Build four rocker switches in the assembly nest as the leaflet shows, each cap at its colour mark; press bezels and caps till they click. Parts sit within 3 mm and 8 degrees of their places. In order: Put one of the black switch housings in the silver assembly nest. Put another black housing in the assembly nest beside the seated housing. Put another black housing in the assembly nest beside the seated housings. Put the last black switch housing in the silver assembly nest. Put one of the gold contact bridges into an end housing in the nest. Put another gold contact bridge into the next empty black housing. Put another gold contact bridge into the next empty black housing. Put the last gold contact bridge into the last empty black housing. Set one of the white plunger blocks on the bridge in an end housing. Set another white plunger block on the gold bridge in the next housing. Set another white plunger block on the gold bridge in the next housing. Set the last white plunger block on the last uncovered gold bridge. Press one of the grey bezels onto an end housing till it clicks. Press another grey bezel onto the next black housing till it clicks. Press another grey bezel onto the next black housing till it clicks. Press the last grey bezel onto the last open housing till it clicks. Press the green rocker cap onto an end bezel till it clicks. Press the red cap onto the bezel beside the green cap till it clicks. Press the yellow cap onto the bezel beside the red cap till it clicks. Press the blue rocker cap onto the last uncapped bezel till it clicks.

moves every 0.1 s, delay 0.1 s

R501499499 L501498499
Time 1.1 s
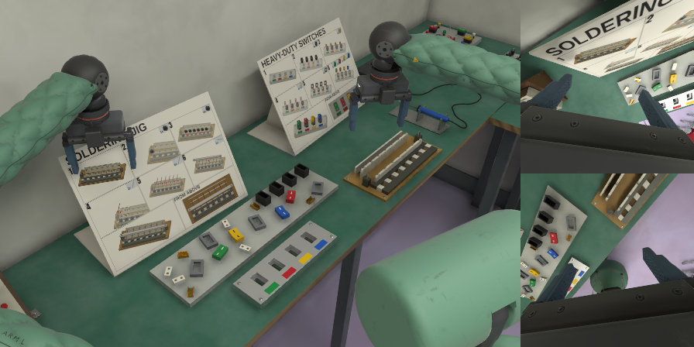C538 R570681524500600500599500515110e680644463 L416679480500600500599500515110e371644363

B500500506
B500500521
B500500538
R499498498 B500500550
B500500549
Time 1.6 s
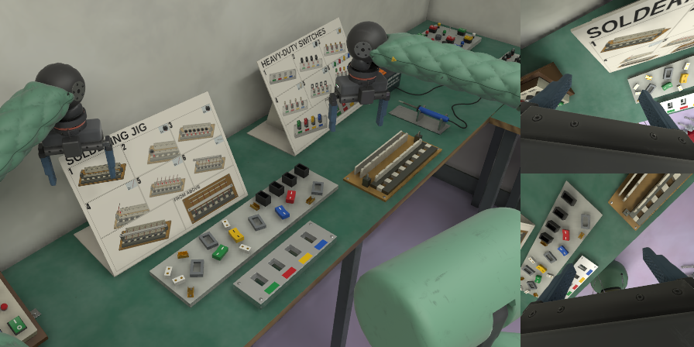C538 R553681524500600500597500523110e670644470 L404679468500600500597500523110e369644351

B500500539
B500500523
hold
hold
hold
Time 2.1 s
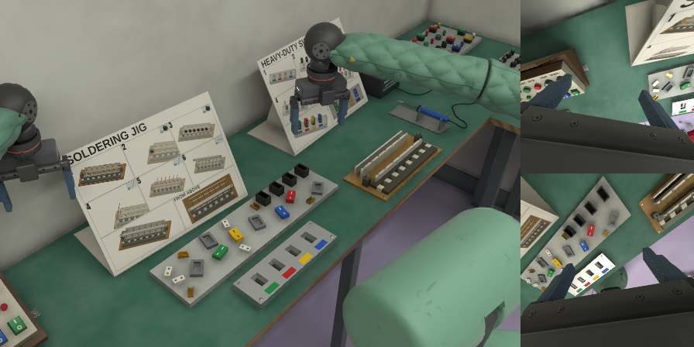C538 R535681523500600500595500532110e653644482 L391679453500600500595500532110e367644329

hold
hold
hold
hold
R502507502500502500460
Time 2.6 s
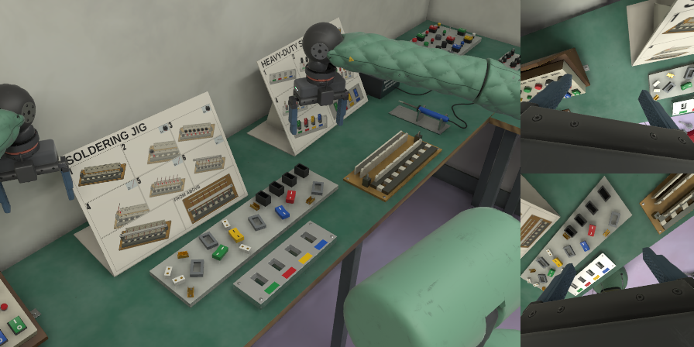C538 R534681522500600500595500532110e653644482 L390679452500600500595500532110e367644329

R501515505500506500460
R499524512500514500460
R497528519500522500460 L500499499
R497533524500527500475
R497536527501531501500e485515508
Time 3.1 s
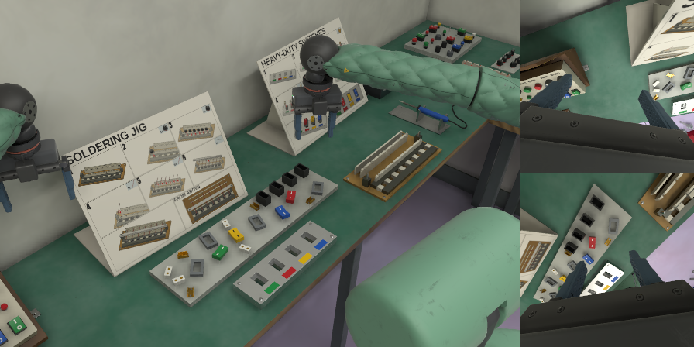C538 R533692529501600499600499508066e651648483 L390679452500600500595500532110e367644329

R498539528501532501500e484515508
R497539527501531500500
R497541527500531500500
R497537525501528501500
R498535520501523500500
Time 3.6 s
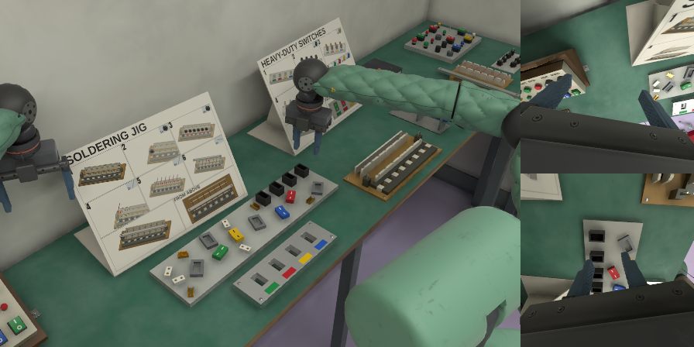C538 R530714544500600499587499451045e645656487 L390679452500600500595500532110e367644329

R499530514501517500500
R500524508500510500500
R501518504500505501500
R501509501
hold
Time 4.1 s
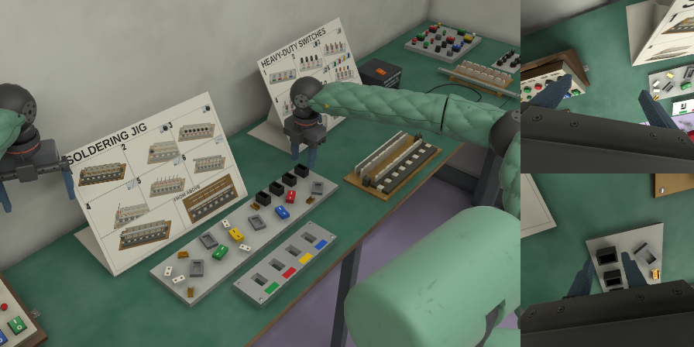C538 R529729550500600500574500433045e641663489 L390679452500600500595500532110e367644329

hold
hold
R501499499
hold
R501498498
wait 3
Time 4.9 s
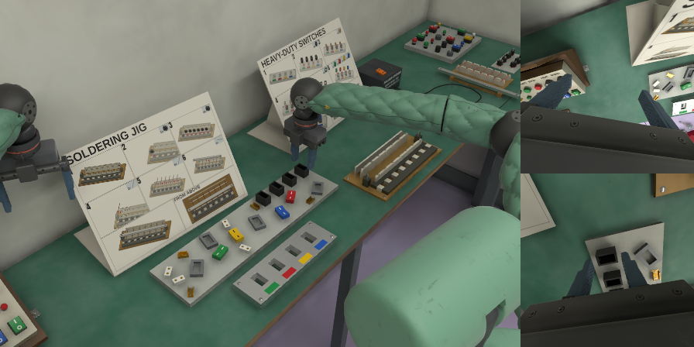C538 R529729550500600500574500433045e641664489 L390679452500600500595500532110e367644329

R500507499
R499514499e490508503
R500514499
R501507499500499500483
R501502499
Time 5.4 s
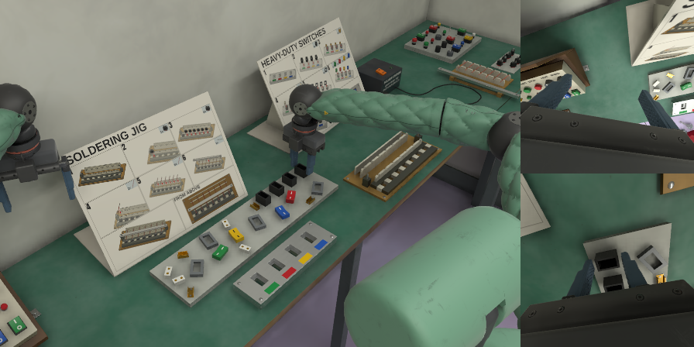C538 R529734550500600500574500433045e640665489 L390679452500600500595500532110e367644329

hold
hold
hold
hold
hold
hold
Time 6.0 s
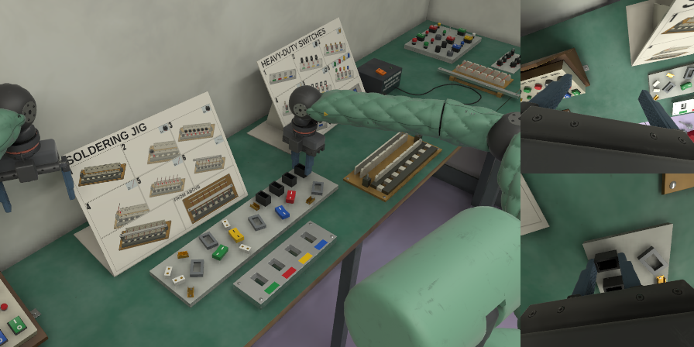C538 R529734550500600500575500433035e640666489 L390679452500600500595500532110e367644329

R501497499501501500492
R501487499
R501477496500500500500
R501474486
R501476473
R502482459
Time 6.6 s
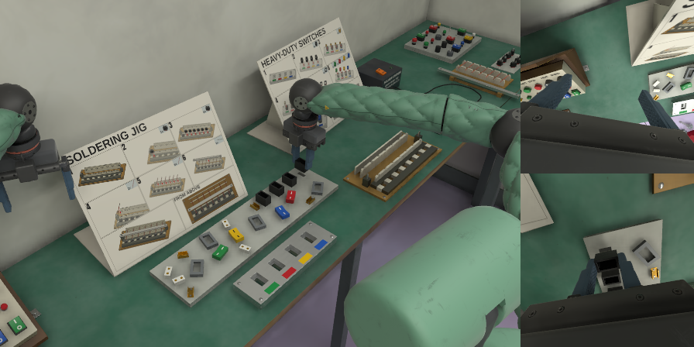C538 R529727547500600500574500433035e642662488 L390679452500600500595500532110e367644329

R502488447e512494496
R501494440e512496496
R500498440e509498497
R500503440e507501498
R501506440e507501498
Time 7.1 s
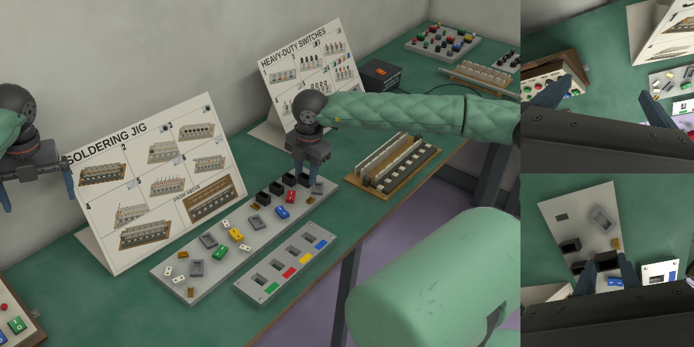C538 R529722520500600501574501433035e651658485 L390679452500600500595500532110e367644329

R501508441
R500509445
R500510455
R501510466
R501509479
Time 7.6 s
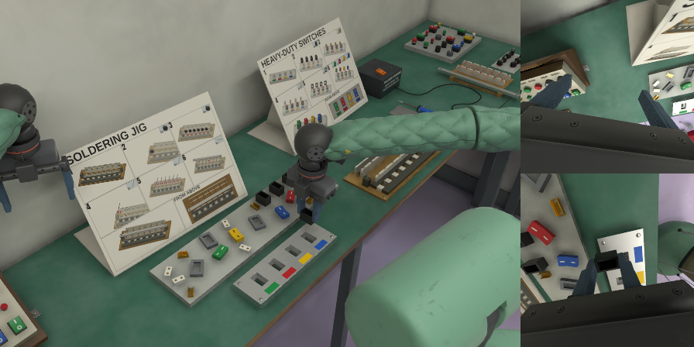C538 R529726491500600501574500433035e655658484 L390679452500600500595500532110e367644329

R501506490
R501503496
hold
hold
hold
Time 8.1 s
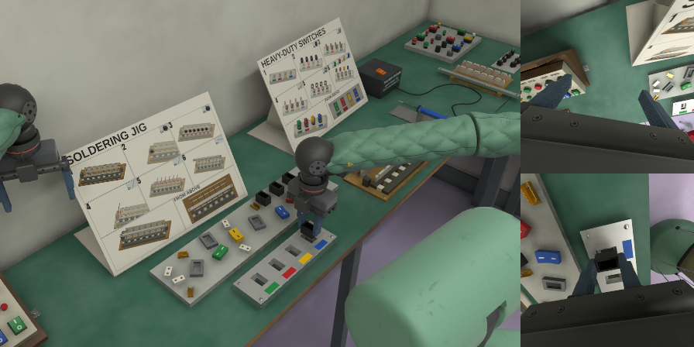C538 R529730485500600500574500433035e655660484 L390679452500600500595500532110e367644329

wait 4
R502504500
R502509499e496504502
R501511499
R501508500
R501507500
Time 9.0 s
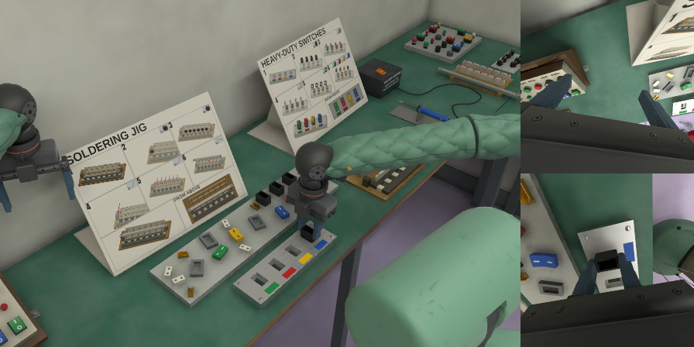C538 R529734485500600500574500433035e655661484 L390679452500600500595500532110e367644329

R501503499
hold
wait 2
R501499500500500500510
R501499500500500500508
hold
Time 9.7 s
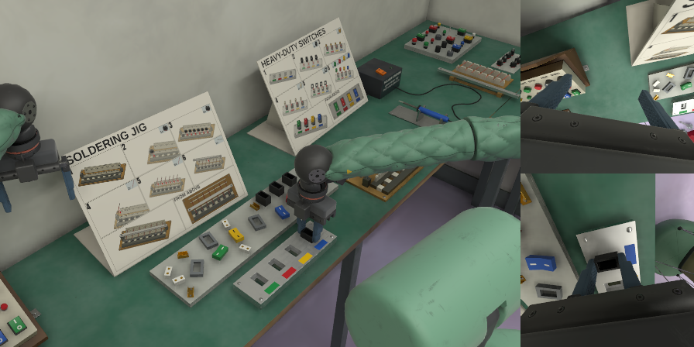C538 R529735486500600500574500433035e655662485 L390679452500600500595500532110e367644329

hold
R501495499
R502489499
R501484502500497500500
R500484507500493500500
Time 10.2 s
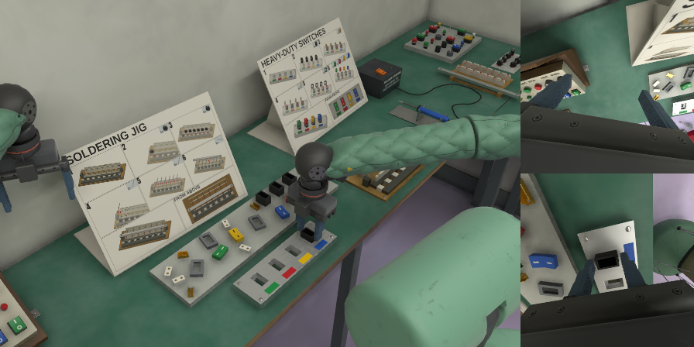C538 R530733486500600500575500433043e655661485 L390679452500600500595500532110e367644329

R498486517500485500500
R496488530500475500500
R494491539500468500488e489501504
R494494542500466500500
R494495542500464500500
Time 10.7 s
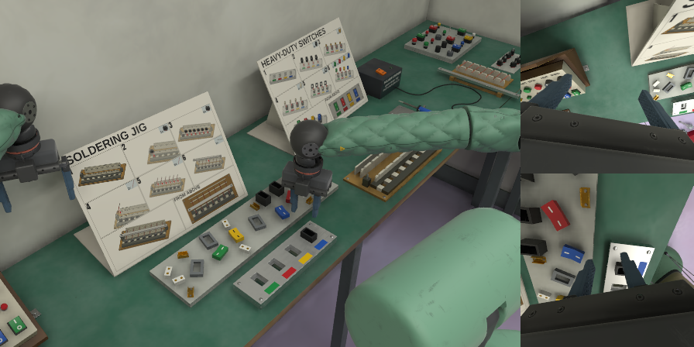C538 R527727500500600500595500469037e653660485 L390680452500600500595500532110e367644329

R494497542500463501500
R494499544501463501500e480508507
R494501544501463500500e478507507
R494502542501464500500e477508507
R495503541501465500500
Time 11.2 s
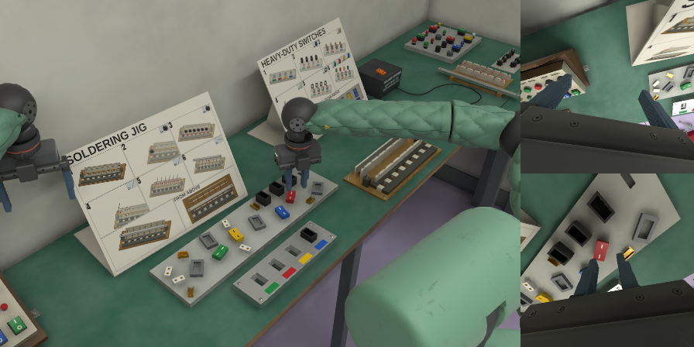C538 R523727524500600499594500535031e645662487 L390679452500600500595500532110e367644329

R495503536501469500500
R497504529501475500500
R498504519501483501500
R499504509500491501500
R501502503500496500500
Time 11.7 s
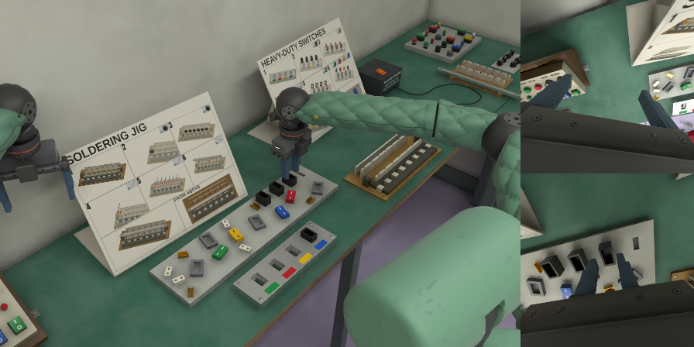C538 R520729539500600500568500573031e638666490 L390679452500600500595500532110e367644329

hold
hold
hold
R500505499
R499510499500501500500
R500510499
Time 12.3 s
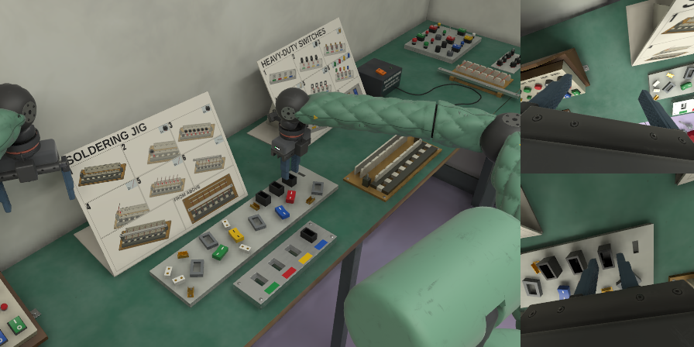C538 R520731540500600500567500574031e637667490 L390679452500600500595500532110e367644329

R501505500500501500484
hold
R501499499
R501499499
R501497499
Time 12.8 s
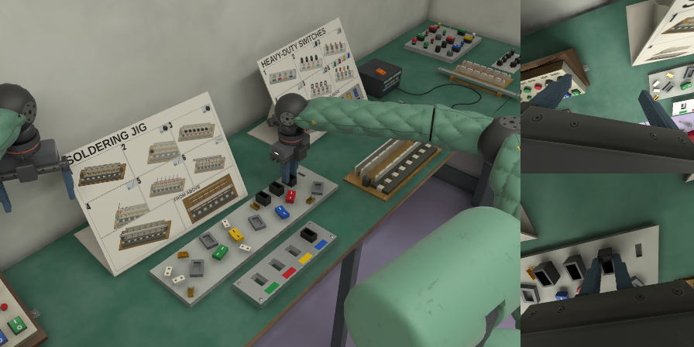C538 R520734540500600500568500573021e636668490 L390679452500600500595500532110e367644329

R501487499501500500492
R501477496
R501473485
R501476473e504490498
R501482458e505490498
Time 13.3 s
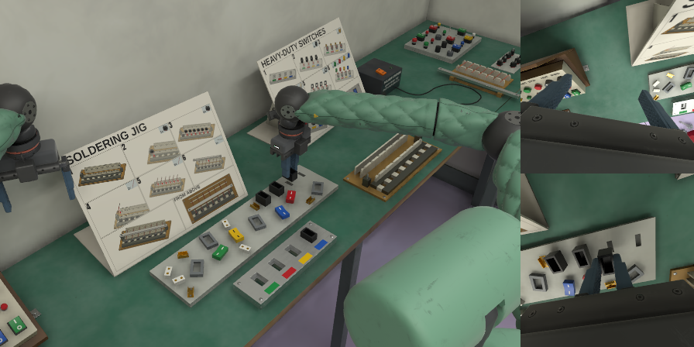C538 R520726536500600501568499573021e638665489 L390679452500600500595500532110e367644329

R500487446499499500500e509493497
R499493440
R500497439
R500502437
R500505438e501501500
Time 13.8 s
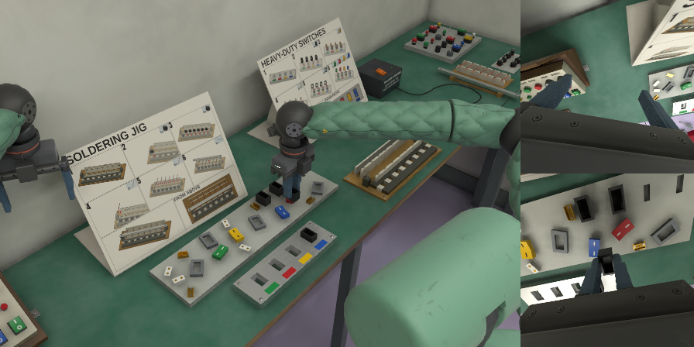C538 R520722506500600501567499574021e644660487 L390679452500600500595500532110e367644329

R500508441
R499509445
R500510454
R500510465
R501509478
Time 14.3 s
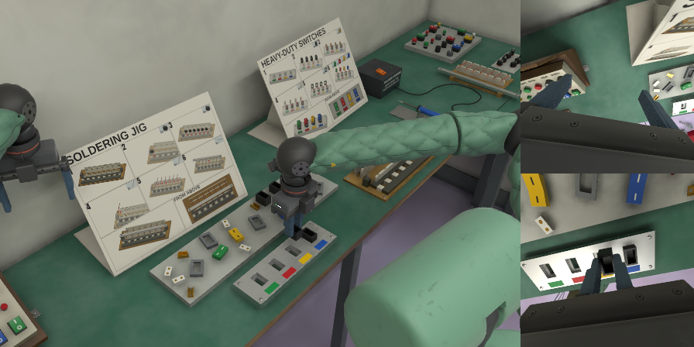C538 R519727479500600501567499574021e645661487 L390679452500600500595500532110e367644329

R501507489e495504502
R501504496
hold
R501499499
hold
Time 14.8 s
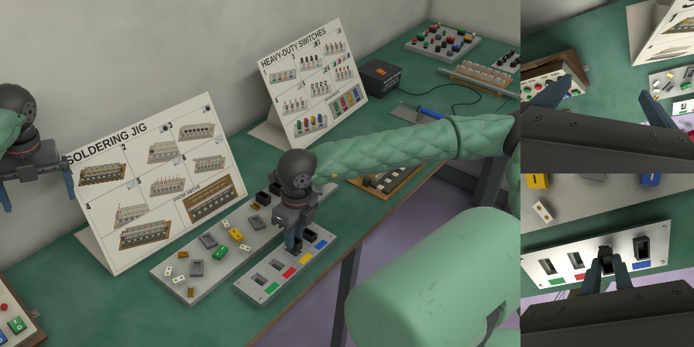C538 R519730474500600500567500574021e644662488 L390679452500600500595500532110e367644329

R501499500
R501504500
R500509500
R500511500
R501510500
R501507499
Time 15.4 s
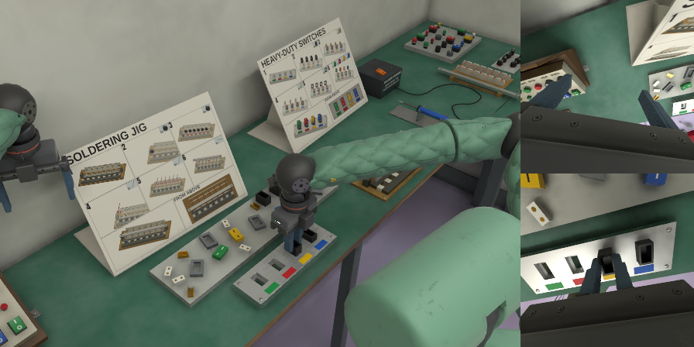C538 R519733475501600500567500574021e644664488 L390679452500600500595500532110e367644329

R501504499
hold
hold
R501499499
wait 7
R501499499500500500510
R501499499500500500508
hold
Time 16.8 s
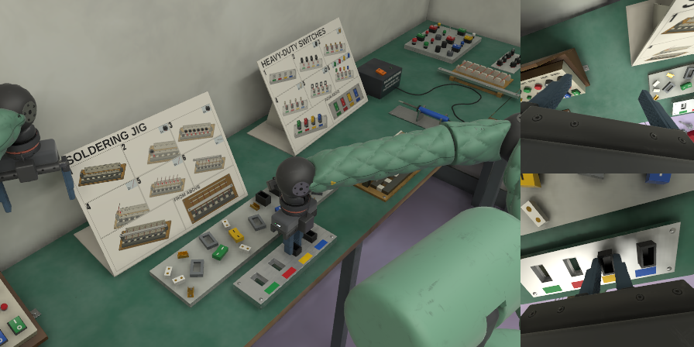C538 R519735475501600500567500574021e644665488 L390679452500600500595500532110e367644329

hold
R501497500
R501491500
R500486501500500501500
R499484507
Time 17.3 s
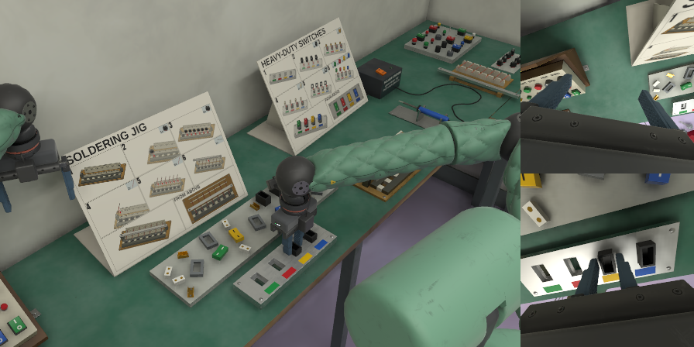C538 R519734475501600500567500574029e644665488 L390679452500600500595500532110e367644329

R499486516
R497488530
R495490543500500500503e491499502
R493493552e488500503
R493495553e485504504
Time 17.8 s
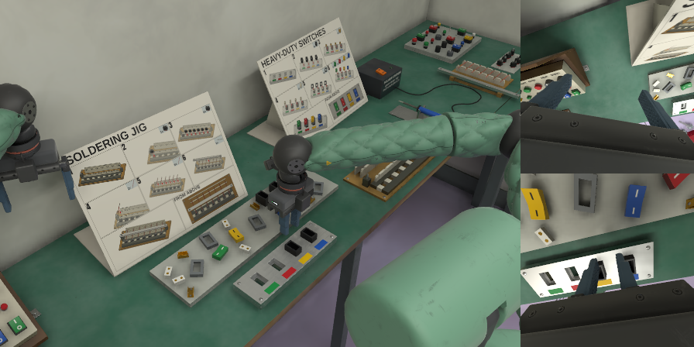C538 R517728487500600500567500574029e643663488 L390679452500600500595500532110e367644329

R494498553e485505504
R494499554
R494501551
R494503548
R496504540
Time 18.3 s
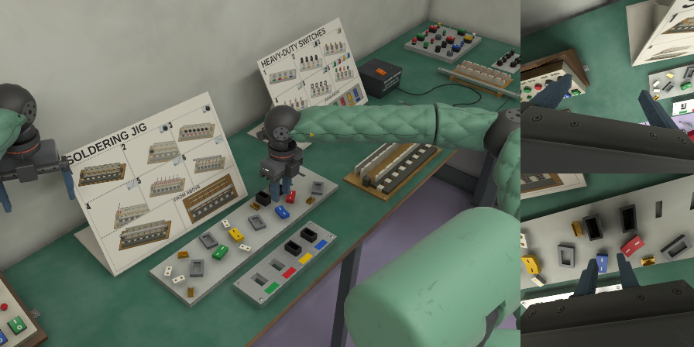C538 R512727516500600499567501574032e636664490 L390679452500600500595500532110e367644329

R497504529
R499504516
R500503507
hold
R501499500
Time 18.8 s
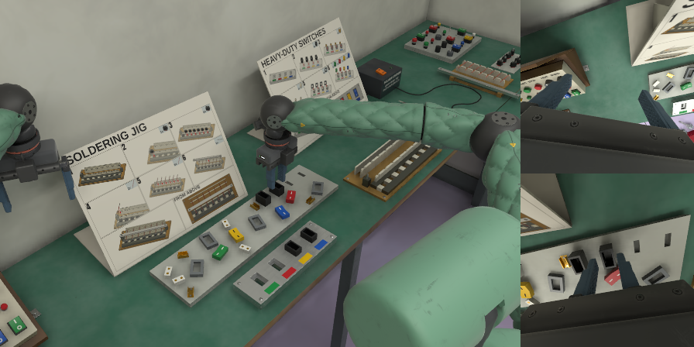C538 R510730530500600499567500574032e631666491 L390679452500600500595500532110e367644329

hold
hold
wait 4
R502504499
R502510499
R502510499
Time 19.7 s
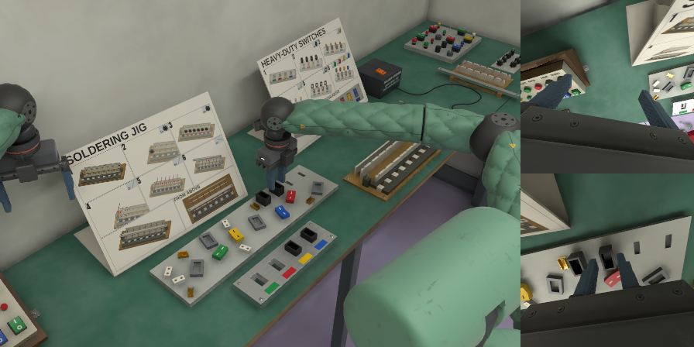C538 R511732530500600500567500574032e631667491 L390679452500600500595500532110e367644329

R502506499500500500483
hold
hold
hold
R501496499e493499501
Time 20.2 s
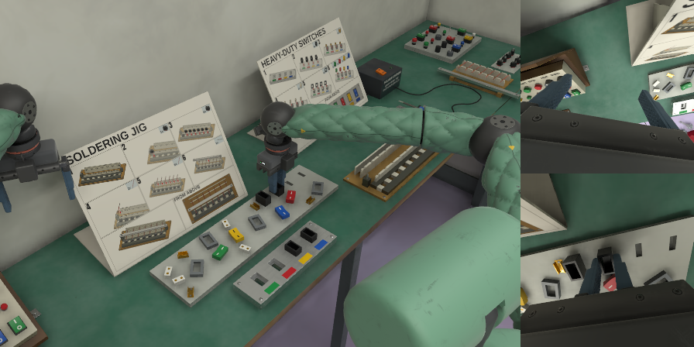C538 R511734530500600500567500574021e631669491 L390679452500600500595500532110e367644329

R501487499500500500492
R501477496
R500474485
R500476473
R500482457
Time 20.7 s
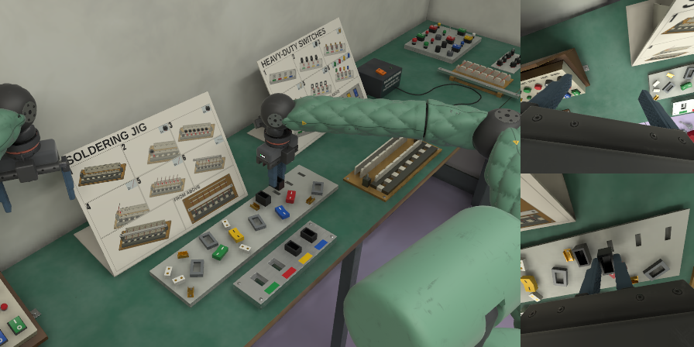C538 R510726525500600500567500574021e632664490 L390679452500600500595500532110e367644329

R500488446e503495499
R499493439e502495499
R498497439e499498500
R498502436e496502501
R499505437e494501501
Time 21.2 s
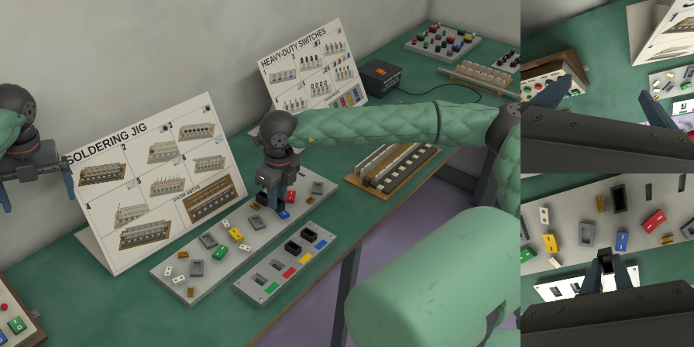C538 R510722496500600500567500574021e636660489 L390679452500600500595500532110e367644329

R499508439
R499509444
R499510453
R500511465
R501509479
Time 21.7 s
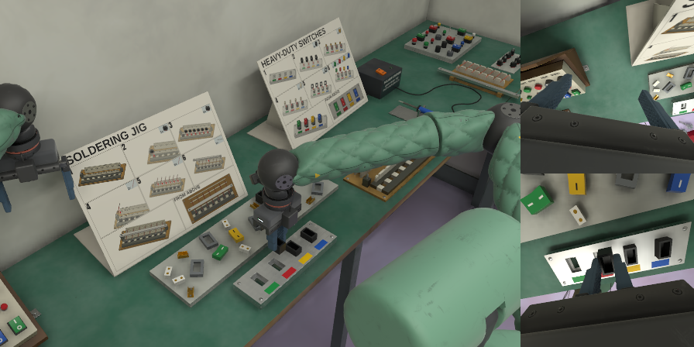C538 R509727467500600500567500574021e633660490 L390679452500600500595500532110e367644329

R501507489
R501503496
hold
hold
R501504500
R501510500
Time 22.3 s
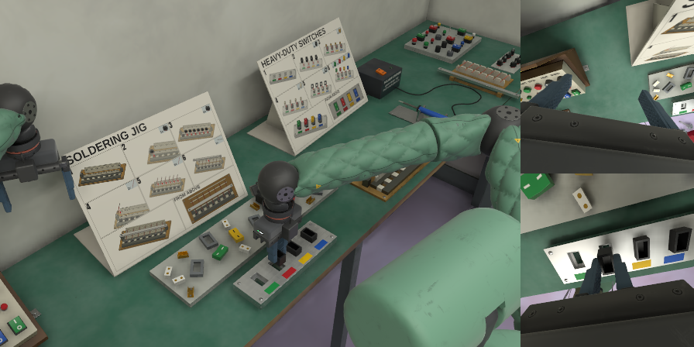C538 R509730463500600500567500574021e632662490 L390679452500600500595500532110e367644329

R501512500e497507502
R501510499
R501506499
R501504499
hold
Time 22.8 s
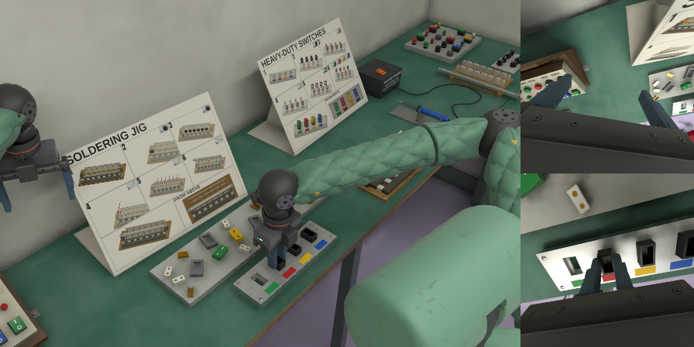C538 R509735463500600500567500574021e632665490 L390679452500600500595500532110e367643329

hold
R501499499501500500510
R501499499501500500508
hold
hold
R501495500
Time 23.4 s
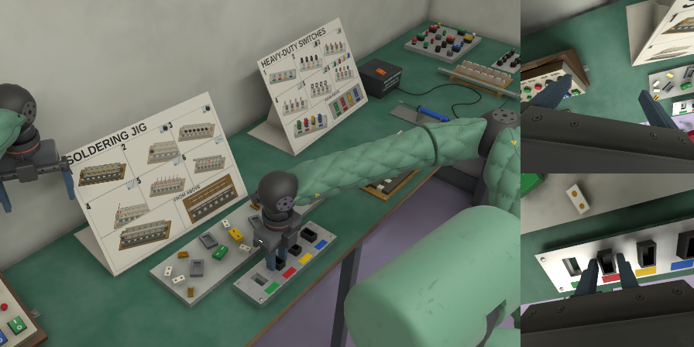C538 R509736463501600500567499574030e631664491 L390679452500600500595500532110e367643329

R501488500
R501484503
R500483509
R498486522
R496488538
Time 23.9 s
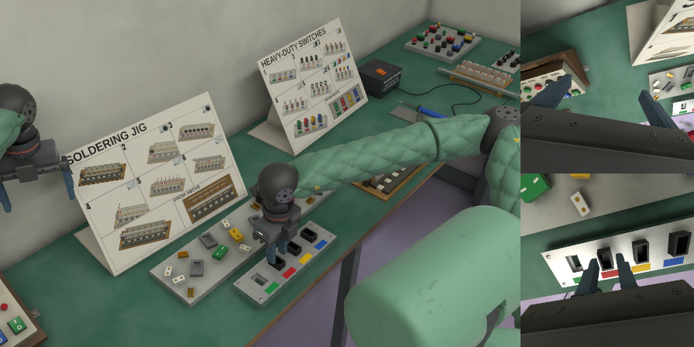C538 R509730465500600500567499574029e632662490 L390679452500600500595500532110e367643329

R495492548500500501503e498500500
R495495553
R495496554500500500500
R494498554
R494500554
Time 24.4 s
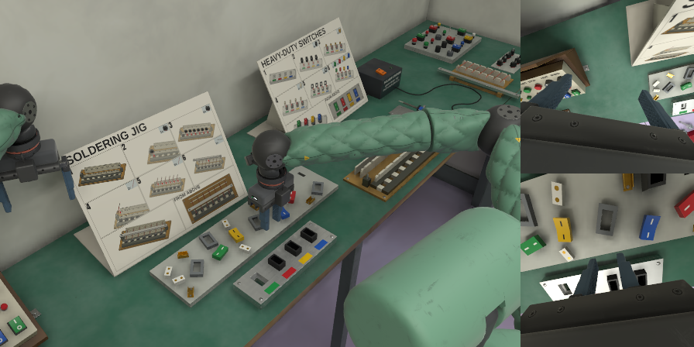C538 R506727490500600500567500574032e632662490 L390679452500600500595500532110e367644329

R495502552e483506503
R496504546
R497504537
R498504524
R499504512
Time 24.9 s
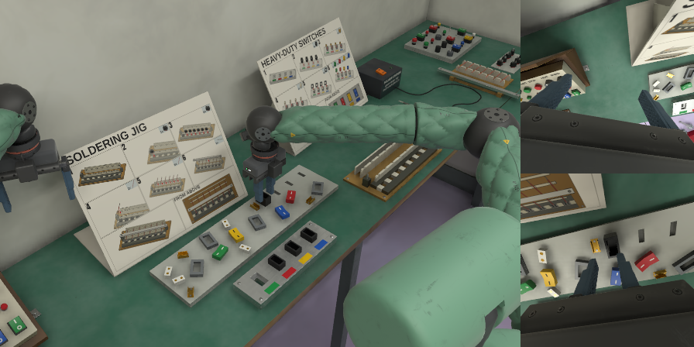C538 R502729516500600499567500574032e626664491 L390679452500600500595500532110e367644329

R500502504
R501500500
hold
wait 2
R501505500
R501510500
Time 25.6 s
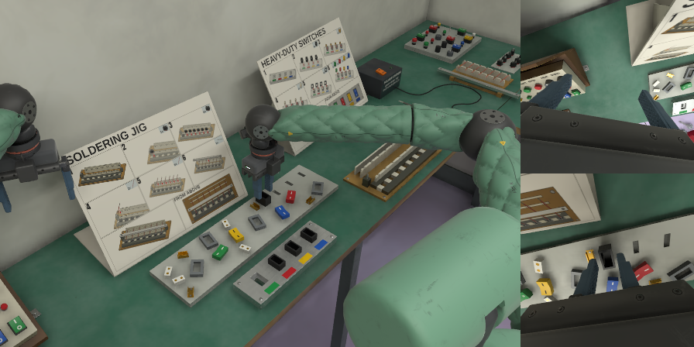C538 R502730520500600500567500574032e625665491 L390679452500600500595500532110e367644329

R501509499
R501505499500501500483
R501502499
hold
hold
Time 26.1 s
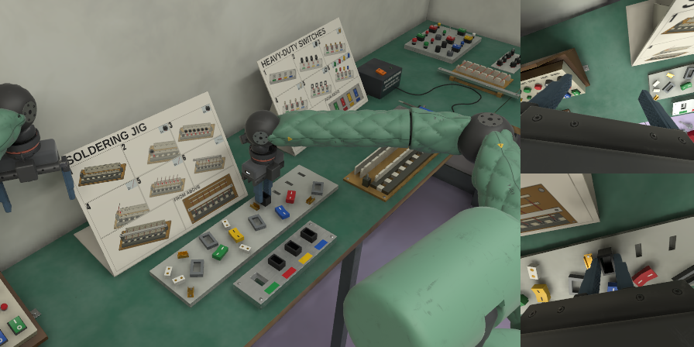C538 R502734520500600500568500574021e625667491 L390679452500600500595500532110e367644329

R501497499
R501488499500500501492
R501477496
R501474485
R500478472e498488499
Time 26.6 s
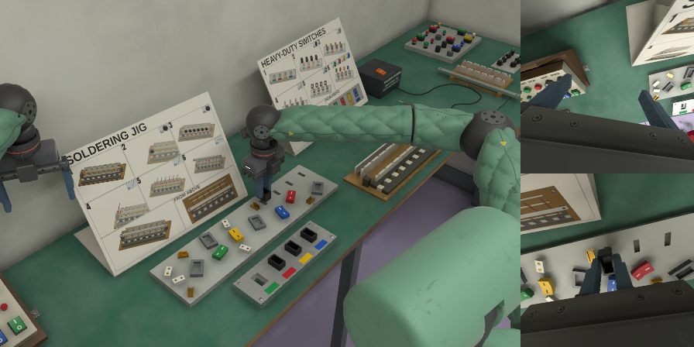C538 R502728518500600500568500574021e626666491 L390679452500600500595500532110e367644329

R499484457
R498488444
R498493439
R497496437
R498500436e489499501
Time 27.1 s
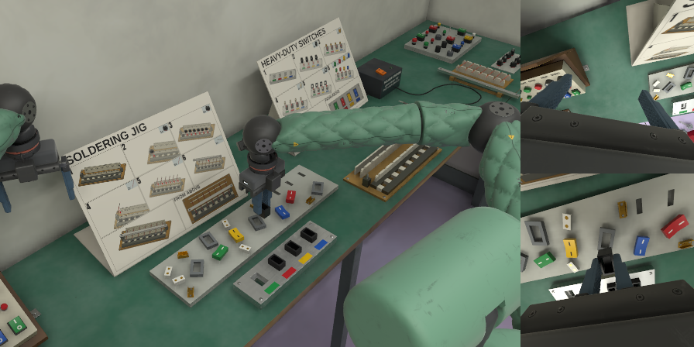C538 R501722492500600501568500574021e628660490 L390679452500600500595500532110e367644329

R498503436e485498501
R498506437
R498509444499499500500
R498510454
R499510464
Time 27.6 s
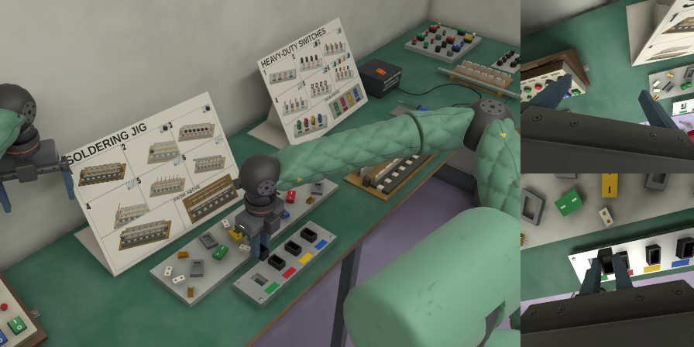C538 R499726460500600500567500574021e622659491 L390679452500600500595500532110e367644329

R500509479
R501507489500500500500
R501503496
hold
hold
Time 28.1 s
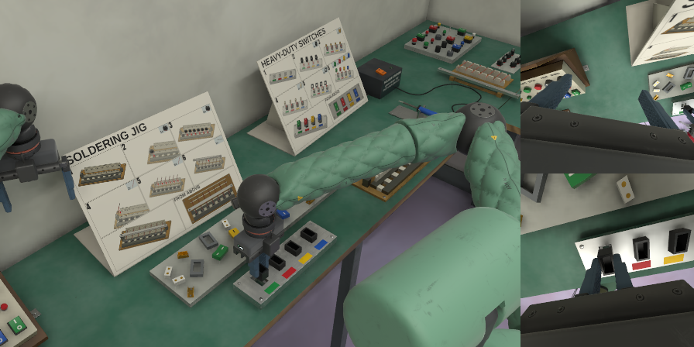C538 R499730452500600500567500574021e618661491 L390679452500600500595500532110e367644329

R501504500
R501510500e496506501
R501512499
R501509499
R501507499
R501503500
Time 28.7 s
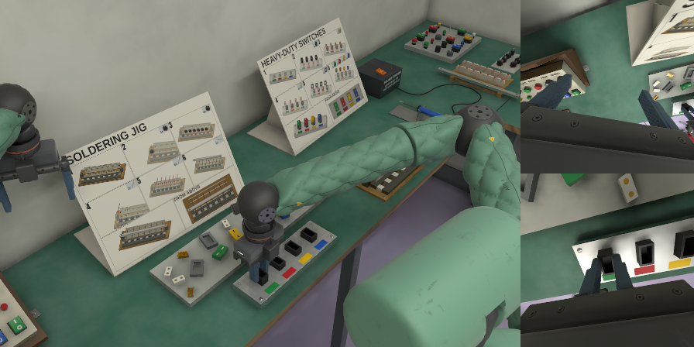C538 R499734452500600500567500574021e618663492 L390679452500600500595500532110e367644329

hold
R501500500
hold
hold
R501499500
hold
hold
hold
R501499499
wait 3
R501499499500500500510
R501499499500500500508
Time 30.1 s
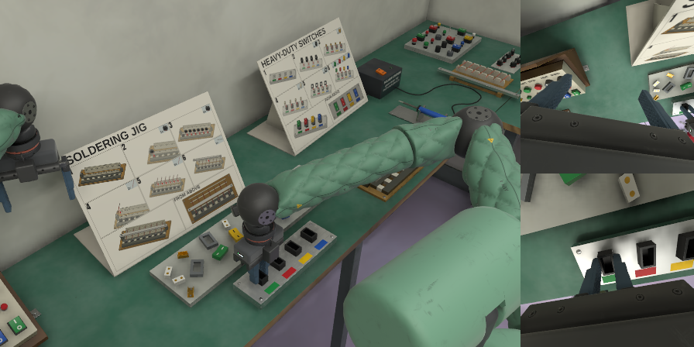C538 R499735452500600500567500574021e618663492 L390679452500600500595500532110e367644329

hold
hold
R501497500
R501491500
R500486499500501500500
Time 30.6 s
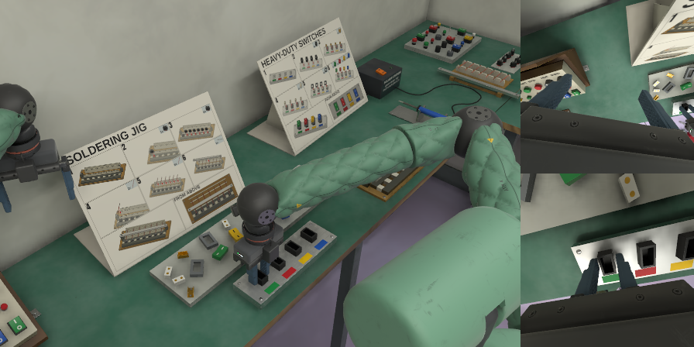C538 R499735452500600500567500574029e618663492 L390679452500600500595500532110e367644329

R495485498500504500500
R486487496500509500500
R473491494500516500500
R462494491500523501494
R457497490500527501500e450498497
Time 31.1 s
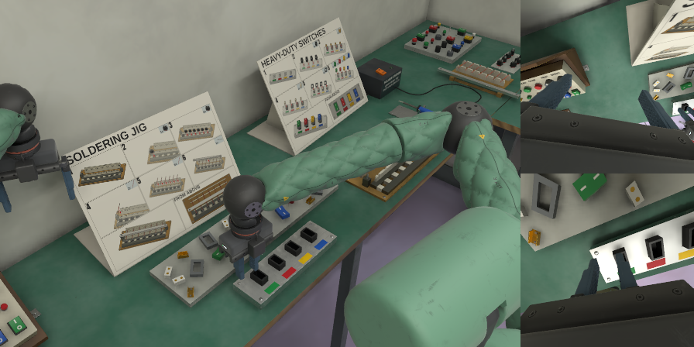C538 R490729450500600500579500561029e611660491 L390679452500600500595500532110e367644329

R455500489500528500500e449499496
R456502489501527500500e449500494
R459504490501525501500
R467504492500521501500
R476504494500516501500
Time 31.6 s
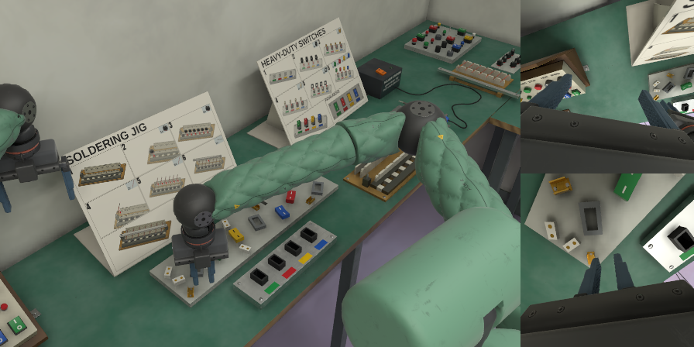C538 R467730445500600500599500516023e586658488 L390679452500600500595500532110e367644329

R486504496500509501500
R494502498500504501500
R499501499
hold
hold
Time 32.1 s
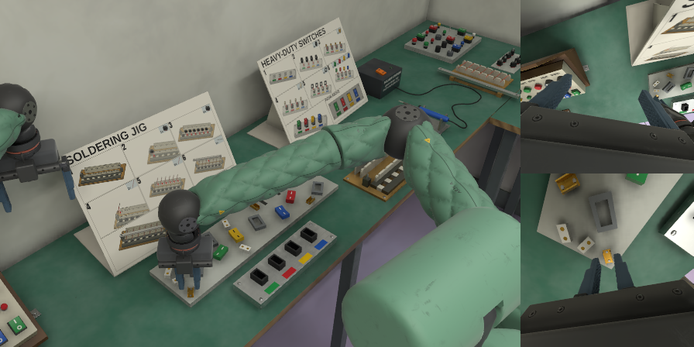C538 R461733444500600500600500504023e579660487 L390679452500600500595500532110e367643329

R501499500
R501504499
R502508499
R502508499500499500500
R502505499500499500487
hold
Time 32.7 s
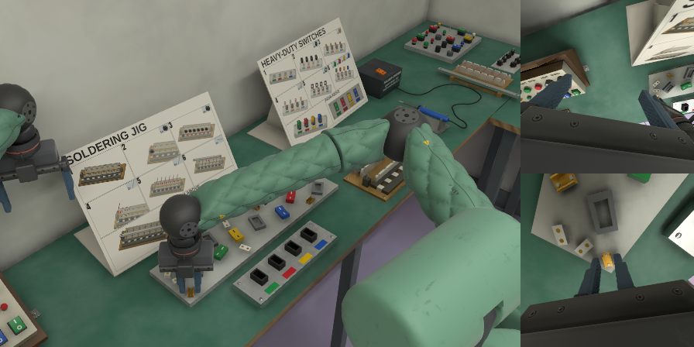C538 R461736444500600500600500505023e579662487 L390679452500600500595500532110e367643329

hold
hold
R502497500
R505489501500498500500
R510480502500495500500
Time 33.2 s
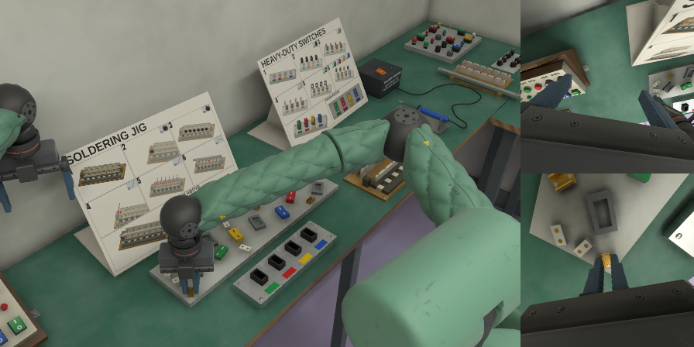C538 R462736444500600500600500505013e579662487 L390679452500600500595500532110e367643329

R523478504500487500500
R537480506500479500500
R546486509500474500500e541497506
R550492510500471500500
R549498510500471500500
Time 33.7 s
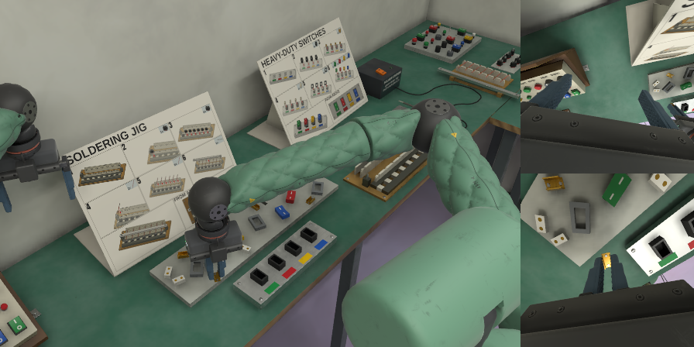C538 R478727447500600500593500538013e594658490 L390679452500600500595500532110e367643329

R546501509500472500500
R537503507500478499500
R529505505500483499500
R518505503500490499500
R509504501500495500500e505503500
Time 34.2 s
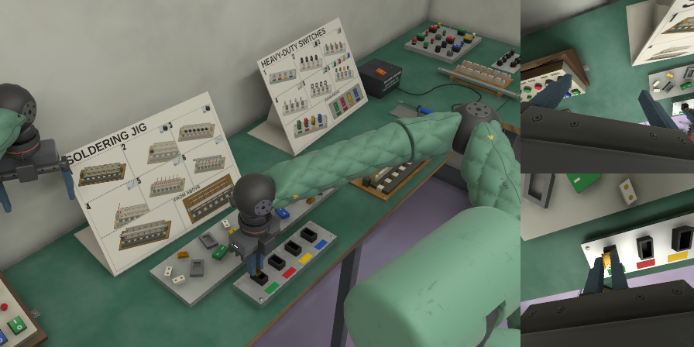C538 R498729452500600500569500572013e616661491 L390679452500600500595500532110e367644329

hold
hold
hold
R502500500
R502502500
R501504500
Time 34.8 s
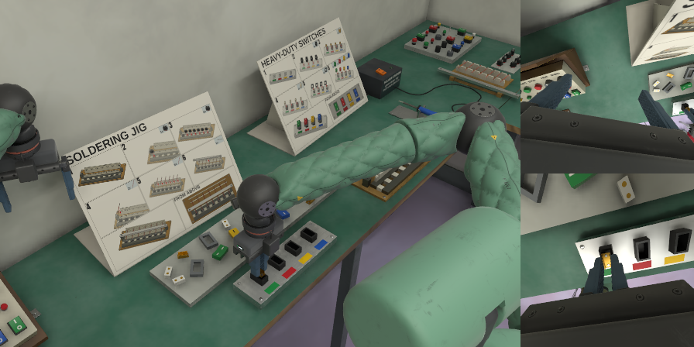C538 R499730452500600500567500574013e619661491 L390679452500600500595500532110e367644329

R500504499
R501502499
R501501499
hold
hold
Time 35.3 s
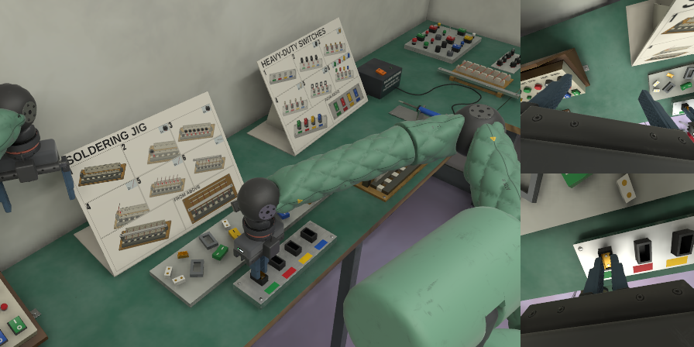C538 R499732452500600500567500574013e618662491 L390679452500600500595500532110e367644329

R501499499500500500513
hold
hold
hold
R501497500
R499492500500503500500
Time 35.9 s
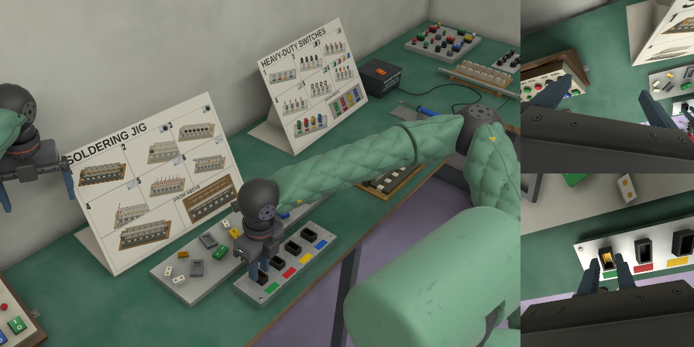C538 R499732452500600500567500574026e618662491 L390679452500600500595500532110e367644329

R496487502500507500500
R489486505501517500500
R482488508501527500497
R477491509500534500500
R474495511500537500500e475496500
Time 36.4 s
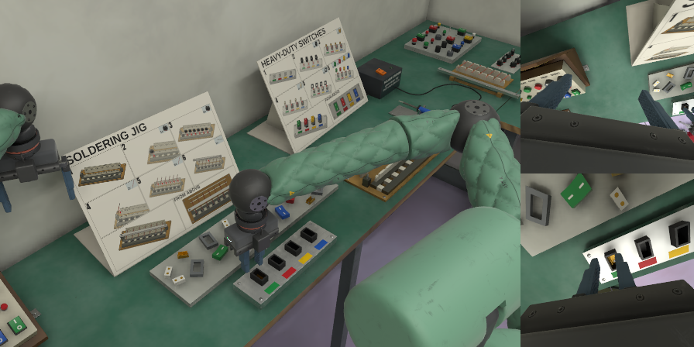C538 R494727454500600500584500555024e614659491 L390679452500600500595500532110e367644329

R474497512500539501500e474497499
R473498511500540501500e474499499
R474500511500538500500e472499498
R474500511501538500500e471500498
R473502511501540501500e472503498
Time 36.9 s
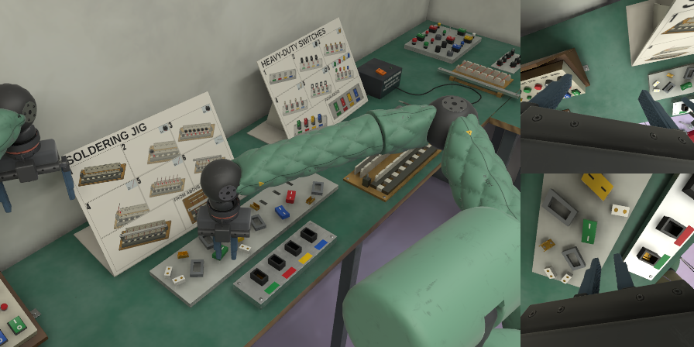C538 R479726461501600499599499487023e601656490 L390679452500600500595500532110e367644329

R473504512501540501500e471502497
R474505512500539500500
R474504511500538501500
R475504511500538501500
R477504510501534500500
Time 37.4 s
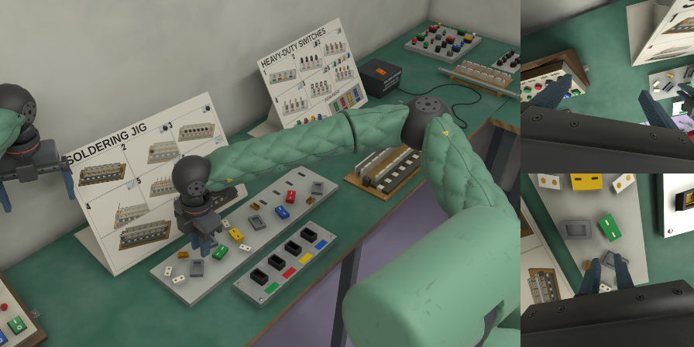C538 R464729467500600500564499423023e588656488 L390679452500600500595500532110e367643329

R481504508501529500500
R485504506500522501500
R492502503500513501500
R497502501500506500500
R500500500501502500500
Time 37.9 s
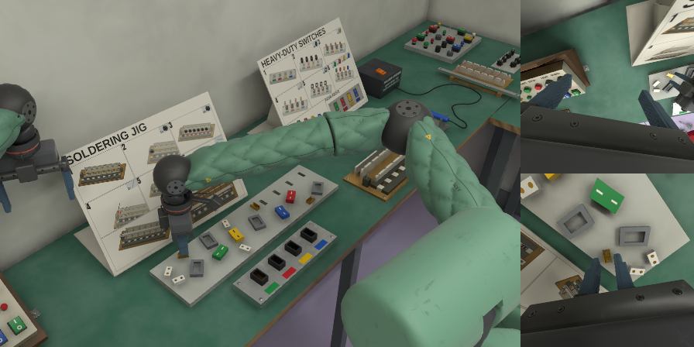C538 R454732471500600500523500403023e579657487 L390679452500600500595500532110e367643329

hold
hold
hold
R502504499
R502510499
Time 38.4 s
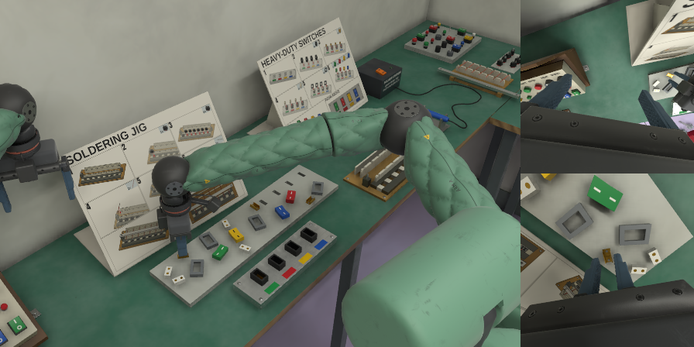C538 R454732471500600500521500402023e578656486 L390679452500600500595500532110e367643329

R501509499500501500500
R501505499500501500487
hold
hold
hold
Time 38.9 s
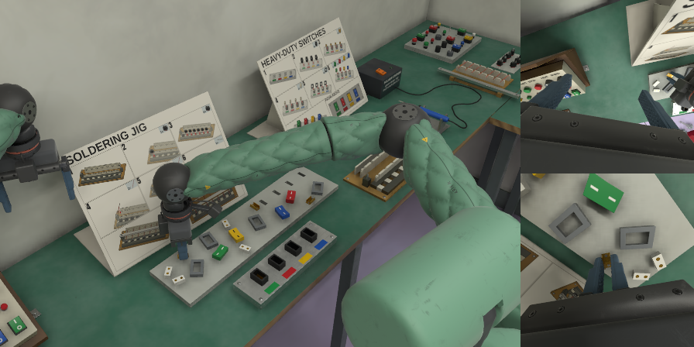C538 R454736471500600500520500402013e578659487 L390679452500600500595500532110e367643329

R501497500500499501500
R503489499500497501500
R508481498500493500500e501492499
R517477497500483500500
R525478496500472500500
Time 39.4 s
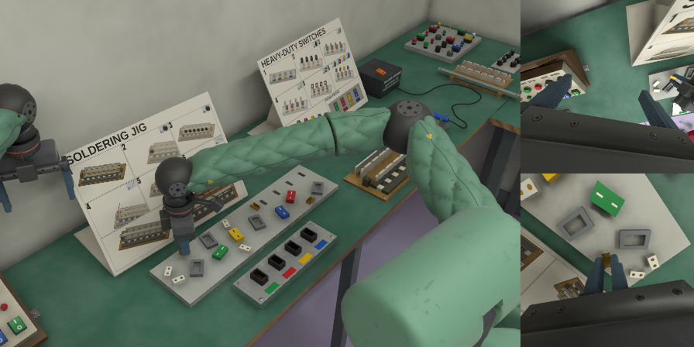C538 R456732471500600500528500404013e580656487 L390679452500600500595500532110e367643329

R531482495500465500500
R534486494500463500500
R535490494500462500500
R535493494500461499500
R534496495500461499500
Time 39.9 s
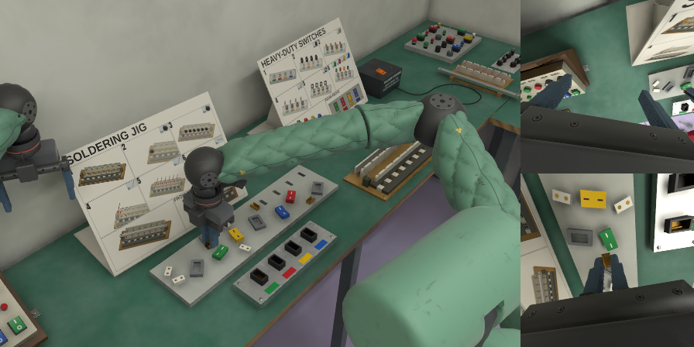C538 R473724468499600501582501442013e596654489 L390679452500600500595500532110e367643329

R534498495499461499500e527507503
R536501494499460500500e528508502
R536502494500460500500
R534504495500461500500
R534504495500461500500
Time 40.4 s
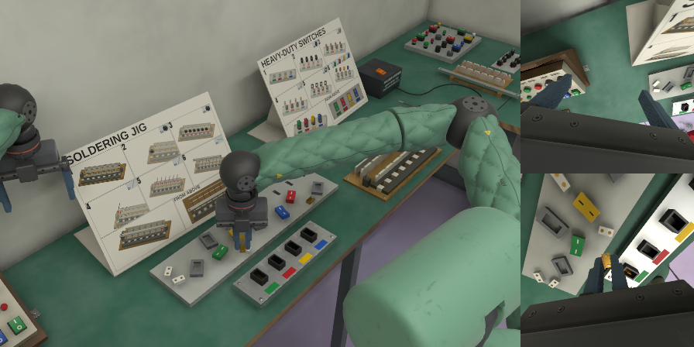C538 R491725466500600500599500512013e613657491 L390679452500600500595500532110e367644329

R533505494500463499500e527511500
R532506494500464499500e525508499
R526506496500471500500
R520505497500479500500
R512504498500487500500
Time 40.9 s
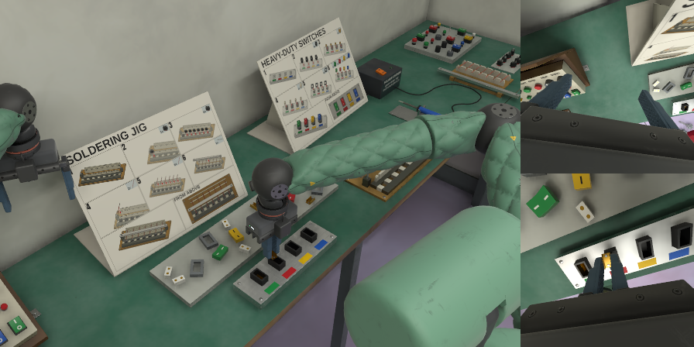C538 R507728464499600500573500568013e629661490 L390679452500600500595500532110e367643329

R506502499500494500500
R503501499500498499500
hold
R501499499500500500500
hold
hold
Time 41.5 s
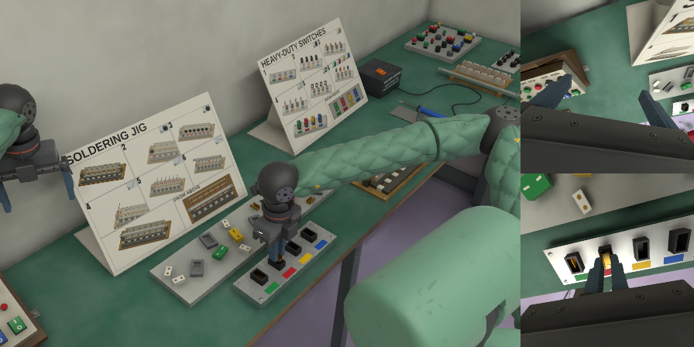C538 R509730463500600500567500574013e632662490 L390679452500600500595500532110e367644329

R501500499
R501501499
R501503499
R501504499
R501503499
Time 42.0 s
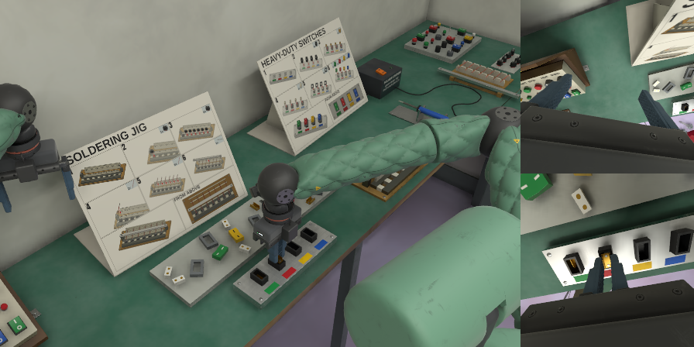C538 R509731463500600500567500574013e632663490 L390679452500600500595500532110e367644329

hold
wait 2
R501499499500500500513
hold
hold
R501498500
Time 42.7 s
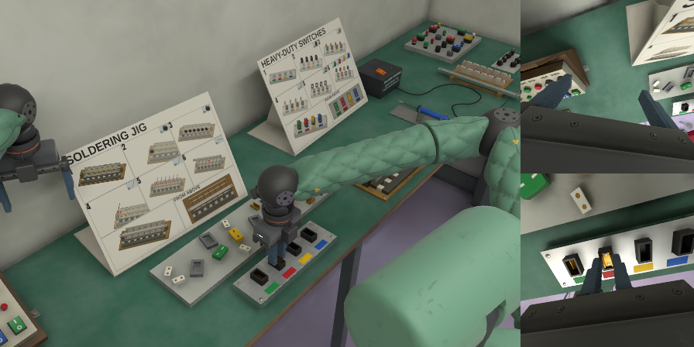C538 R509732463500600500567500574026e632664490 L390679452500600500595500532110e367644329

hold
hold
R502495501500501500500
R503489505500504500500
R507486514500511501500
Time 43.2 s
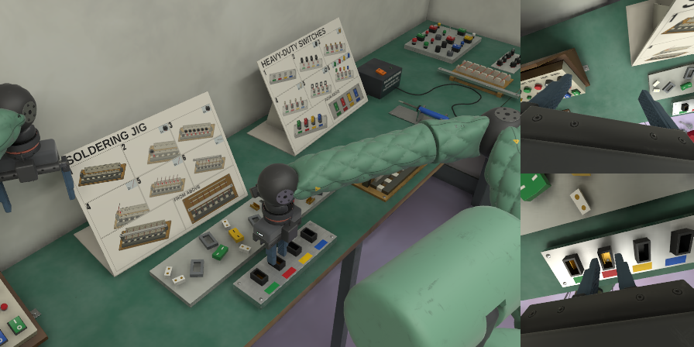C538 R509731464500600500568500573026e632663490 L390679452500600500595500532110e367644329

R513488527500521501500e516494496
R519492538500530500497e521497496
R521494544500534500500e520502496
R522497547501536500500e518503496
R522501547501537500500e515504496
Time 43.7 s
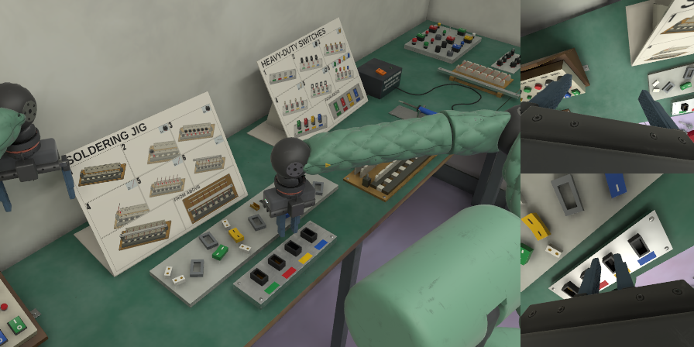C538 R517727482500600500594500533023e642661488 L390679452500600500595500532110e367643329

R521502547500536500500e513504497
R522504547500536500500e513505497
R521504545501536500500e508505498
R521505544501535500500e505507499
R519505539500530500500e502506500
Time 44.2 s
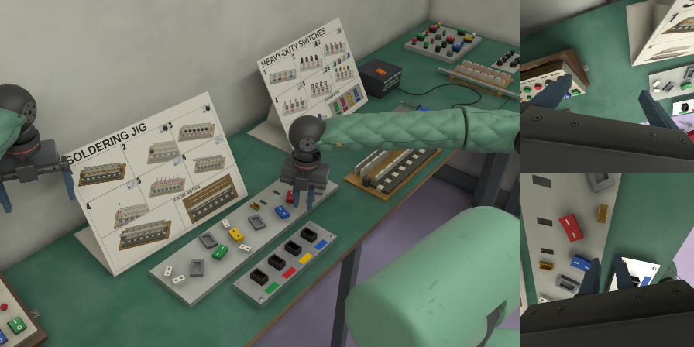C538 R528729508500600500594500466023e651662486 L390679452500600500595500532110e367644329

R515506530500523500500
R510505520501516500500
R506503511501509500500
R503501504
hold
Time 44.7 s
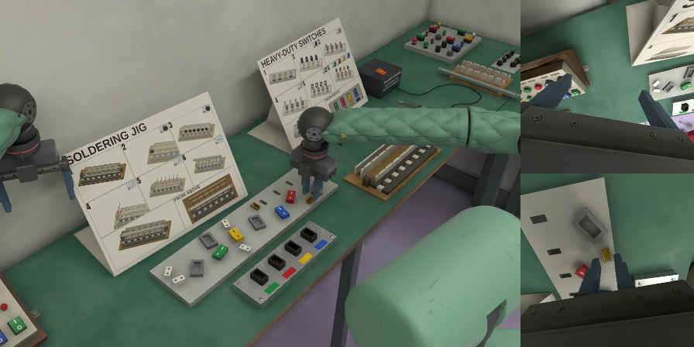C538 R533732520500600500578500437023e654664485 L390679452500600500595500532110e367644329

hold
hold
R501505500
R501510500
R501510499
R501505499500501500487
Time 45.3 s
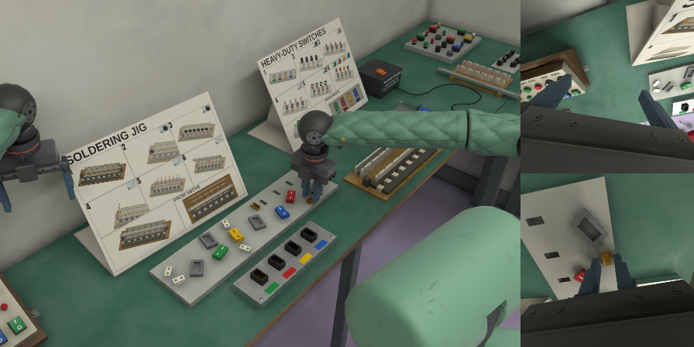C538 R533735521500600500578500438023e654665485 L390679452500600500595500532110e367644329

hold
hold
hold
R501497499500499501500
R500489497500497501500
R499481492500493500500
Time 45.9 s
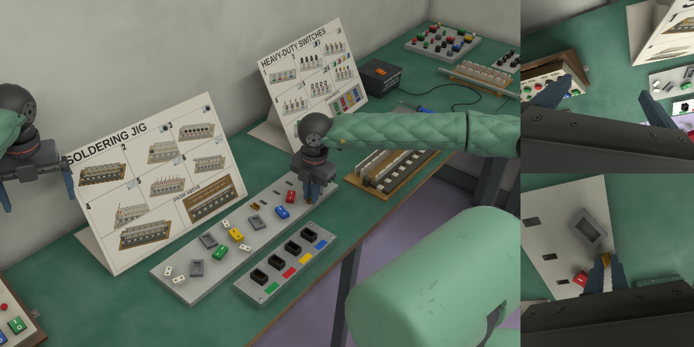C538 R533736520500600500578500437013e654666485 L390679452500600500595500532110e367644329

R495477482501484500500
R492479472500474500500e494491501
R490484465500468500500
R489489462500465500500
R489493461500464500500
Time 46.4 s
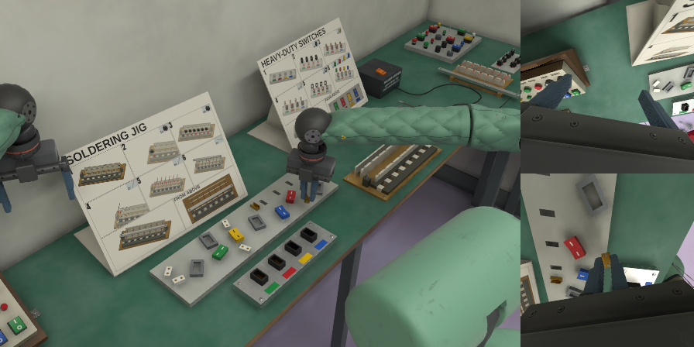C538 R530727509500600500595500469013e654661485 L390679452500600500595500532110e367644329

R489496462499464500500
R489500462499464500500e485503505
R489502461500464500500e485502505
R489503462500465500500e485503505
R490505464500467500500
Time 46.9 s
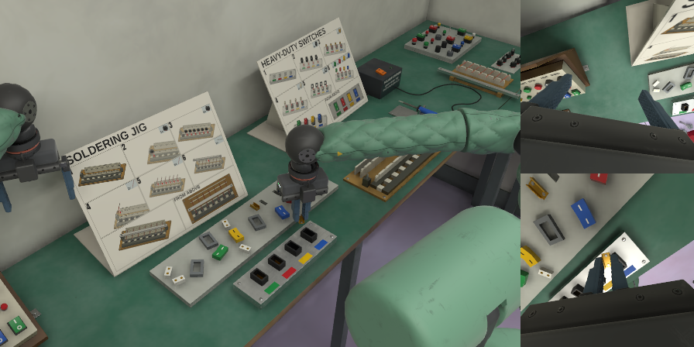C538 R524726489500600500594500535013e650661486 L390679452500600500595500532110e367644329

R492506471500473500500
R494505478499480500500
R497504487499488500500
R500503493500494500500
hold
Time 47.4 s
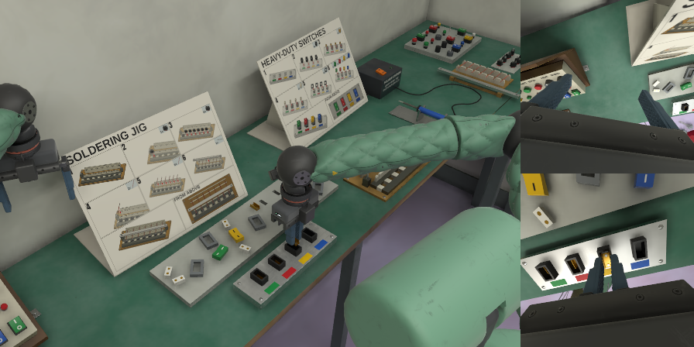C538 R519729475500600500569500572013e645663488 L390679452500600500595500532110e367644329

hold
hold
R500501500
R500502500
R501504499
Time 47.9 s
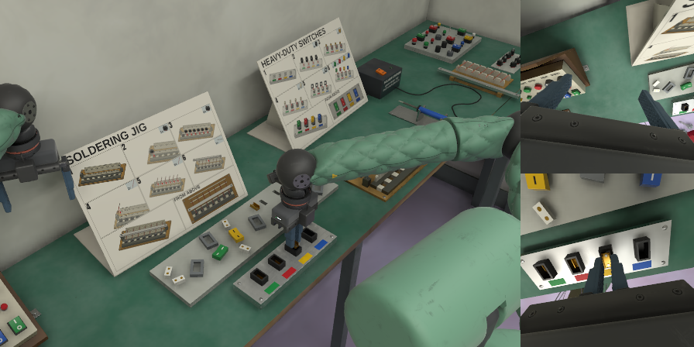C538 R519730475500600500567500574013e644664488 L390679452500600500595500532110e367644329

R501504499
R501503499
hold
hold
hold
R502498499500500500513
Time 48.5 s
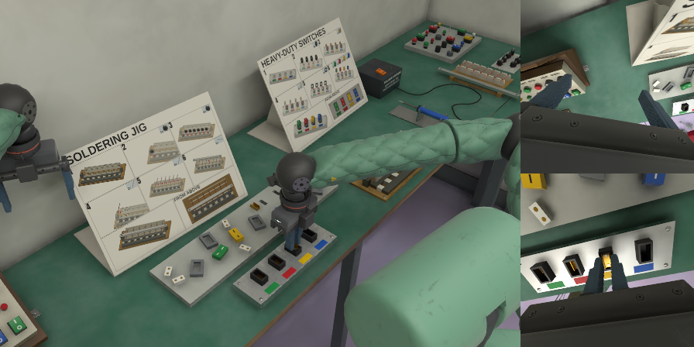C538 R519732474500600500568500574013e644665488 L390679452500600500595500532110e367644329

hold
hold
R501499500
R500496501
R498491504
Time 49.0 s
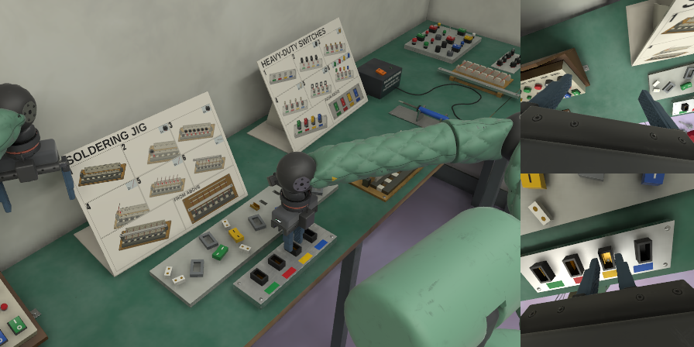C538 R519732475500600500568500574026e644665488 L390679452500600500595500532110e367644329

R493489512
R487491523e485498504
R483494533500501500497e480500505
R480497539e478501505
R478500541501501501500
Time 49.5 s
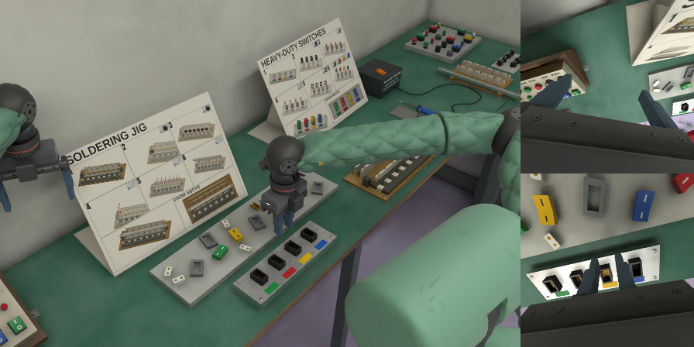C538 R513728486501600499568500573023e639663489 L390679452500600500595500532110e367643329

R477500542501501501500
R479502539
R480504538
R482504533501501500500
R486504527
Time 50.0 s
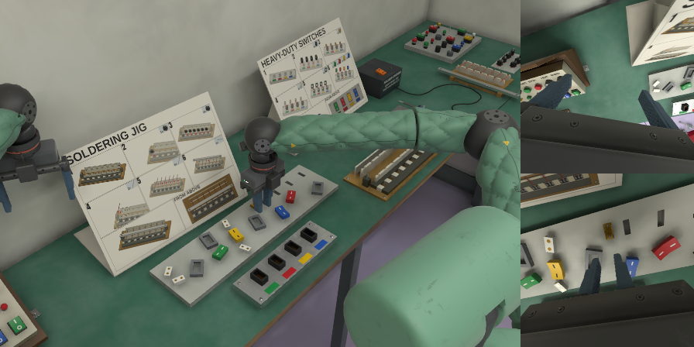C538 R500730507500600499569500572023e627665491 L390679452500600500595500532110e367644329

R491504517e481504502
R496503509
R499500503
hold
R501499500
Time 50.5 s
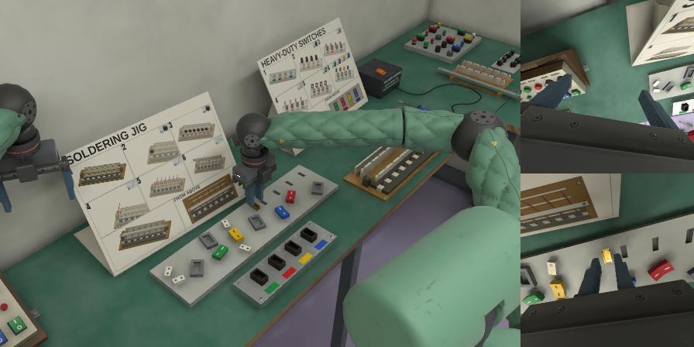C538 R496732514500600500569500572023e621666492 L390679452500600500595500532110e367644329

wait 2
R501504499
R501509499
R501510499
R501505500
hold
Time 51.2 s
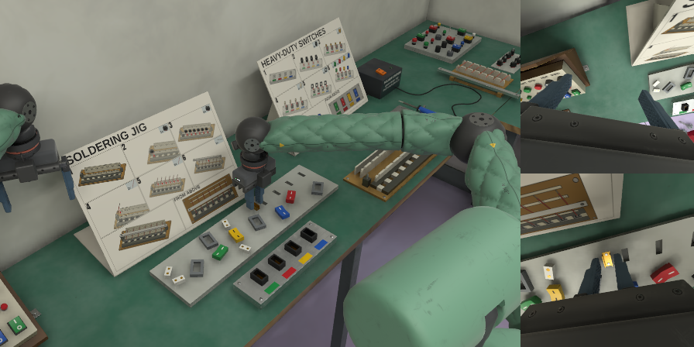C538 R496736514500600500569500572023e621668492 L390679452500600500595500532110e367644329

R501499499
R502499499500500500487
hold
hold
hold
R501497499
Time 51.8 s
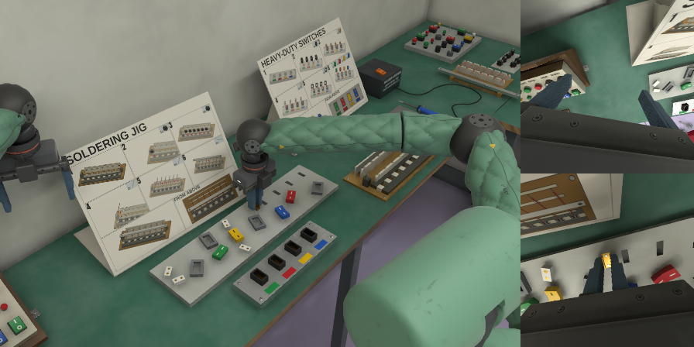C538 R496737514500600500569500572013e621668492 L390679452500600500595500532110e367644329

R503488497
R507480493
R516478486
R525480478
R531484473500499501500
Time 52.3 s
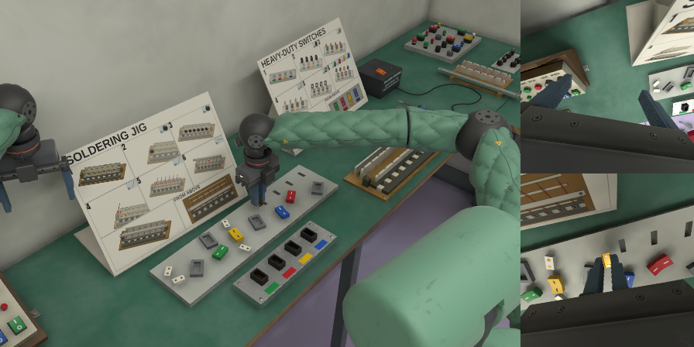C538 R499731511500600500570500572013e625665491 L390679452500600500595500532110e367644329

R534489470e529497495
R535496470499499500500e530497494
R534499470499499499500e528501494
R533501471e527506494
R532503472500499500500e527504493
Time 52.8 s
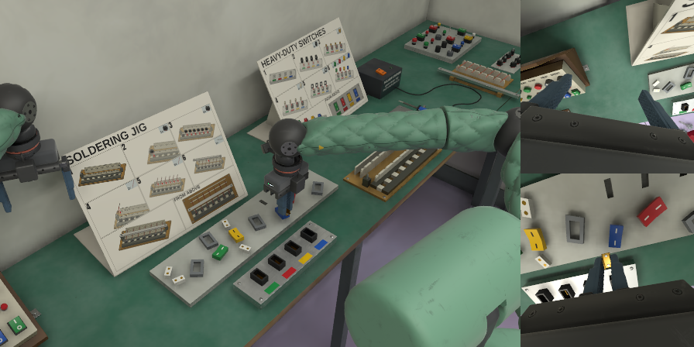C538 R517726497500600500568500573013e643662488 L390679452500600500595500532110e367644329

R527505476
R520505482
R511505490
R506504495
hold
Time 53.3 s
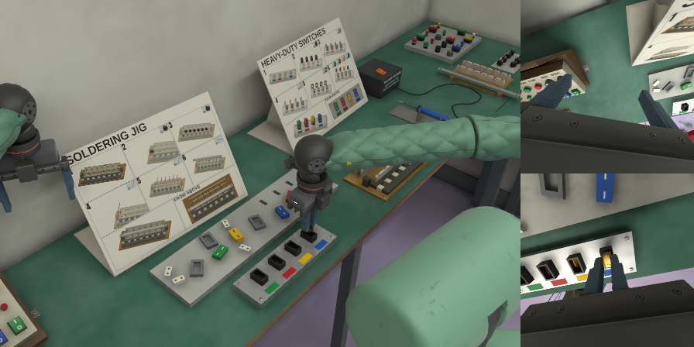C538 R529729486500600501568500574013e655664485 L390679452500600500595500532110e367644329

hold
hold
R502501499
R502503499
R501504499
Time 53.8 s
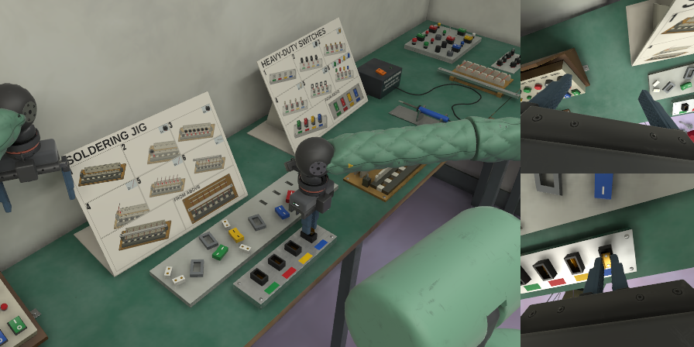C538 R530730486500600500568500574013e656664485 L390679452500600500595500532110e367644329

R501504499
R501503499
hold
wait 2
R501498500500499500513
hold
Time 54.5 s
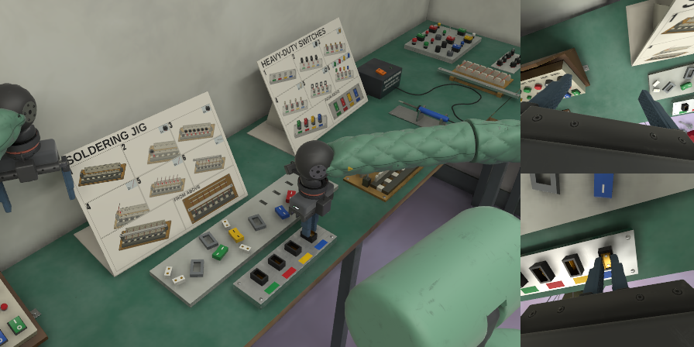C538 R529732485500600500568500574013e656665485 L390679452500600500595500532110e367644329

R501499499500500500500
hold
R501497499
R500494499
R494492497500505500500
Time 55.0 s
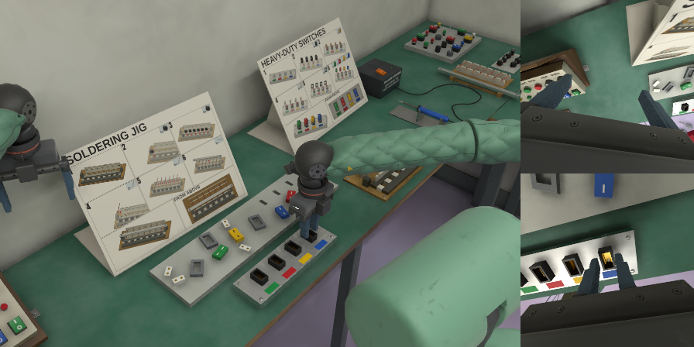C538 R529732486500600500567500574026e655665485 L390679452500600500595500532110e367644329

R485492492500512500500
R473493486500520500496
R461494481500528500500e456496512
R454496479500533500500e449495512
R451496478500535501500e445495510
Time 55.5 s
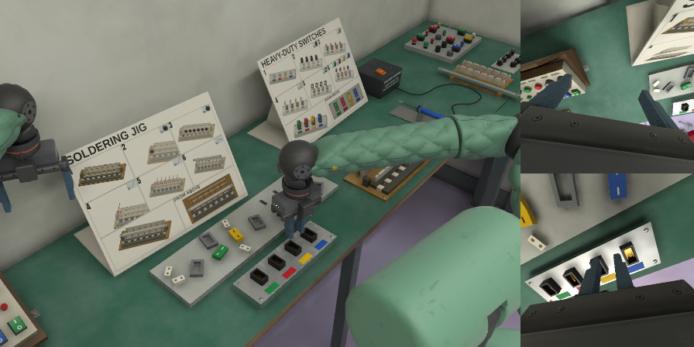C538 R518729480501600500585500552022e643663488 L390679452500600500595500532110e367644329

R452497477500535501500e446497508
R452497477500536501500e444498506
R453499477500536500500e442497503
R451500477500536500500
R451500478501535501500
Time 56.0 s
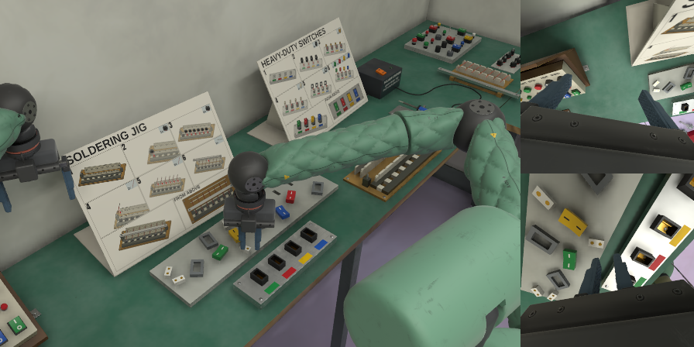C538 R491728468501600500599499488022e614659491 L390679452500600500595500532110e367644329

R451501477501536501500
R453502477500536501500
R456502479500533501500
R460503481500530501500
R469504485500524500500e462502492
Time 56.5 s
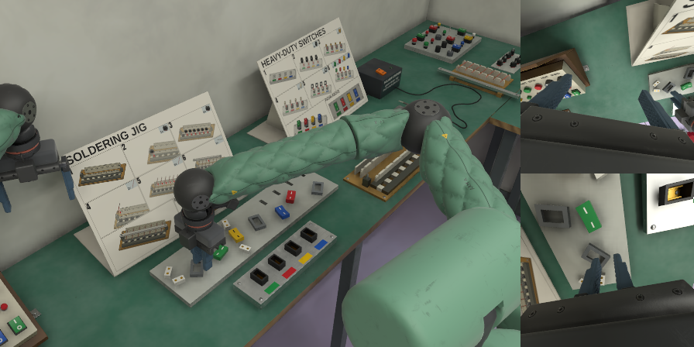C538 R465730456500600500572500430022e586658488 L390679452500600500595500532110e367644329

R480504490500516500500
R490503494500508501500
R497502497500503501500
hold
hold
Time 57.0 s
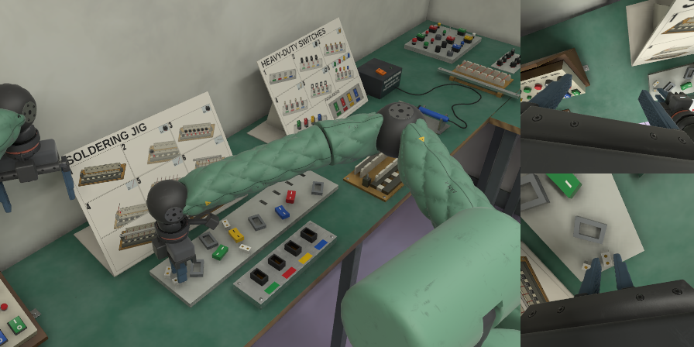C538 R455732451500600500551500414022e575658486 L390679452500600500595500532110e367643329

hold
R500504500
R501509500
R501508499
R501504499500500500488
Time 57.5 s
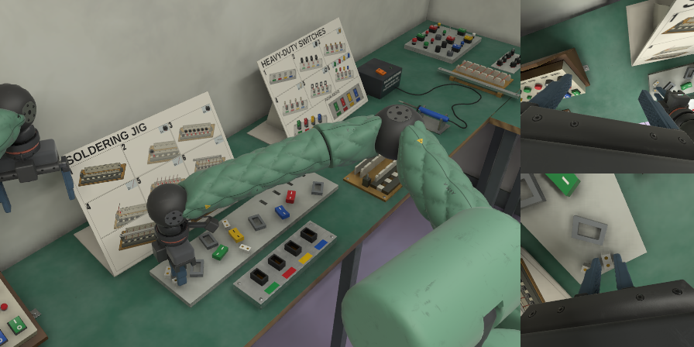C538 R454735451500600500551500414022e574659486 L390679452500600500595500532110e367643329

hold
hold
hold
R502497500
R504489500501497500500
R507481500500493500500
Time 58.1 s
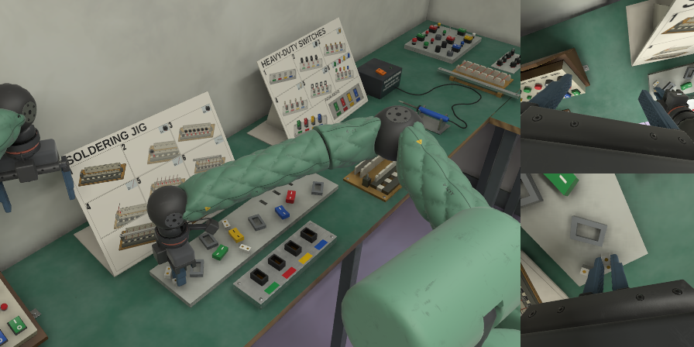C538 R454736451500600500551500414013e574660486 L390679452500600500595500532110e367643329

R515478499500483500500
R524479499500473500500
R530483500500467500500
R532487500499464500500
R533491500500461500500e526503505
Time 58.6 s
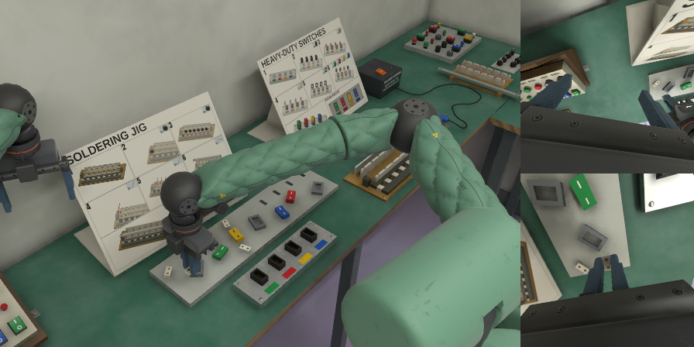C538 R463726451500600500579500438013e584656488 L390679452500600500595500532110e367643329

R532495500500461500500
R531498500500462500500
R532500500500462499500
R533502500500462499500
R533504500500462500500e528510503
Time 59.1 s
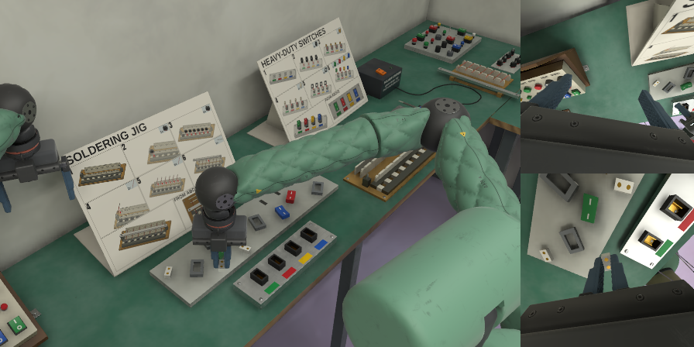C538 R480725452500600500600500505013e600658490 L390679452500600500595500532110e367644329

R532505500500463500500
R529504500500466500500
R524505500500471499500
R518505500500478499500
R511504499500487500500
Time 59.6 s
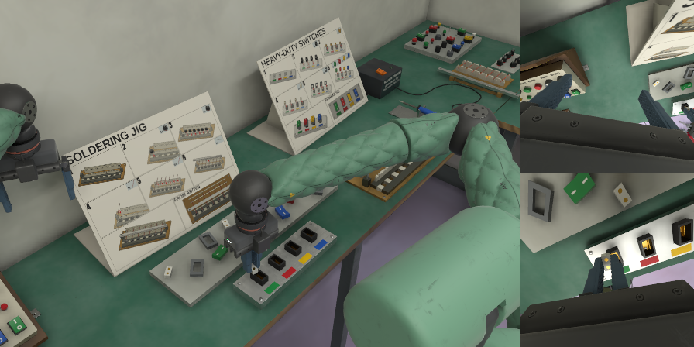C538 R496728453500600500576500565013e616662492 L390679452500600500595500532110e367643329

R506503499500495500500
R503501499500498500500
hold
hold
R501500499
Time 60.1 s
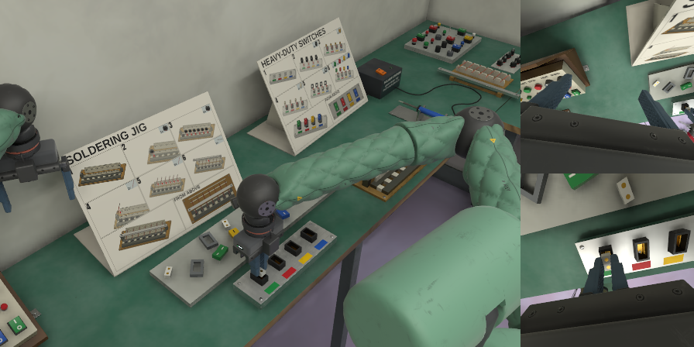C538 R499730452500600500567500574013e618664492 L390679452500600500595500532110e367643329

R501502499
R501504499
R501505499
R502503499
hold
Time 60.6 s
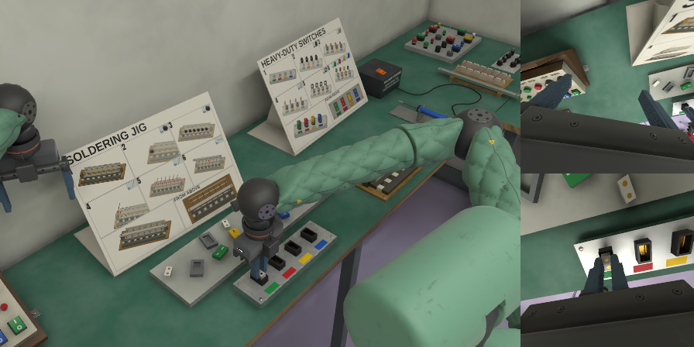C538 R499732452500600500567500574013e618665492 L390679452500600500595500532110e367643329

hold
hold
R501499499500501500513
hold
hold
hold
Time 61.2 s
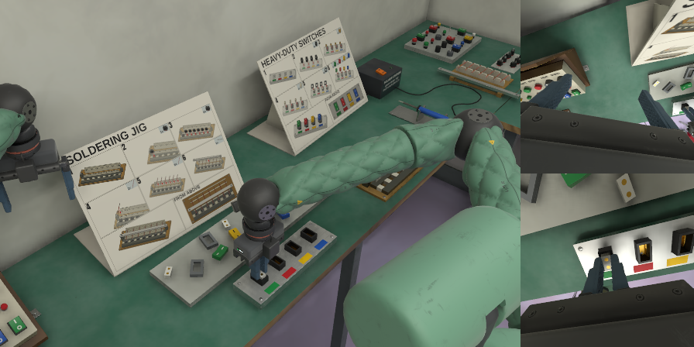C538 R499732452500600500568500573023e618665492 L390679452500600500595500532110e367643329

R498496500
R495491500500503500500
R485489501500509500500e482494500
R470490503500516500500e468494500
R458494504500521500497e458498500
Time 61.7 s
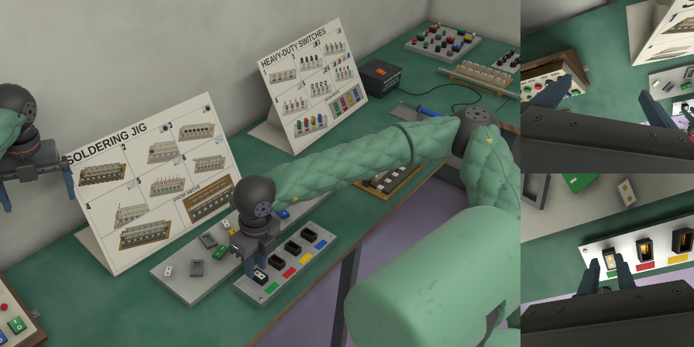C538 R496730453500600500572500569026e615663492 L390679452500600500595500532110e367644329

R451497504500525500500
R449499504501526501500
R449501505501526501500
R449502505500527501500
R451503505500526501500
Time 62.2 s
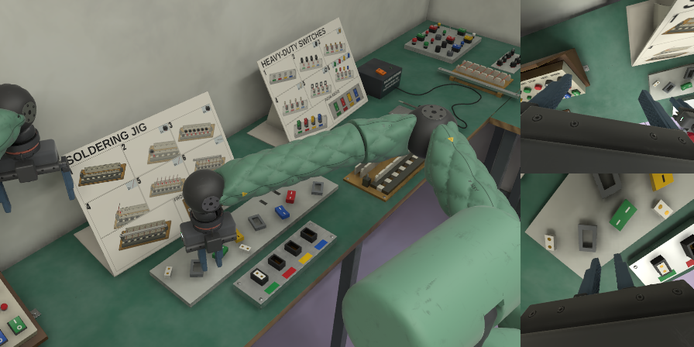C538 R470729455501600500595499531023e590662490 L390680452500600500595500532110e367643329

R456504504501523501500
R467504503501517501500e465504491
R478504502501512501500
R490503501500506501500
R497502500500502501500
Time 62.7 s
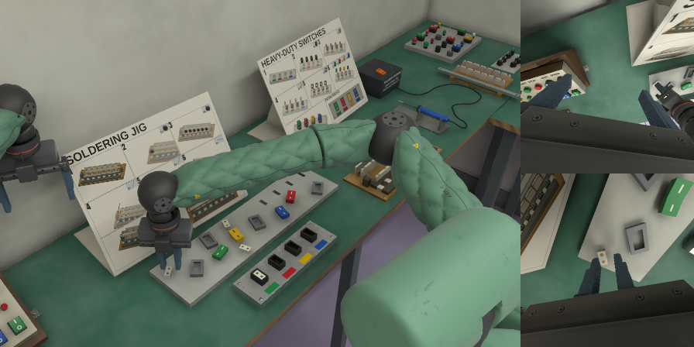C538 R449732457500600500600500494023e571663485 L390680452500600500595500532110e367644329

hold
hold
hold
R501504499
R501508499500501500500
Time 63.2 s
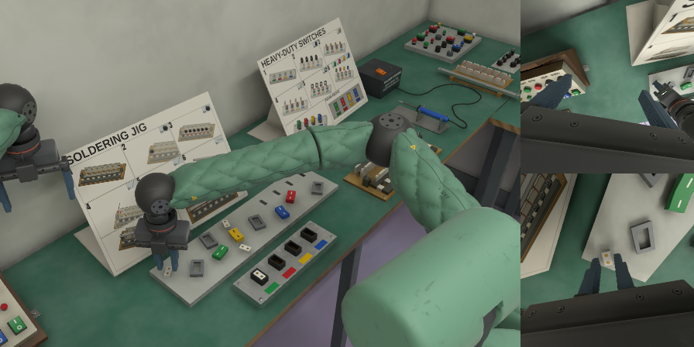C538 R447733457500600500600500492023e570664485 L390679452500600500595500532110e367644329

R501508499
R501503499500500500487
R501501499
hold
hold
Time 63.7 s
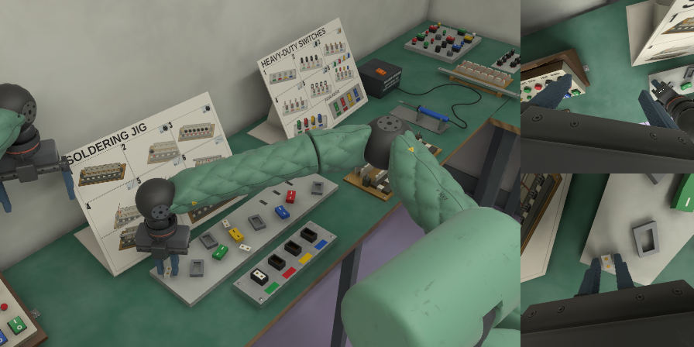C538 R447736457500600500600500491019e570665485 L390679452500600500595500532110e367644329

R502497500
R505488500500498500500
R511479500500496500497
R524476501500490500497
R538479502500484500506
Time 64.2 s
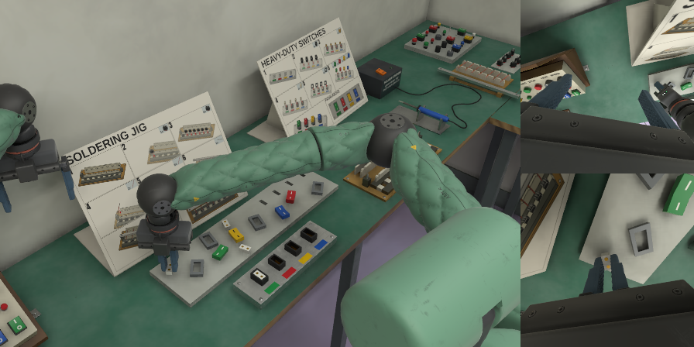C538 R449732457500600500600500494013e572663486 L390679452500600500595500532110e367644329

R548484504500481500500
R552488505500479500500
R552493504500478500500e546501507
R552497504500477499500e545501505
R553500504500477499500
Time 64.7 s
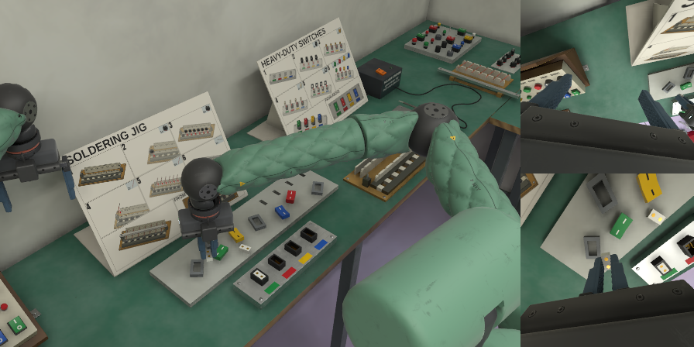C538 R473725460499600500596501529013e596660490 L390679452500600500595500532110e367644329

R552502504500478499500
R551504504500479500500
R547505504499481500500
R541506503500484499500
R530506502500487499500e526506498
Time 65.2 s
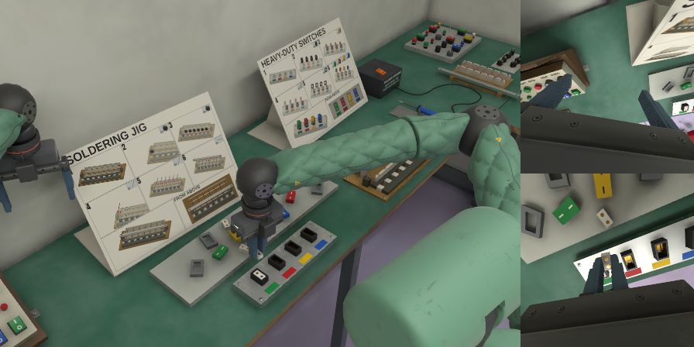C538 R500727463499600500576501565013e624663491 L390679452500600500595500532110e367644329

R518505501500492499500e514505499
R509503500500497500500e504504499
R503502499500499500500
hold
hold
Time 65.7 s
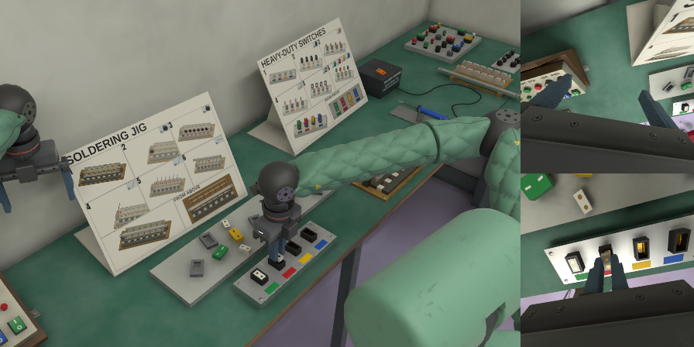C538 R509730463500600500567500574013e632664490 L390680452500600500595500532110e367644329

hold
R502500499 L502498499
R502502499
R501504499
R501506499
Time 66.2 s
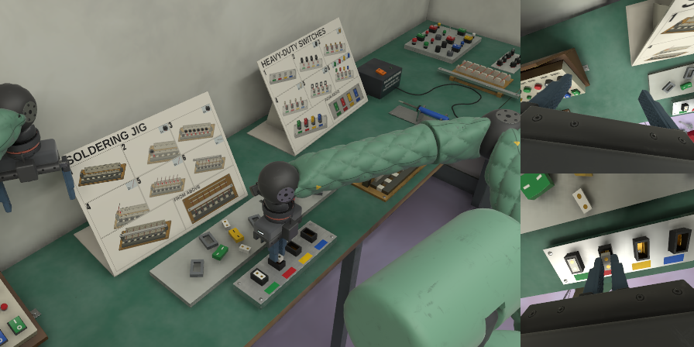C538 R509730463500600500567500574013e632665490 L390679452500600500595500532110e367644329

hold
hold
hold
R501499499500500500513
hold
hold
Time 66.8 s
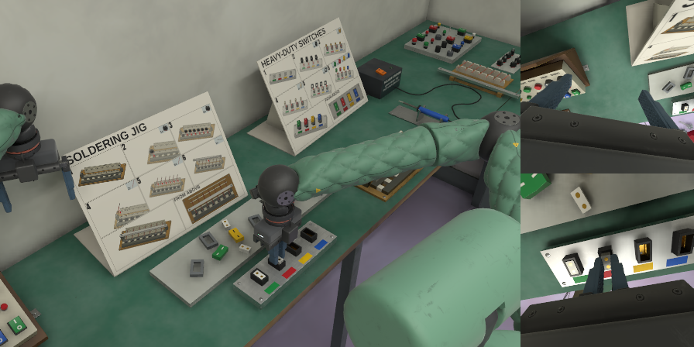C538 R509732463500600500567500574013e632666490 L390679452500600500595500532110e367644329

hold
R500496501
R497492502500499500500
R490491506500495500500
R481494513500491500500
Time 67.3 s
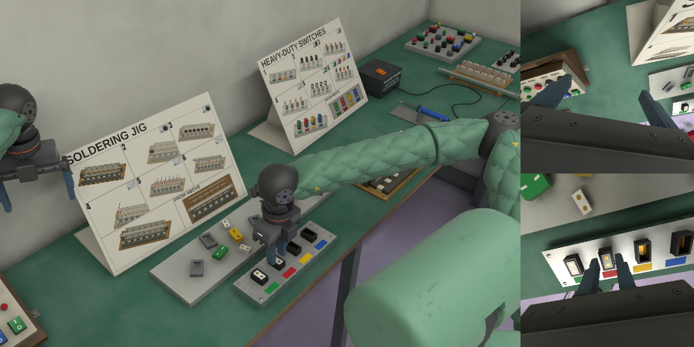C538 R509731464500600500567500575026e631665490 L390679452500600500595500532110e367644329

R474498518500488500497
R470500520500487501500
R472502519501488501500
R479504515501490500500e475503502
R487504509501493500500
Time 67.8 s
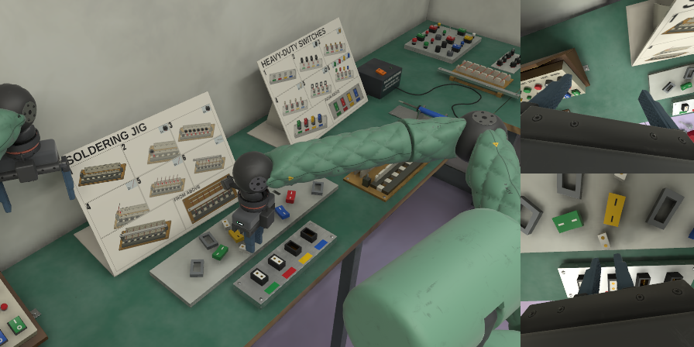C538 R495730473500600500550500587023e620667492 L390680452500600500595500532110e367644329

R493503504
R498502502500499501500
hold
hold
hold
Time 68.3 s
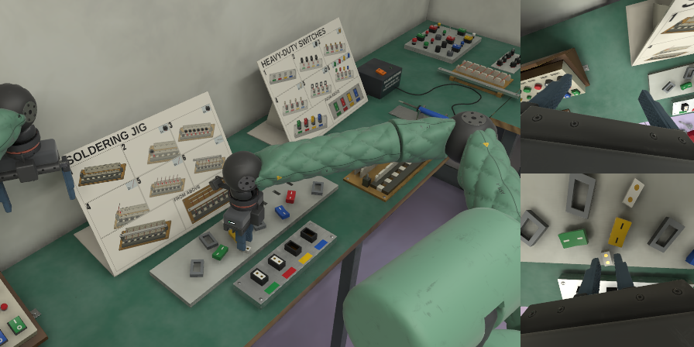C538 R491733476500600500544500590023e616667492 L390679452500600500595500532110e367644329

R501504499
R501508499
R501508499
R501504499
hold
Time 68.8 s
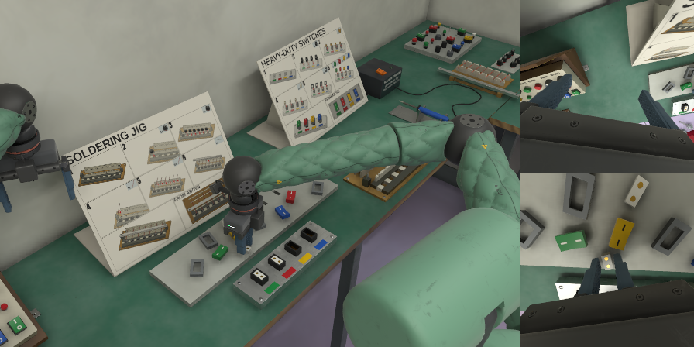C538 R490736475500600500544500590023e616669492 L390679452500600500595500532110e367644329

hold
R501499500500500500487
hold
hold
hold
R502497499
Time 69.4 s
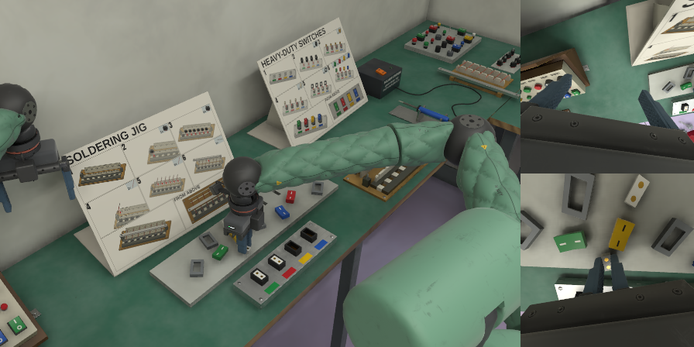C538 R490736476500600500544500590013e615669492 L390679452500600500595500532110e367644329

R502490499500500500497
R505483499500501500497
R516481498500504500497
R530482498500508500506
R544487498500512500500
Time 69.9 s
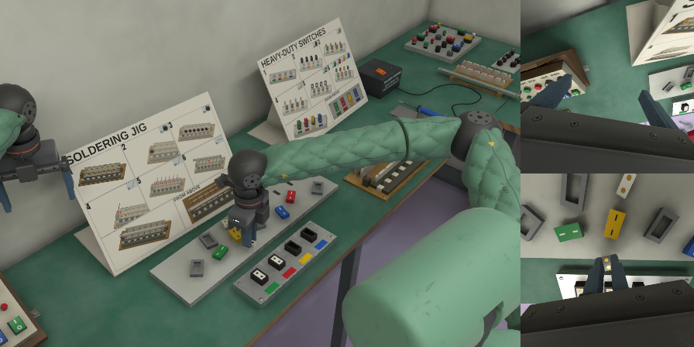C538 R495730475500600500548500588013e619666492 L390679452500600500595500532110e367644329

R553491498500515500500e548498494
R549497497500514500500e544500493
R537501497500511500500e533503494
R523505498500507499500e517504496
R511504500
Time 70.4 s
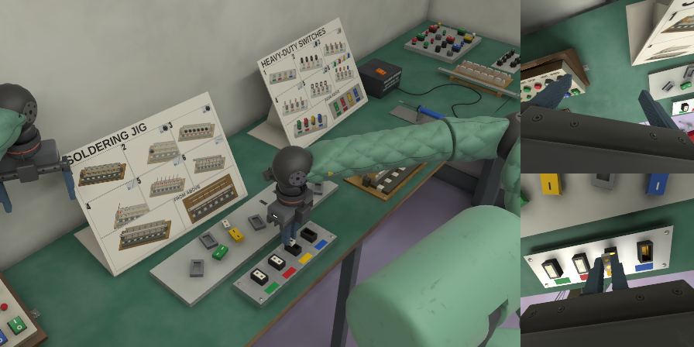C538 R518728474499600500566500575013e642665489 L390679452500600500595500532110e367643329

R505503499
hold
hold
hold
R501500499500501500500
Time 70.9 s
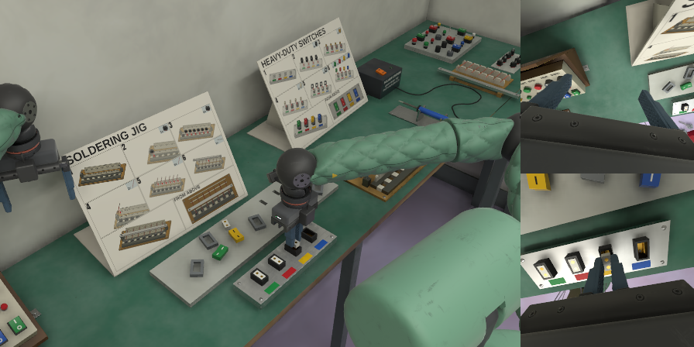C538 R519729475500600500567500574013e644665488 L390679452500600500595500532110e367644329

R500502500
R500505500
R501506499
hold
R501500499
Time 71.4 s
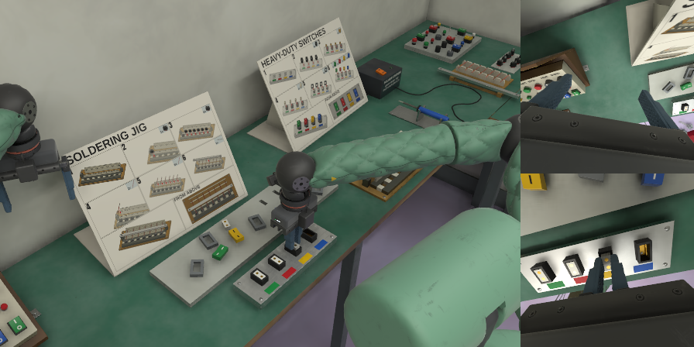C538 R519732475501600500568500574013e644666488 L390679452500600500595500532110e367644329

hold
hold
R501498500500500501513
hold
hold
hold
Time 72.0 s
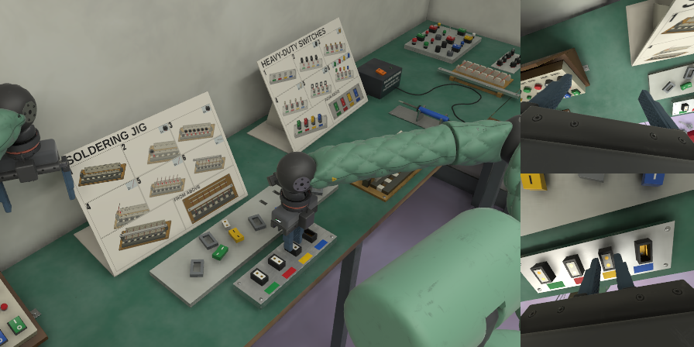C538 R519732475500600500568500574026e644666488 L390679452500600500595500532110e367644329

hold
R498494501500501500500
R493490504500502500500
R482490509500505500500
R472493515500509500497
R464496520500511500500
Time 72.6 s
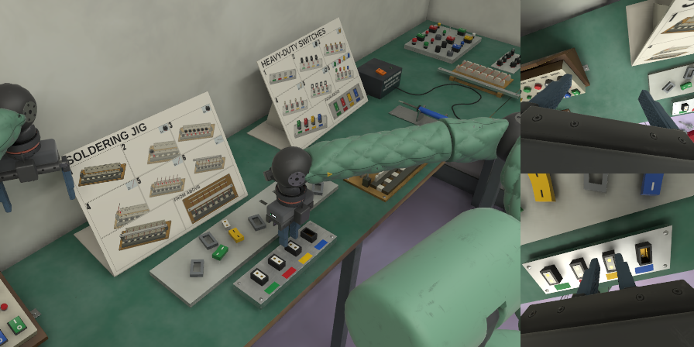C538 R515729477500600500570500571026e640665489 L390679452500600500595500532110e367644329

R460498522500512500500
R460500522501513500500
R460501522501513501500e456501504
R461502521501512501500
R463503520501511501500
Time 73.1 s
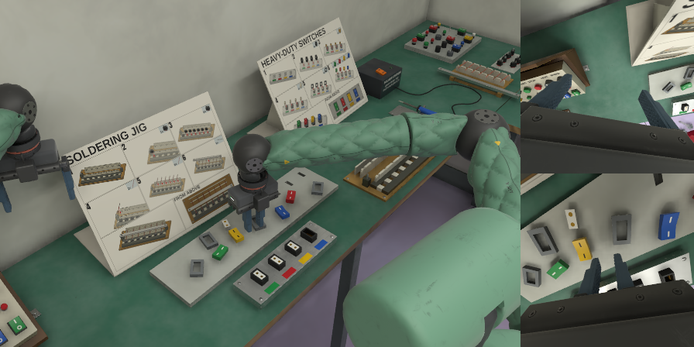C538 R494729488500600500585500553023e620665492 L390679452500600500595500532110e367644329

R471504516500509500500
R479504512500507500500
R488503507501504501500
R495503503501502501500
R499501501
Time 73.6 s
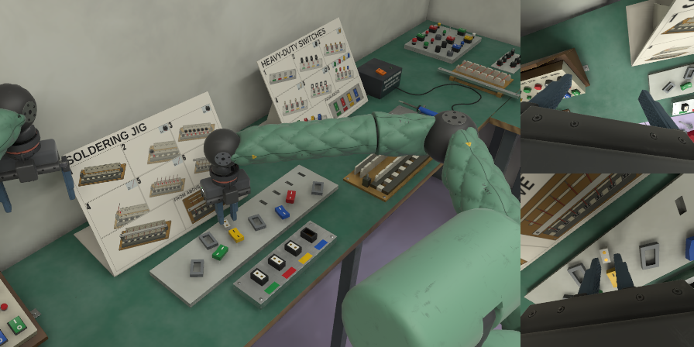C538 R479732496500600500592500540023e605666492 L390679452500600500595500532110e367644329

hold
hold
hold
R501504499
R501508499
R501507499
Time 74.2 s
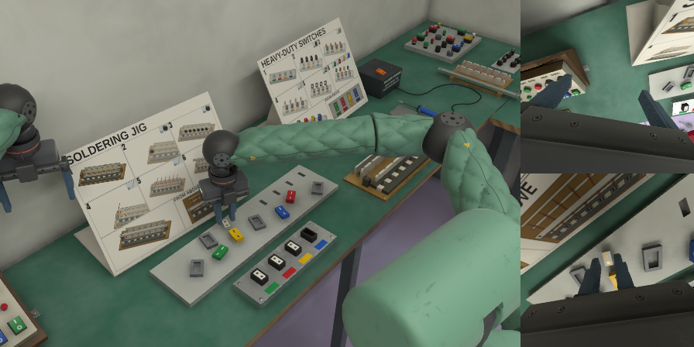C538 R478733496500600500592500540023e605667492 L390679452500600500595500532110e367644329

R501503500
R501501499
hold
hold
R501498500500501500487
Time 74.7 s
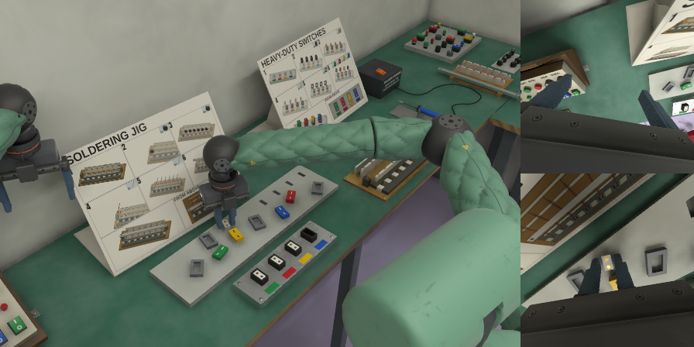C538 R478736496500600500592500540023e604669492 L390679452500600500595500532110e367644329

hold
R501498499500500500500
hold
R502496499
R506488499500499500500
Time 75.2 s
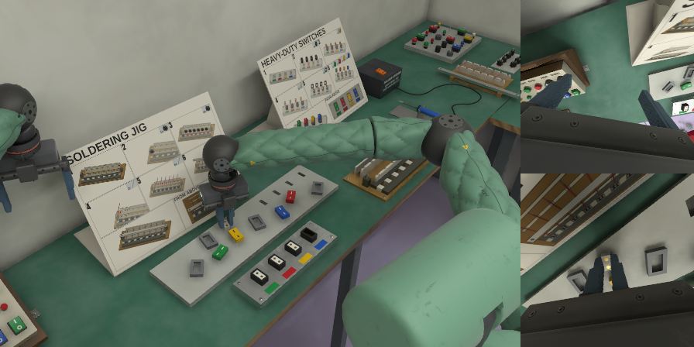C538 R478736496500600500592500539013e604669492 L390679452500600500595500532110e367644329

R511480497500497500497
R524478494500494500497
R538480491500491500497
R548485490500489500506
R552490489500488500500e545499497
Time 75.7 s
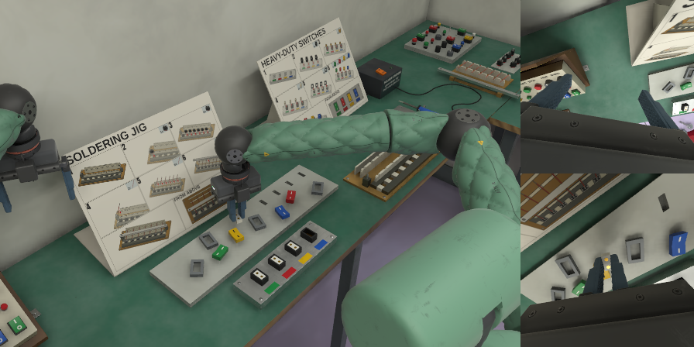C538 R488728494500600500588500547013e615665492 L390679452500600500595500532110e367644329

R554495488499488500500e547500495
R553499488499488500500e546502493
R551503488500488500500
R548503489500488499500
R540505491499490499500
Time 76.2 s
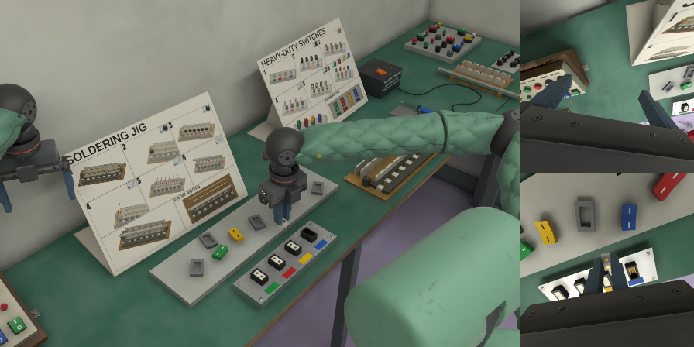C538 R515726489499600501576500565013e642664488 L390679452500600500595500532110e367644329

R530506493499493500500
R518505496500496500500
R509503498
hold
R501500499
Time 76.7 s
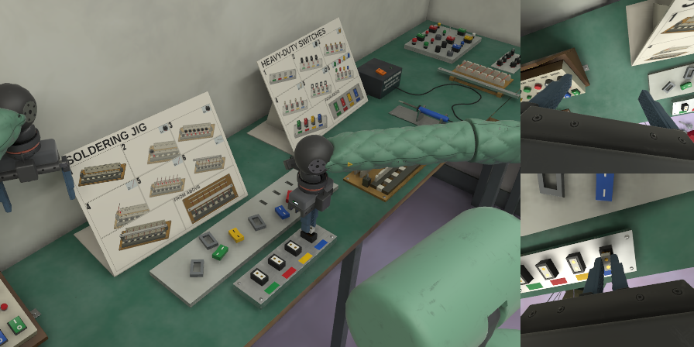C538 R529729486500600500568500574013e655667485 L390679452500600500595500532110e367644329

R501499499
hold
hold
R501500499
R501502499
R501504499
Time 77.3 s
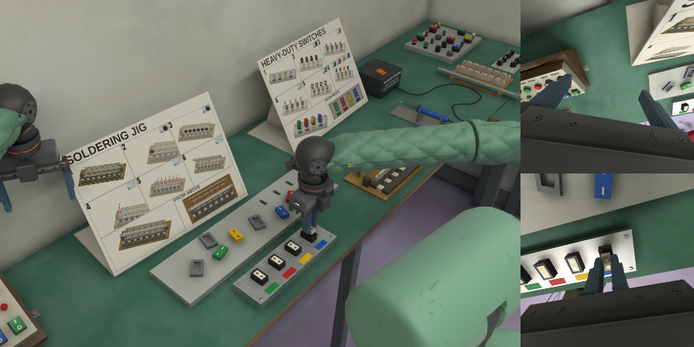C538 R529730486500600500568500574013e656667485 L390679452500600500595500532110e367644329

R501506500
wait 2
R501499499
hold
R501499499500500500513
hold
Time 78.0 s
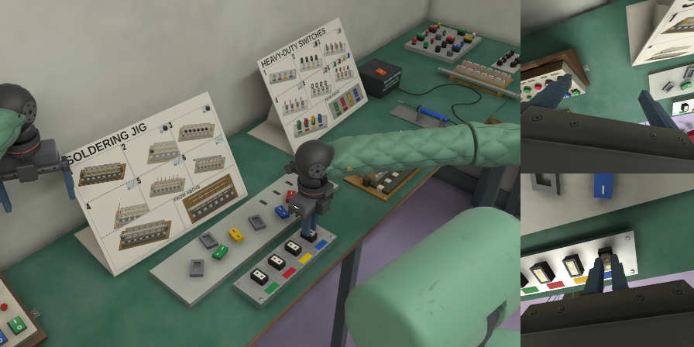C538 R529732486500600500568500574013e655668485 L390679452500600500595500532110e367644329

hold
hold
R501498500
R502494503500502500500
R503490508500505500500
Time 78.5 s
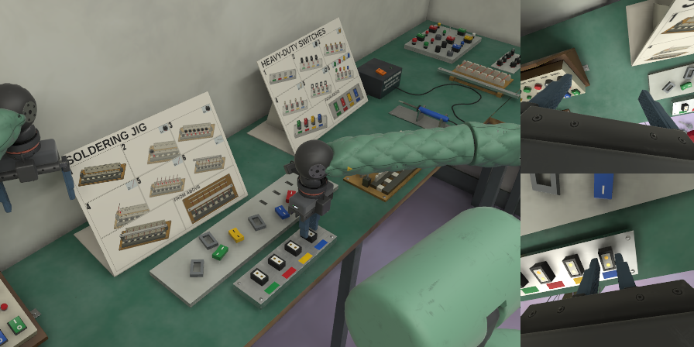C538 R529732486500600500568500574026e655668485 L390679452500600500595500532110e367644329

R506488521500513500500e502494499
R509489533500521500513
R510491542500526500500
R511494547500529500500
R512497548501529500500
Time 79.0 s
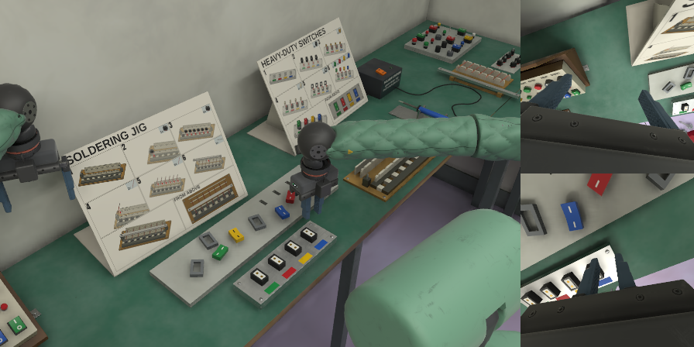C538 R532727499500600500586500551032e657666484 L390679452500600500595500532110e367644329

R512499548501529500500e496501502
R511502546501528500500e493501503
R511506543501527500500
R509509534501522501500
R507508526501516501500
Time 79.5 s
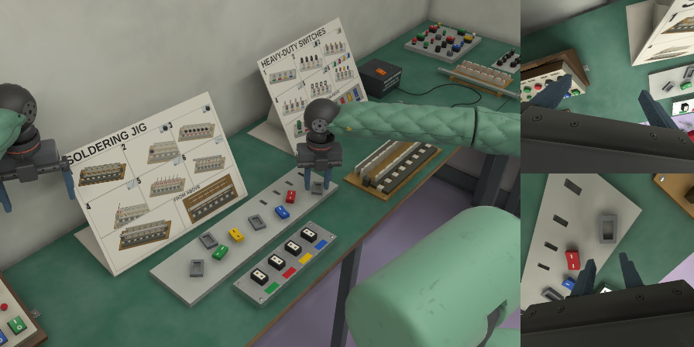C538 R537728525501600500600499501039e657666484 L390679452500600500595500532110e367644329

R504507516500509500500
R502506507500504500500
hold
hold
hold
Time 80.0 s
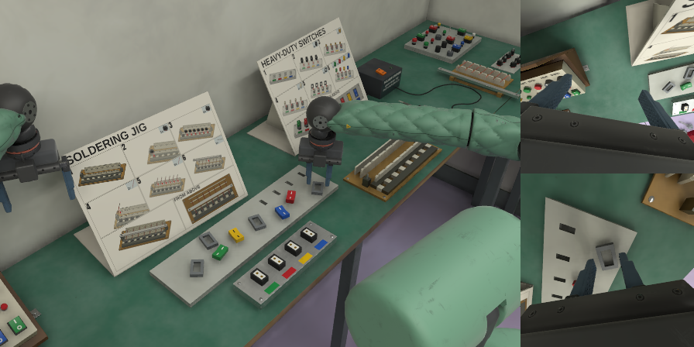C538 R539733533500600500599500484039e656668485 L390679452500600500595500532110e367644329

R501499499
R501500499
R501506499500501500500
R501512499
R501511499
R501506500500500500477
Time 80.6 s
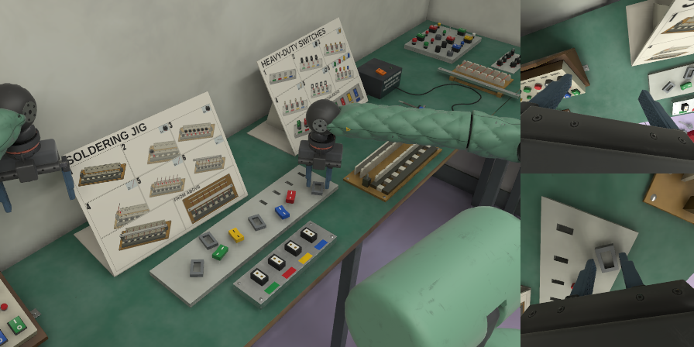C538 R539735533500600500599500483039e656670485 L390679452500600500595500532110e367644329

hold
hold
hold
R501497499
R501489495501497500500
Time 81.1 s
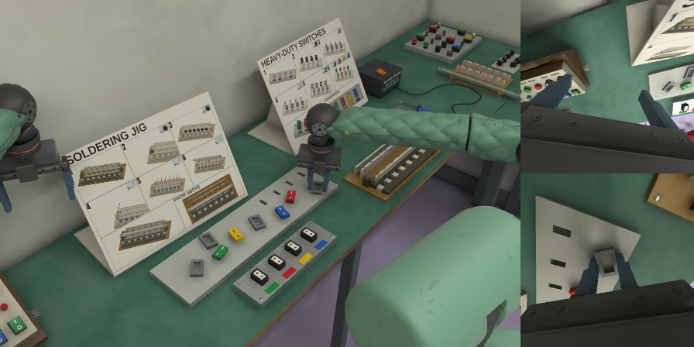C538 R539737533500600500599500483029e656671485 L390679452500600500595500532110e367644329

R499480490501494500500
R496476478500487500500e498490500
R494478465499480500500e498491500
R492482456499474500500e499495500
R491488454500472500500e497499501
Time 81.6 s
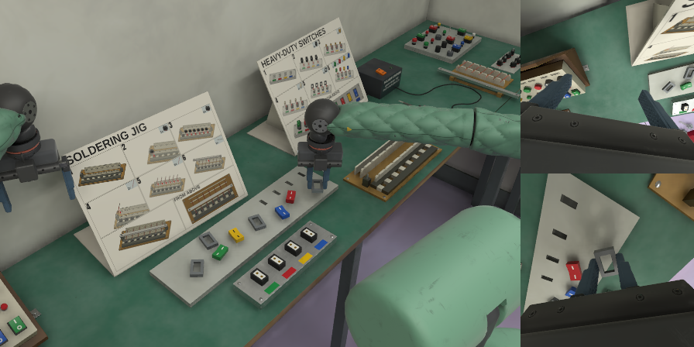C538 R537729524500600500600500502029e657666484 L390679452500600500595500532110e367644329

R490493451500470500500e497499501
R491498452499471500500
R491502454499472500500
R491504456499474500500
R494506463499478500500
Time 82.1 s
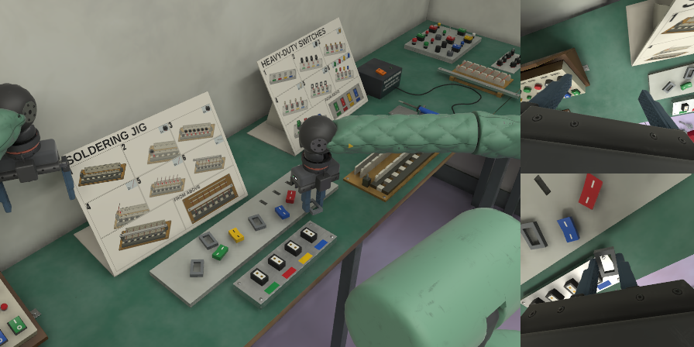C538 R532726499500600501585500553029e657665484 L390679452500600500595500532110e367644329

R495506472500483500500
R497506483500490500500
R499505491500495500500
R501504496
R501502499
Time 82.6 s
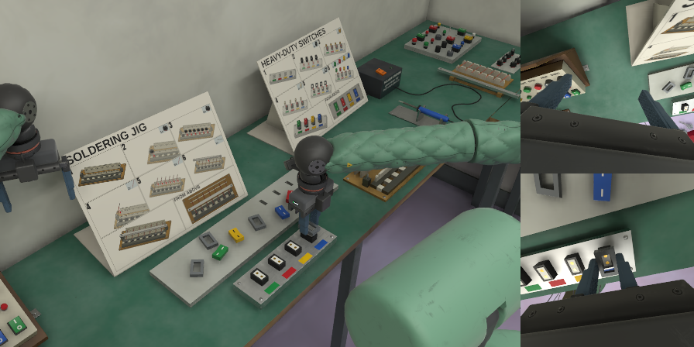C538 R529730486501600500568499574029e655667485 L390679452500600500595500532110e367644329

R501501500
hold
hold
R501499499
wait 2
R501500499
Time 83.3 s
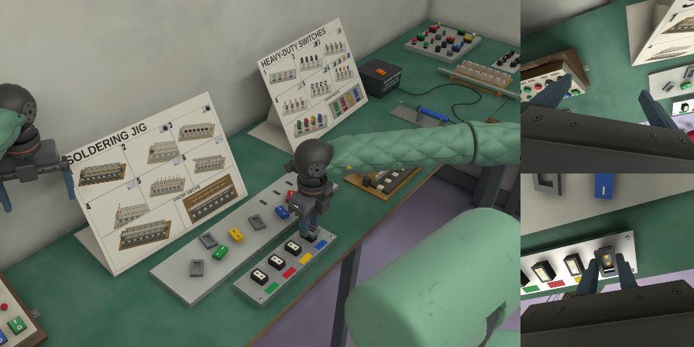C538 R529731486500600500568499574029e655668485 L390679452500600500595500532110e367644329

R501501499e496501502
R502503499e498500501
R502503499e498502501
R501503499
R500500500
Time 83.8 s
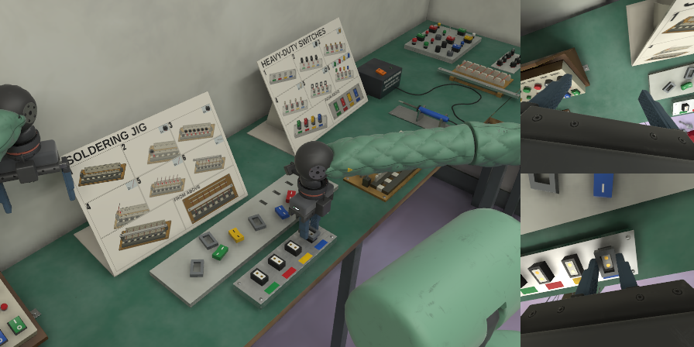C538 R529733485500600500568499574029e655668485 L390679452500600500595500532110e367644329

hold
hold
R501508500
R501514500
R502515500
R502515500
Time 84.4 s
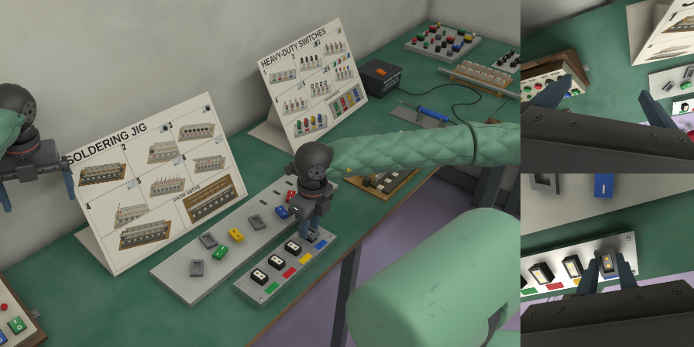C538 R529733486500600501568499574029e655668485 L390679452500600500595500532110e367644329

hold
hold
R501507500
R501501500
R501499500
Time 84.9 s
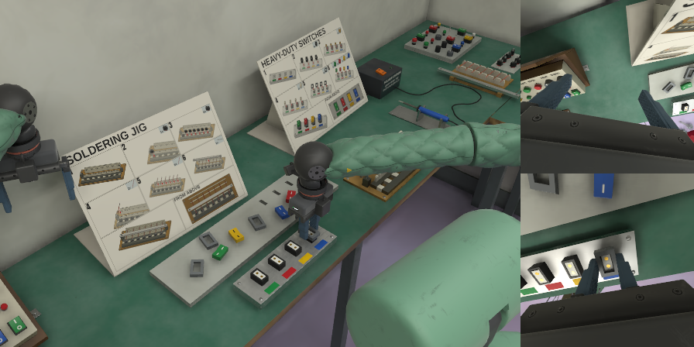C538 R529733486501600500568500574029e655668485 L390680452500600500595500532110e367644330

R501499499500500501510
R501499499501501501508
hold
R501498499500500500500
R501497499
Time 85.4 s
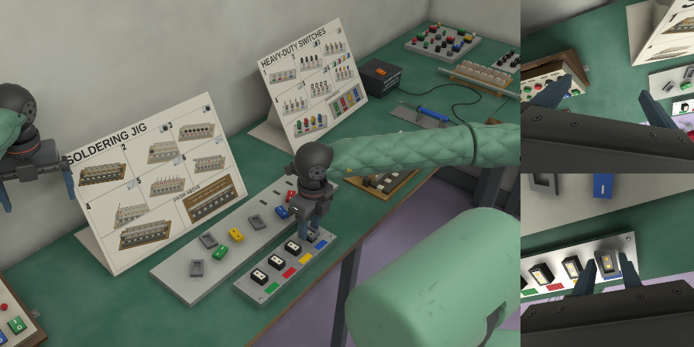C538 R529733486500600500568500573037e655668485 L390679452500600500595500532110e367644329

R501488500
R499478501
R490479504500504500500
R479486508500508500503e474494508
R468495514500512500500e462497511
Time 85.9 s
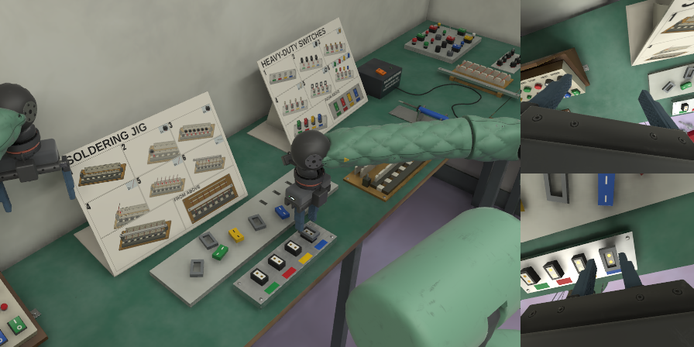C538 R526726487500600500571500571037e653665486 L390679452500600500595500532110e367644329

R459500518500515500500e455500512
R456506519501516501500e452503511
R457508518501515501500e451508510
R466509514500512500500e461508507
R475510511500509500500
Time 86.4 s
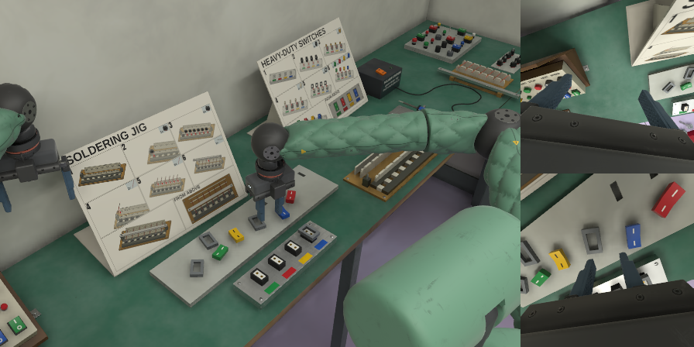C538 R504728496501600499587500550040e632664490 L390679453500600500595500532110e367644329

R485509507501506501500
R493507503501503501500
R499504501
hold
R501499499
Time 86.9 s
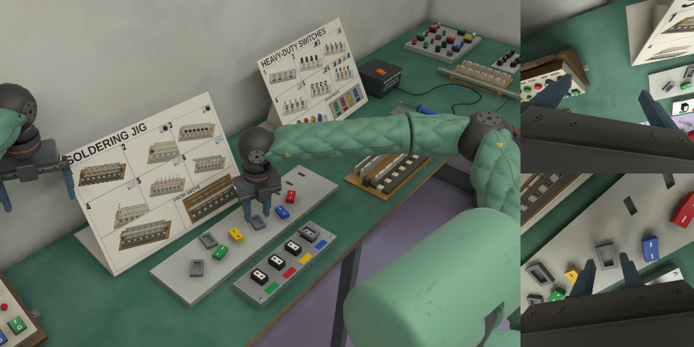C538 R498733499500600500590500543040e624667491 L390679452500600500595500532110e367644329

hold
R501500499
R501505499
R501511499
R502511499
R502507499
hold
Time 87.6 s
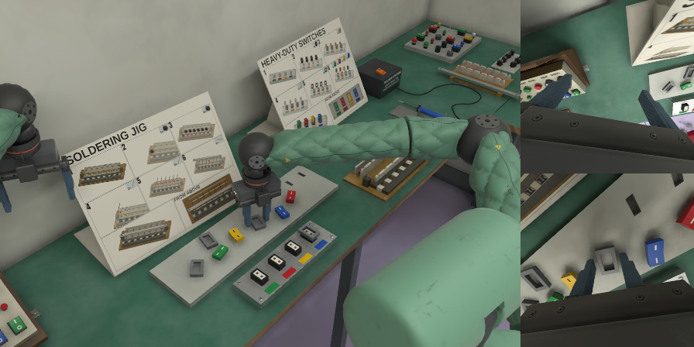C538 R498737499500600500590500543040e624669492 L390679452500600500595500532110e367644329

hold
R501498500500501500476
hold
hold
hold
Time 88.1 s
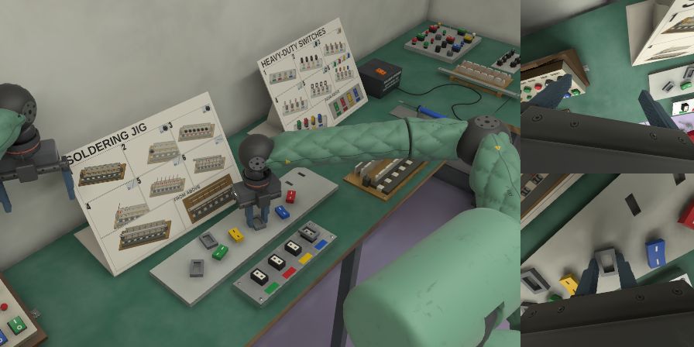C538 R498737499500600500591500542029e624669492 L390679452500600500595500532110e367644329

R501497499
R503489496500498500500
R506481493500497500500
R514478485500493500500
R521481476500490500500
R526487470500487500500
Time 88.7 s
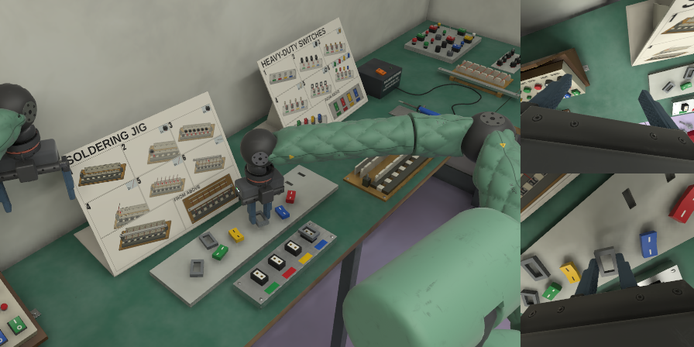C538 R500731496500600500588500547029e627666491 L390679452500600500595500532110e367644329

R528492468500486500500e522499497
R528496469499486500500e521498496
R527499470499486500500e520502496
R522503475500489500500e515507497
R516503481500492500500e509504498
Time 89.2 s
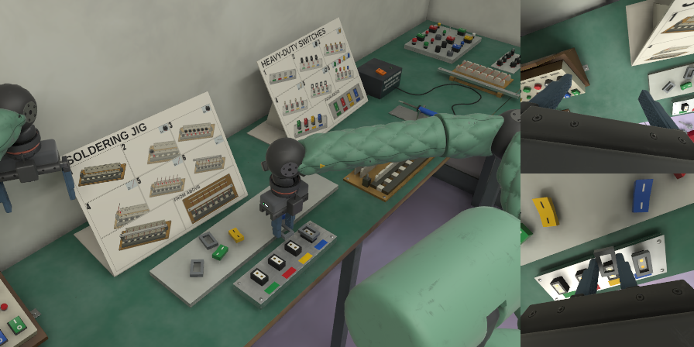C538 R515728480500600500574500568029e641664489 L390680452500600500595500532110e367644329

R510504489499495500500e503504499
R505504495499497500500e500507501
R502503497
R502502498
R501502499
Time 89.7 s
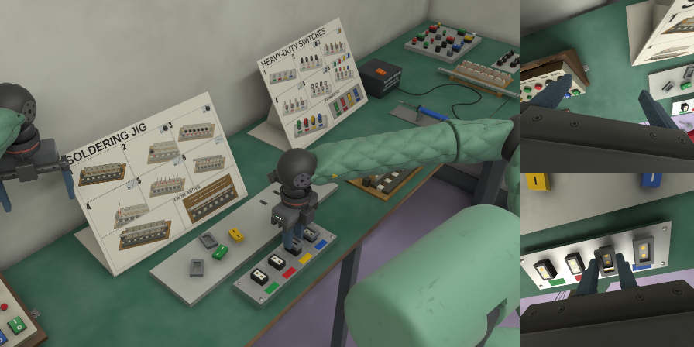C538 R519730475500600500567500574029e645666488 L390679452500600500595500532110e367643329

R501500500
R501500500
hold
hold
hold
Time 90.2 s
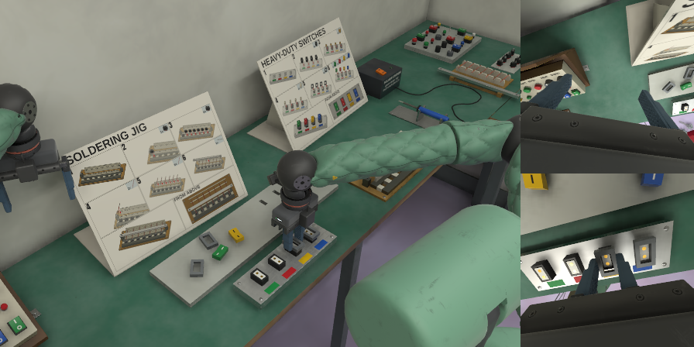C538 R519731475500600500567500574029e645666488 L390679452500600500595500532110e367643329

R501499499
R501500499
R501502499
R501503499
R501502499
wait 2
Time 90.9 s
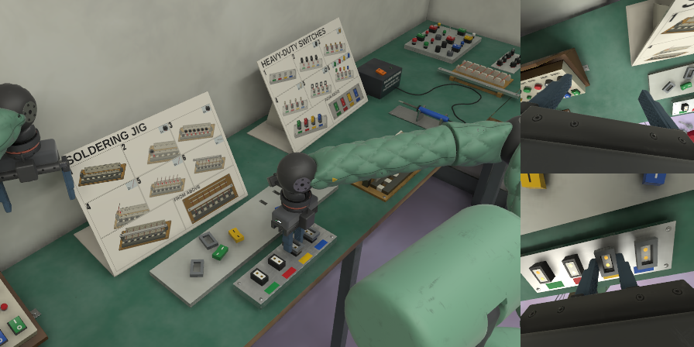C538 R519732474500600500567500574029e645667488 L390679452500600500595500532110e367643329

R501507500
R501514500
R501515500
hold
hold
R501507499500501500500
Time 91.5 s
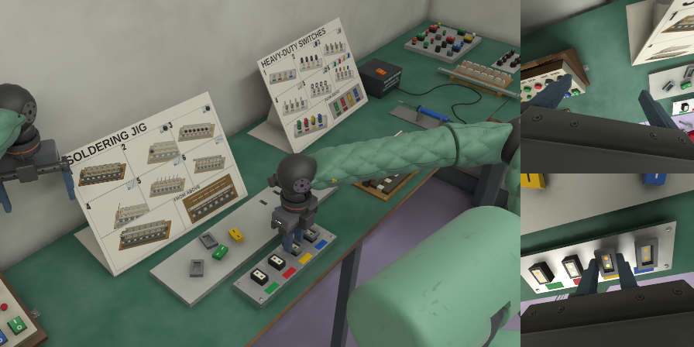C538 R519733475500600500567500574029e644668488 L390679452500600500595500532110e367643329

R501501499
R501499499
R501499499500500500510
R501499499501500500508
hold
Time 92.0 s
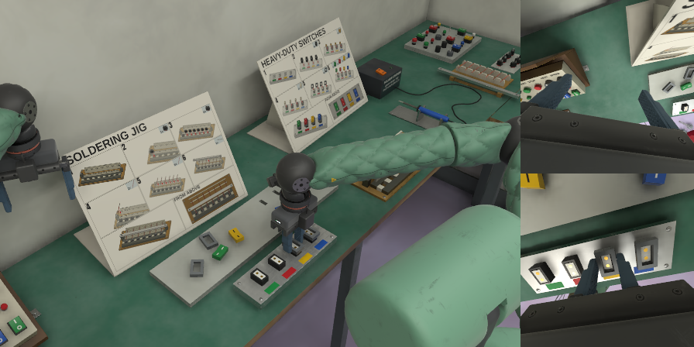C538 R519733475501600500568500574039e644668488 L390679452500600500595500532110e367643329

R501499499500500501500
R501497499
R501488500
R498479500
R488479502500502500500e484490503
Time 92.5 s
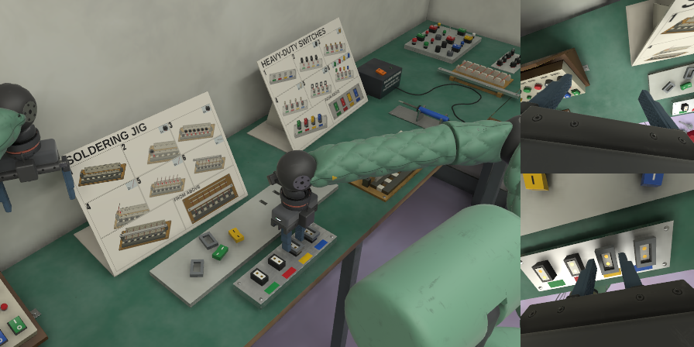C538 R519730475500600500568500574037e644667488 L390679452500600500595500532110e367643329

R475485504500504500503e471492506
R459491507500506500500e454495508
R448497508500508500500
R443502509500509500500
R444504510501509501500
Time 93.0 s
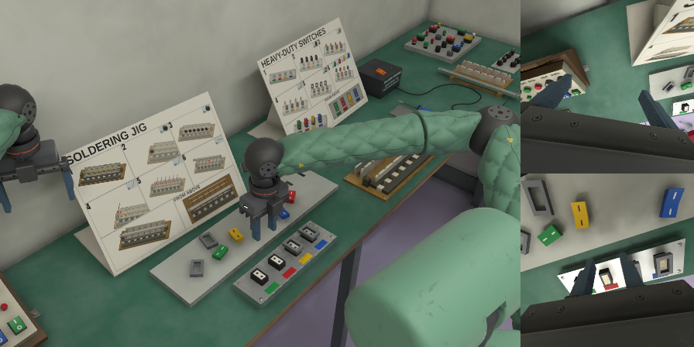C538 R499725478501600499575500566040e627662491 L390680452500600500595500532110e367644329

R446507509501508501500
R447509509501508501500
R457510507500507500500
R469509505500505500500e465508498
R482508503501503501500e475505498
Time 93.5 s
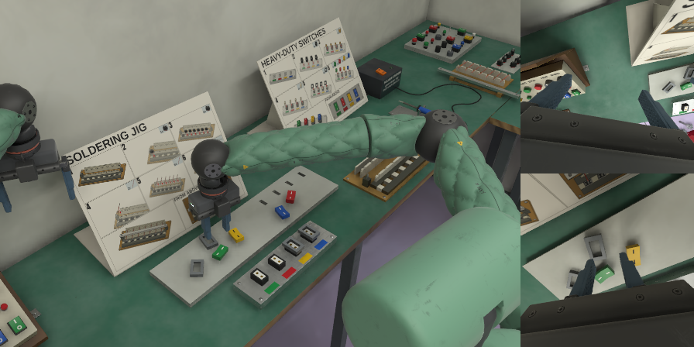C538 R472730482501600499584500555040e600665491 L390679452500600500595500532110e367644329

R493506501e487506499
R499503500
R500500500
hold
hold
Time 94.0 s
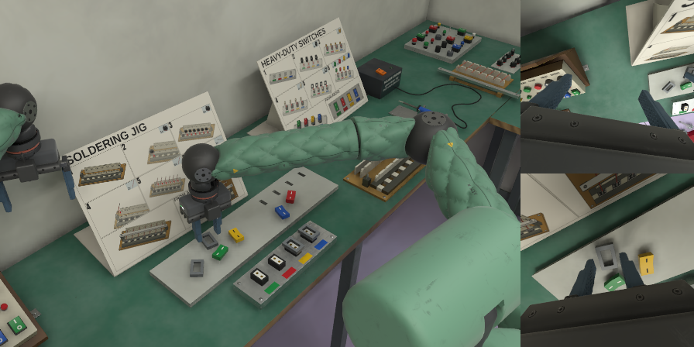C538 R468733483500600500584500554040e594666491 L390679452500600500595500532110e367643329

R501505499
R501511499
R501511500
R501506500
hold
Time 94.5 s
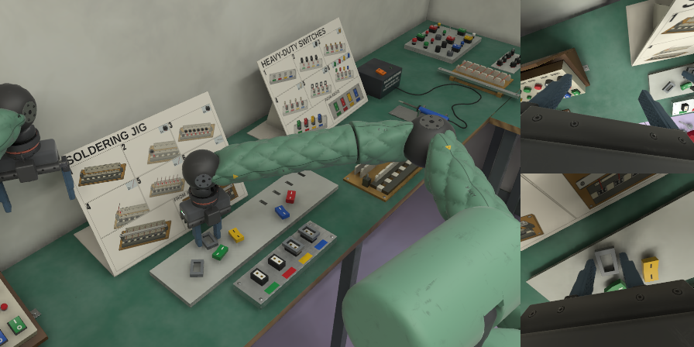C538 R468737483500600500584500554040e594668491 L390679452500600500595500532110e367644329

hold
R502498499500500500476
hold
hold
hold
hold
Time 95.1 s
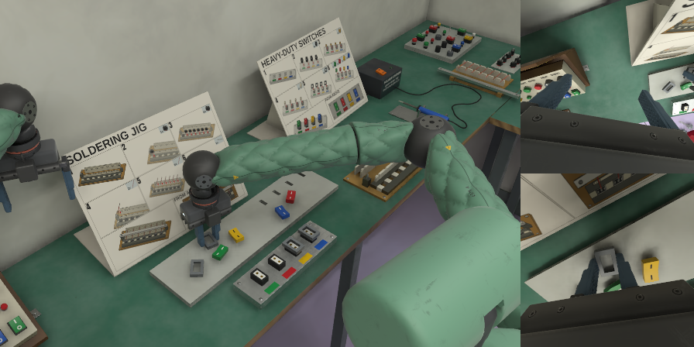C538 R468737483500600500584500554029e594669491 L390679452500600500595500532110e367644329

hold
R501497499
R504489498
R509480495500499500500
R520477490500496500500
R531480485500494500500
R538486481500493500500
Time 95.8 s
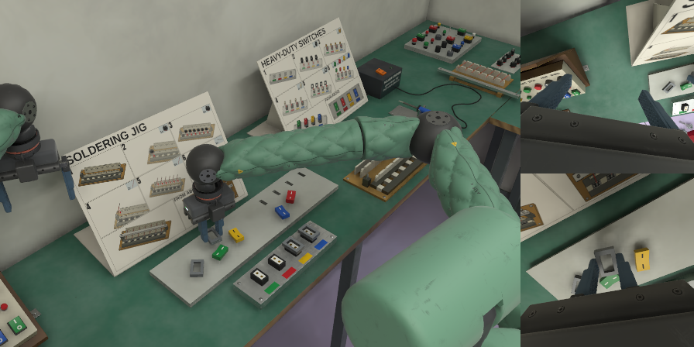C538 R472731481500600500583500556029e598665491 L390679452500600500595500532110e367644329

R541490480499493500500
R543494479499492500500
R543498479500492500500e534501499
R542501479500492499500e531500498
R538502481500493499500
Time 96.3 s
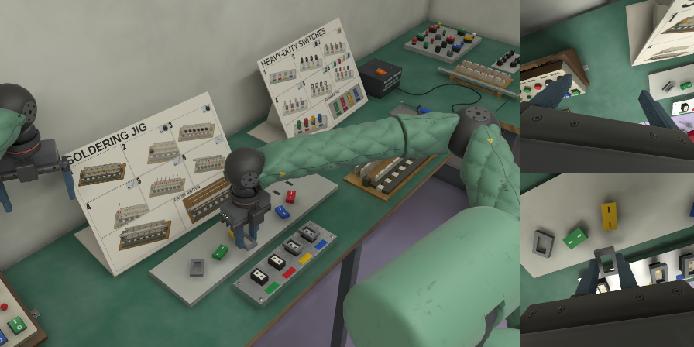C538 R494727471499600501574500567029e619663492 L390679452500600500595500532110e367644329

R532504484499494500500
R524504489499495500500
R515504493
R508504496
R503503498
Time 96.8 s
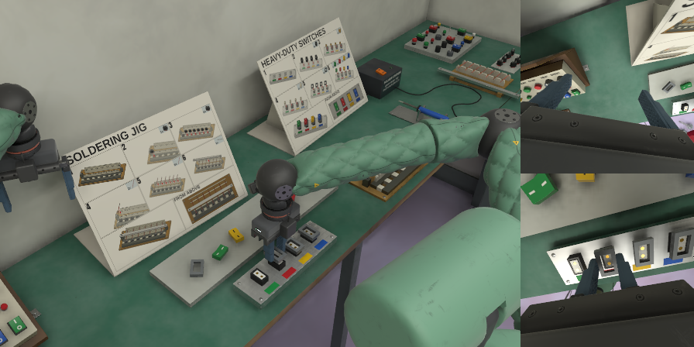C538 R509729464500600500567500574029e632664490 L390679452500600500595500532110e367644329

R501502499
R501501499
R501501499
hold
hold
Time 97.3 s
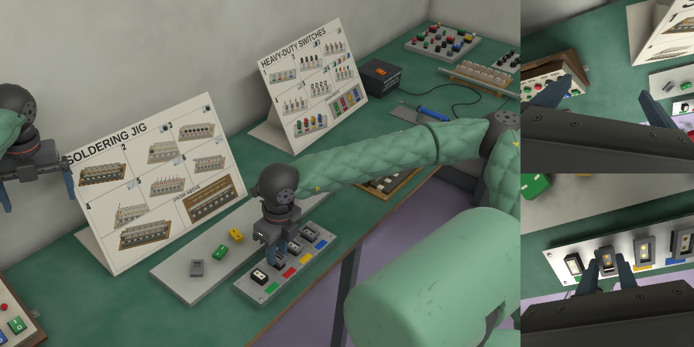C538 R509731463500600500567500574029e632665490 L390679452500600500595500532110e367644329

hold
R501499499500499500500
R501500499
R502502500
R502503500
hold
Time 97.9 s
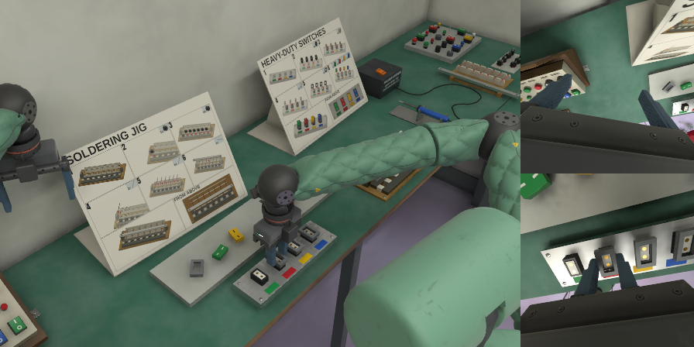C538 R509732463500600500567500574029e632666491 L390679452500600500595500532110e367644329

R501500499
hold
hold
R501507499
R501514499
R501514499
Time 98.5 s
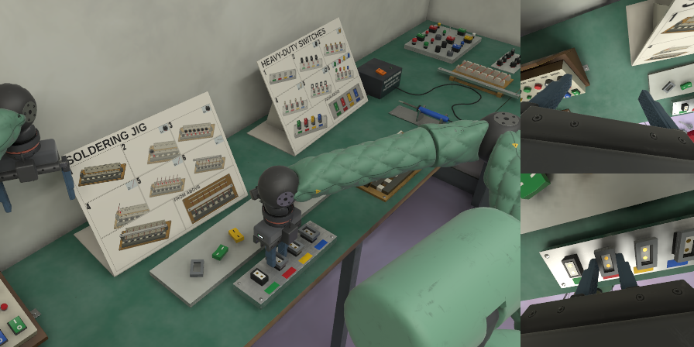C538 R509733463500600500567500574029e632667491 L390679452500600500595500532110e367644329

R501514499
hold
hold
R501507499
R501500499
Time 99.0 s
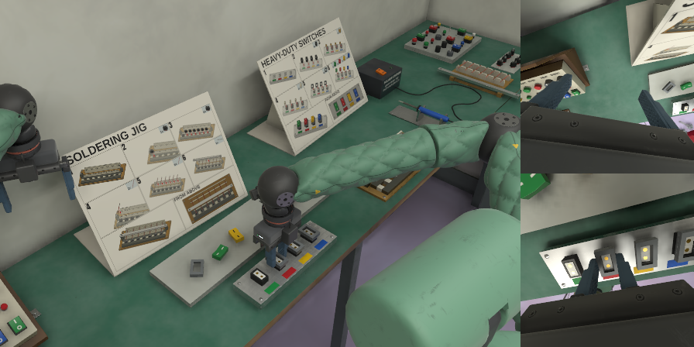C538 R509733463500600500567500574029e632667491 L390679452500600500595500532110e367644330

R501499499
R501499499500500500510
R501499499501500500508
hold
R501498499500500501500
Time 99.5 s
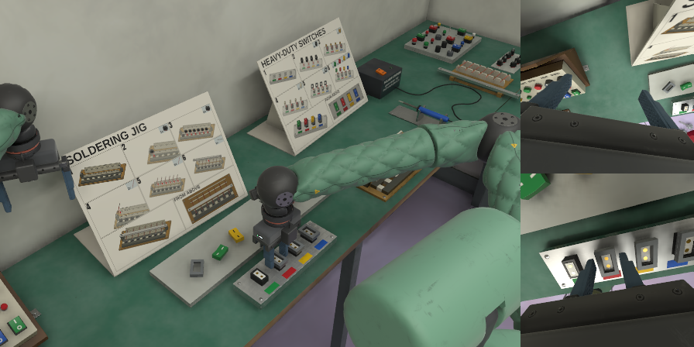C538 R509733463501600500567499574037e632667491 L390679452500600500595500532110e367644329

R501497499
R501488499e498494500
R499479499500501500500
R489479499500506500500
R477485498500512500503
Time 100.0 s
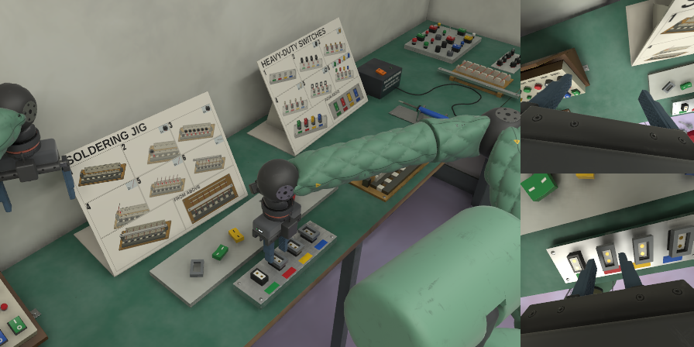C538 R508727463500600500568500573037e632664490 L390679452500600500595500532110e367644329

R464493498500518500500
R454497497500524500500e450499504
R450502497500526500500e445500502
R449505497500526500500e445502500
R451507497500526501500
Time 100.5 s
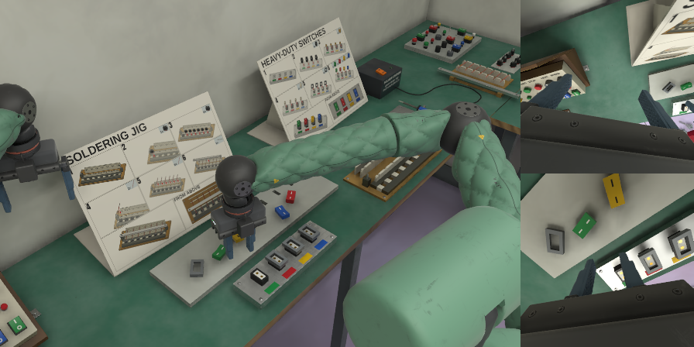C538 R486726462501600500591500542040e611661491 L390680452500600500595500532110e367644329

R453508497501525501500
R462509498501520501500
R471509498500515501500
R484508498500509501500
R494506499
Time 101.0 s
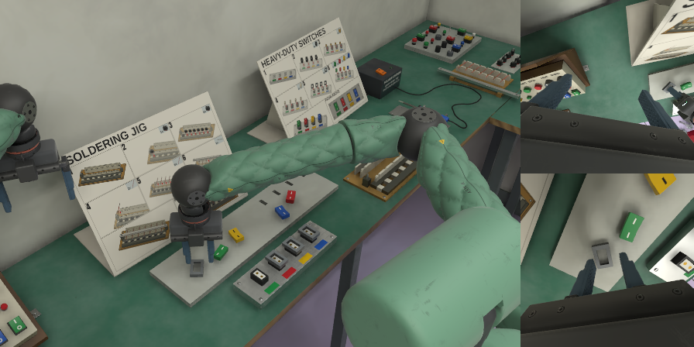C538 R464731461500600500600500505040e588663489 L390679452500600500595500532110e367643329

R499503500501501500500
hold
hold
hold
R501505499
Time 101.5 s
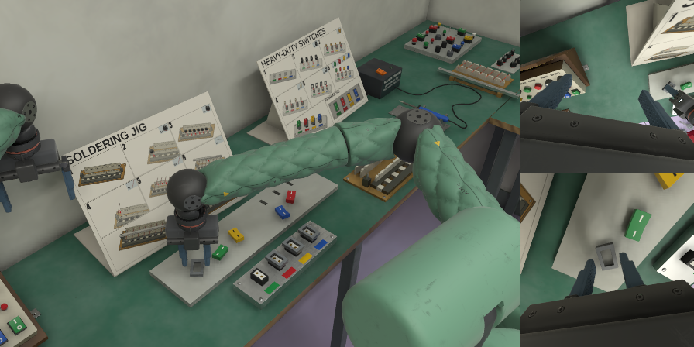C538 R463733461500600500600500503040e586664489 L390679452500600500595500532110e367643329

R501511499
R501510500
R501506500500500501476
hold
hold
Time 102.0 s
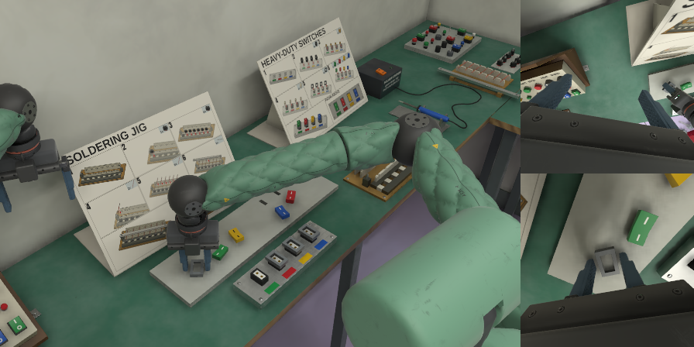C538 R463737461500600500600500503030e586666489 L390679452500600500595500532110e367643329

hold
R502497499
R505489498500498500500
R510480497500494500500
R522478494500486500500
R535481491500479500500e526493503
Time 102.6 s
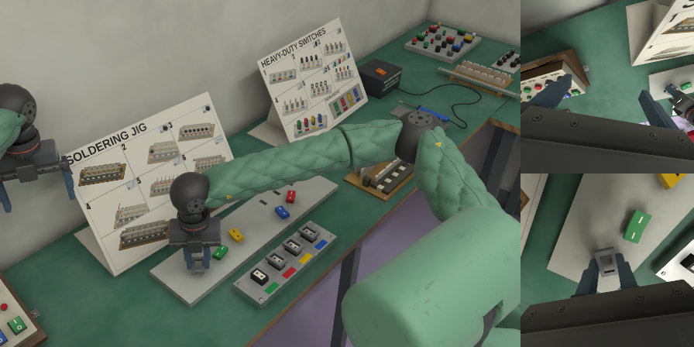C538 R465733460500600500600500507029e588664490 L390679452500600500595500532110e367643329

R544486490500474500500e533494503
R548491488500471499500
R547497488499471499500
R542500489499473499500
R536502491500477499500
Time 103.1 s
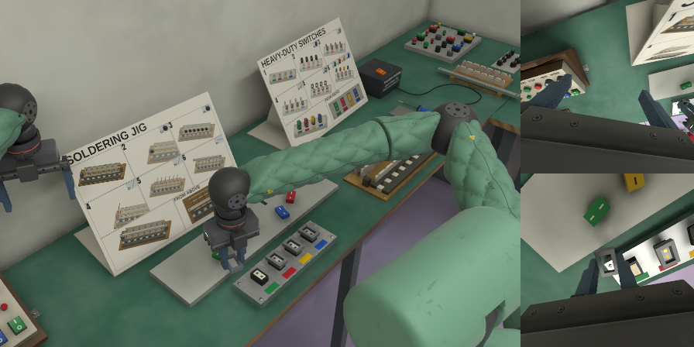C538 R487727455500600500586500552029e607661491 L390679452500600500595500532110e367643329

R528504492500483500500
R517504495500489500500
R509504498500495500500
R503503499
R501502499
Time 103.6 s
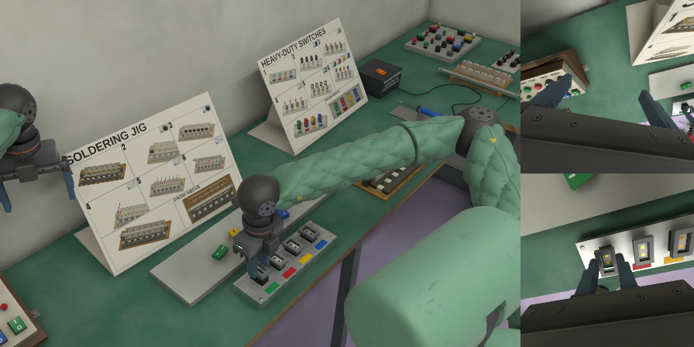C538 R499730452500600500568500573029e618664492 L390679452500600500595500532110e367644329

R501501499500500500500
hold
R501500499
R501499499
hold
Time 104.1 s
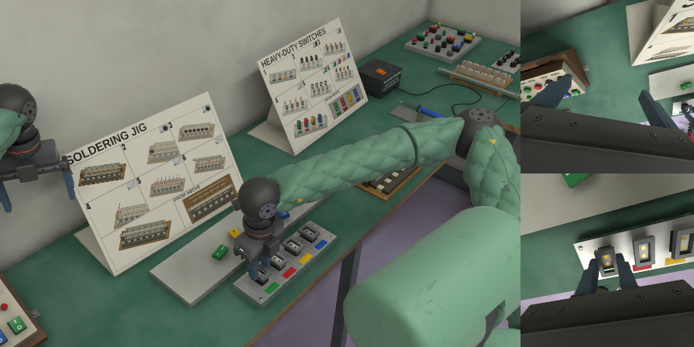C538 R499731452500600500568500574029e619664492 L390679452500600500595500532110e367644329

hold
hold
R500500500
R500502500
R501503499
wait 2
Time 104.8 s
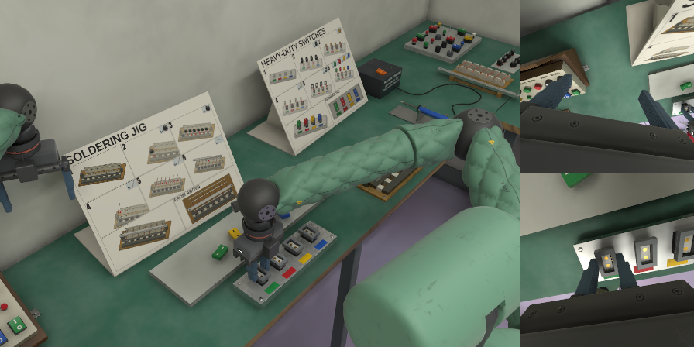C538 R499732452500600500568500573029e618665492 L390679452500600500595500532110e367644329

hold
R501507500
R501514500
R501515500
hold
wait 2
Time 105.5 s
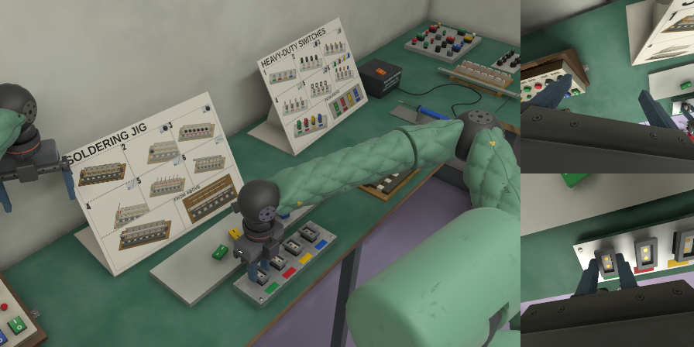C538 R499733452500600500568500574029e618666492 L390679452500600500595500532110e367643329

R501507499
R501500499e497500500
R501499499e497500500
R501499499500499500510e497500500
R502499499500500500508e497501500
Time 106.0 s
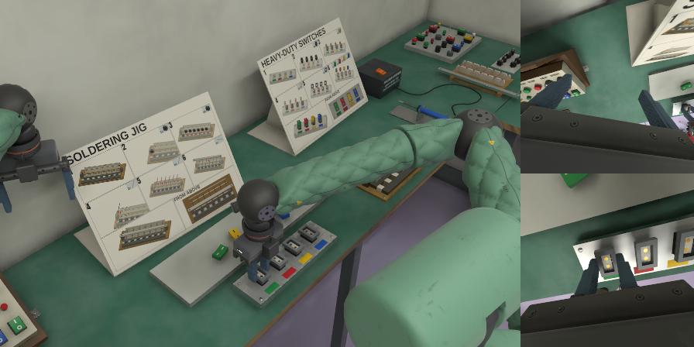C538 R499733452500600500568500574029e618665492 L390680453500600500595500532110e367644329

Re499504501
hold
R501498499
R501495499
R500490500
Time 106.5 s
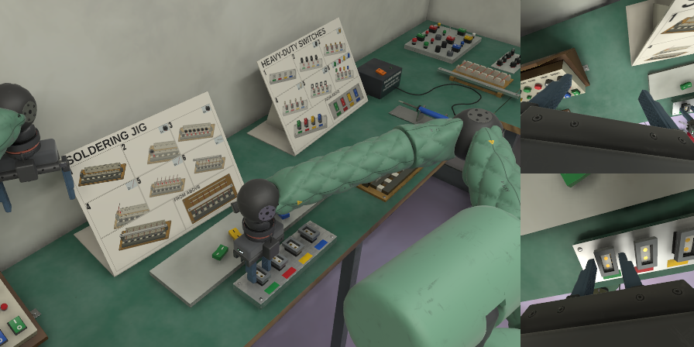C538 R499733452500600500568500574037e618665492 L390679452500600500595500532110e367643329

R498489502500504501500
R495490505500511501494
R489493510500521500500
R483496515500530500500
R480499517500534500500e480498500
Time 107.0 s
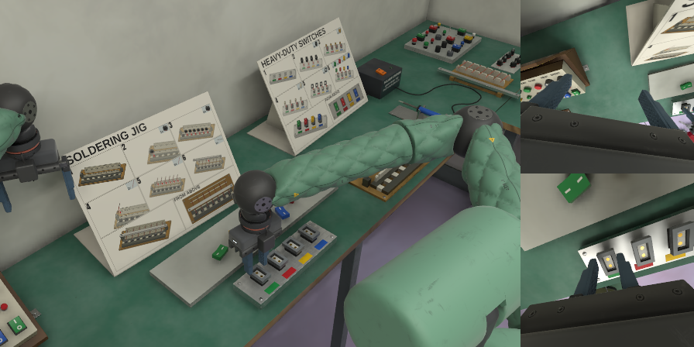C538 R496728455500600500579500561031e616663492 L390679452500600500595500532110e367643329

R479500518500537500500
R479501518501538500500
R480503518501538500500
R480504518500537501500
R481504517500534501500
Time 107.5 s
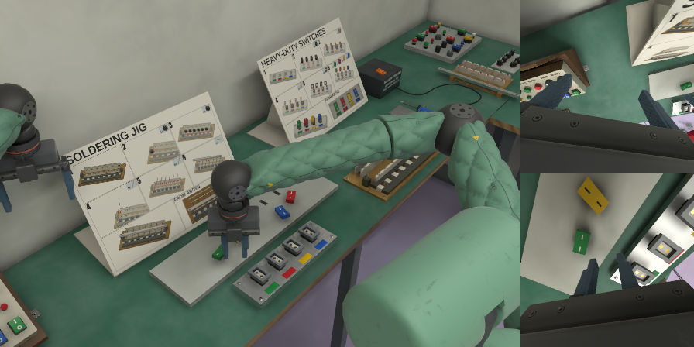C538 R484729465501600500600499498031e607662491 L390679452500600500595500532110e367644329

R485504513500528500500e480502499
R489503510501521500500
R493502506501513501500
R497502502500506501500
hold
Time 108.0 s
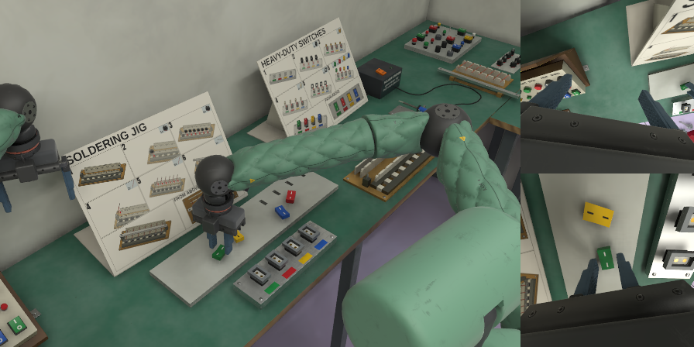C538 R476732471500600500588500453031e601662491 L390679452500600500595500532110e367644329

hold
hold
R501503499
R502507499
R502507499
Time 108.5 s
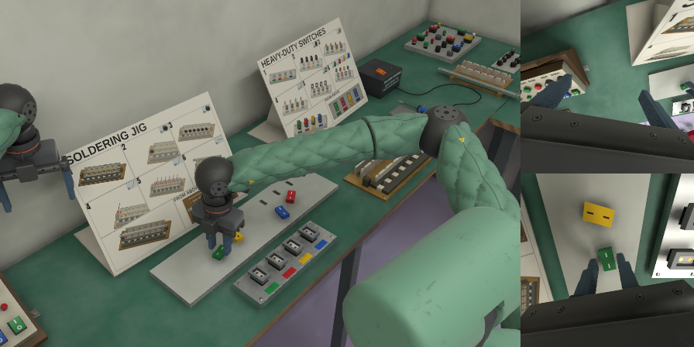C538 R476734471500600500587500452031e600663491 L390679452500600500595500532110e367644329

R501504500501500500479
hold
R501499499500500500500
hold
hold
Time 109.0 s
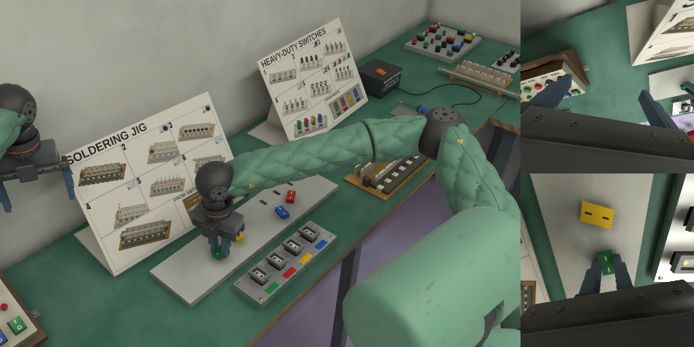C538 R476736471500600500587500452021e600664491 L390679452500600500595500532110e367644329

hold
R501497499500499500500
R503489498500497500500
R506481496500493500500
R512478490500483500500
R517481484500472500500
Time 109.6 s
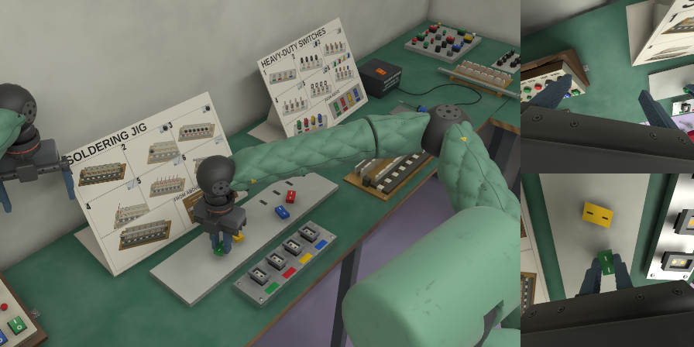C538 R478731471500600500591500459021e601662491 L390679452500600500595500532110e367644329

R522484482500465500500
R524489480500462500500e516501501
R525493479500460500500e516503501
R524496479500460500500e513503500
R524500479499462499500
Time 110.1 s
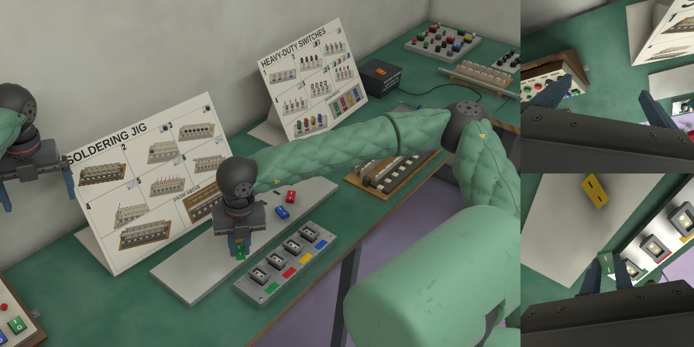C538 R489725461499600501597500525021e611660491 L390679452500600500595500532110e367643329

R522501481499465499500
R518502485500471500500
R514503489500478500500
R509504493500486500500
R505503496500494500500
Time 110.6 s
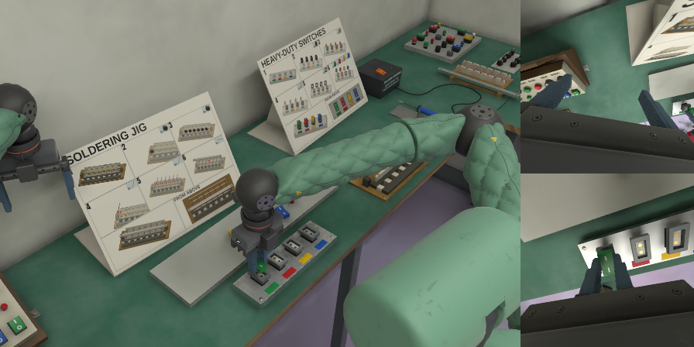C538 R499727453500600500570500571021e618662491 L390679452500600500595500532110e367644329

R502501498500498500500
hold
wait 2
R501500499
R501502499
R501504500
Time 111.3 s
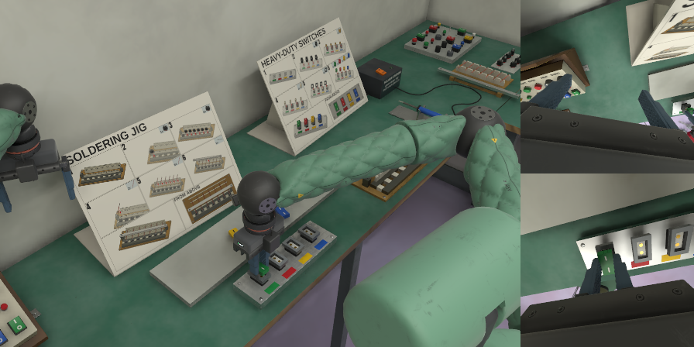C538 R499728452500600500568500574021e619663492 L390679452500600500595500532110e367644329

R501503500
R501502499
hold
hold
hold
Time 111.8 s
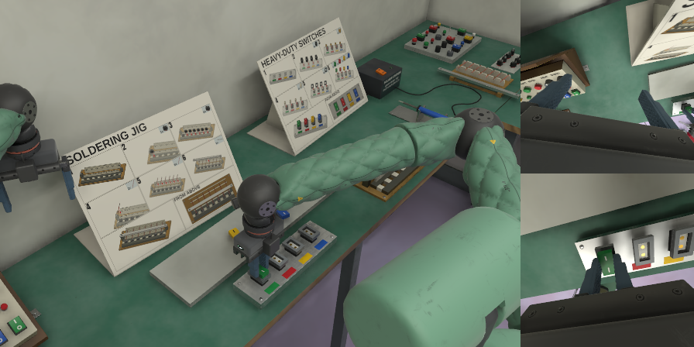C538 R499730452500600500568500574021e619665492 L390679452500600500595500532110e367644329

R501506500
R501513500
R502513499
R502513499
hold
hold
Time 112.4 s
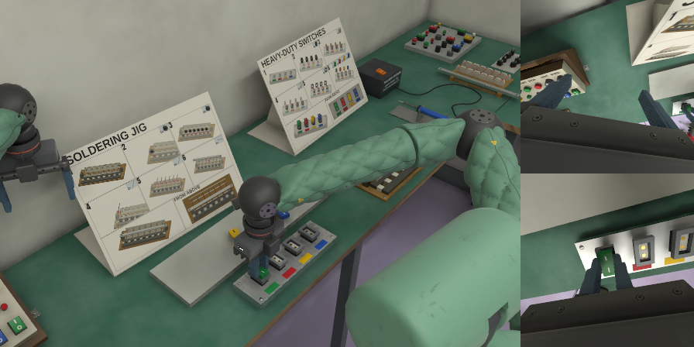C538 R499730452499600501568500574021e619665492 L390679452500600500595500532110e367644329

R502506499e496502500
R502500499
R502499499
R502499499500500500516
hold
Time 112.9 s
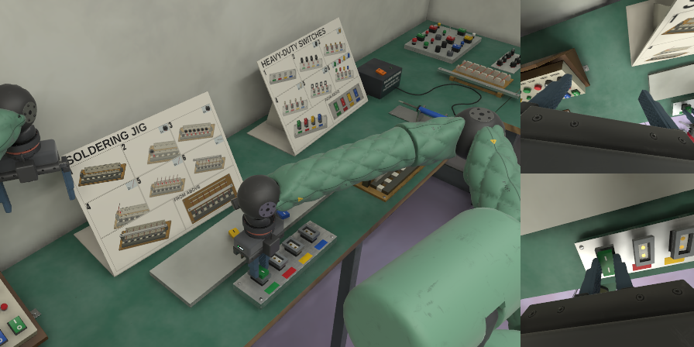C538 R499730452500600500568500574021e619664492 L390680453500600500595500532110e367644329

hold
hold
R500496499
R501486500
R502476502500501500500
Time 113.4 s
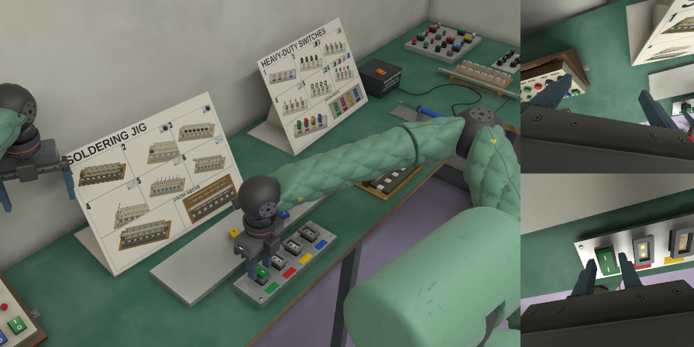C538 R499730452500600500568500574037e619664492 L390679452500600500595500532110e367644329

R505476512500505500500
R509482523500510500494
R513487538500516500500
R516493546500520500500e522500498
R518498552500522500500e521500497
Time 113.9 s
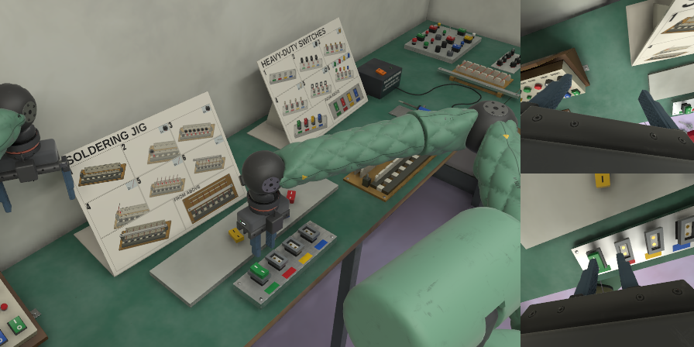C538 R502720462500600500577500563031e625660491 L390679452500600500595500532110e367644329

R518501553501522500500
R518506553501523500500
R517508552500523500500
R518511553500523500500
R518511553501522500500
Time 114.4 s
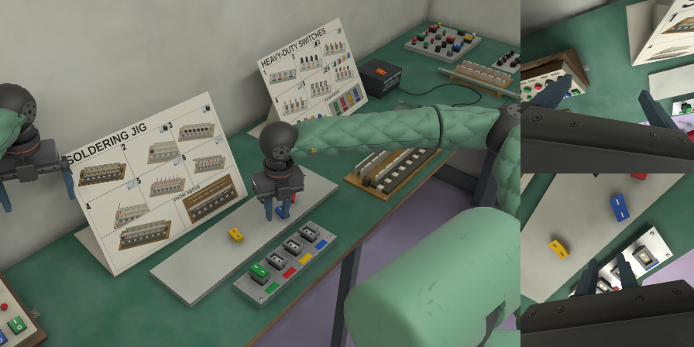C538 R511722491500600499597500526031e637661489 L390679452500600500595500532110e367644329

R518512552501522500500e505508500
R516512547501520500500e500508501
R513512539501517500500e500510501
R510511528501512501500e496511502
R507508517501507500500e495508502
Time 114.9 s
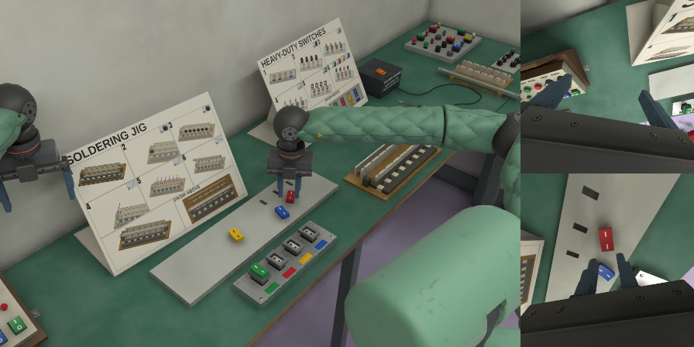C538 R519729517500600500599500488031e642665489 L390679452500600500595500532110e367644329

R504506508500503500500e493504502
R501503502500501500500e493505502
hold
R501498499
hold
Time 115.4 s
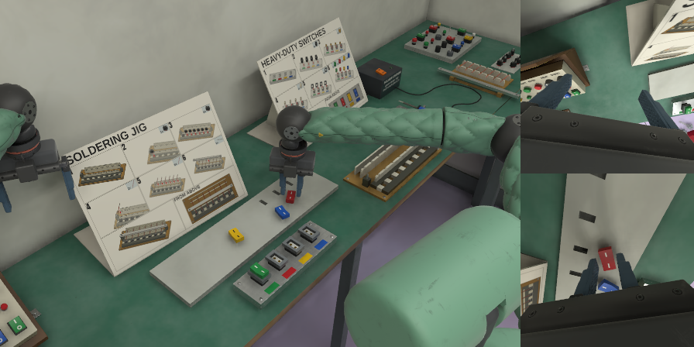C538 R520733522500600500598500481031e642667489 L390679452500600500595500532110e367644329

hold
R501503499
R501507499
R501507499
R501504499500500501479
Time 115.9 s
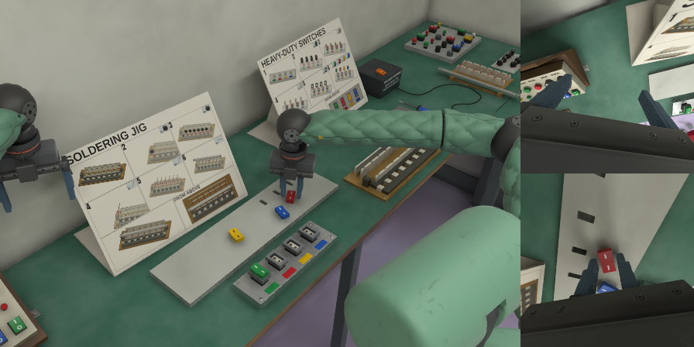C538 R520735522500600500598500481031e642667489 L390679452500600500595500532110e367644329

hold
R502499499500500500500
hold
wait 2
R501497499
R500489496500498500500
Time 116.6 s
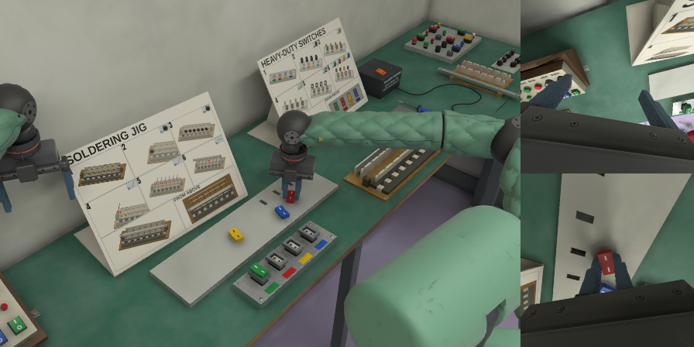C538 R520736522500600500598500481021e642668489 L390679452500600500595500532110e367644329

R499480490500495500500
R496477477500489500500
R494478464500483500500
R492482456500478500500e494494501
R491487452500476500500e493494501
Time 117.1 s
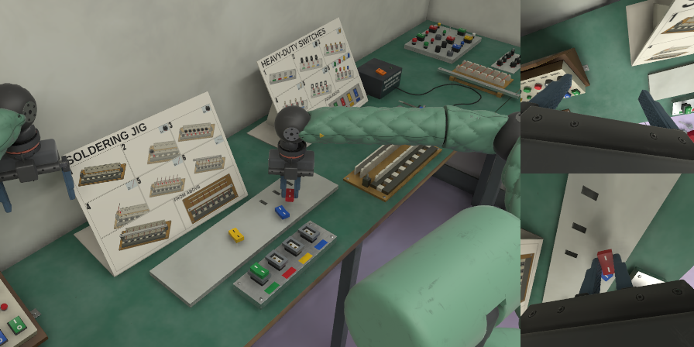C538 R519727513500600500600500496021e643664488 L390679452500600500595500532110e367644329

R491493451500476500500e491499502
R491496450499475500500e490502503
R492498451499475500500e488501503
R492500451499475500500
R491502451500476500500
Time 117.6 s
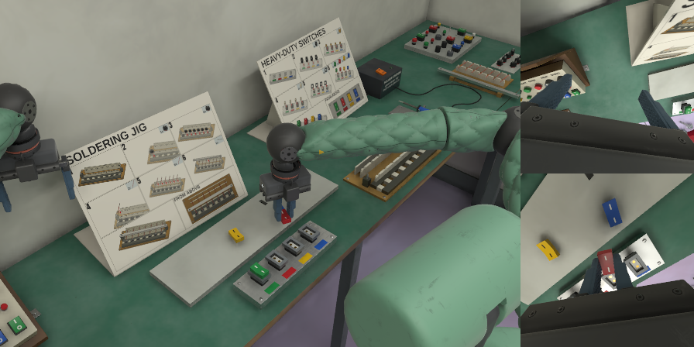C538 R514724487500600500591500541021e640662489 L390679452500600500595500532110e367643329

R491503454500477500500
R494505463499482500500
R496505472499486500500
R498504484500492500500
R500503491500496500500
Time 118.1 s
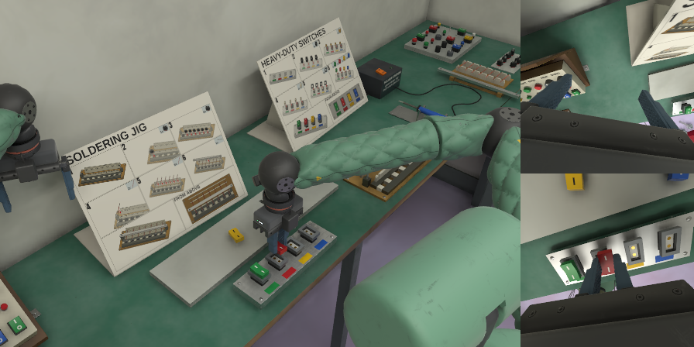C538 R510726466500600500570500572021e633663490 L390679452500600500595500532110e367644329

hold
R501500499
hold
hold
R501500499
R501501499e498502501
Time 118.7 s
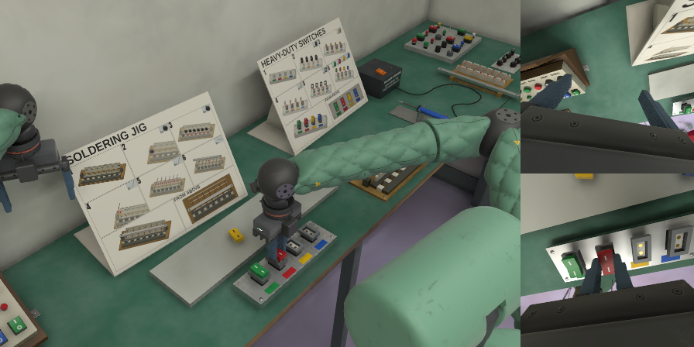C538 R509728464500600500567500574021e632664490 L390679452500600500595500532110e367644329

R501503499e498502501
R501503499
R501502499
hold
hold
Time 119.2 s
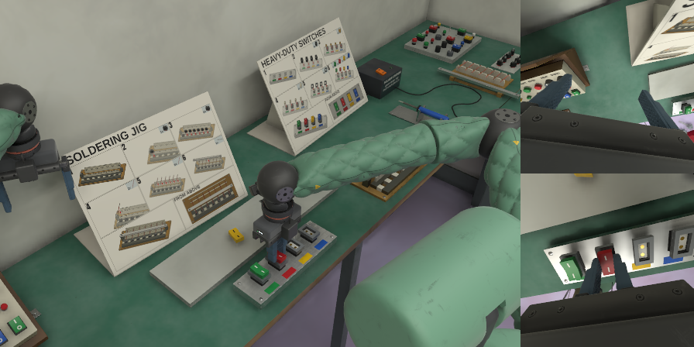C538 R509730463501600500567500574021e632664490 L390679452500600500595500532110e367644329

hold
R501507500
R501514500
R501514499
hold
hold
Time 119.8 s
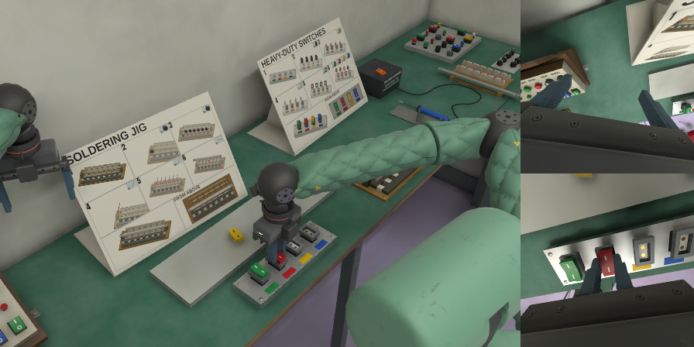C538 R509730463500600501567499574021e632665491 L390679452500600500595500532110e367643329

hold
R502507500
R502501499
R502499499
R501499499500500500516
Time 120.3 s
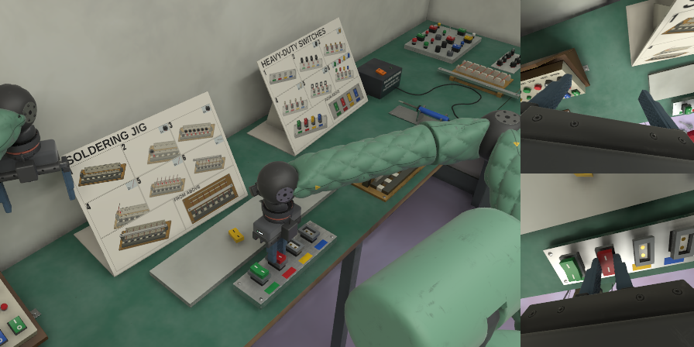C538 R509730463500600500567500574021e632665490 L390680453500600500595500532110e367644329

hold
hold
hold
R501497500
R501487500
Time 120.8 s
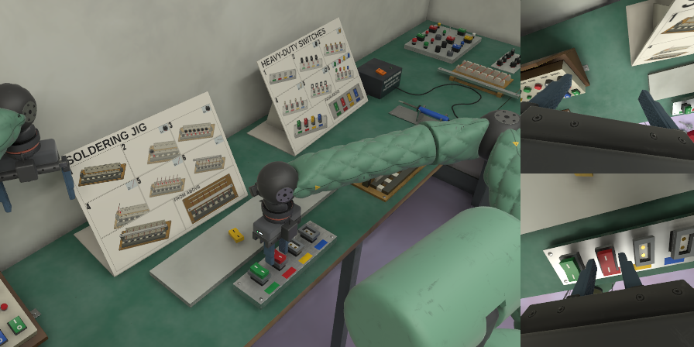C538 R509730463500600500567500574037e632665490 L390679452500600500595500532110e367644329

R500477501
R493479507501502501500e492490500
R485487515500505501494
R475497523500508500500
R468503531500510500500
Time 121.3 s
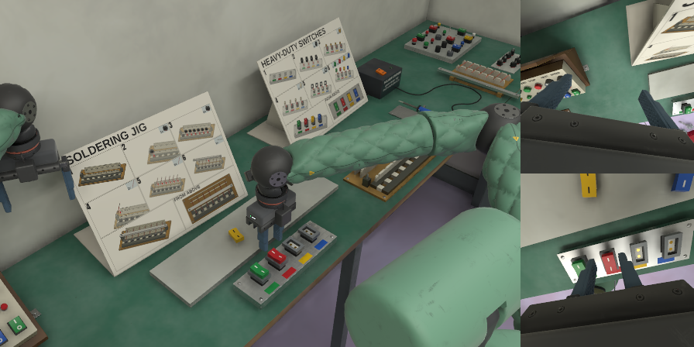C538 R504722468500600500571500571037e630661490 L390679452500600500595500532110e367644329

R467509532500511500500
R468512532501511500500e465508503
R475514525501508501500
R481513518501506501500
R489513511500504501500
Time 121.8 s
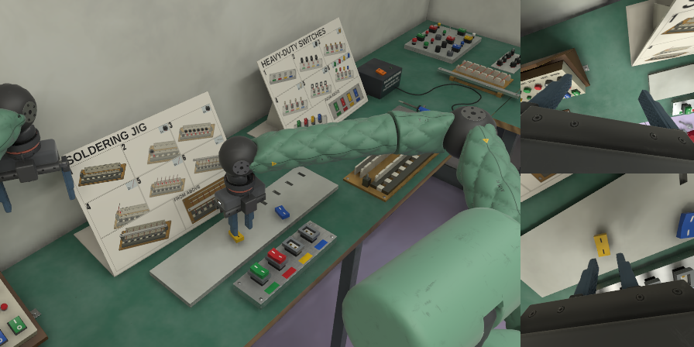C538 R488729484500600500582500557031e615664492 L390679452500600500595500532110e367644329

R495510505
R499506502501501500500
hold
hold
hold
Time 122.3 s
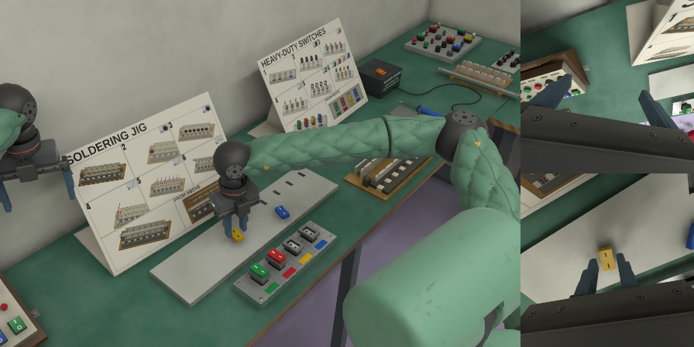C538 R485733486500600500584500555031e611666492 L390679452500600500595500532110e367644329

R501503499
R501507499
R501506499
R501503499
hold
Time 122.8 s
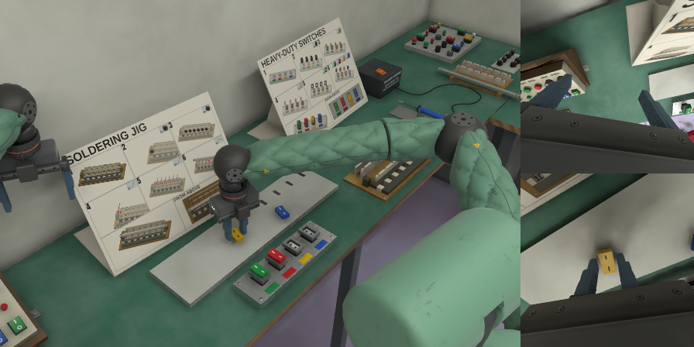C538 R485735486500600500584500555031e611668492 L390679452500600500595500532110e367644329

hold
R501498500500500500479
hold
hold
R502499499
R502497499
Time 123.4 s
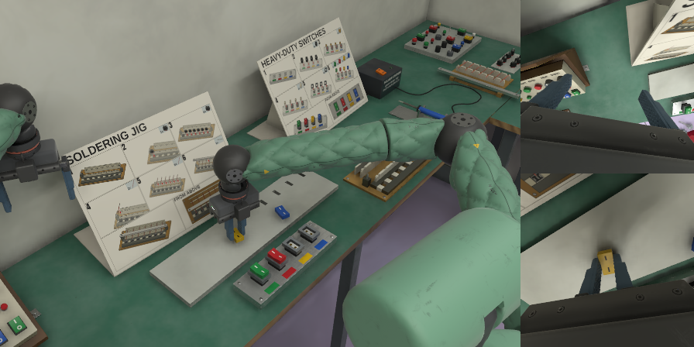C538 R485736486500600500584500555021e611668492 L390679452500600500595500532110e367644329

R505489498500499501500
R510481496500498501500
R522478492500496500500
R533481488500493500500
R540486486500492500500e532494497
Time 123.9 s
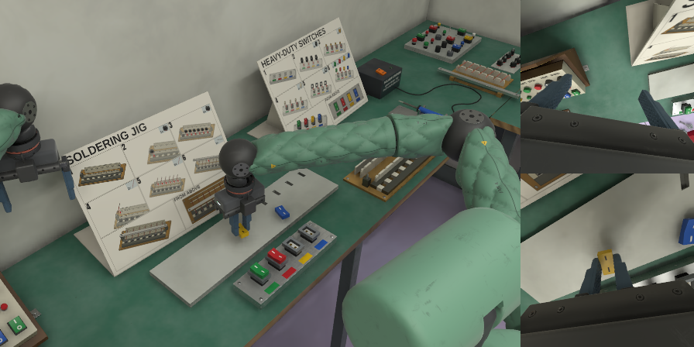C538 R490730484500600500582500558021e616665492 L390679452500600500595500532110e367644329

R544490485500491500500
R545494484499491499500
R542498485499491499500
R535501488500493500500
R525503491500495500500
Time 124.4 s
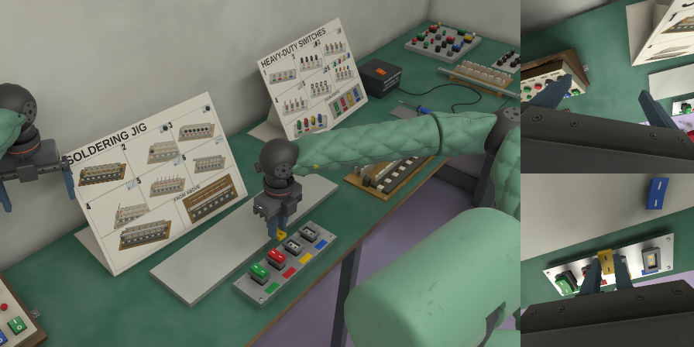C538 R512725477500600500571500570021e638663489 L390679452500600500595500532110e367644329

R515504494
R508504497500498499500
hold
hold
hold
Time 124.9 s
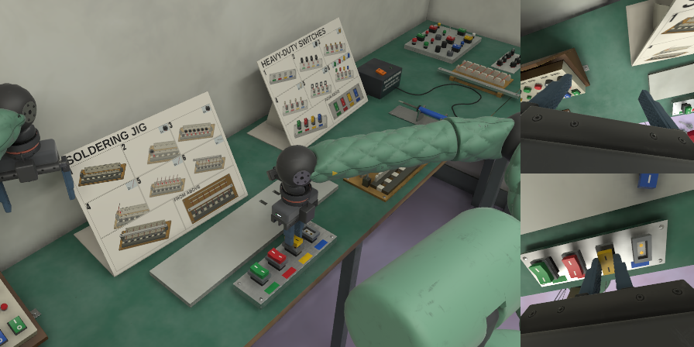C538 R519728475501600500567499574021e644665488 L390679452500600500595500532110e367644329

R501500499
R501501499
R501503500
R501504500
hold
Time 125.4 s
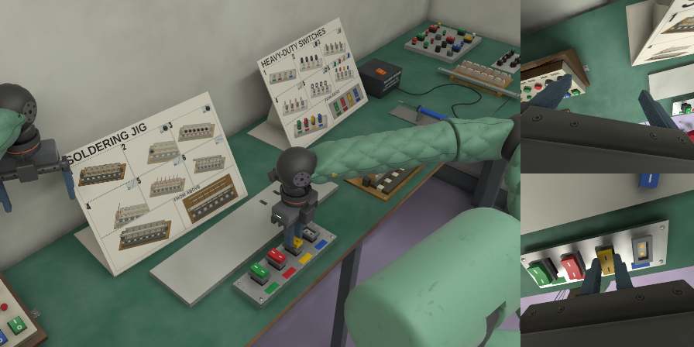C538 R519729475500600500567499574021e644665488 L390679452500600500595500532110e367644329

hold
hold
R501507499
R501514499e497508502
R501515499e497508502
Re497509502
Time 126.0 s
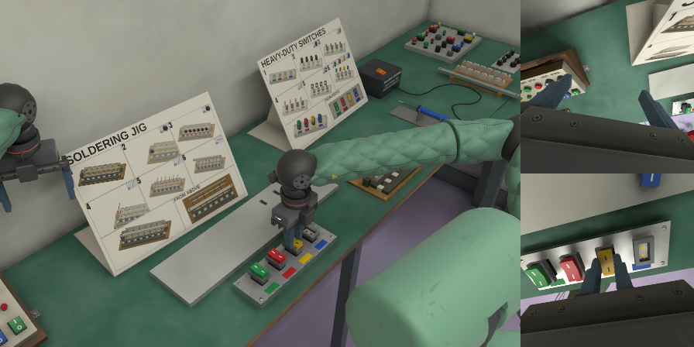C538 R519730475500600501567499574021e644666488 L390679452500600500595500532110e367644329

hold
hold
R501507499
R501500499
R501499499
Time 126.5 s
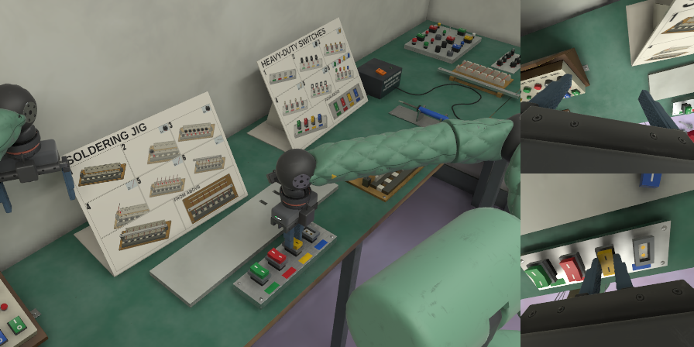C538 R519730475501600500567499574021e644665488 L390680452500600500595500532110e367644329

R501499499500500501516
hold
hold
hold
R501497500
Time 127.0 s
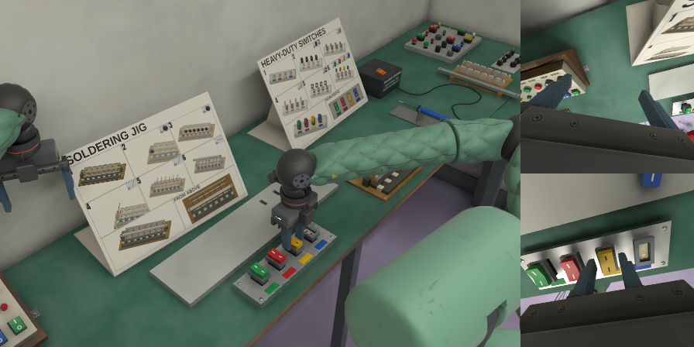C538 R519730475500600500567500574037e644666488 L390679452500600500595500532110e367644329

R501488500
R501479502500501500500
R500481510500504500500
R498488521500506500494
R496497534500509500500e492501502
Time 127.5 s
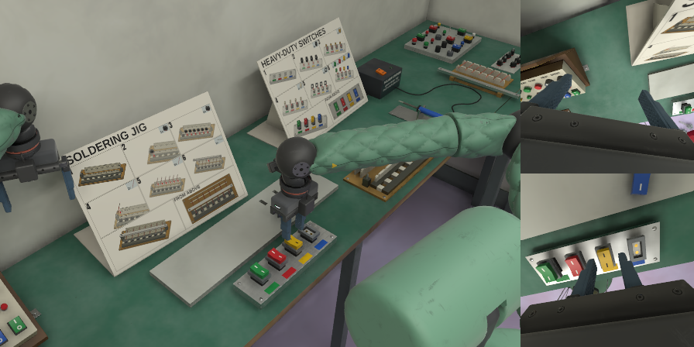C538 R519723478500600500570500572037e645663488 L390679452500600500595500532110e367644329

R494504544500512500500e490504503
R494509546500513500500e487508504
R494511545501513501500e487509504
R496512536501511501500
R497513527501508500500
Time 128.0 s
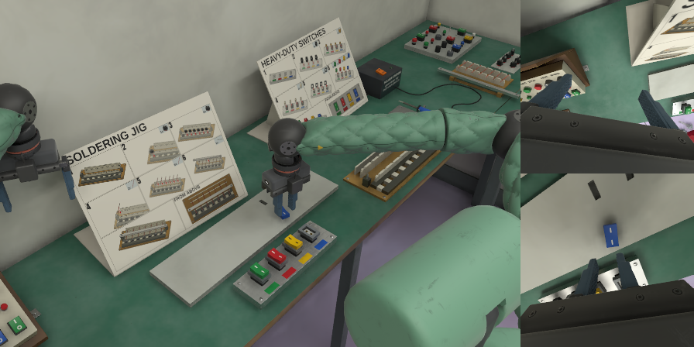C538 R515727501500600500584500555031e641664489 L390679452500600500595500532110e367644329

R499512515501505500500
R500510507
R501505502
hold
hold
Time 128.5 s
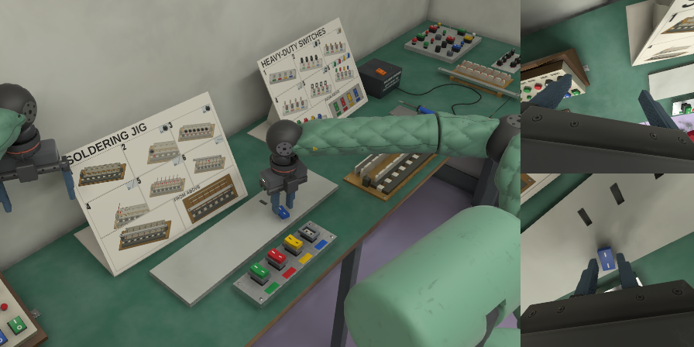C538 R514733507500600500587500549031e639667489 L390679452500600500595500532110e367644329

R500503499
R500507499
R501507499
R501504500
hold
hold
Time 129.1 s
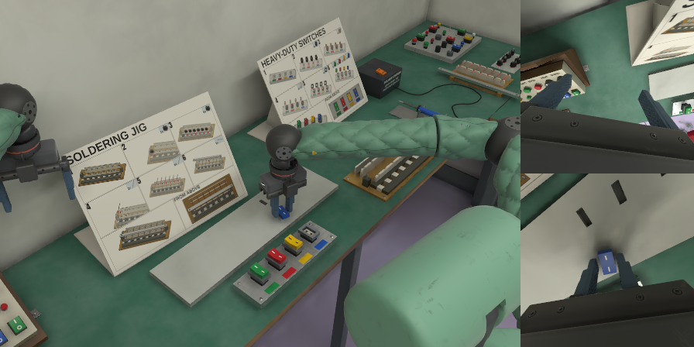C538 R514736507500600500587500550031e639669490 L390679452500600500595500532110e367644329

R501498499500500500479
hold
hold
hold
R502497499
R504489496500499500500
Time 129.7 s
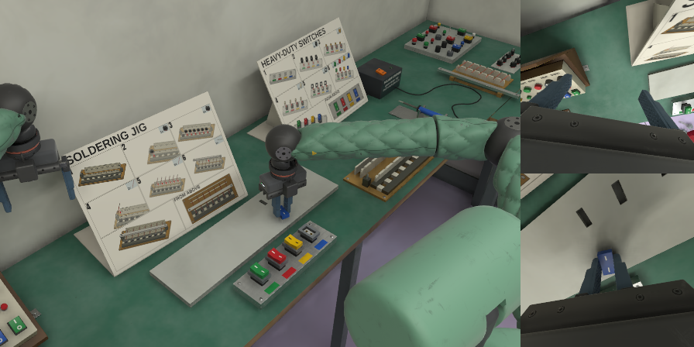C538 R514736507500600500587500550021e639669490 L390679452500600500595500532110e367644329

R506481492500497500500
R513477482500492500500
R521478472500488500500e518492495
R526484466499486500500e521494494
R526490465499486500500e523497493
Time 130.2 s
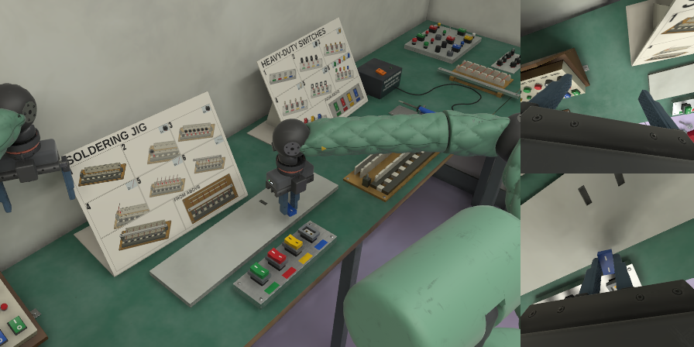C538 R519727500500600501581499559021e645665488 L390679452500600500595500532110e367644329

R522498471499488500500
R517503478499491500500
R510504487500494500500
R505506493
R503503497500499500500
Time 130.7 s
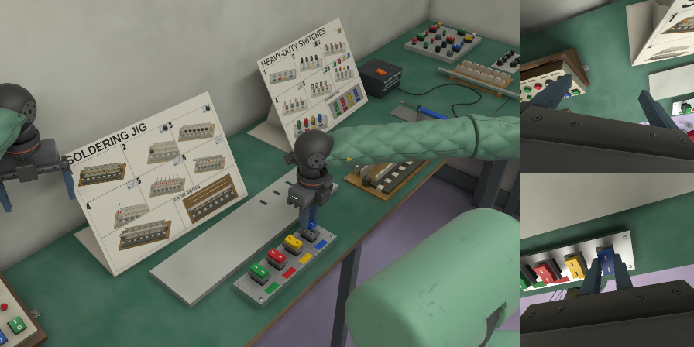C538 R529726487500600500568500573021e655664485 L390679452500600500595500532110e367644329

R502500499
hold
hold
R500501499
R500502499
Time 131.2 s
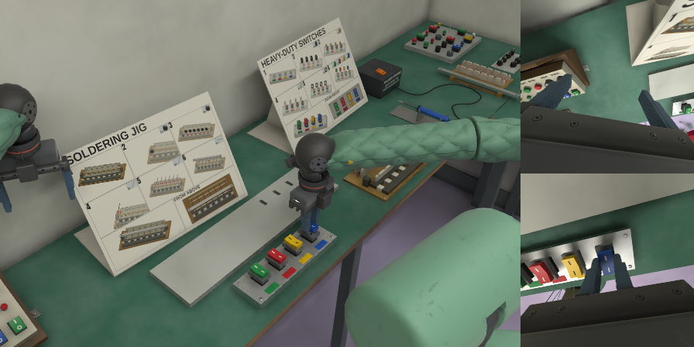C538 R529728486500600500567500574021e656665485 L390679452500600500595500532110e367644329

R501503499
R501504499
hold
hold
hold
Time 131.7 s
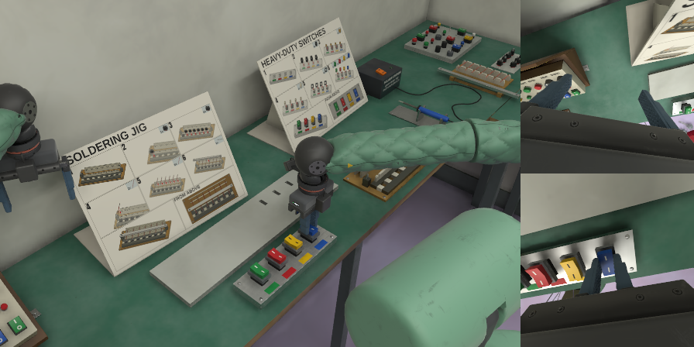C538 R529730486500600500567500574021e655666485 L390679452500600500595500532110e367644329

R502507499
R502514499
R501514499
R501514499
hold
hold
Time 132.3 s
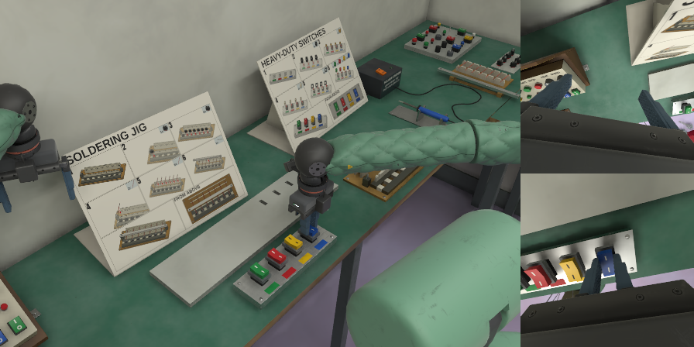C538 R529730486500600501567499574021e655667485 L390679452500600500595500532110e367644329

R501507499
R501501499
R501499499
R501499499500500500516
hold
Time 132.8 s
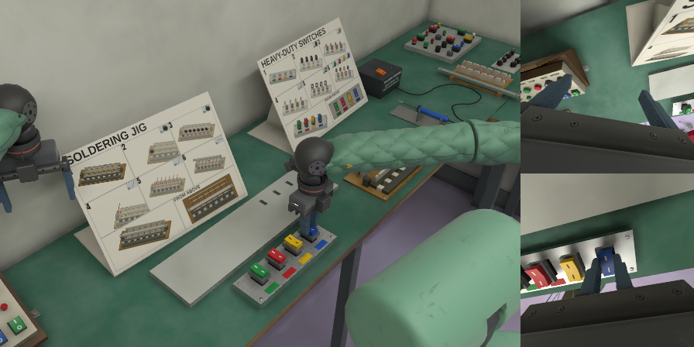C538 R529730486500600500567500574021e655667485 L390680453500600500595500532110e367644329

hold
hold
R502497499
R501488500
R501478500e498489500
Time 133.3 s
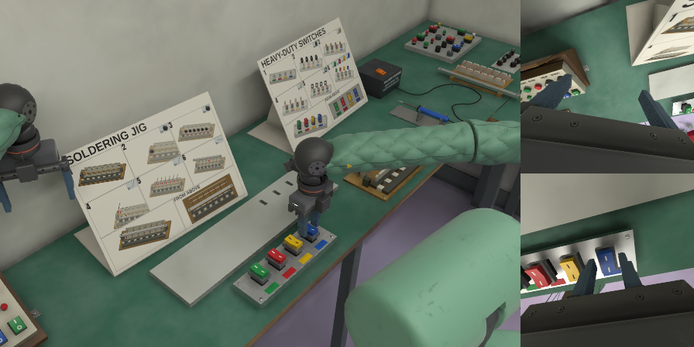C538 R529730486500600500567500574037e655667485 L390679452500600500595500532110e367644329

R501469499
R502464498500500500540
R504461497500500500540
R507462494500500500540
R515466487500500500540e509487495
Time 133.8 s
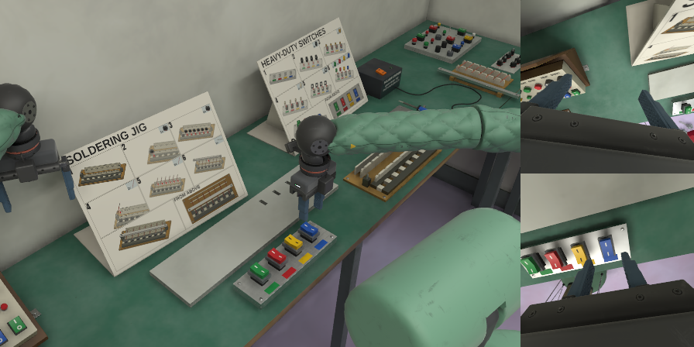C538 R530714485500600500567500574056e656659484 L390679452500600500595500532110e367644329

R521471481500500500534e516487492
R522480480e518492492
R519491482
R512498489
R506502495
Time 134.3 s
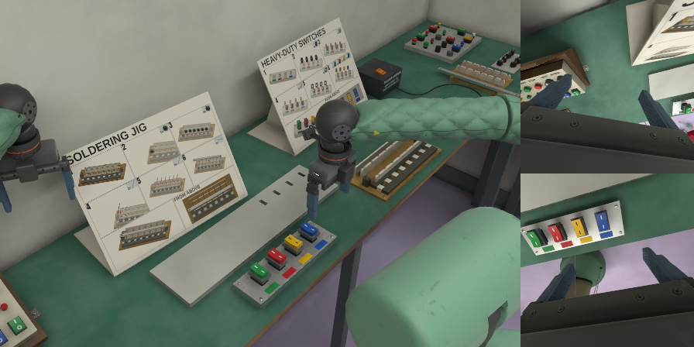C538 R539702477500600500567500574110e665653479 L390679452500600500595500532110e367644329

R503502498
hold
hold
hold
R501499499
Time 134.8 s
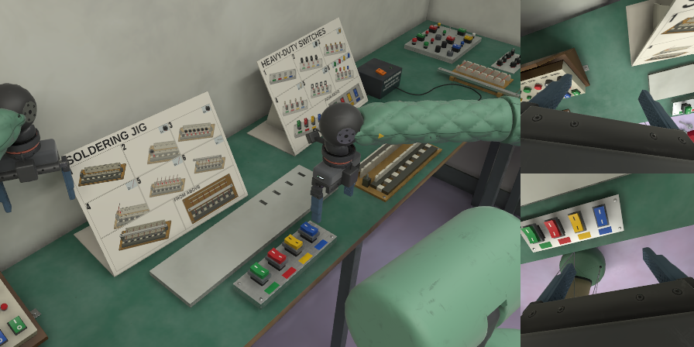C538 R540703476500600500567500574110e666653479 L390679452500600500595500532110e367644329

hold
hold
hold
hold
hold
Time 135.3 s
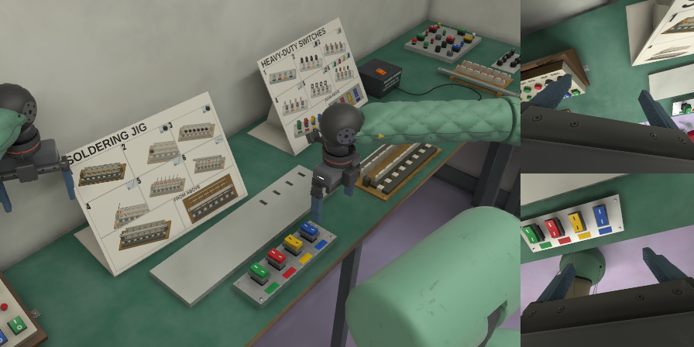C538 R540703476500600500567500574110e666654479 L390679452500600500595500532110e367644329

hold
hold
hold
hold
hold
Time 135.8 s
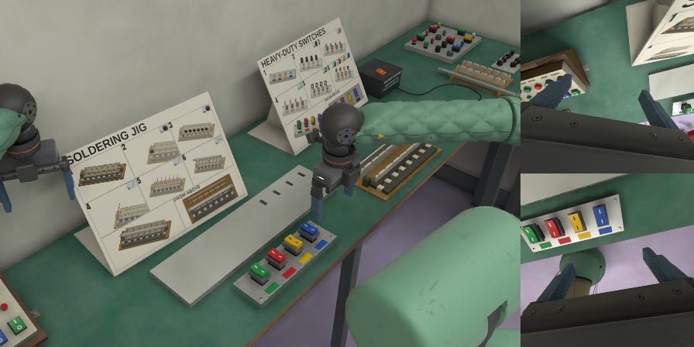C538 R540703476500600500567500574110e666654479 L390679452500600500595500532110e367644329

done
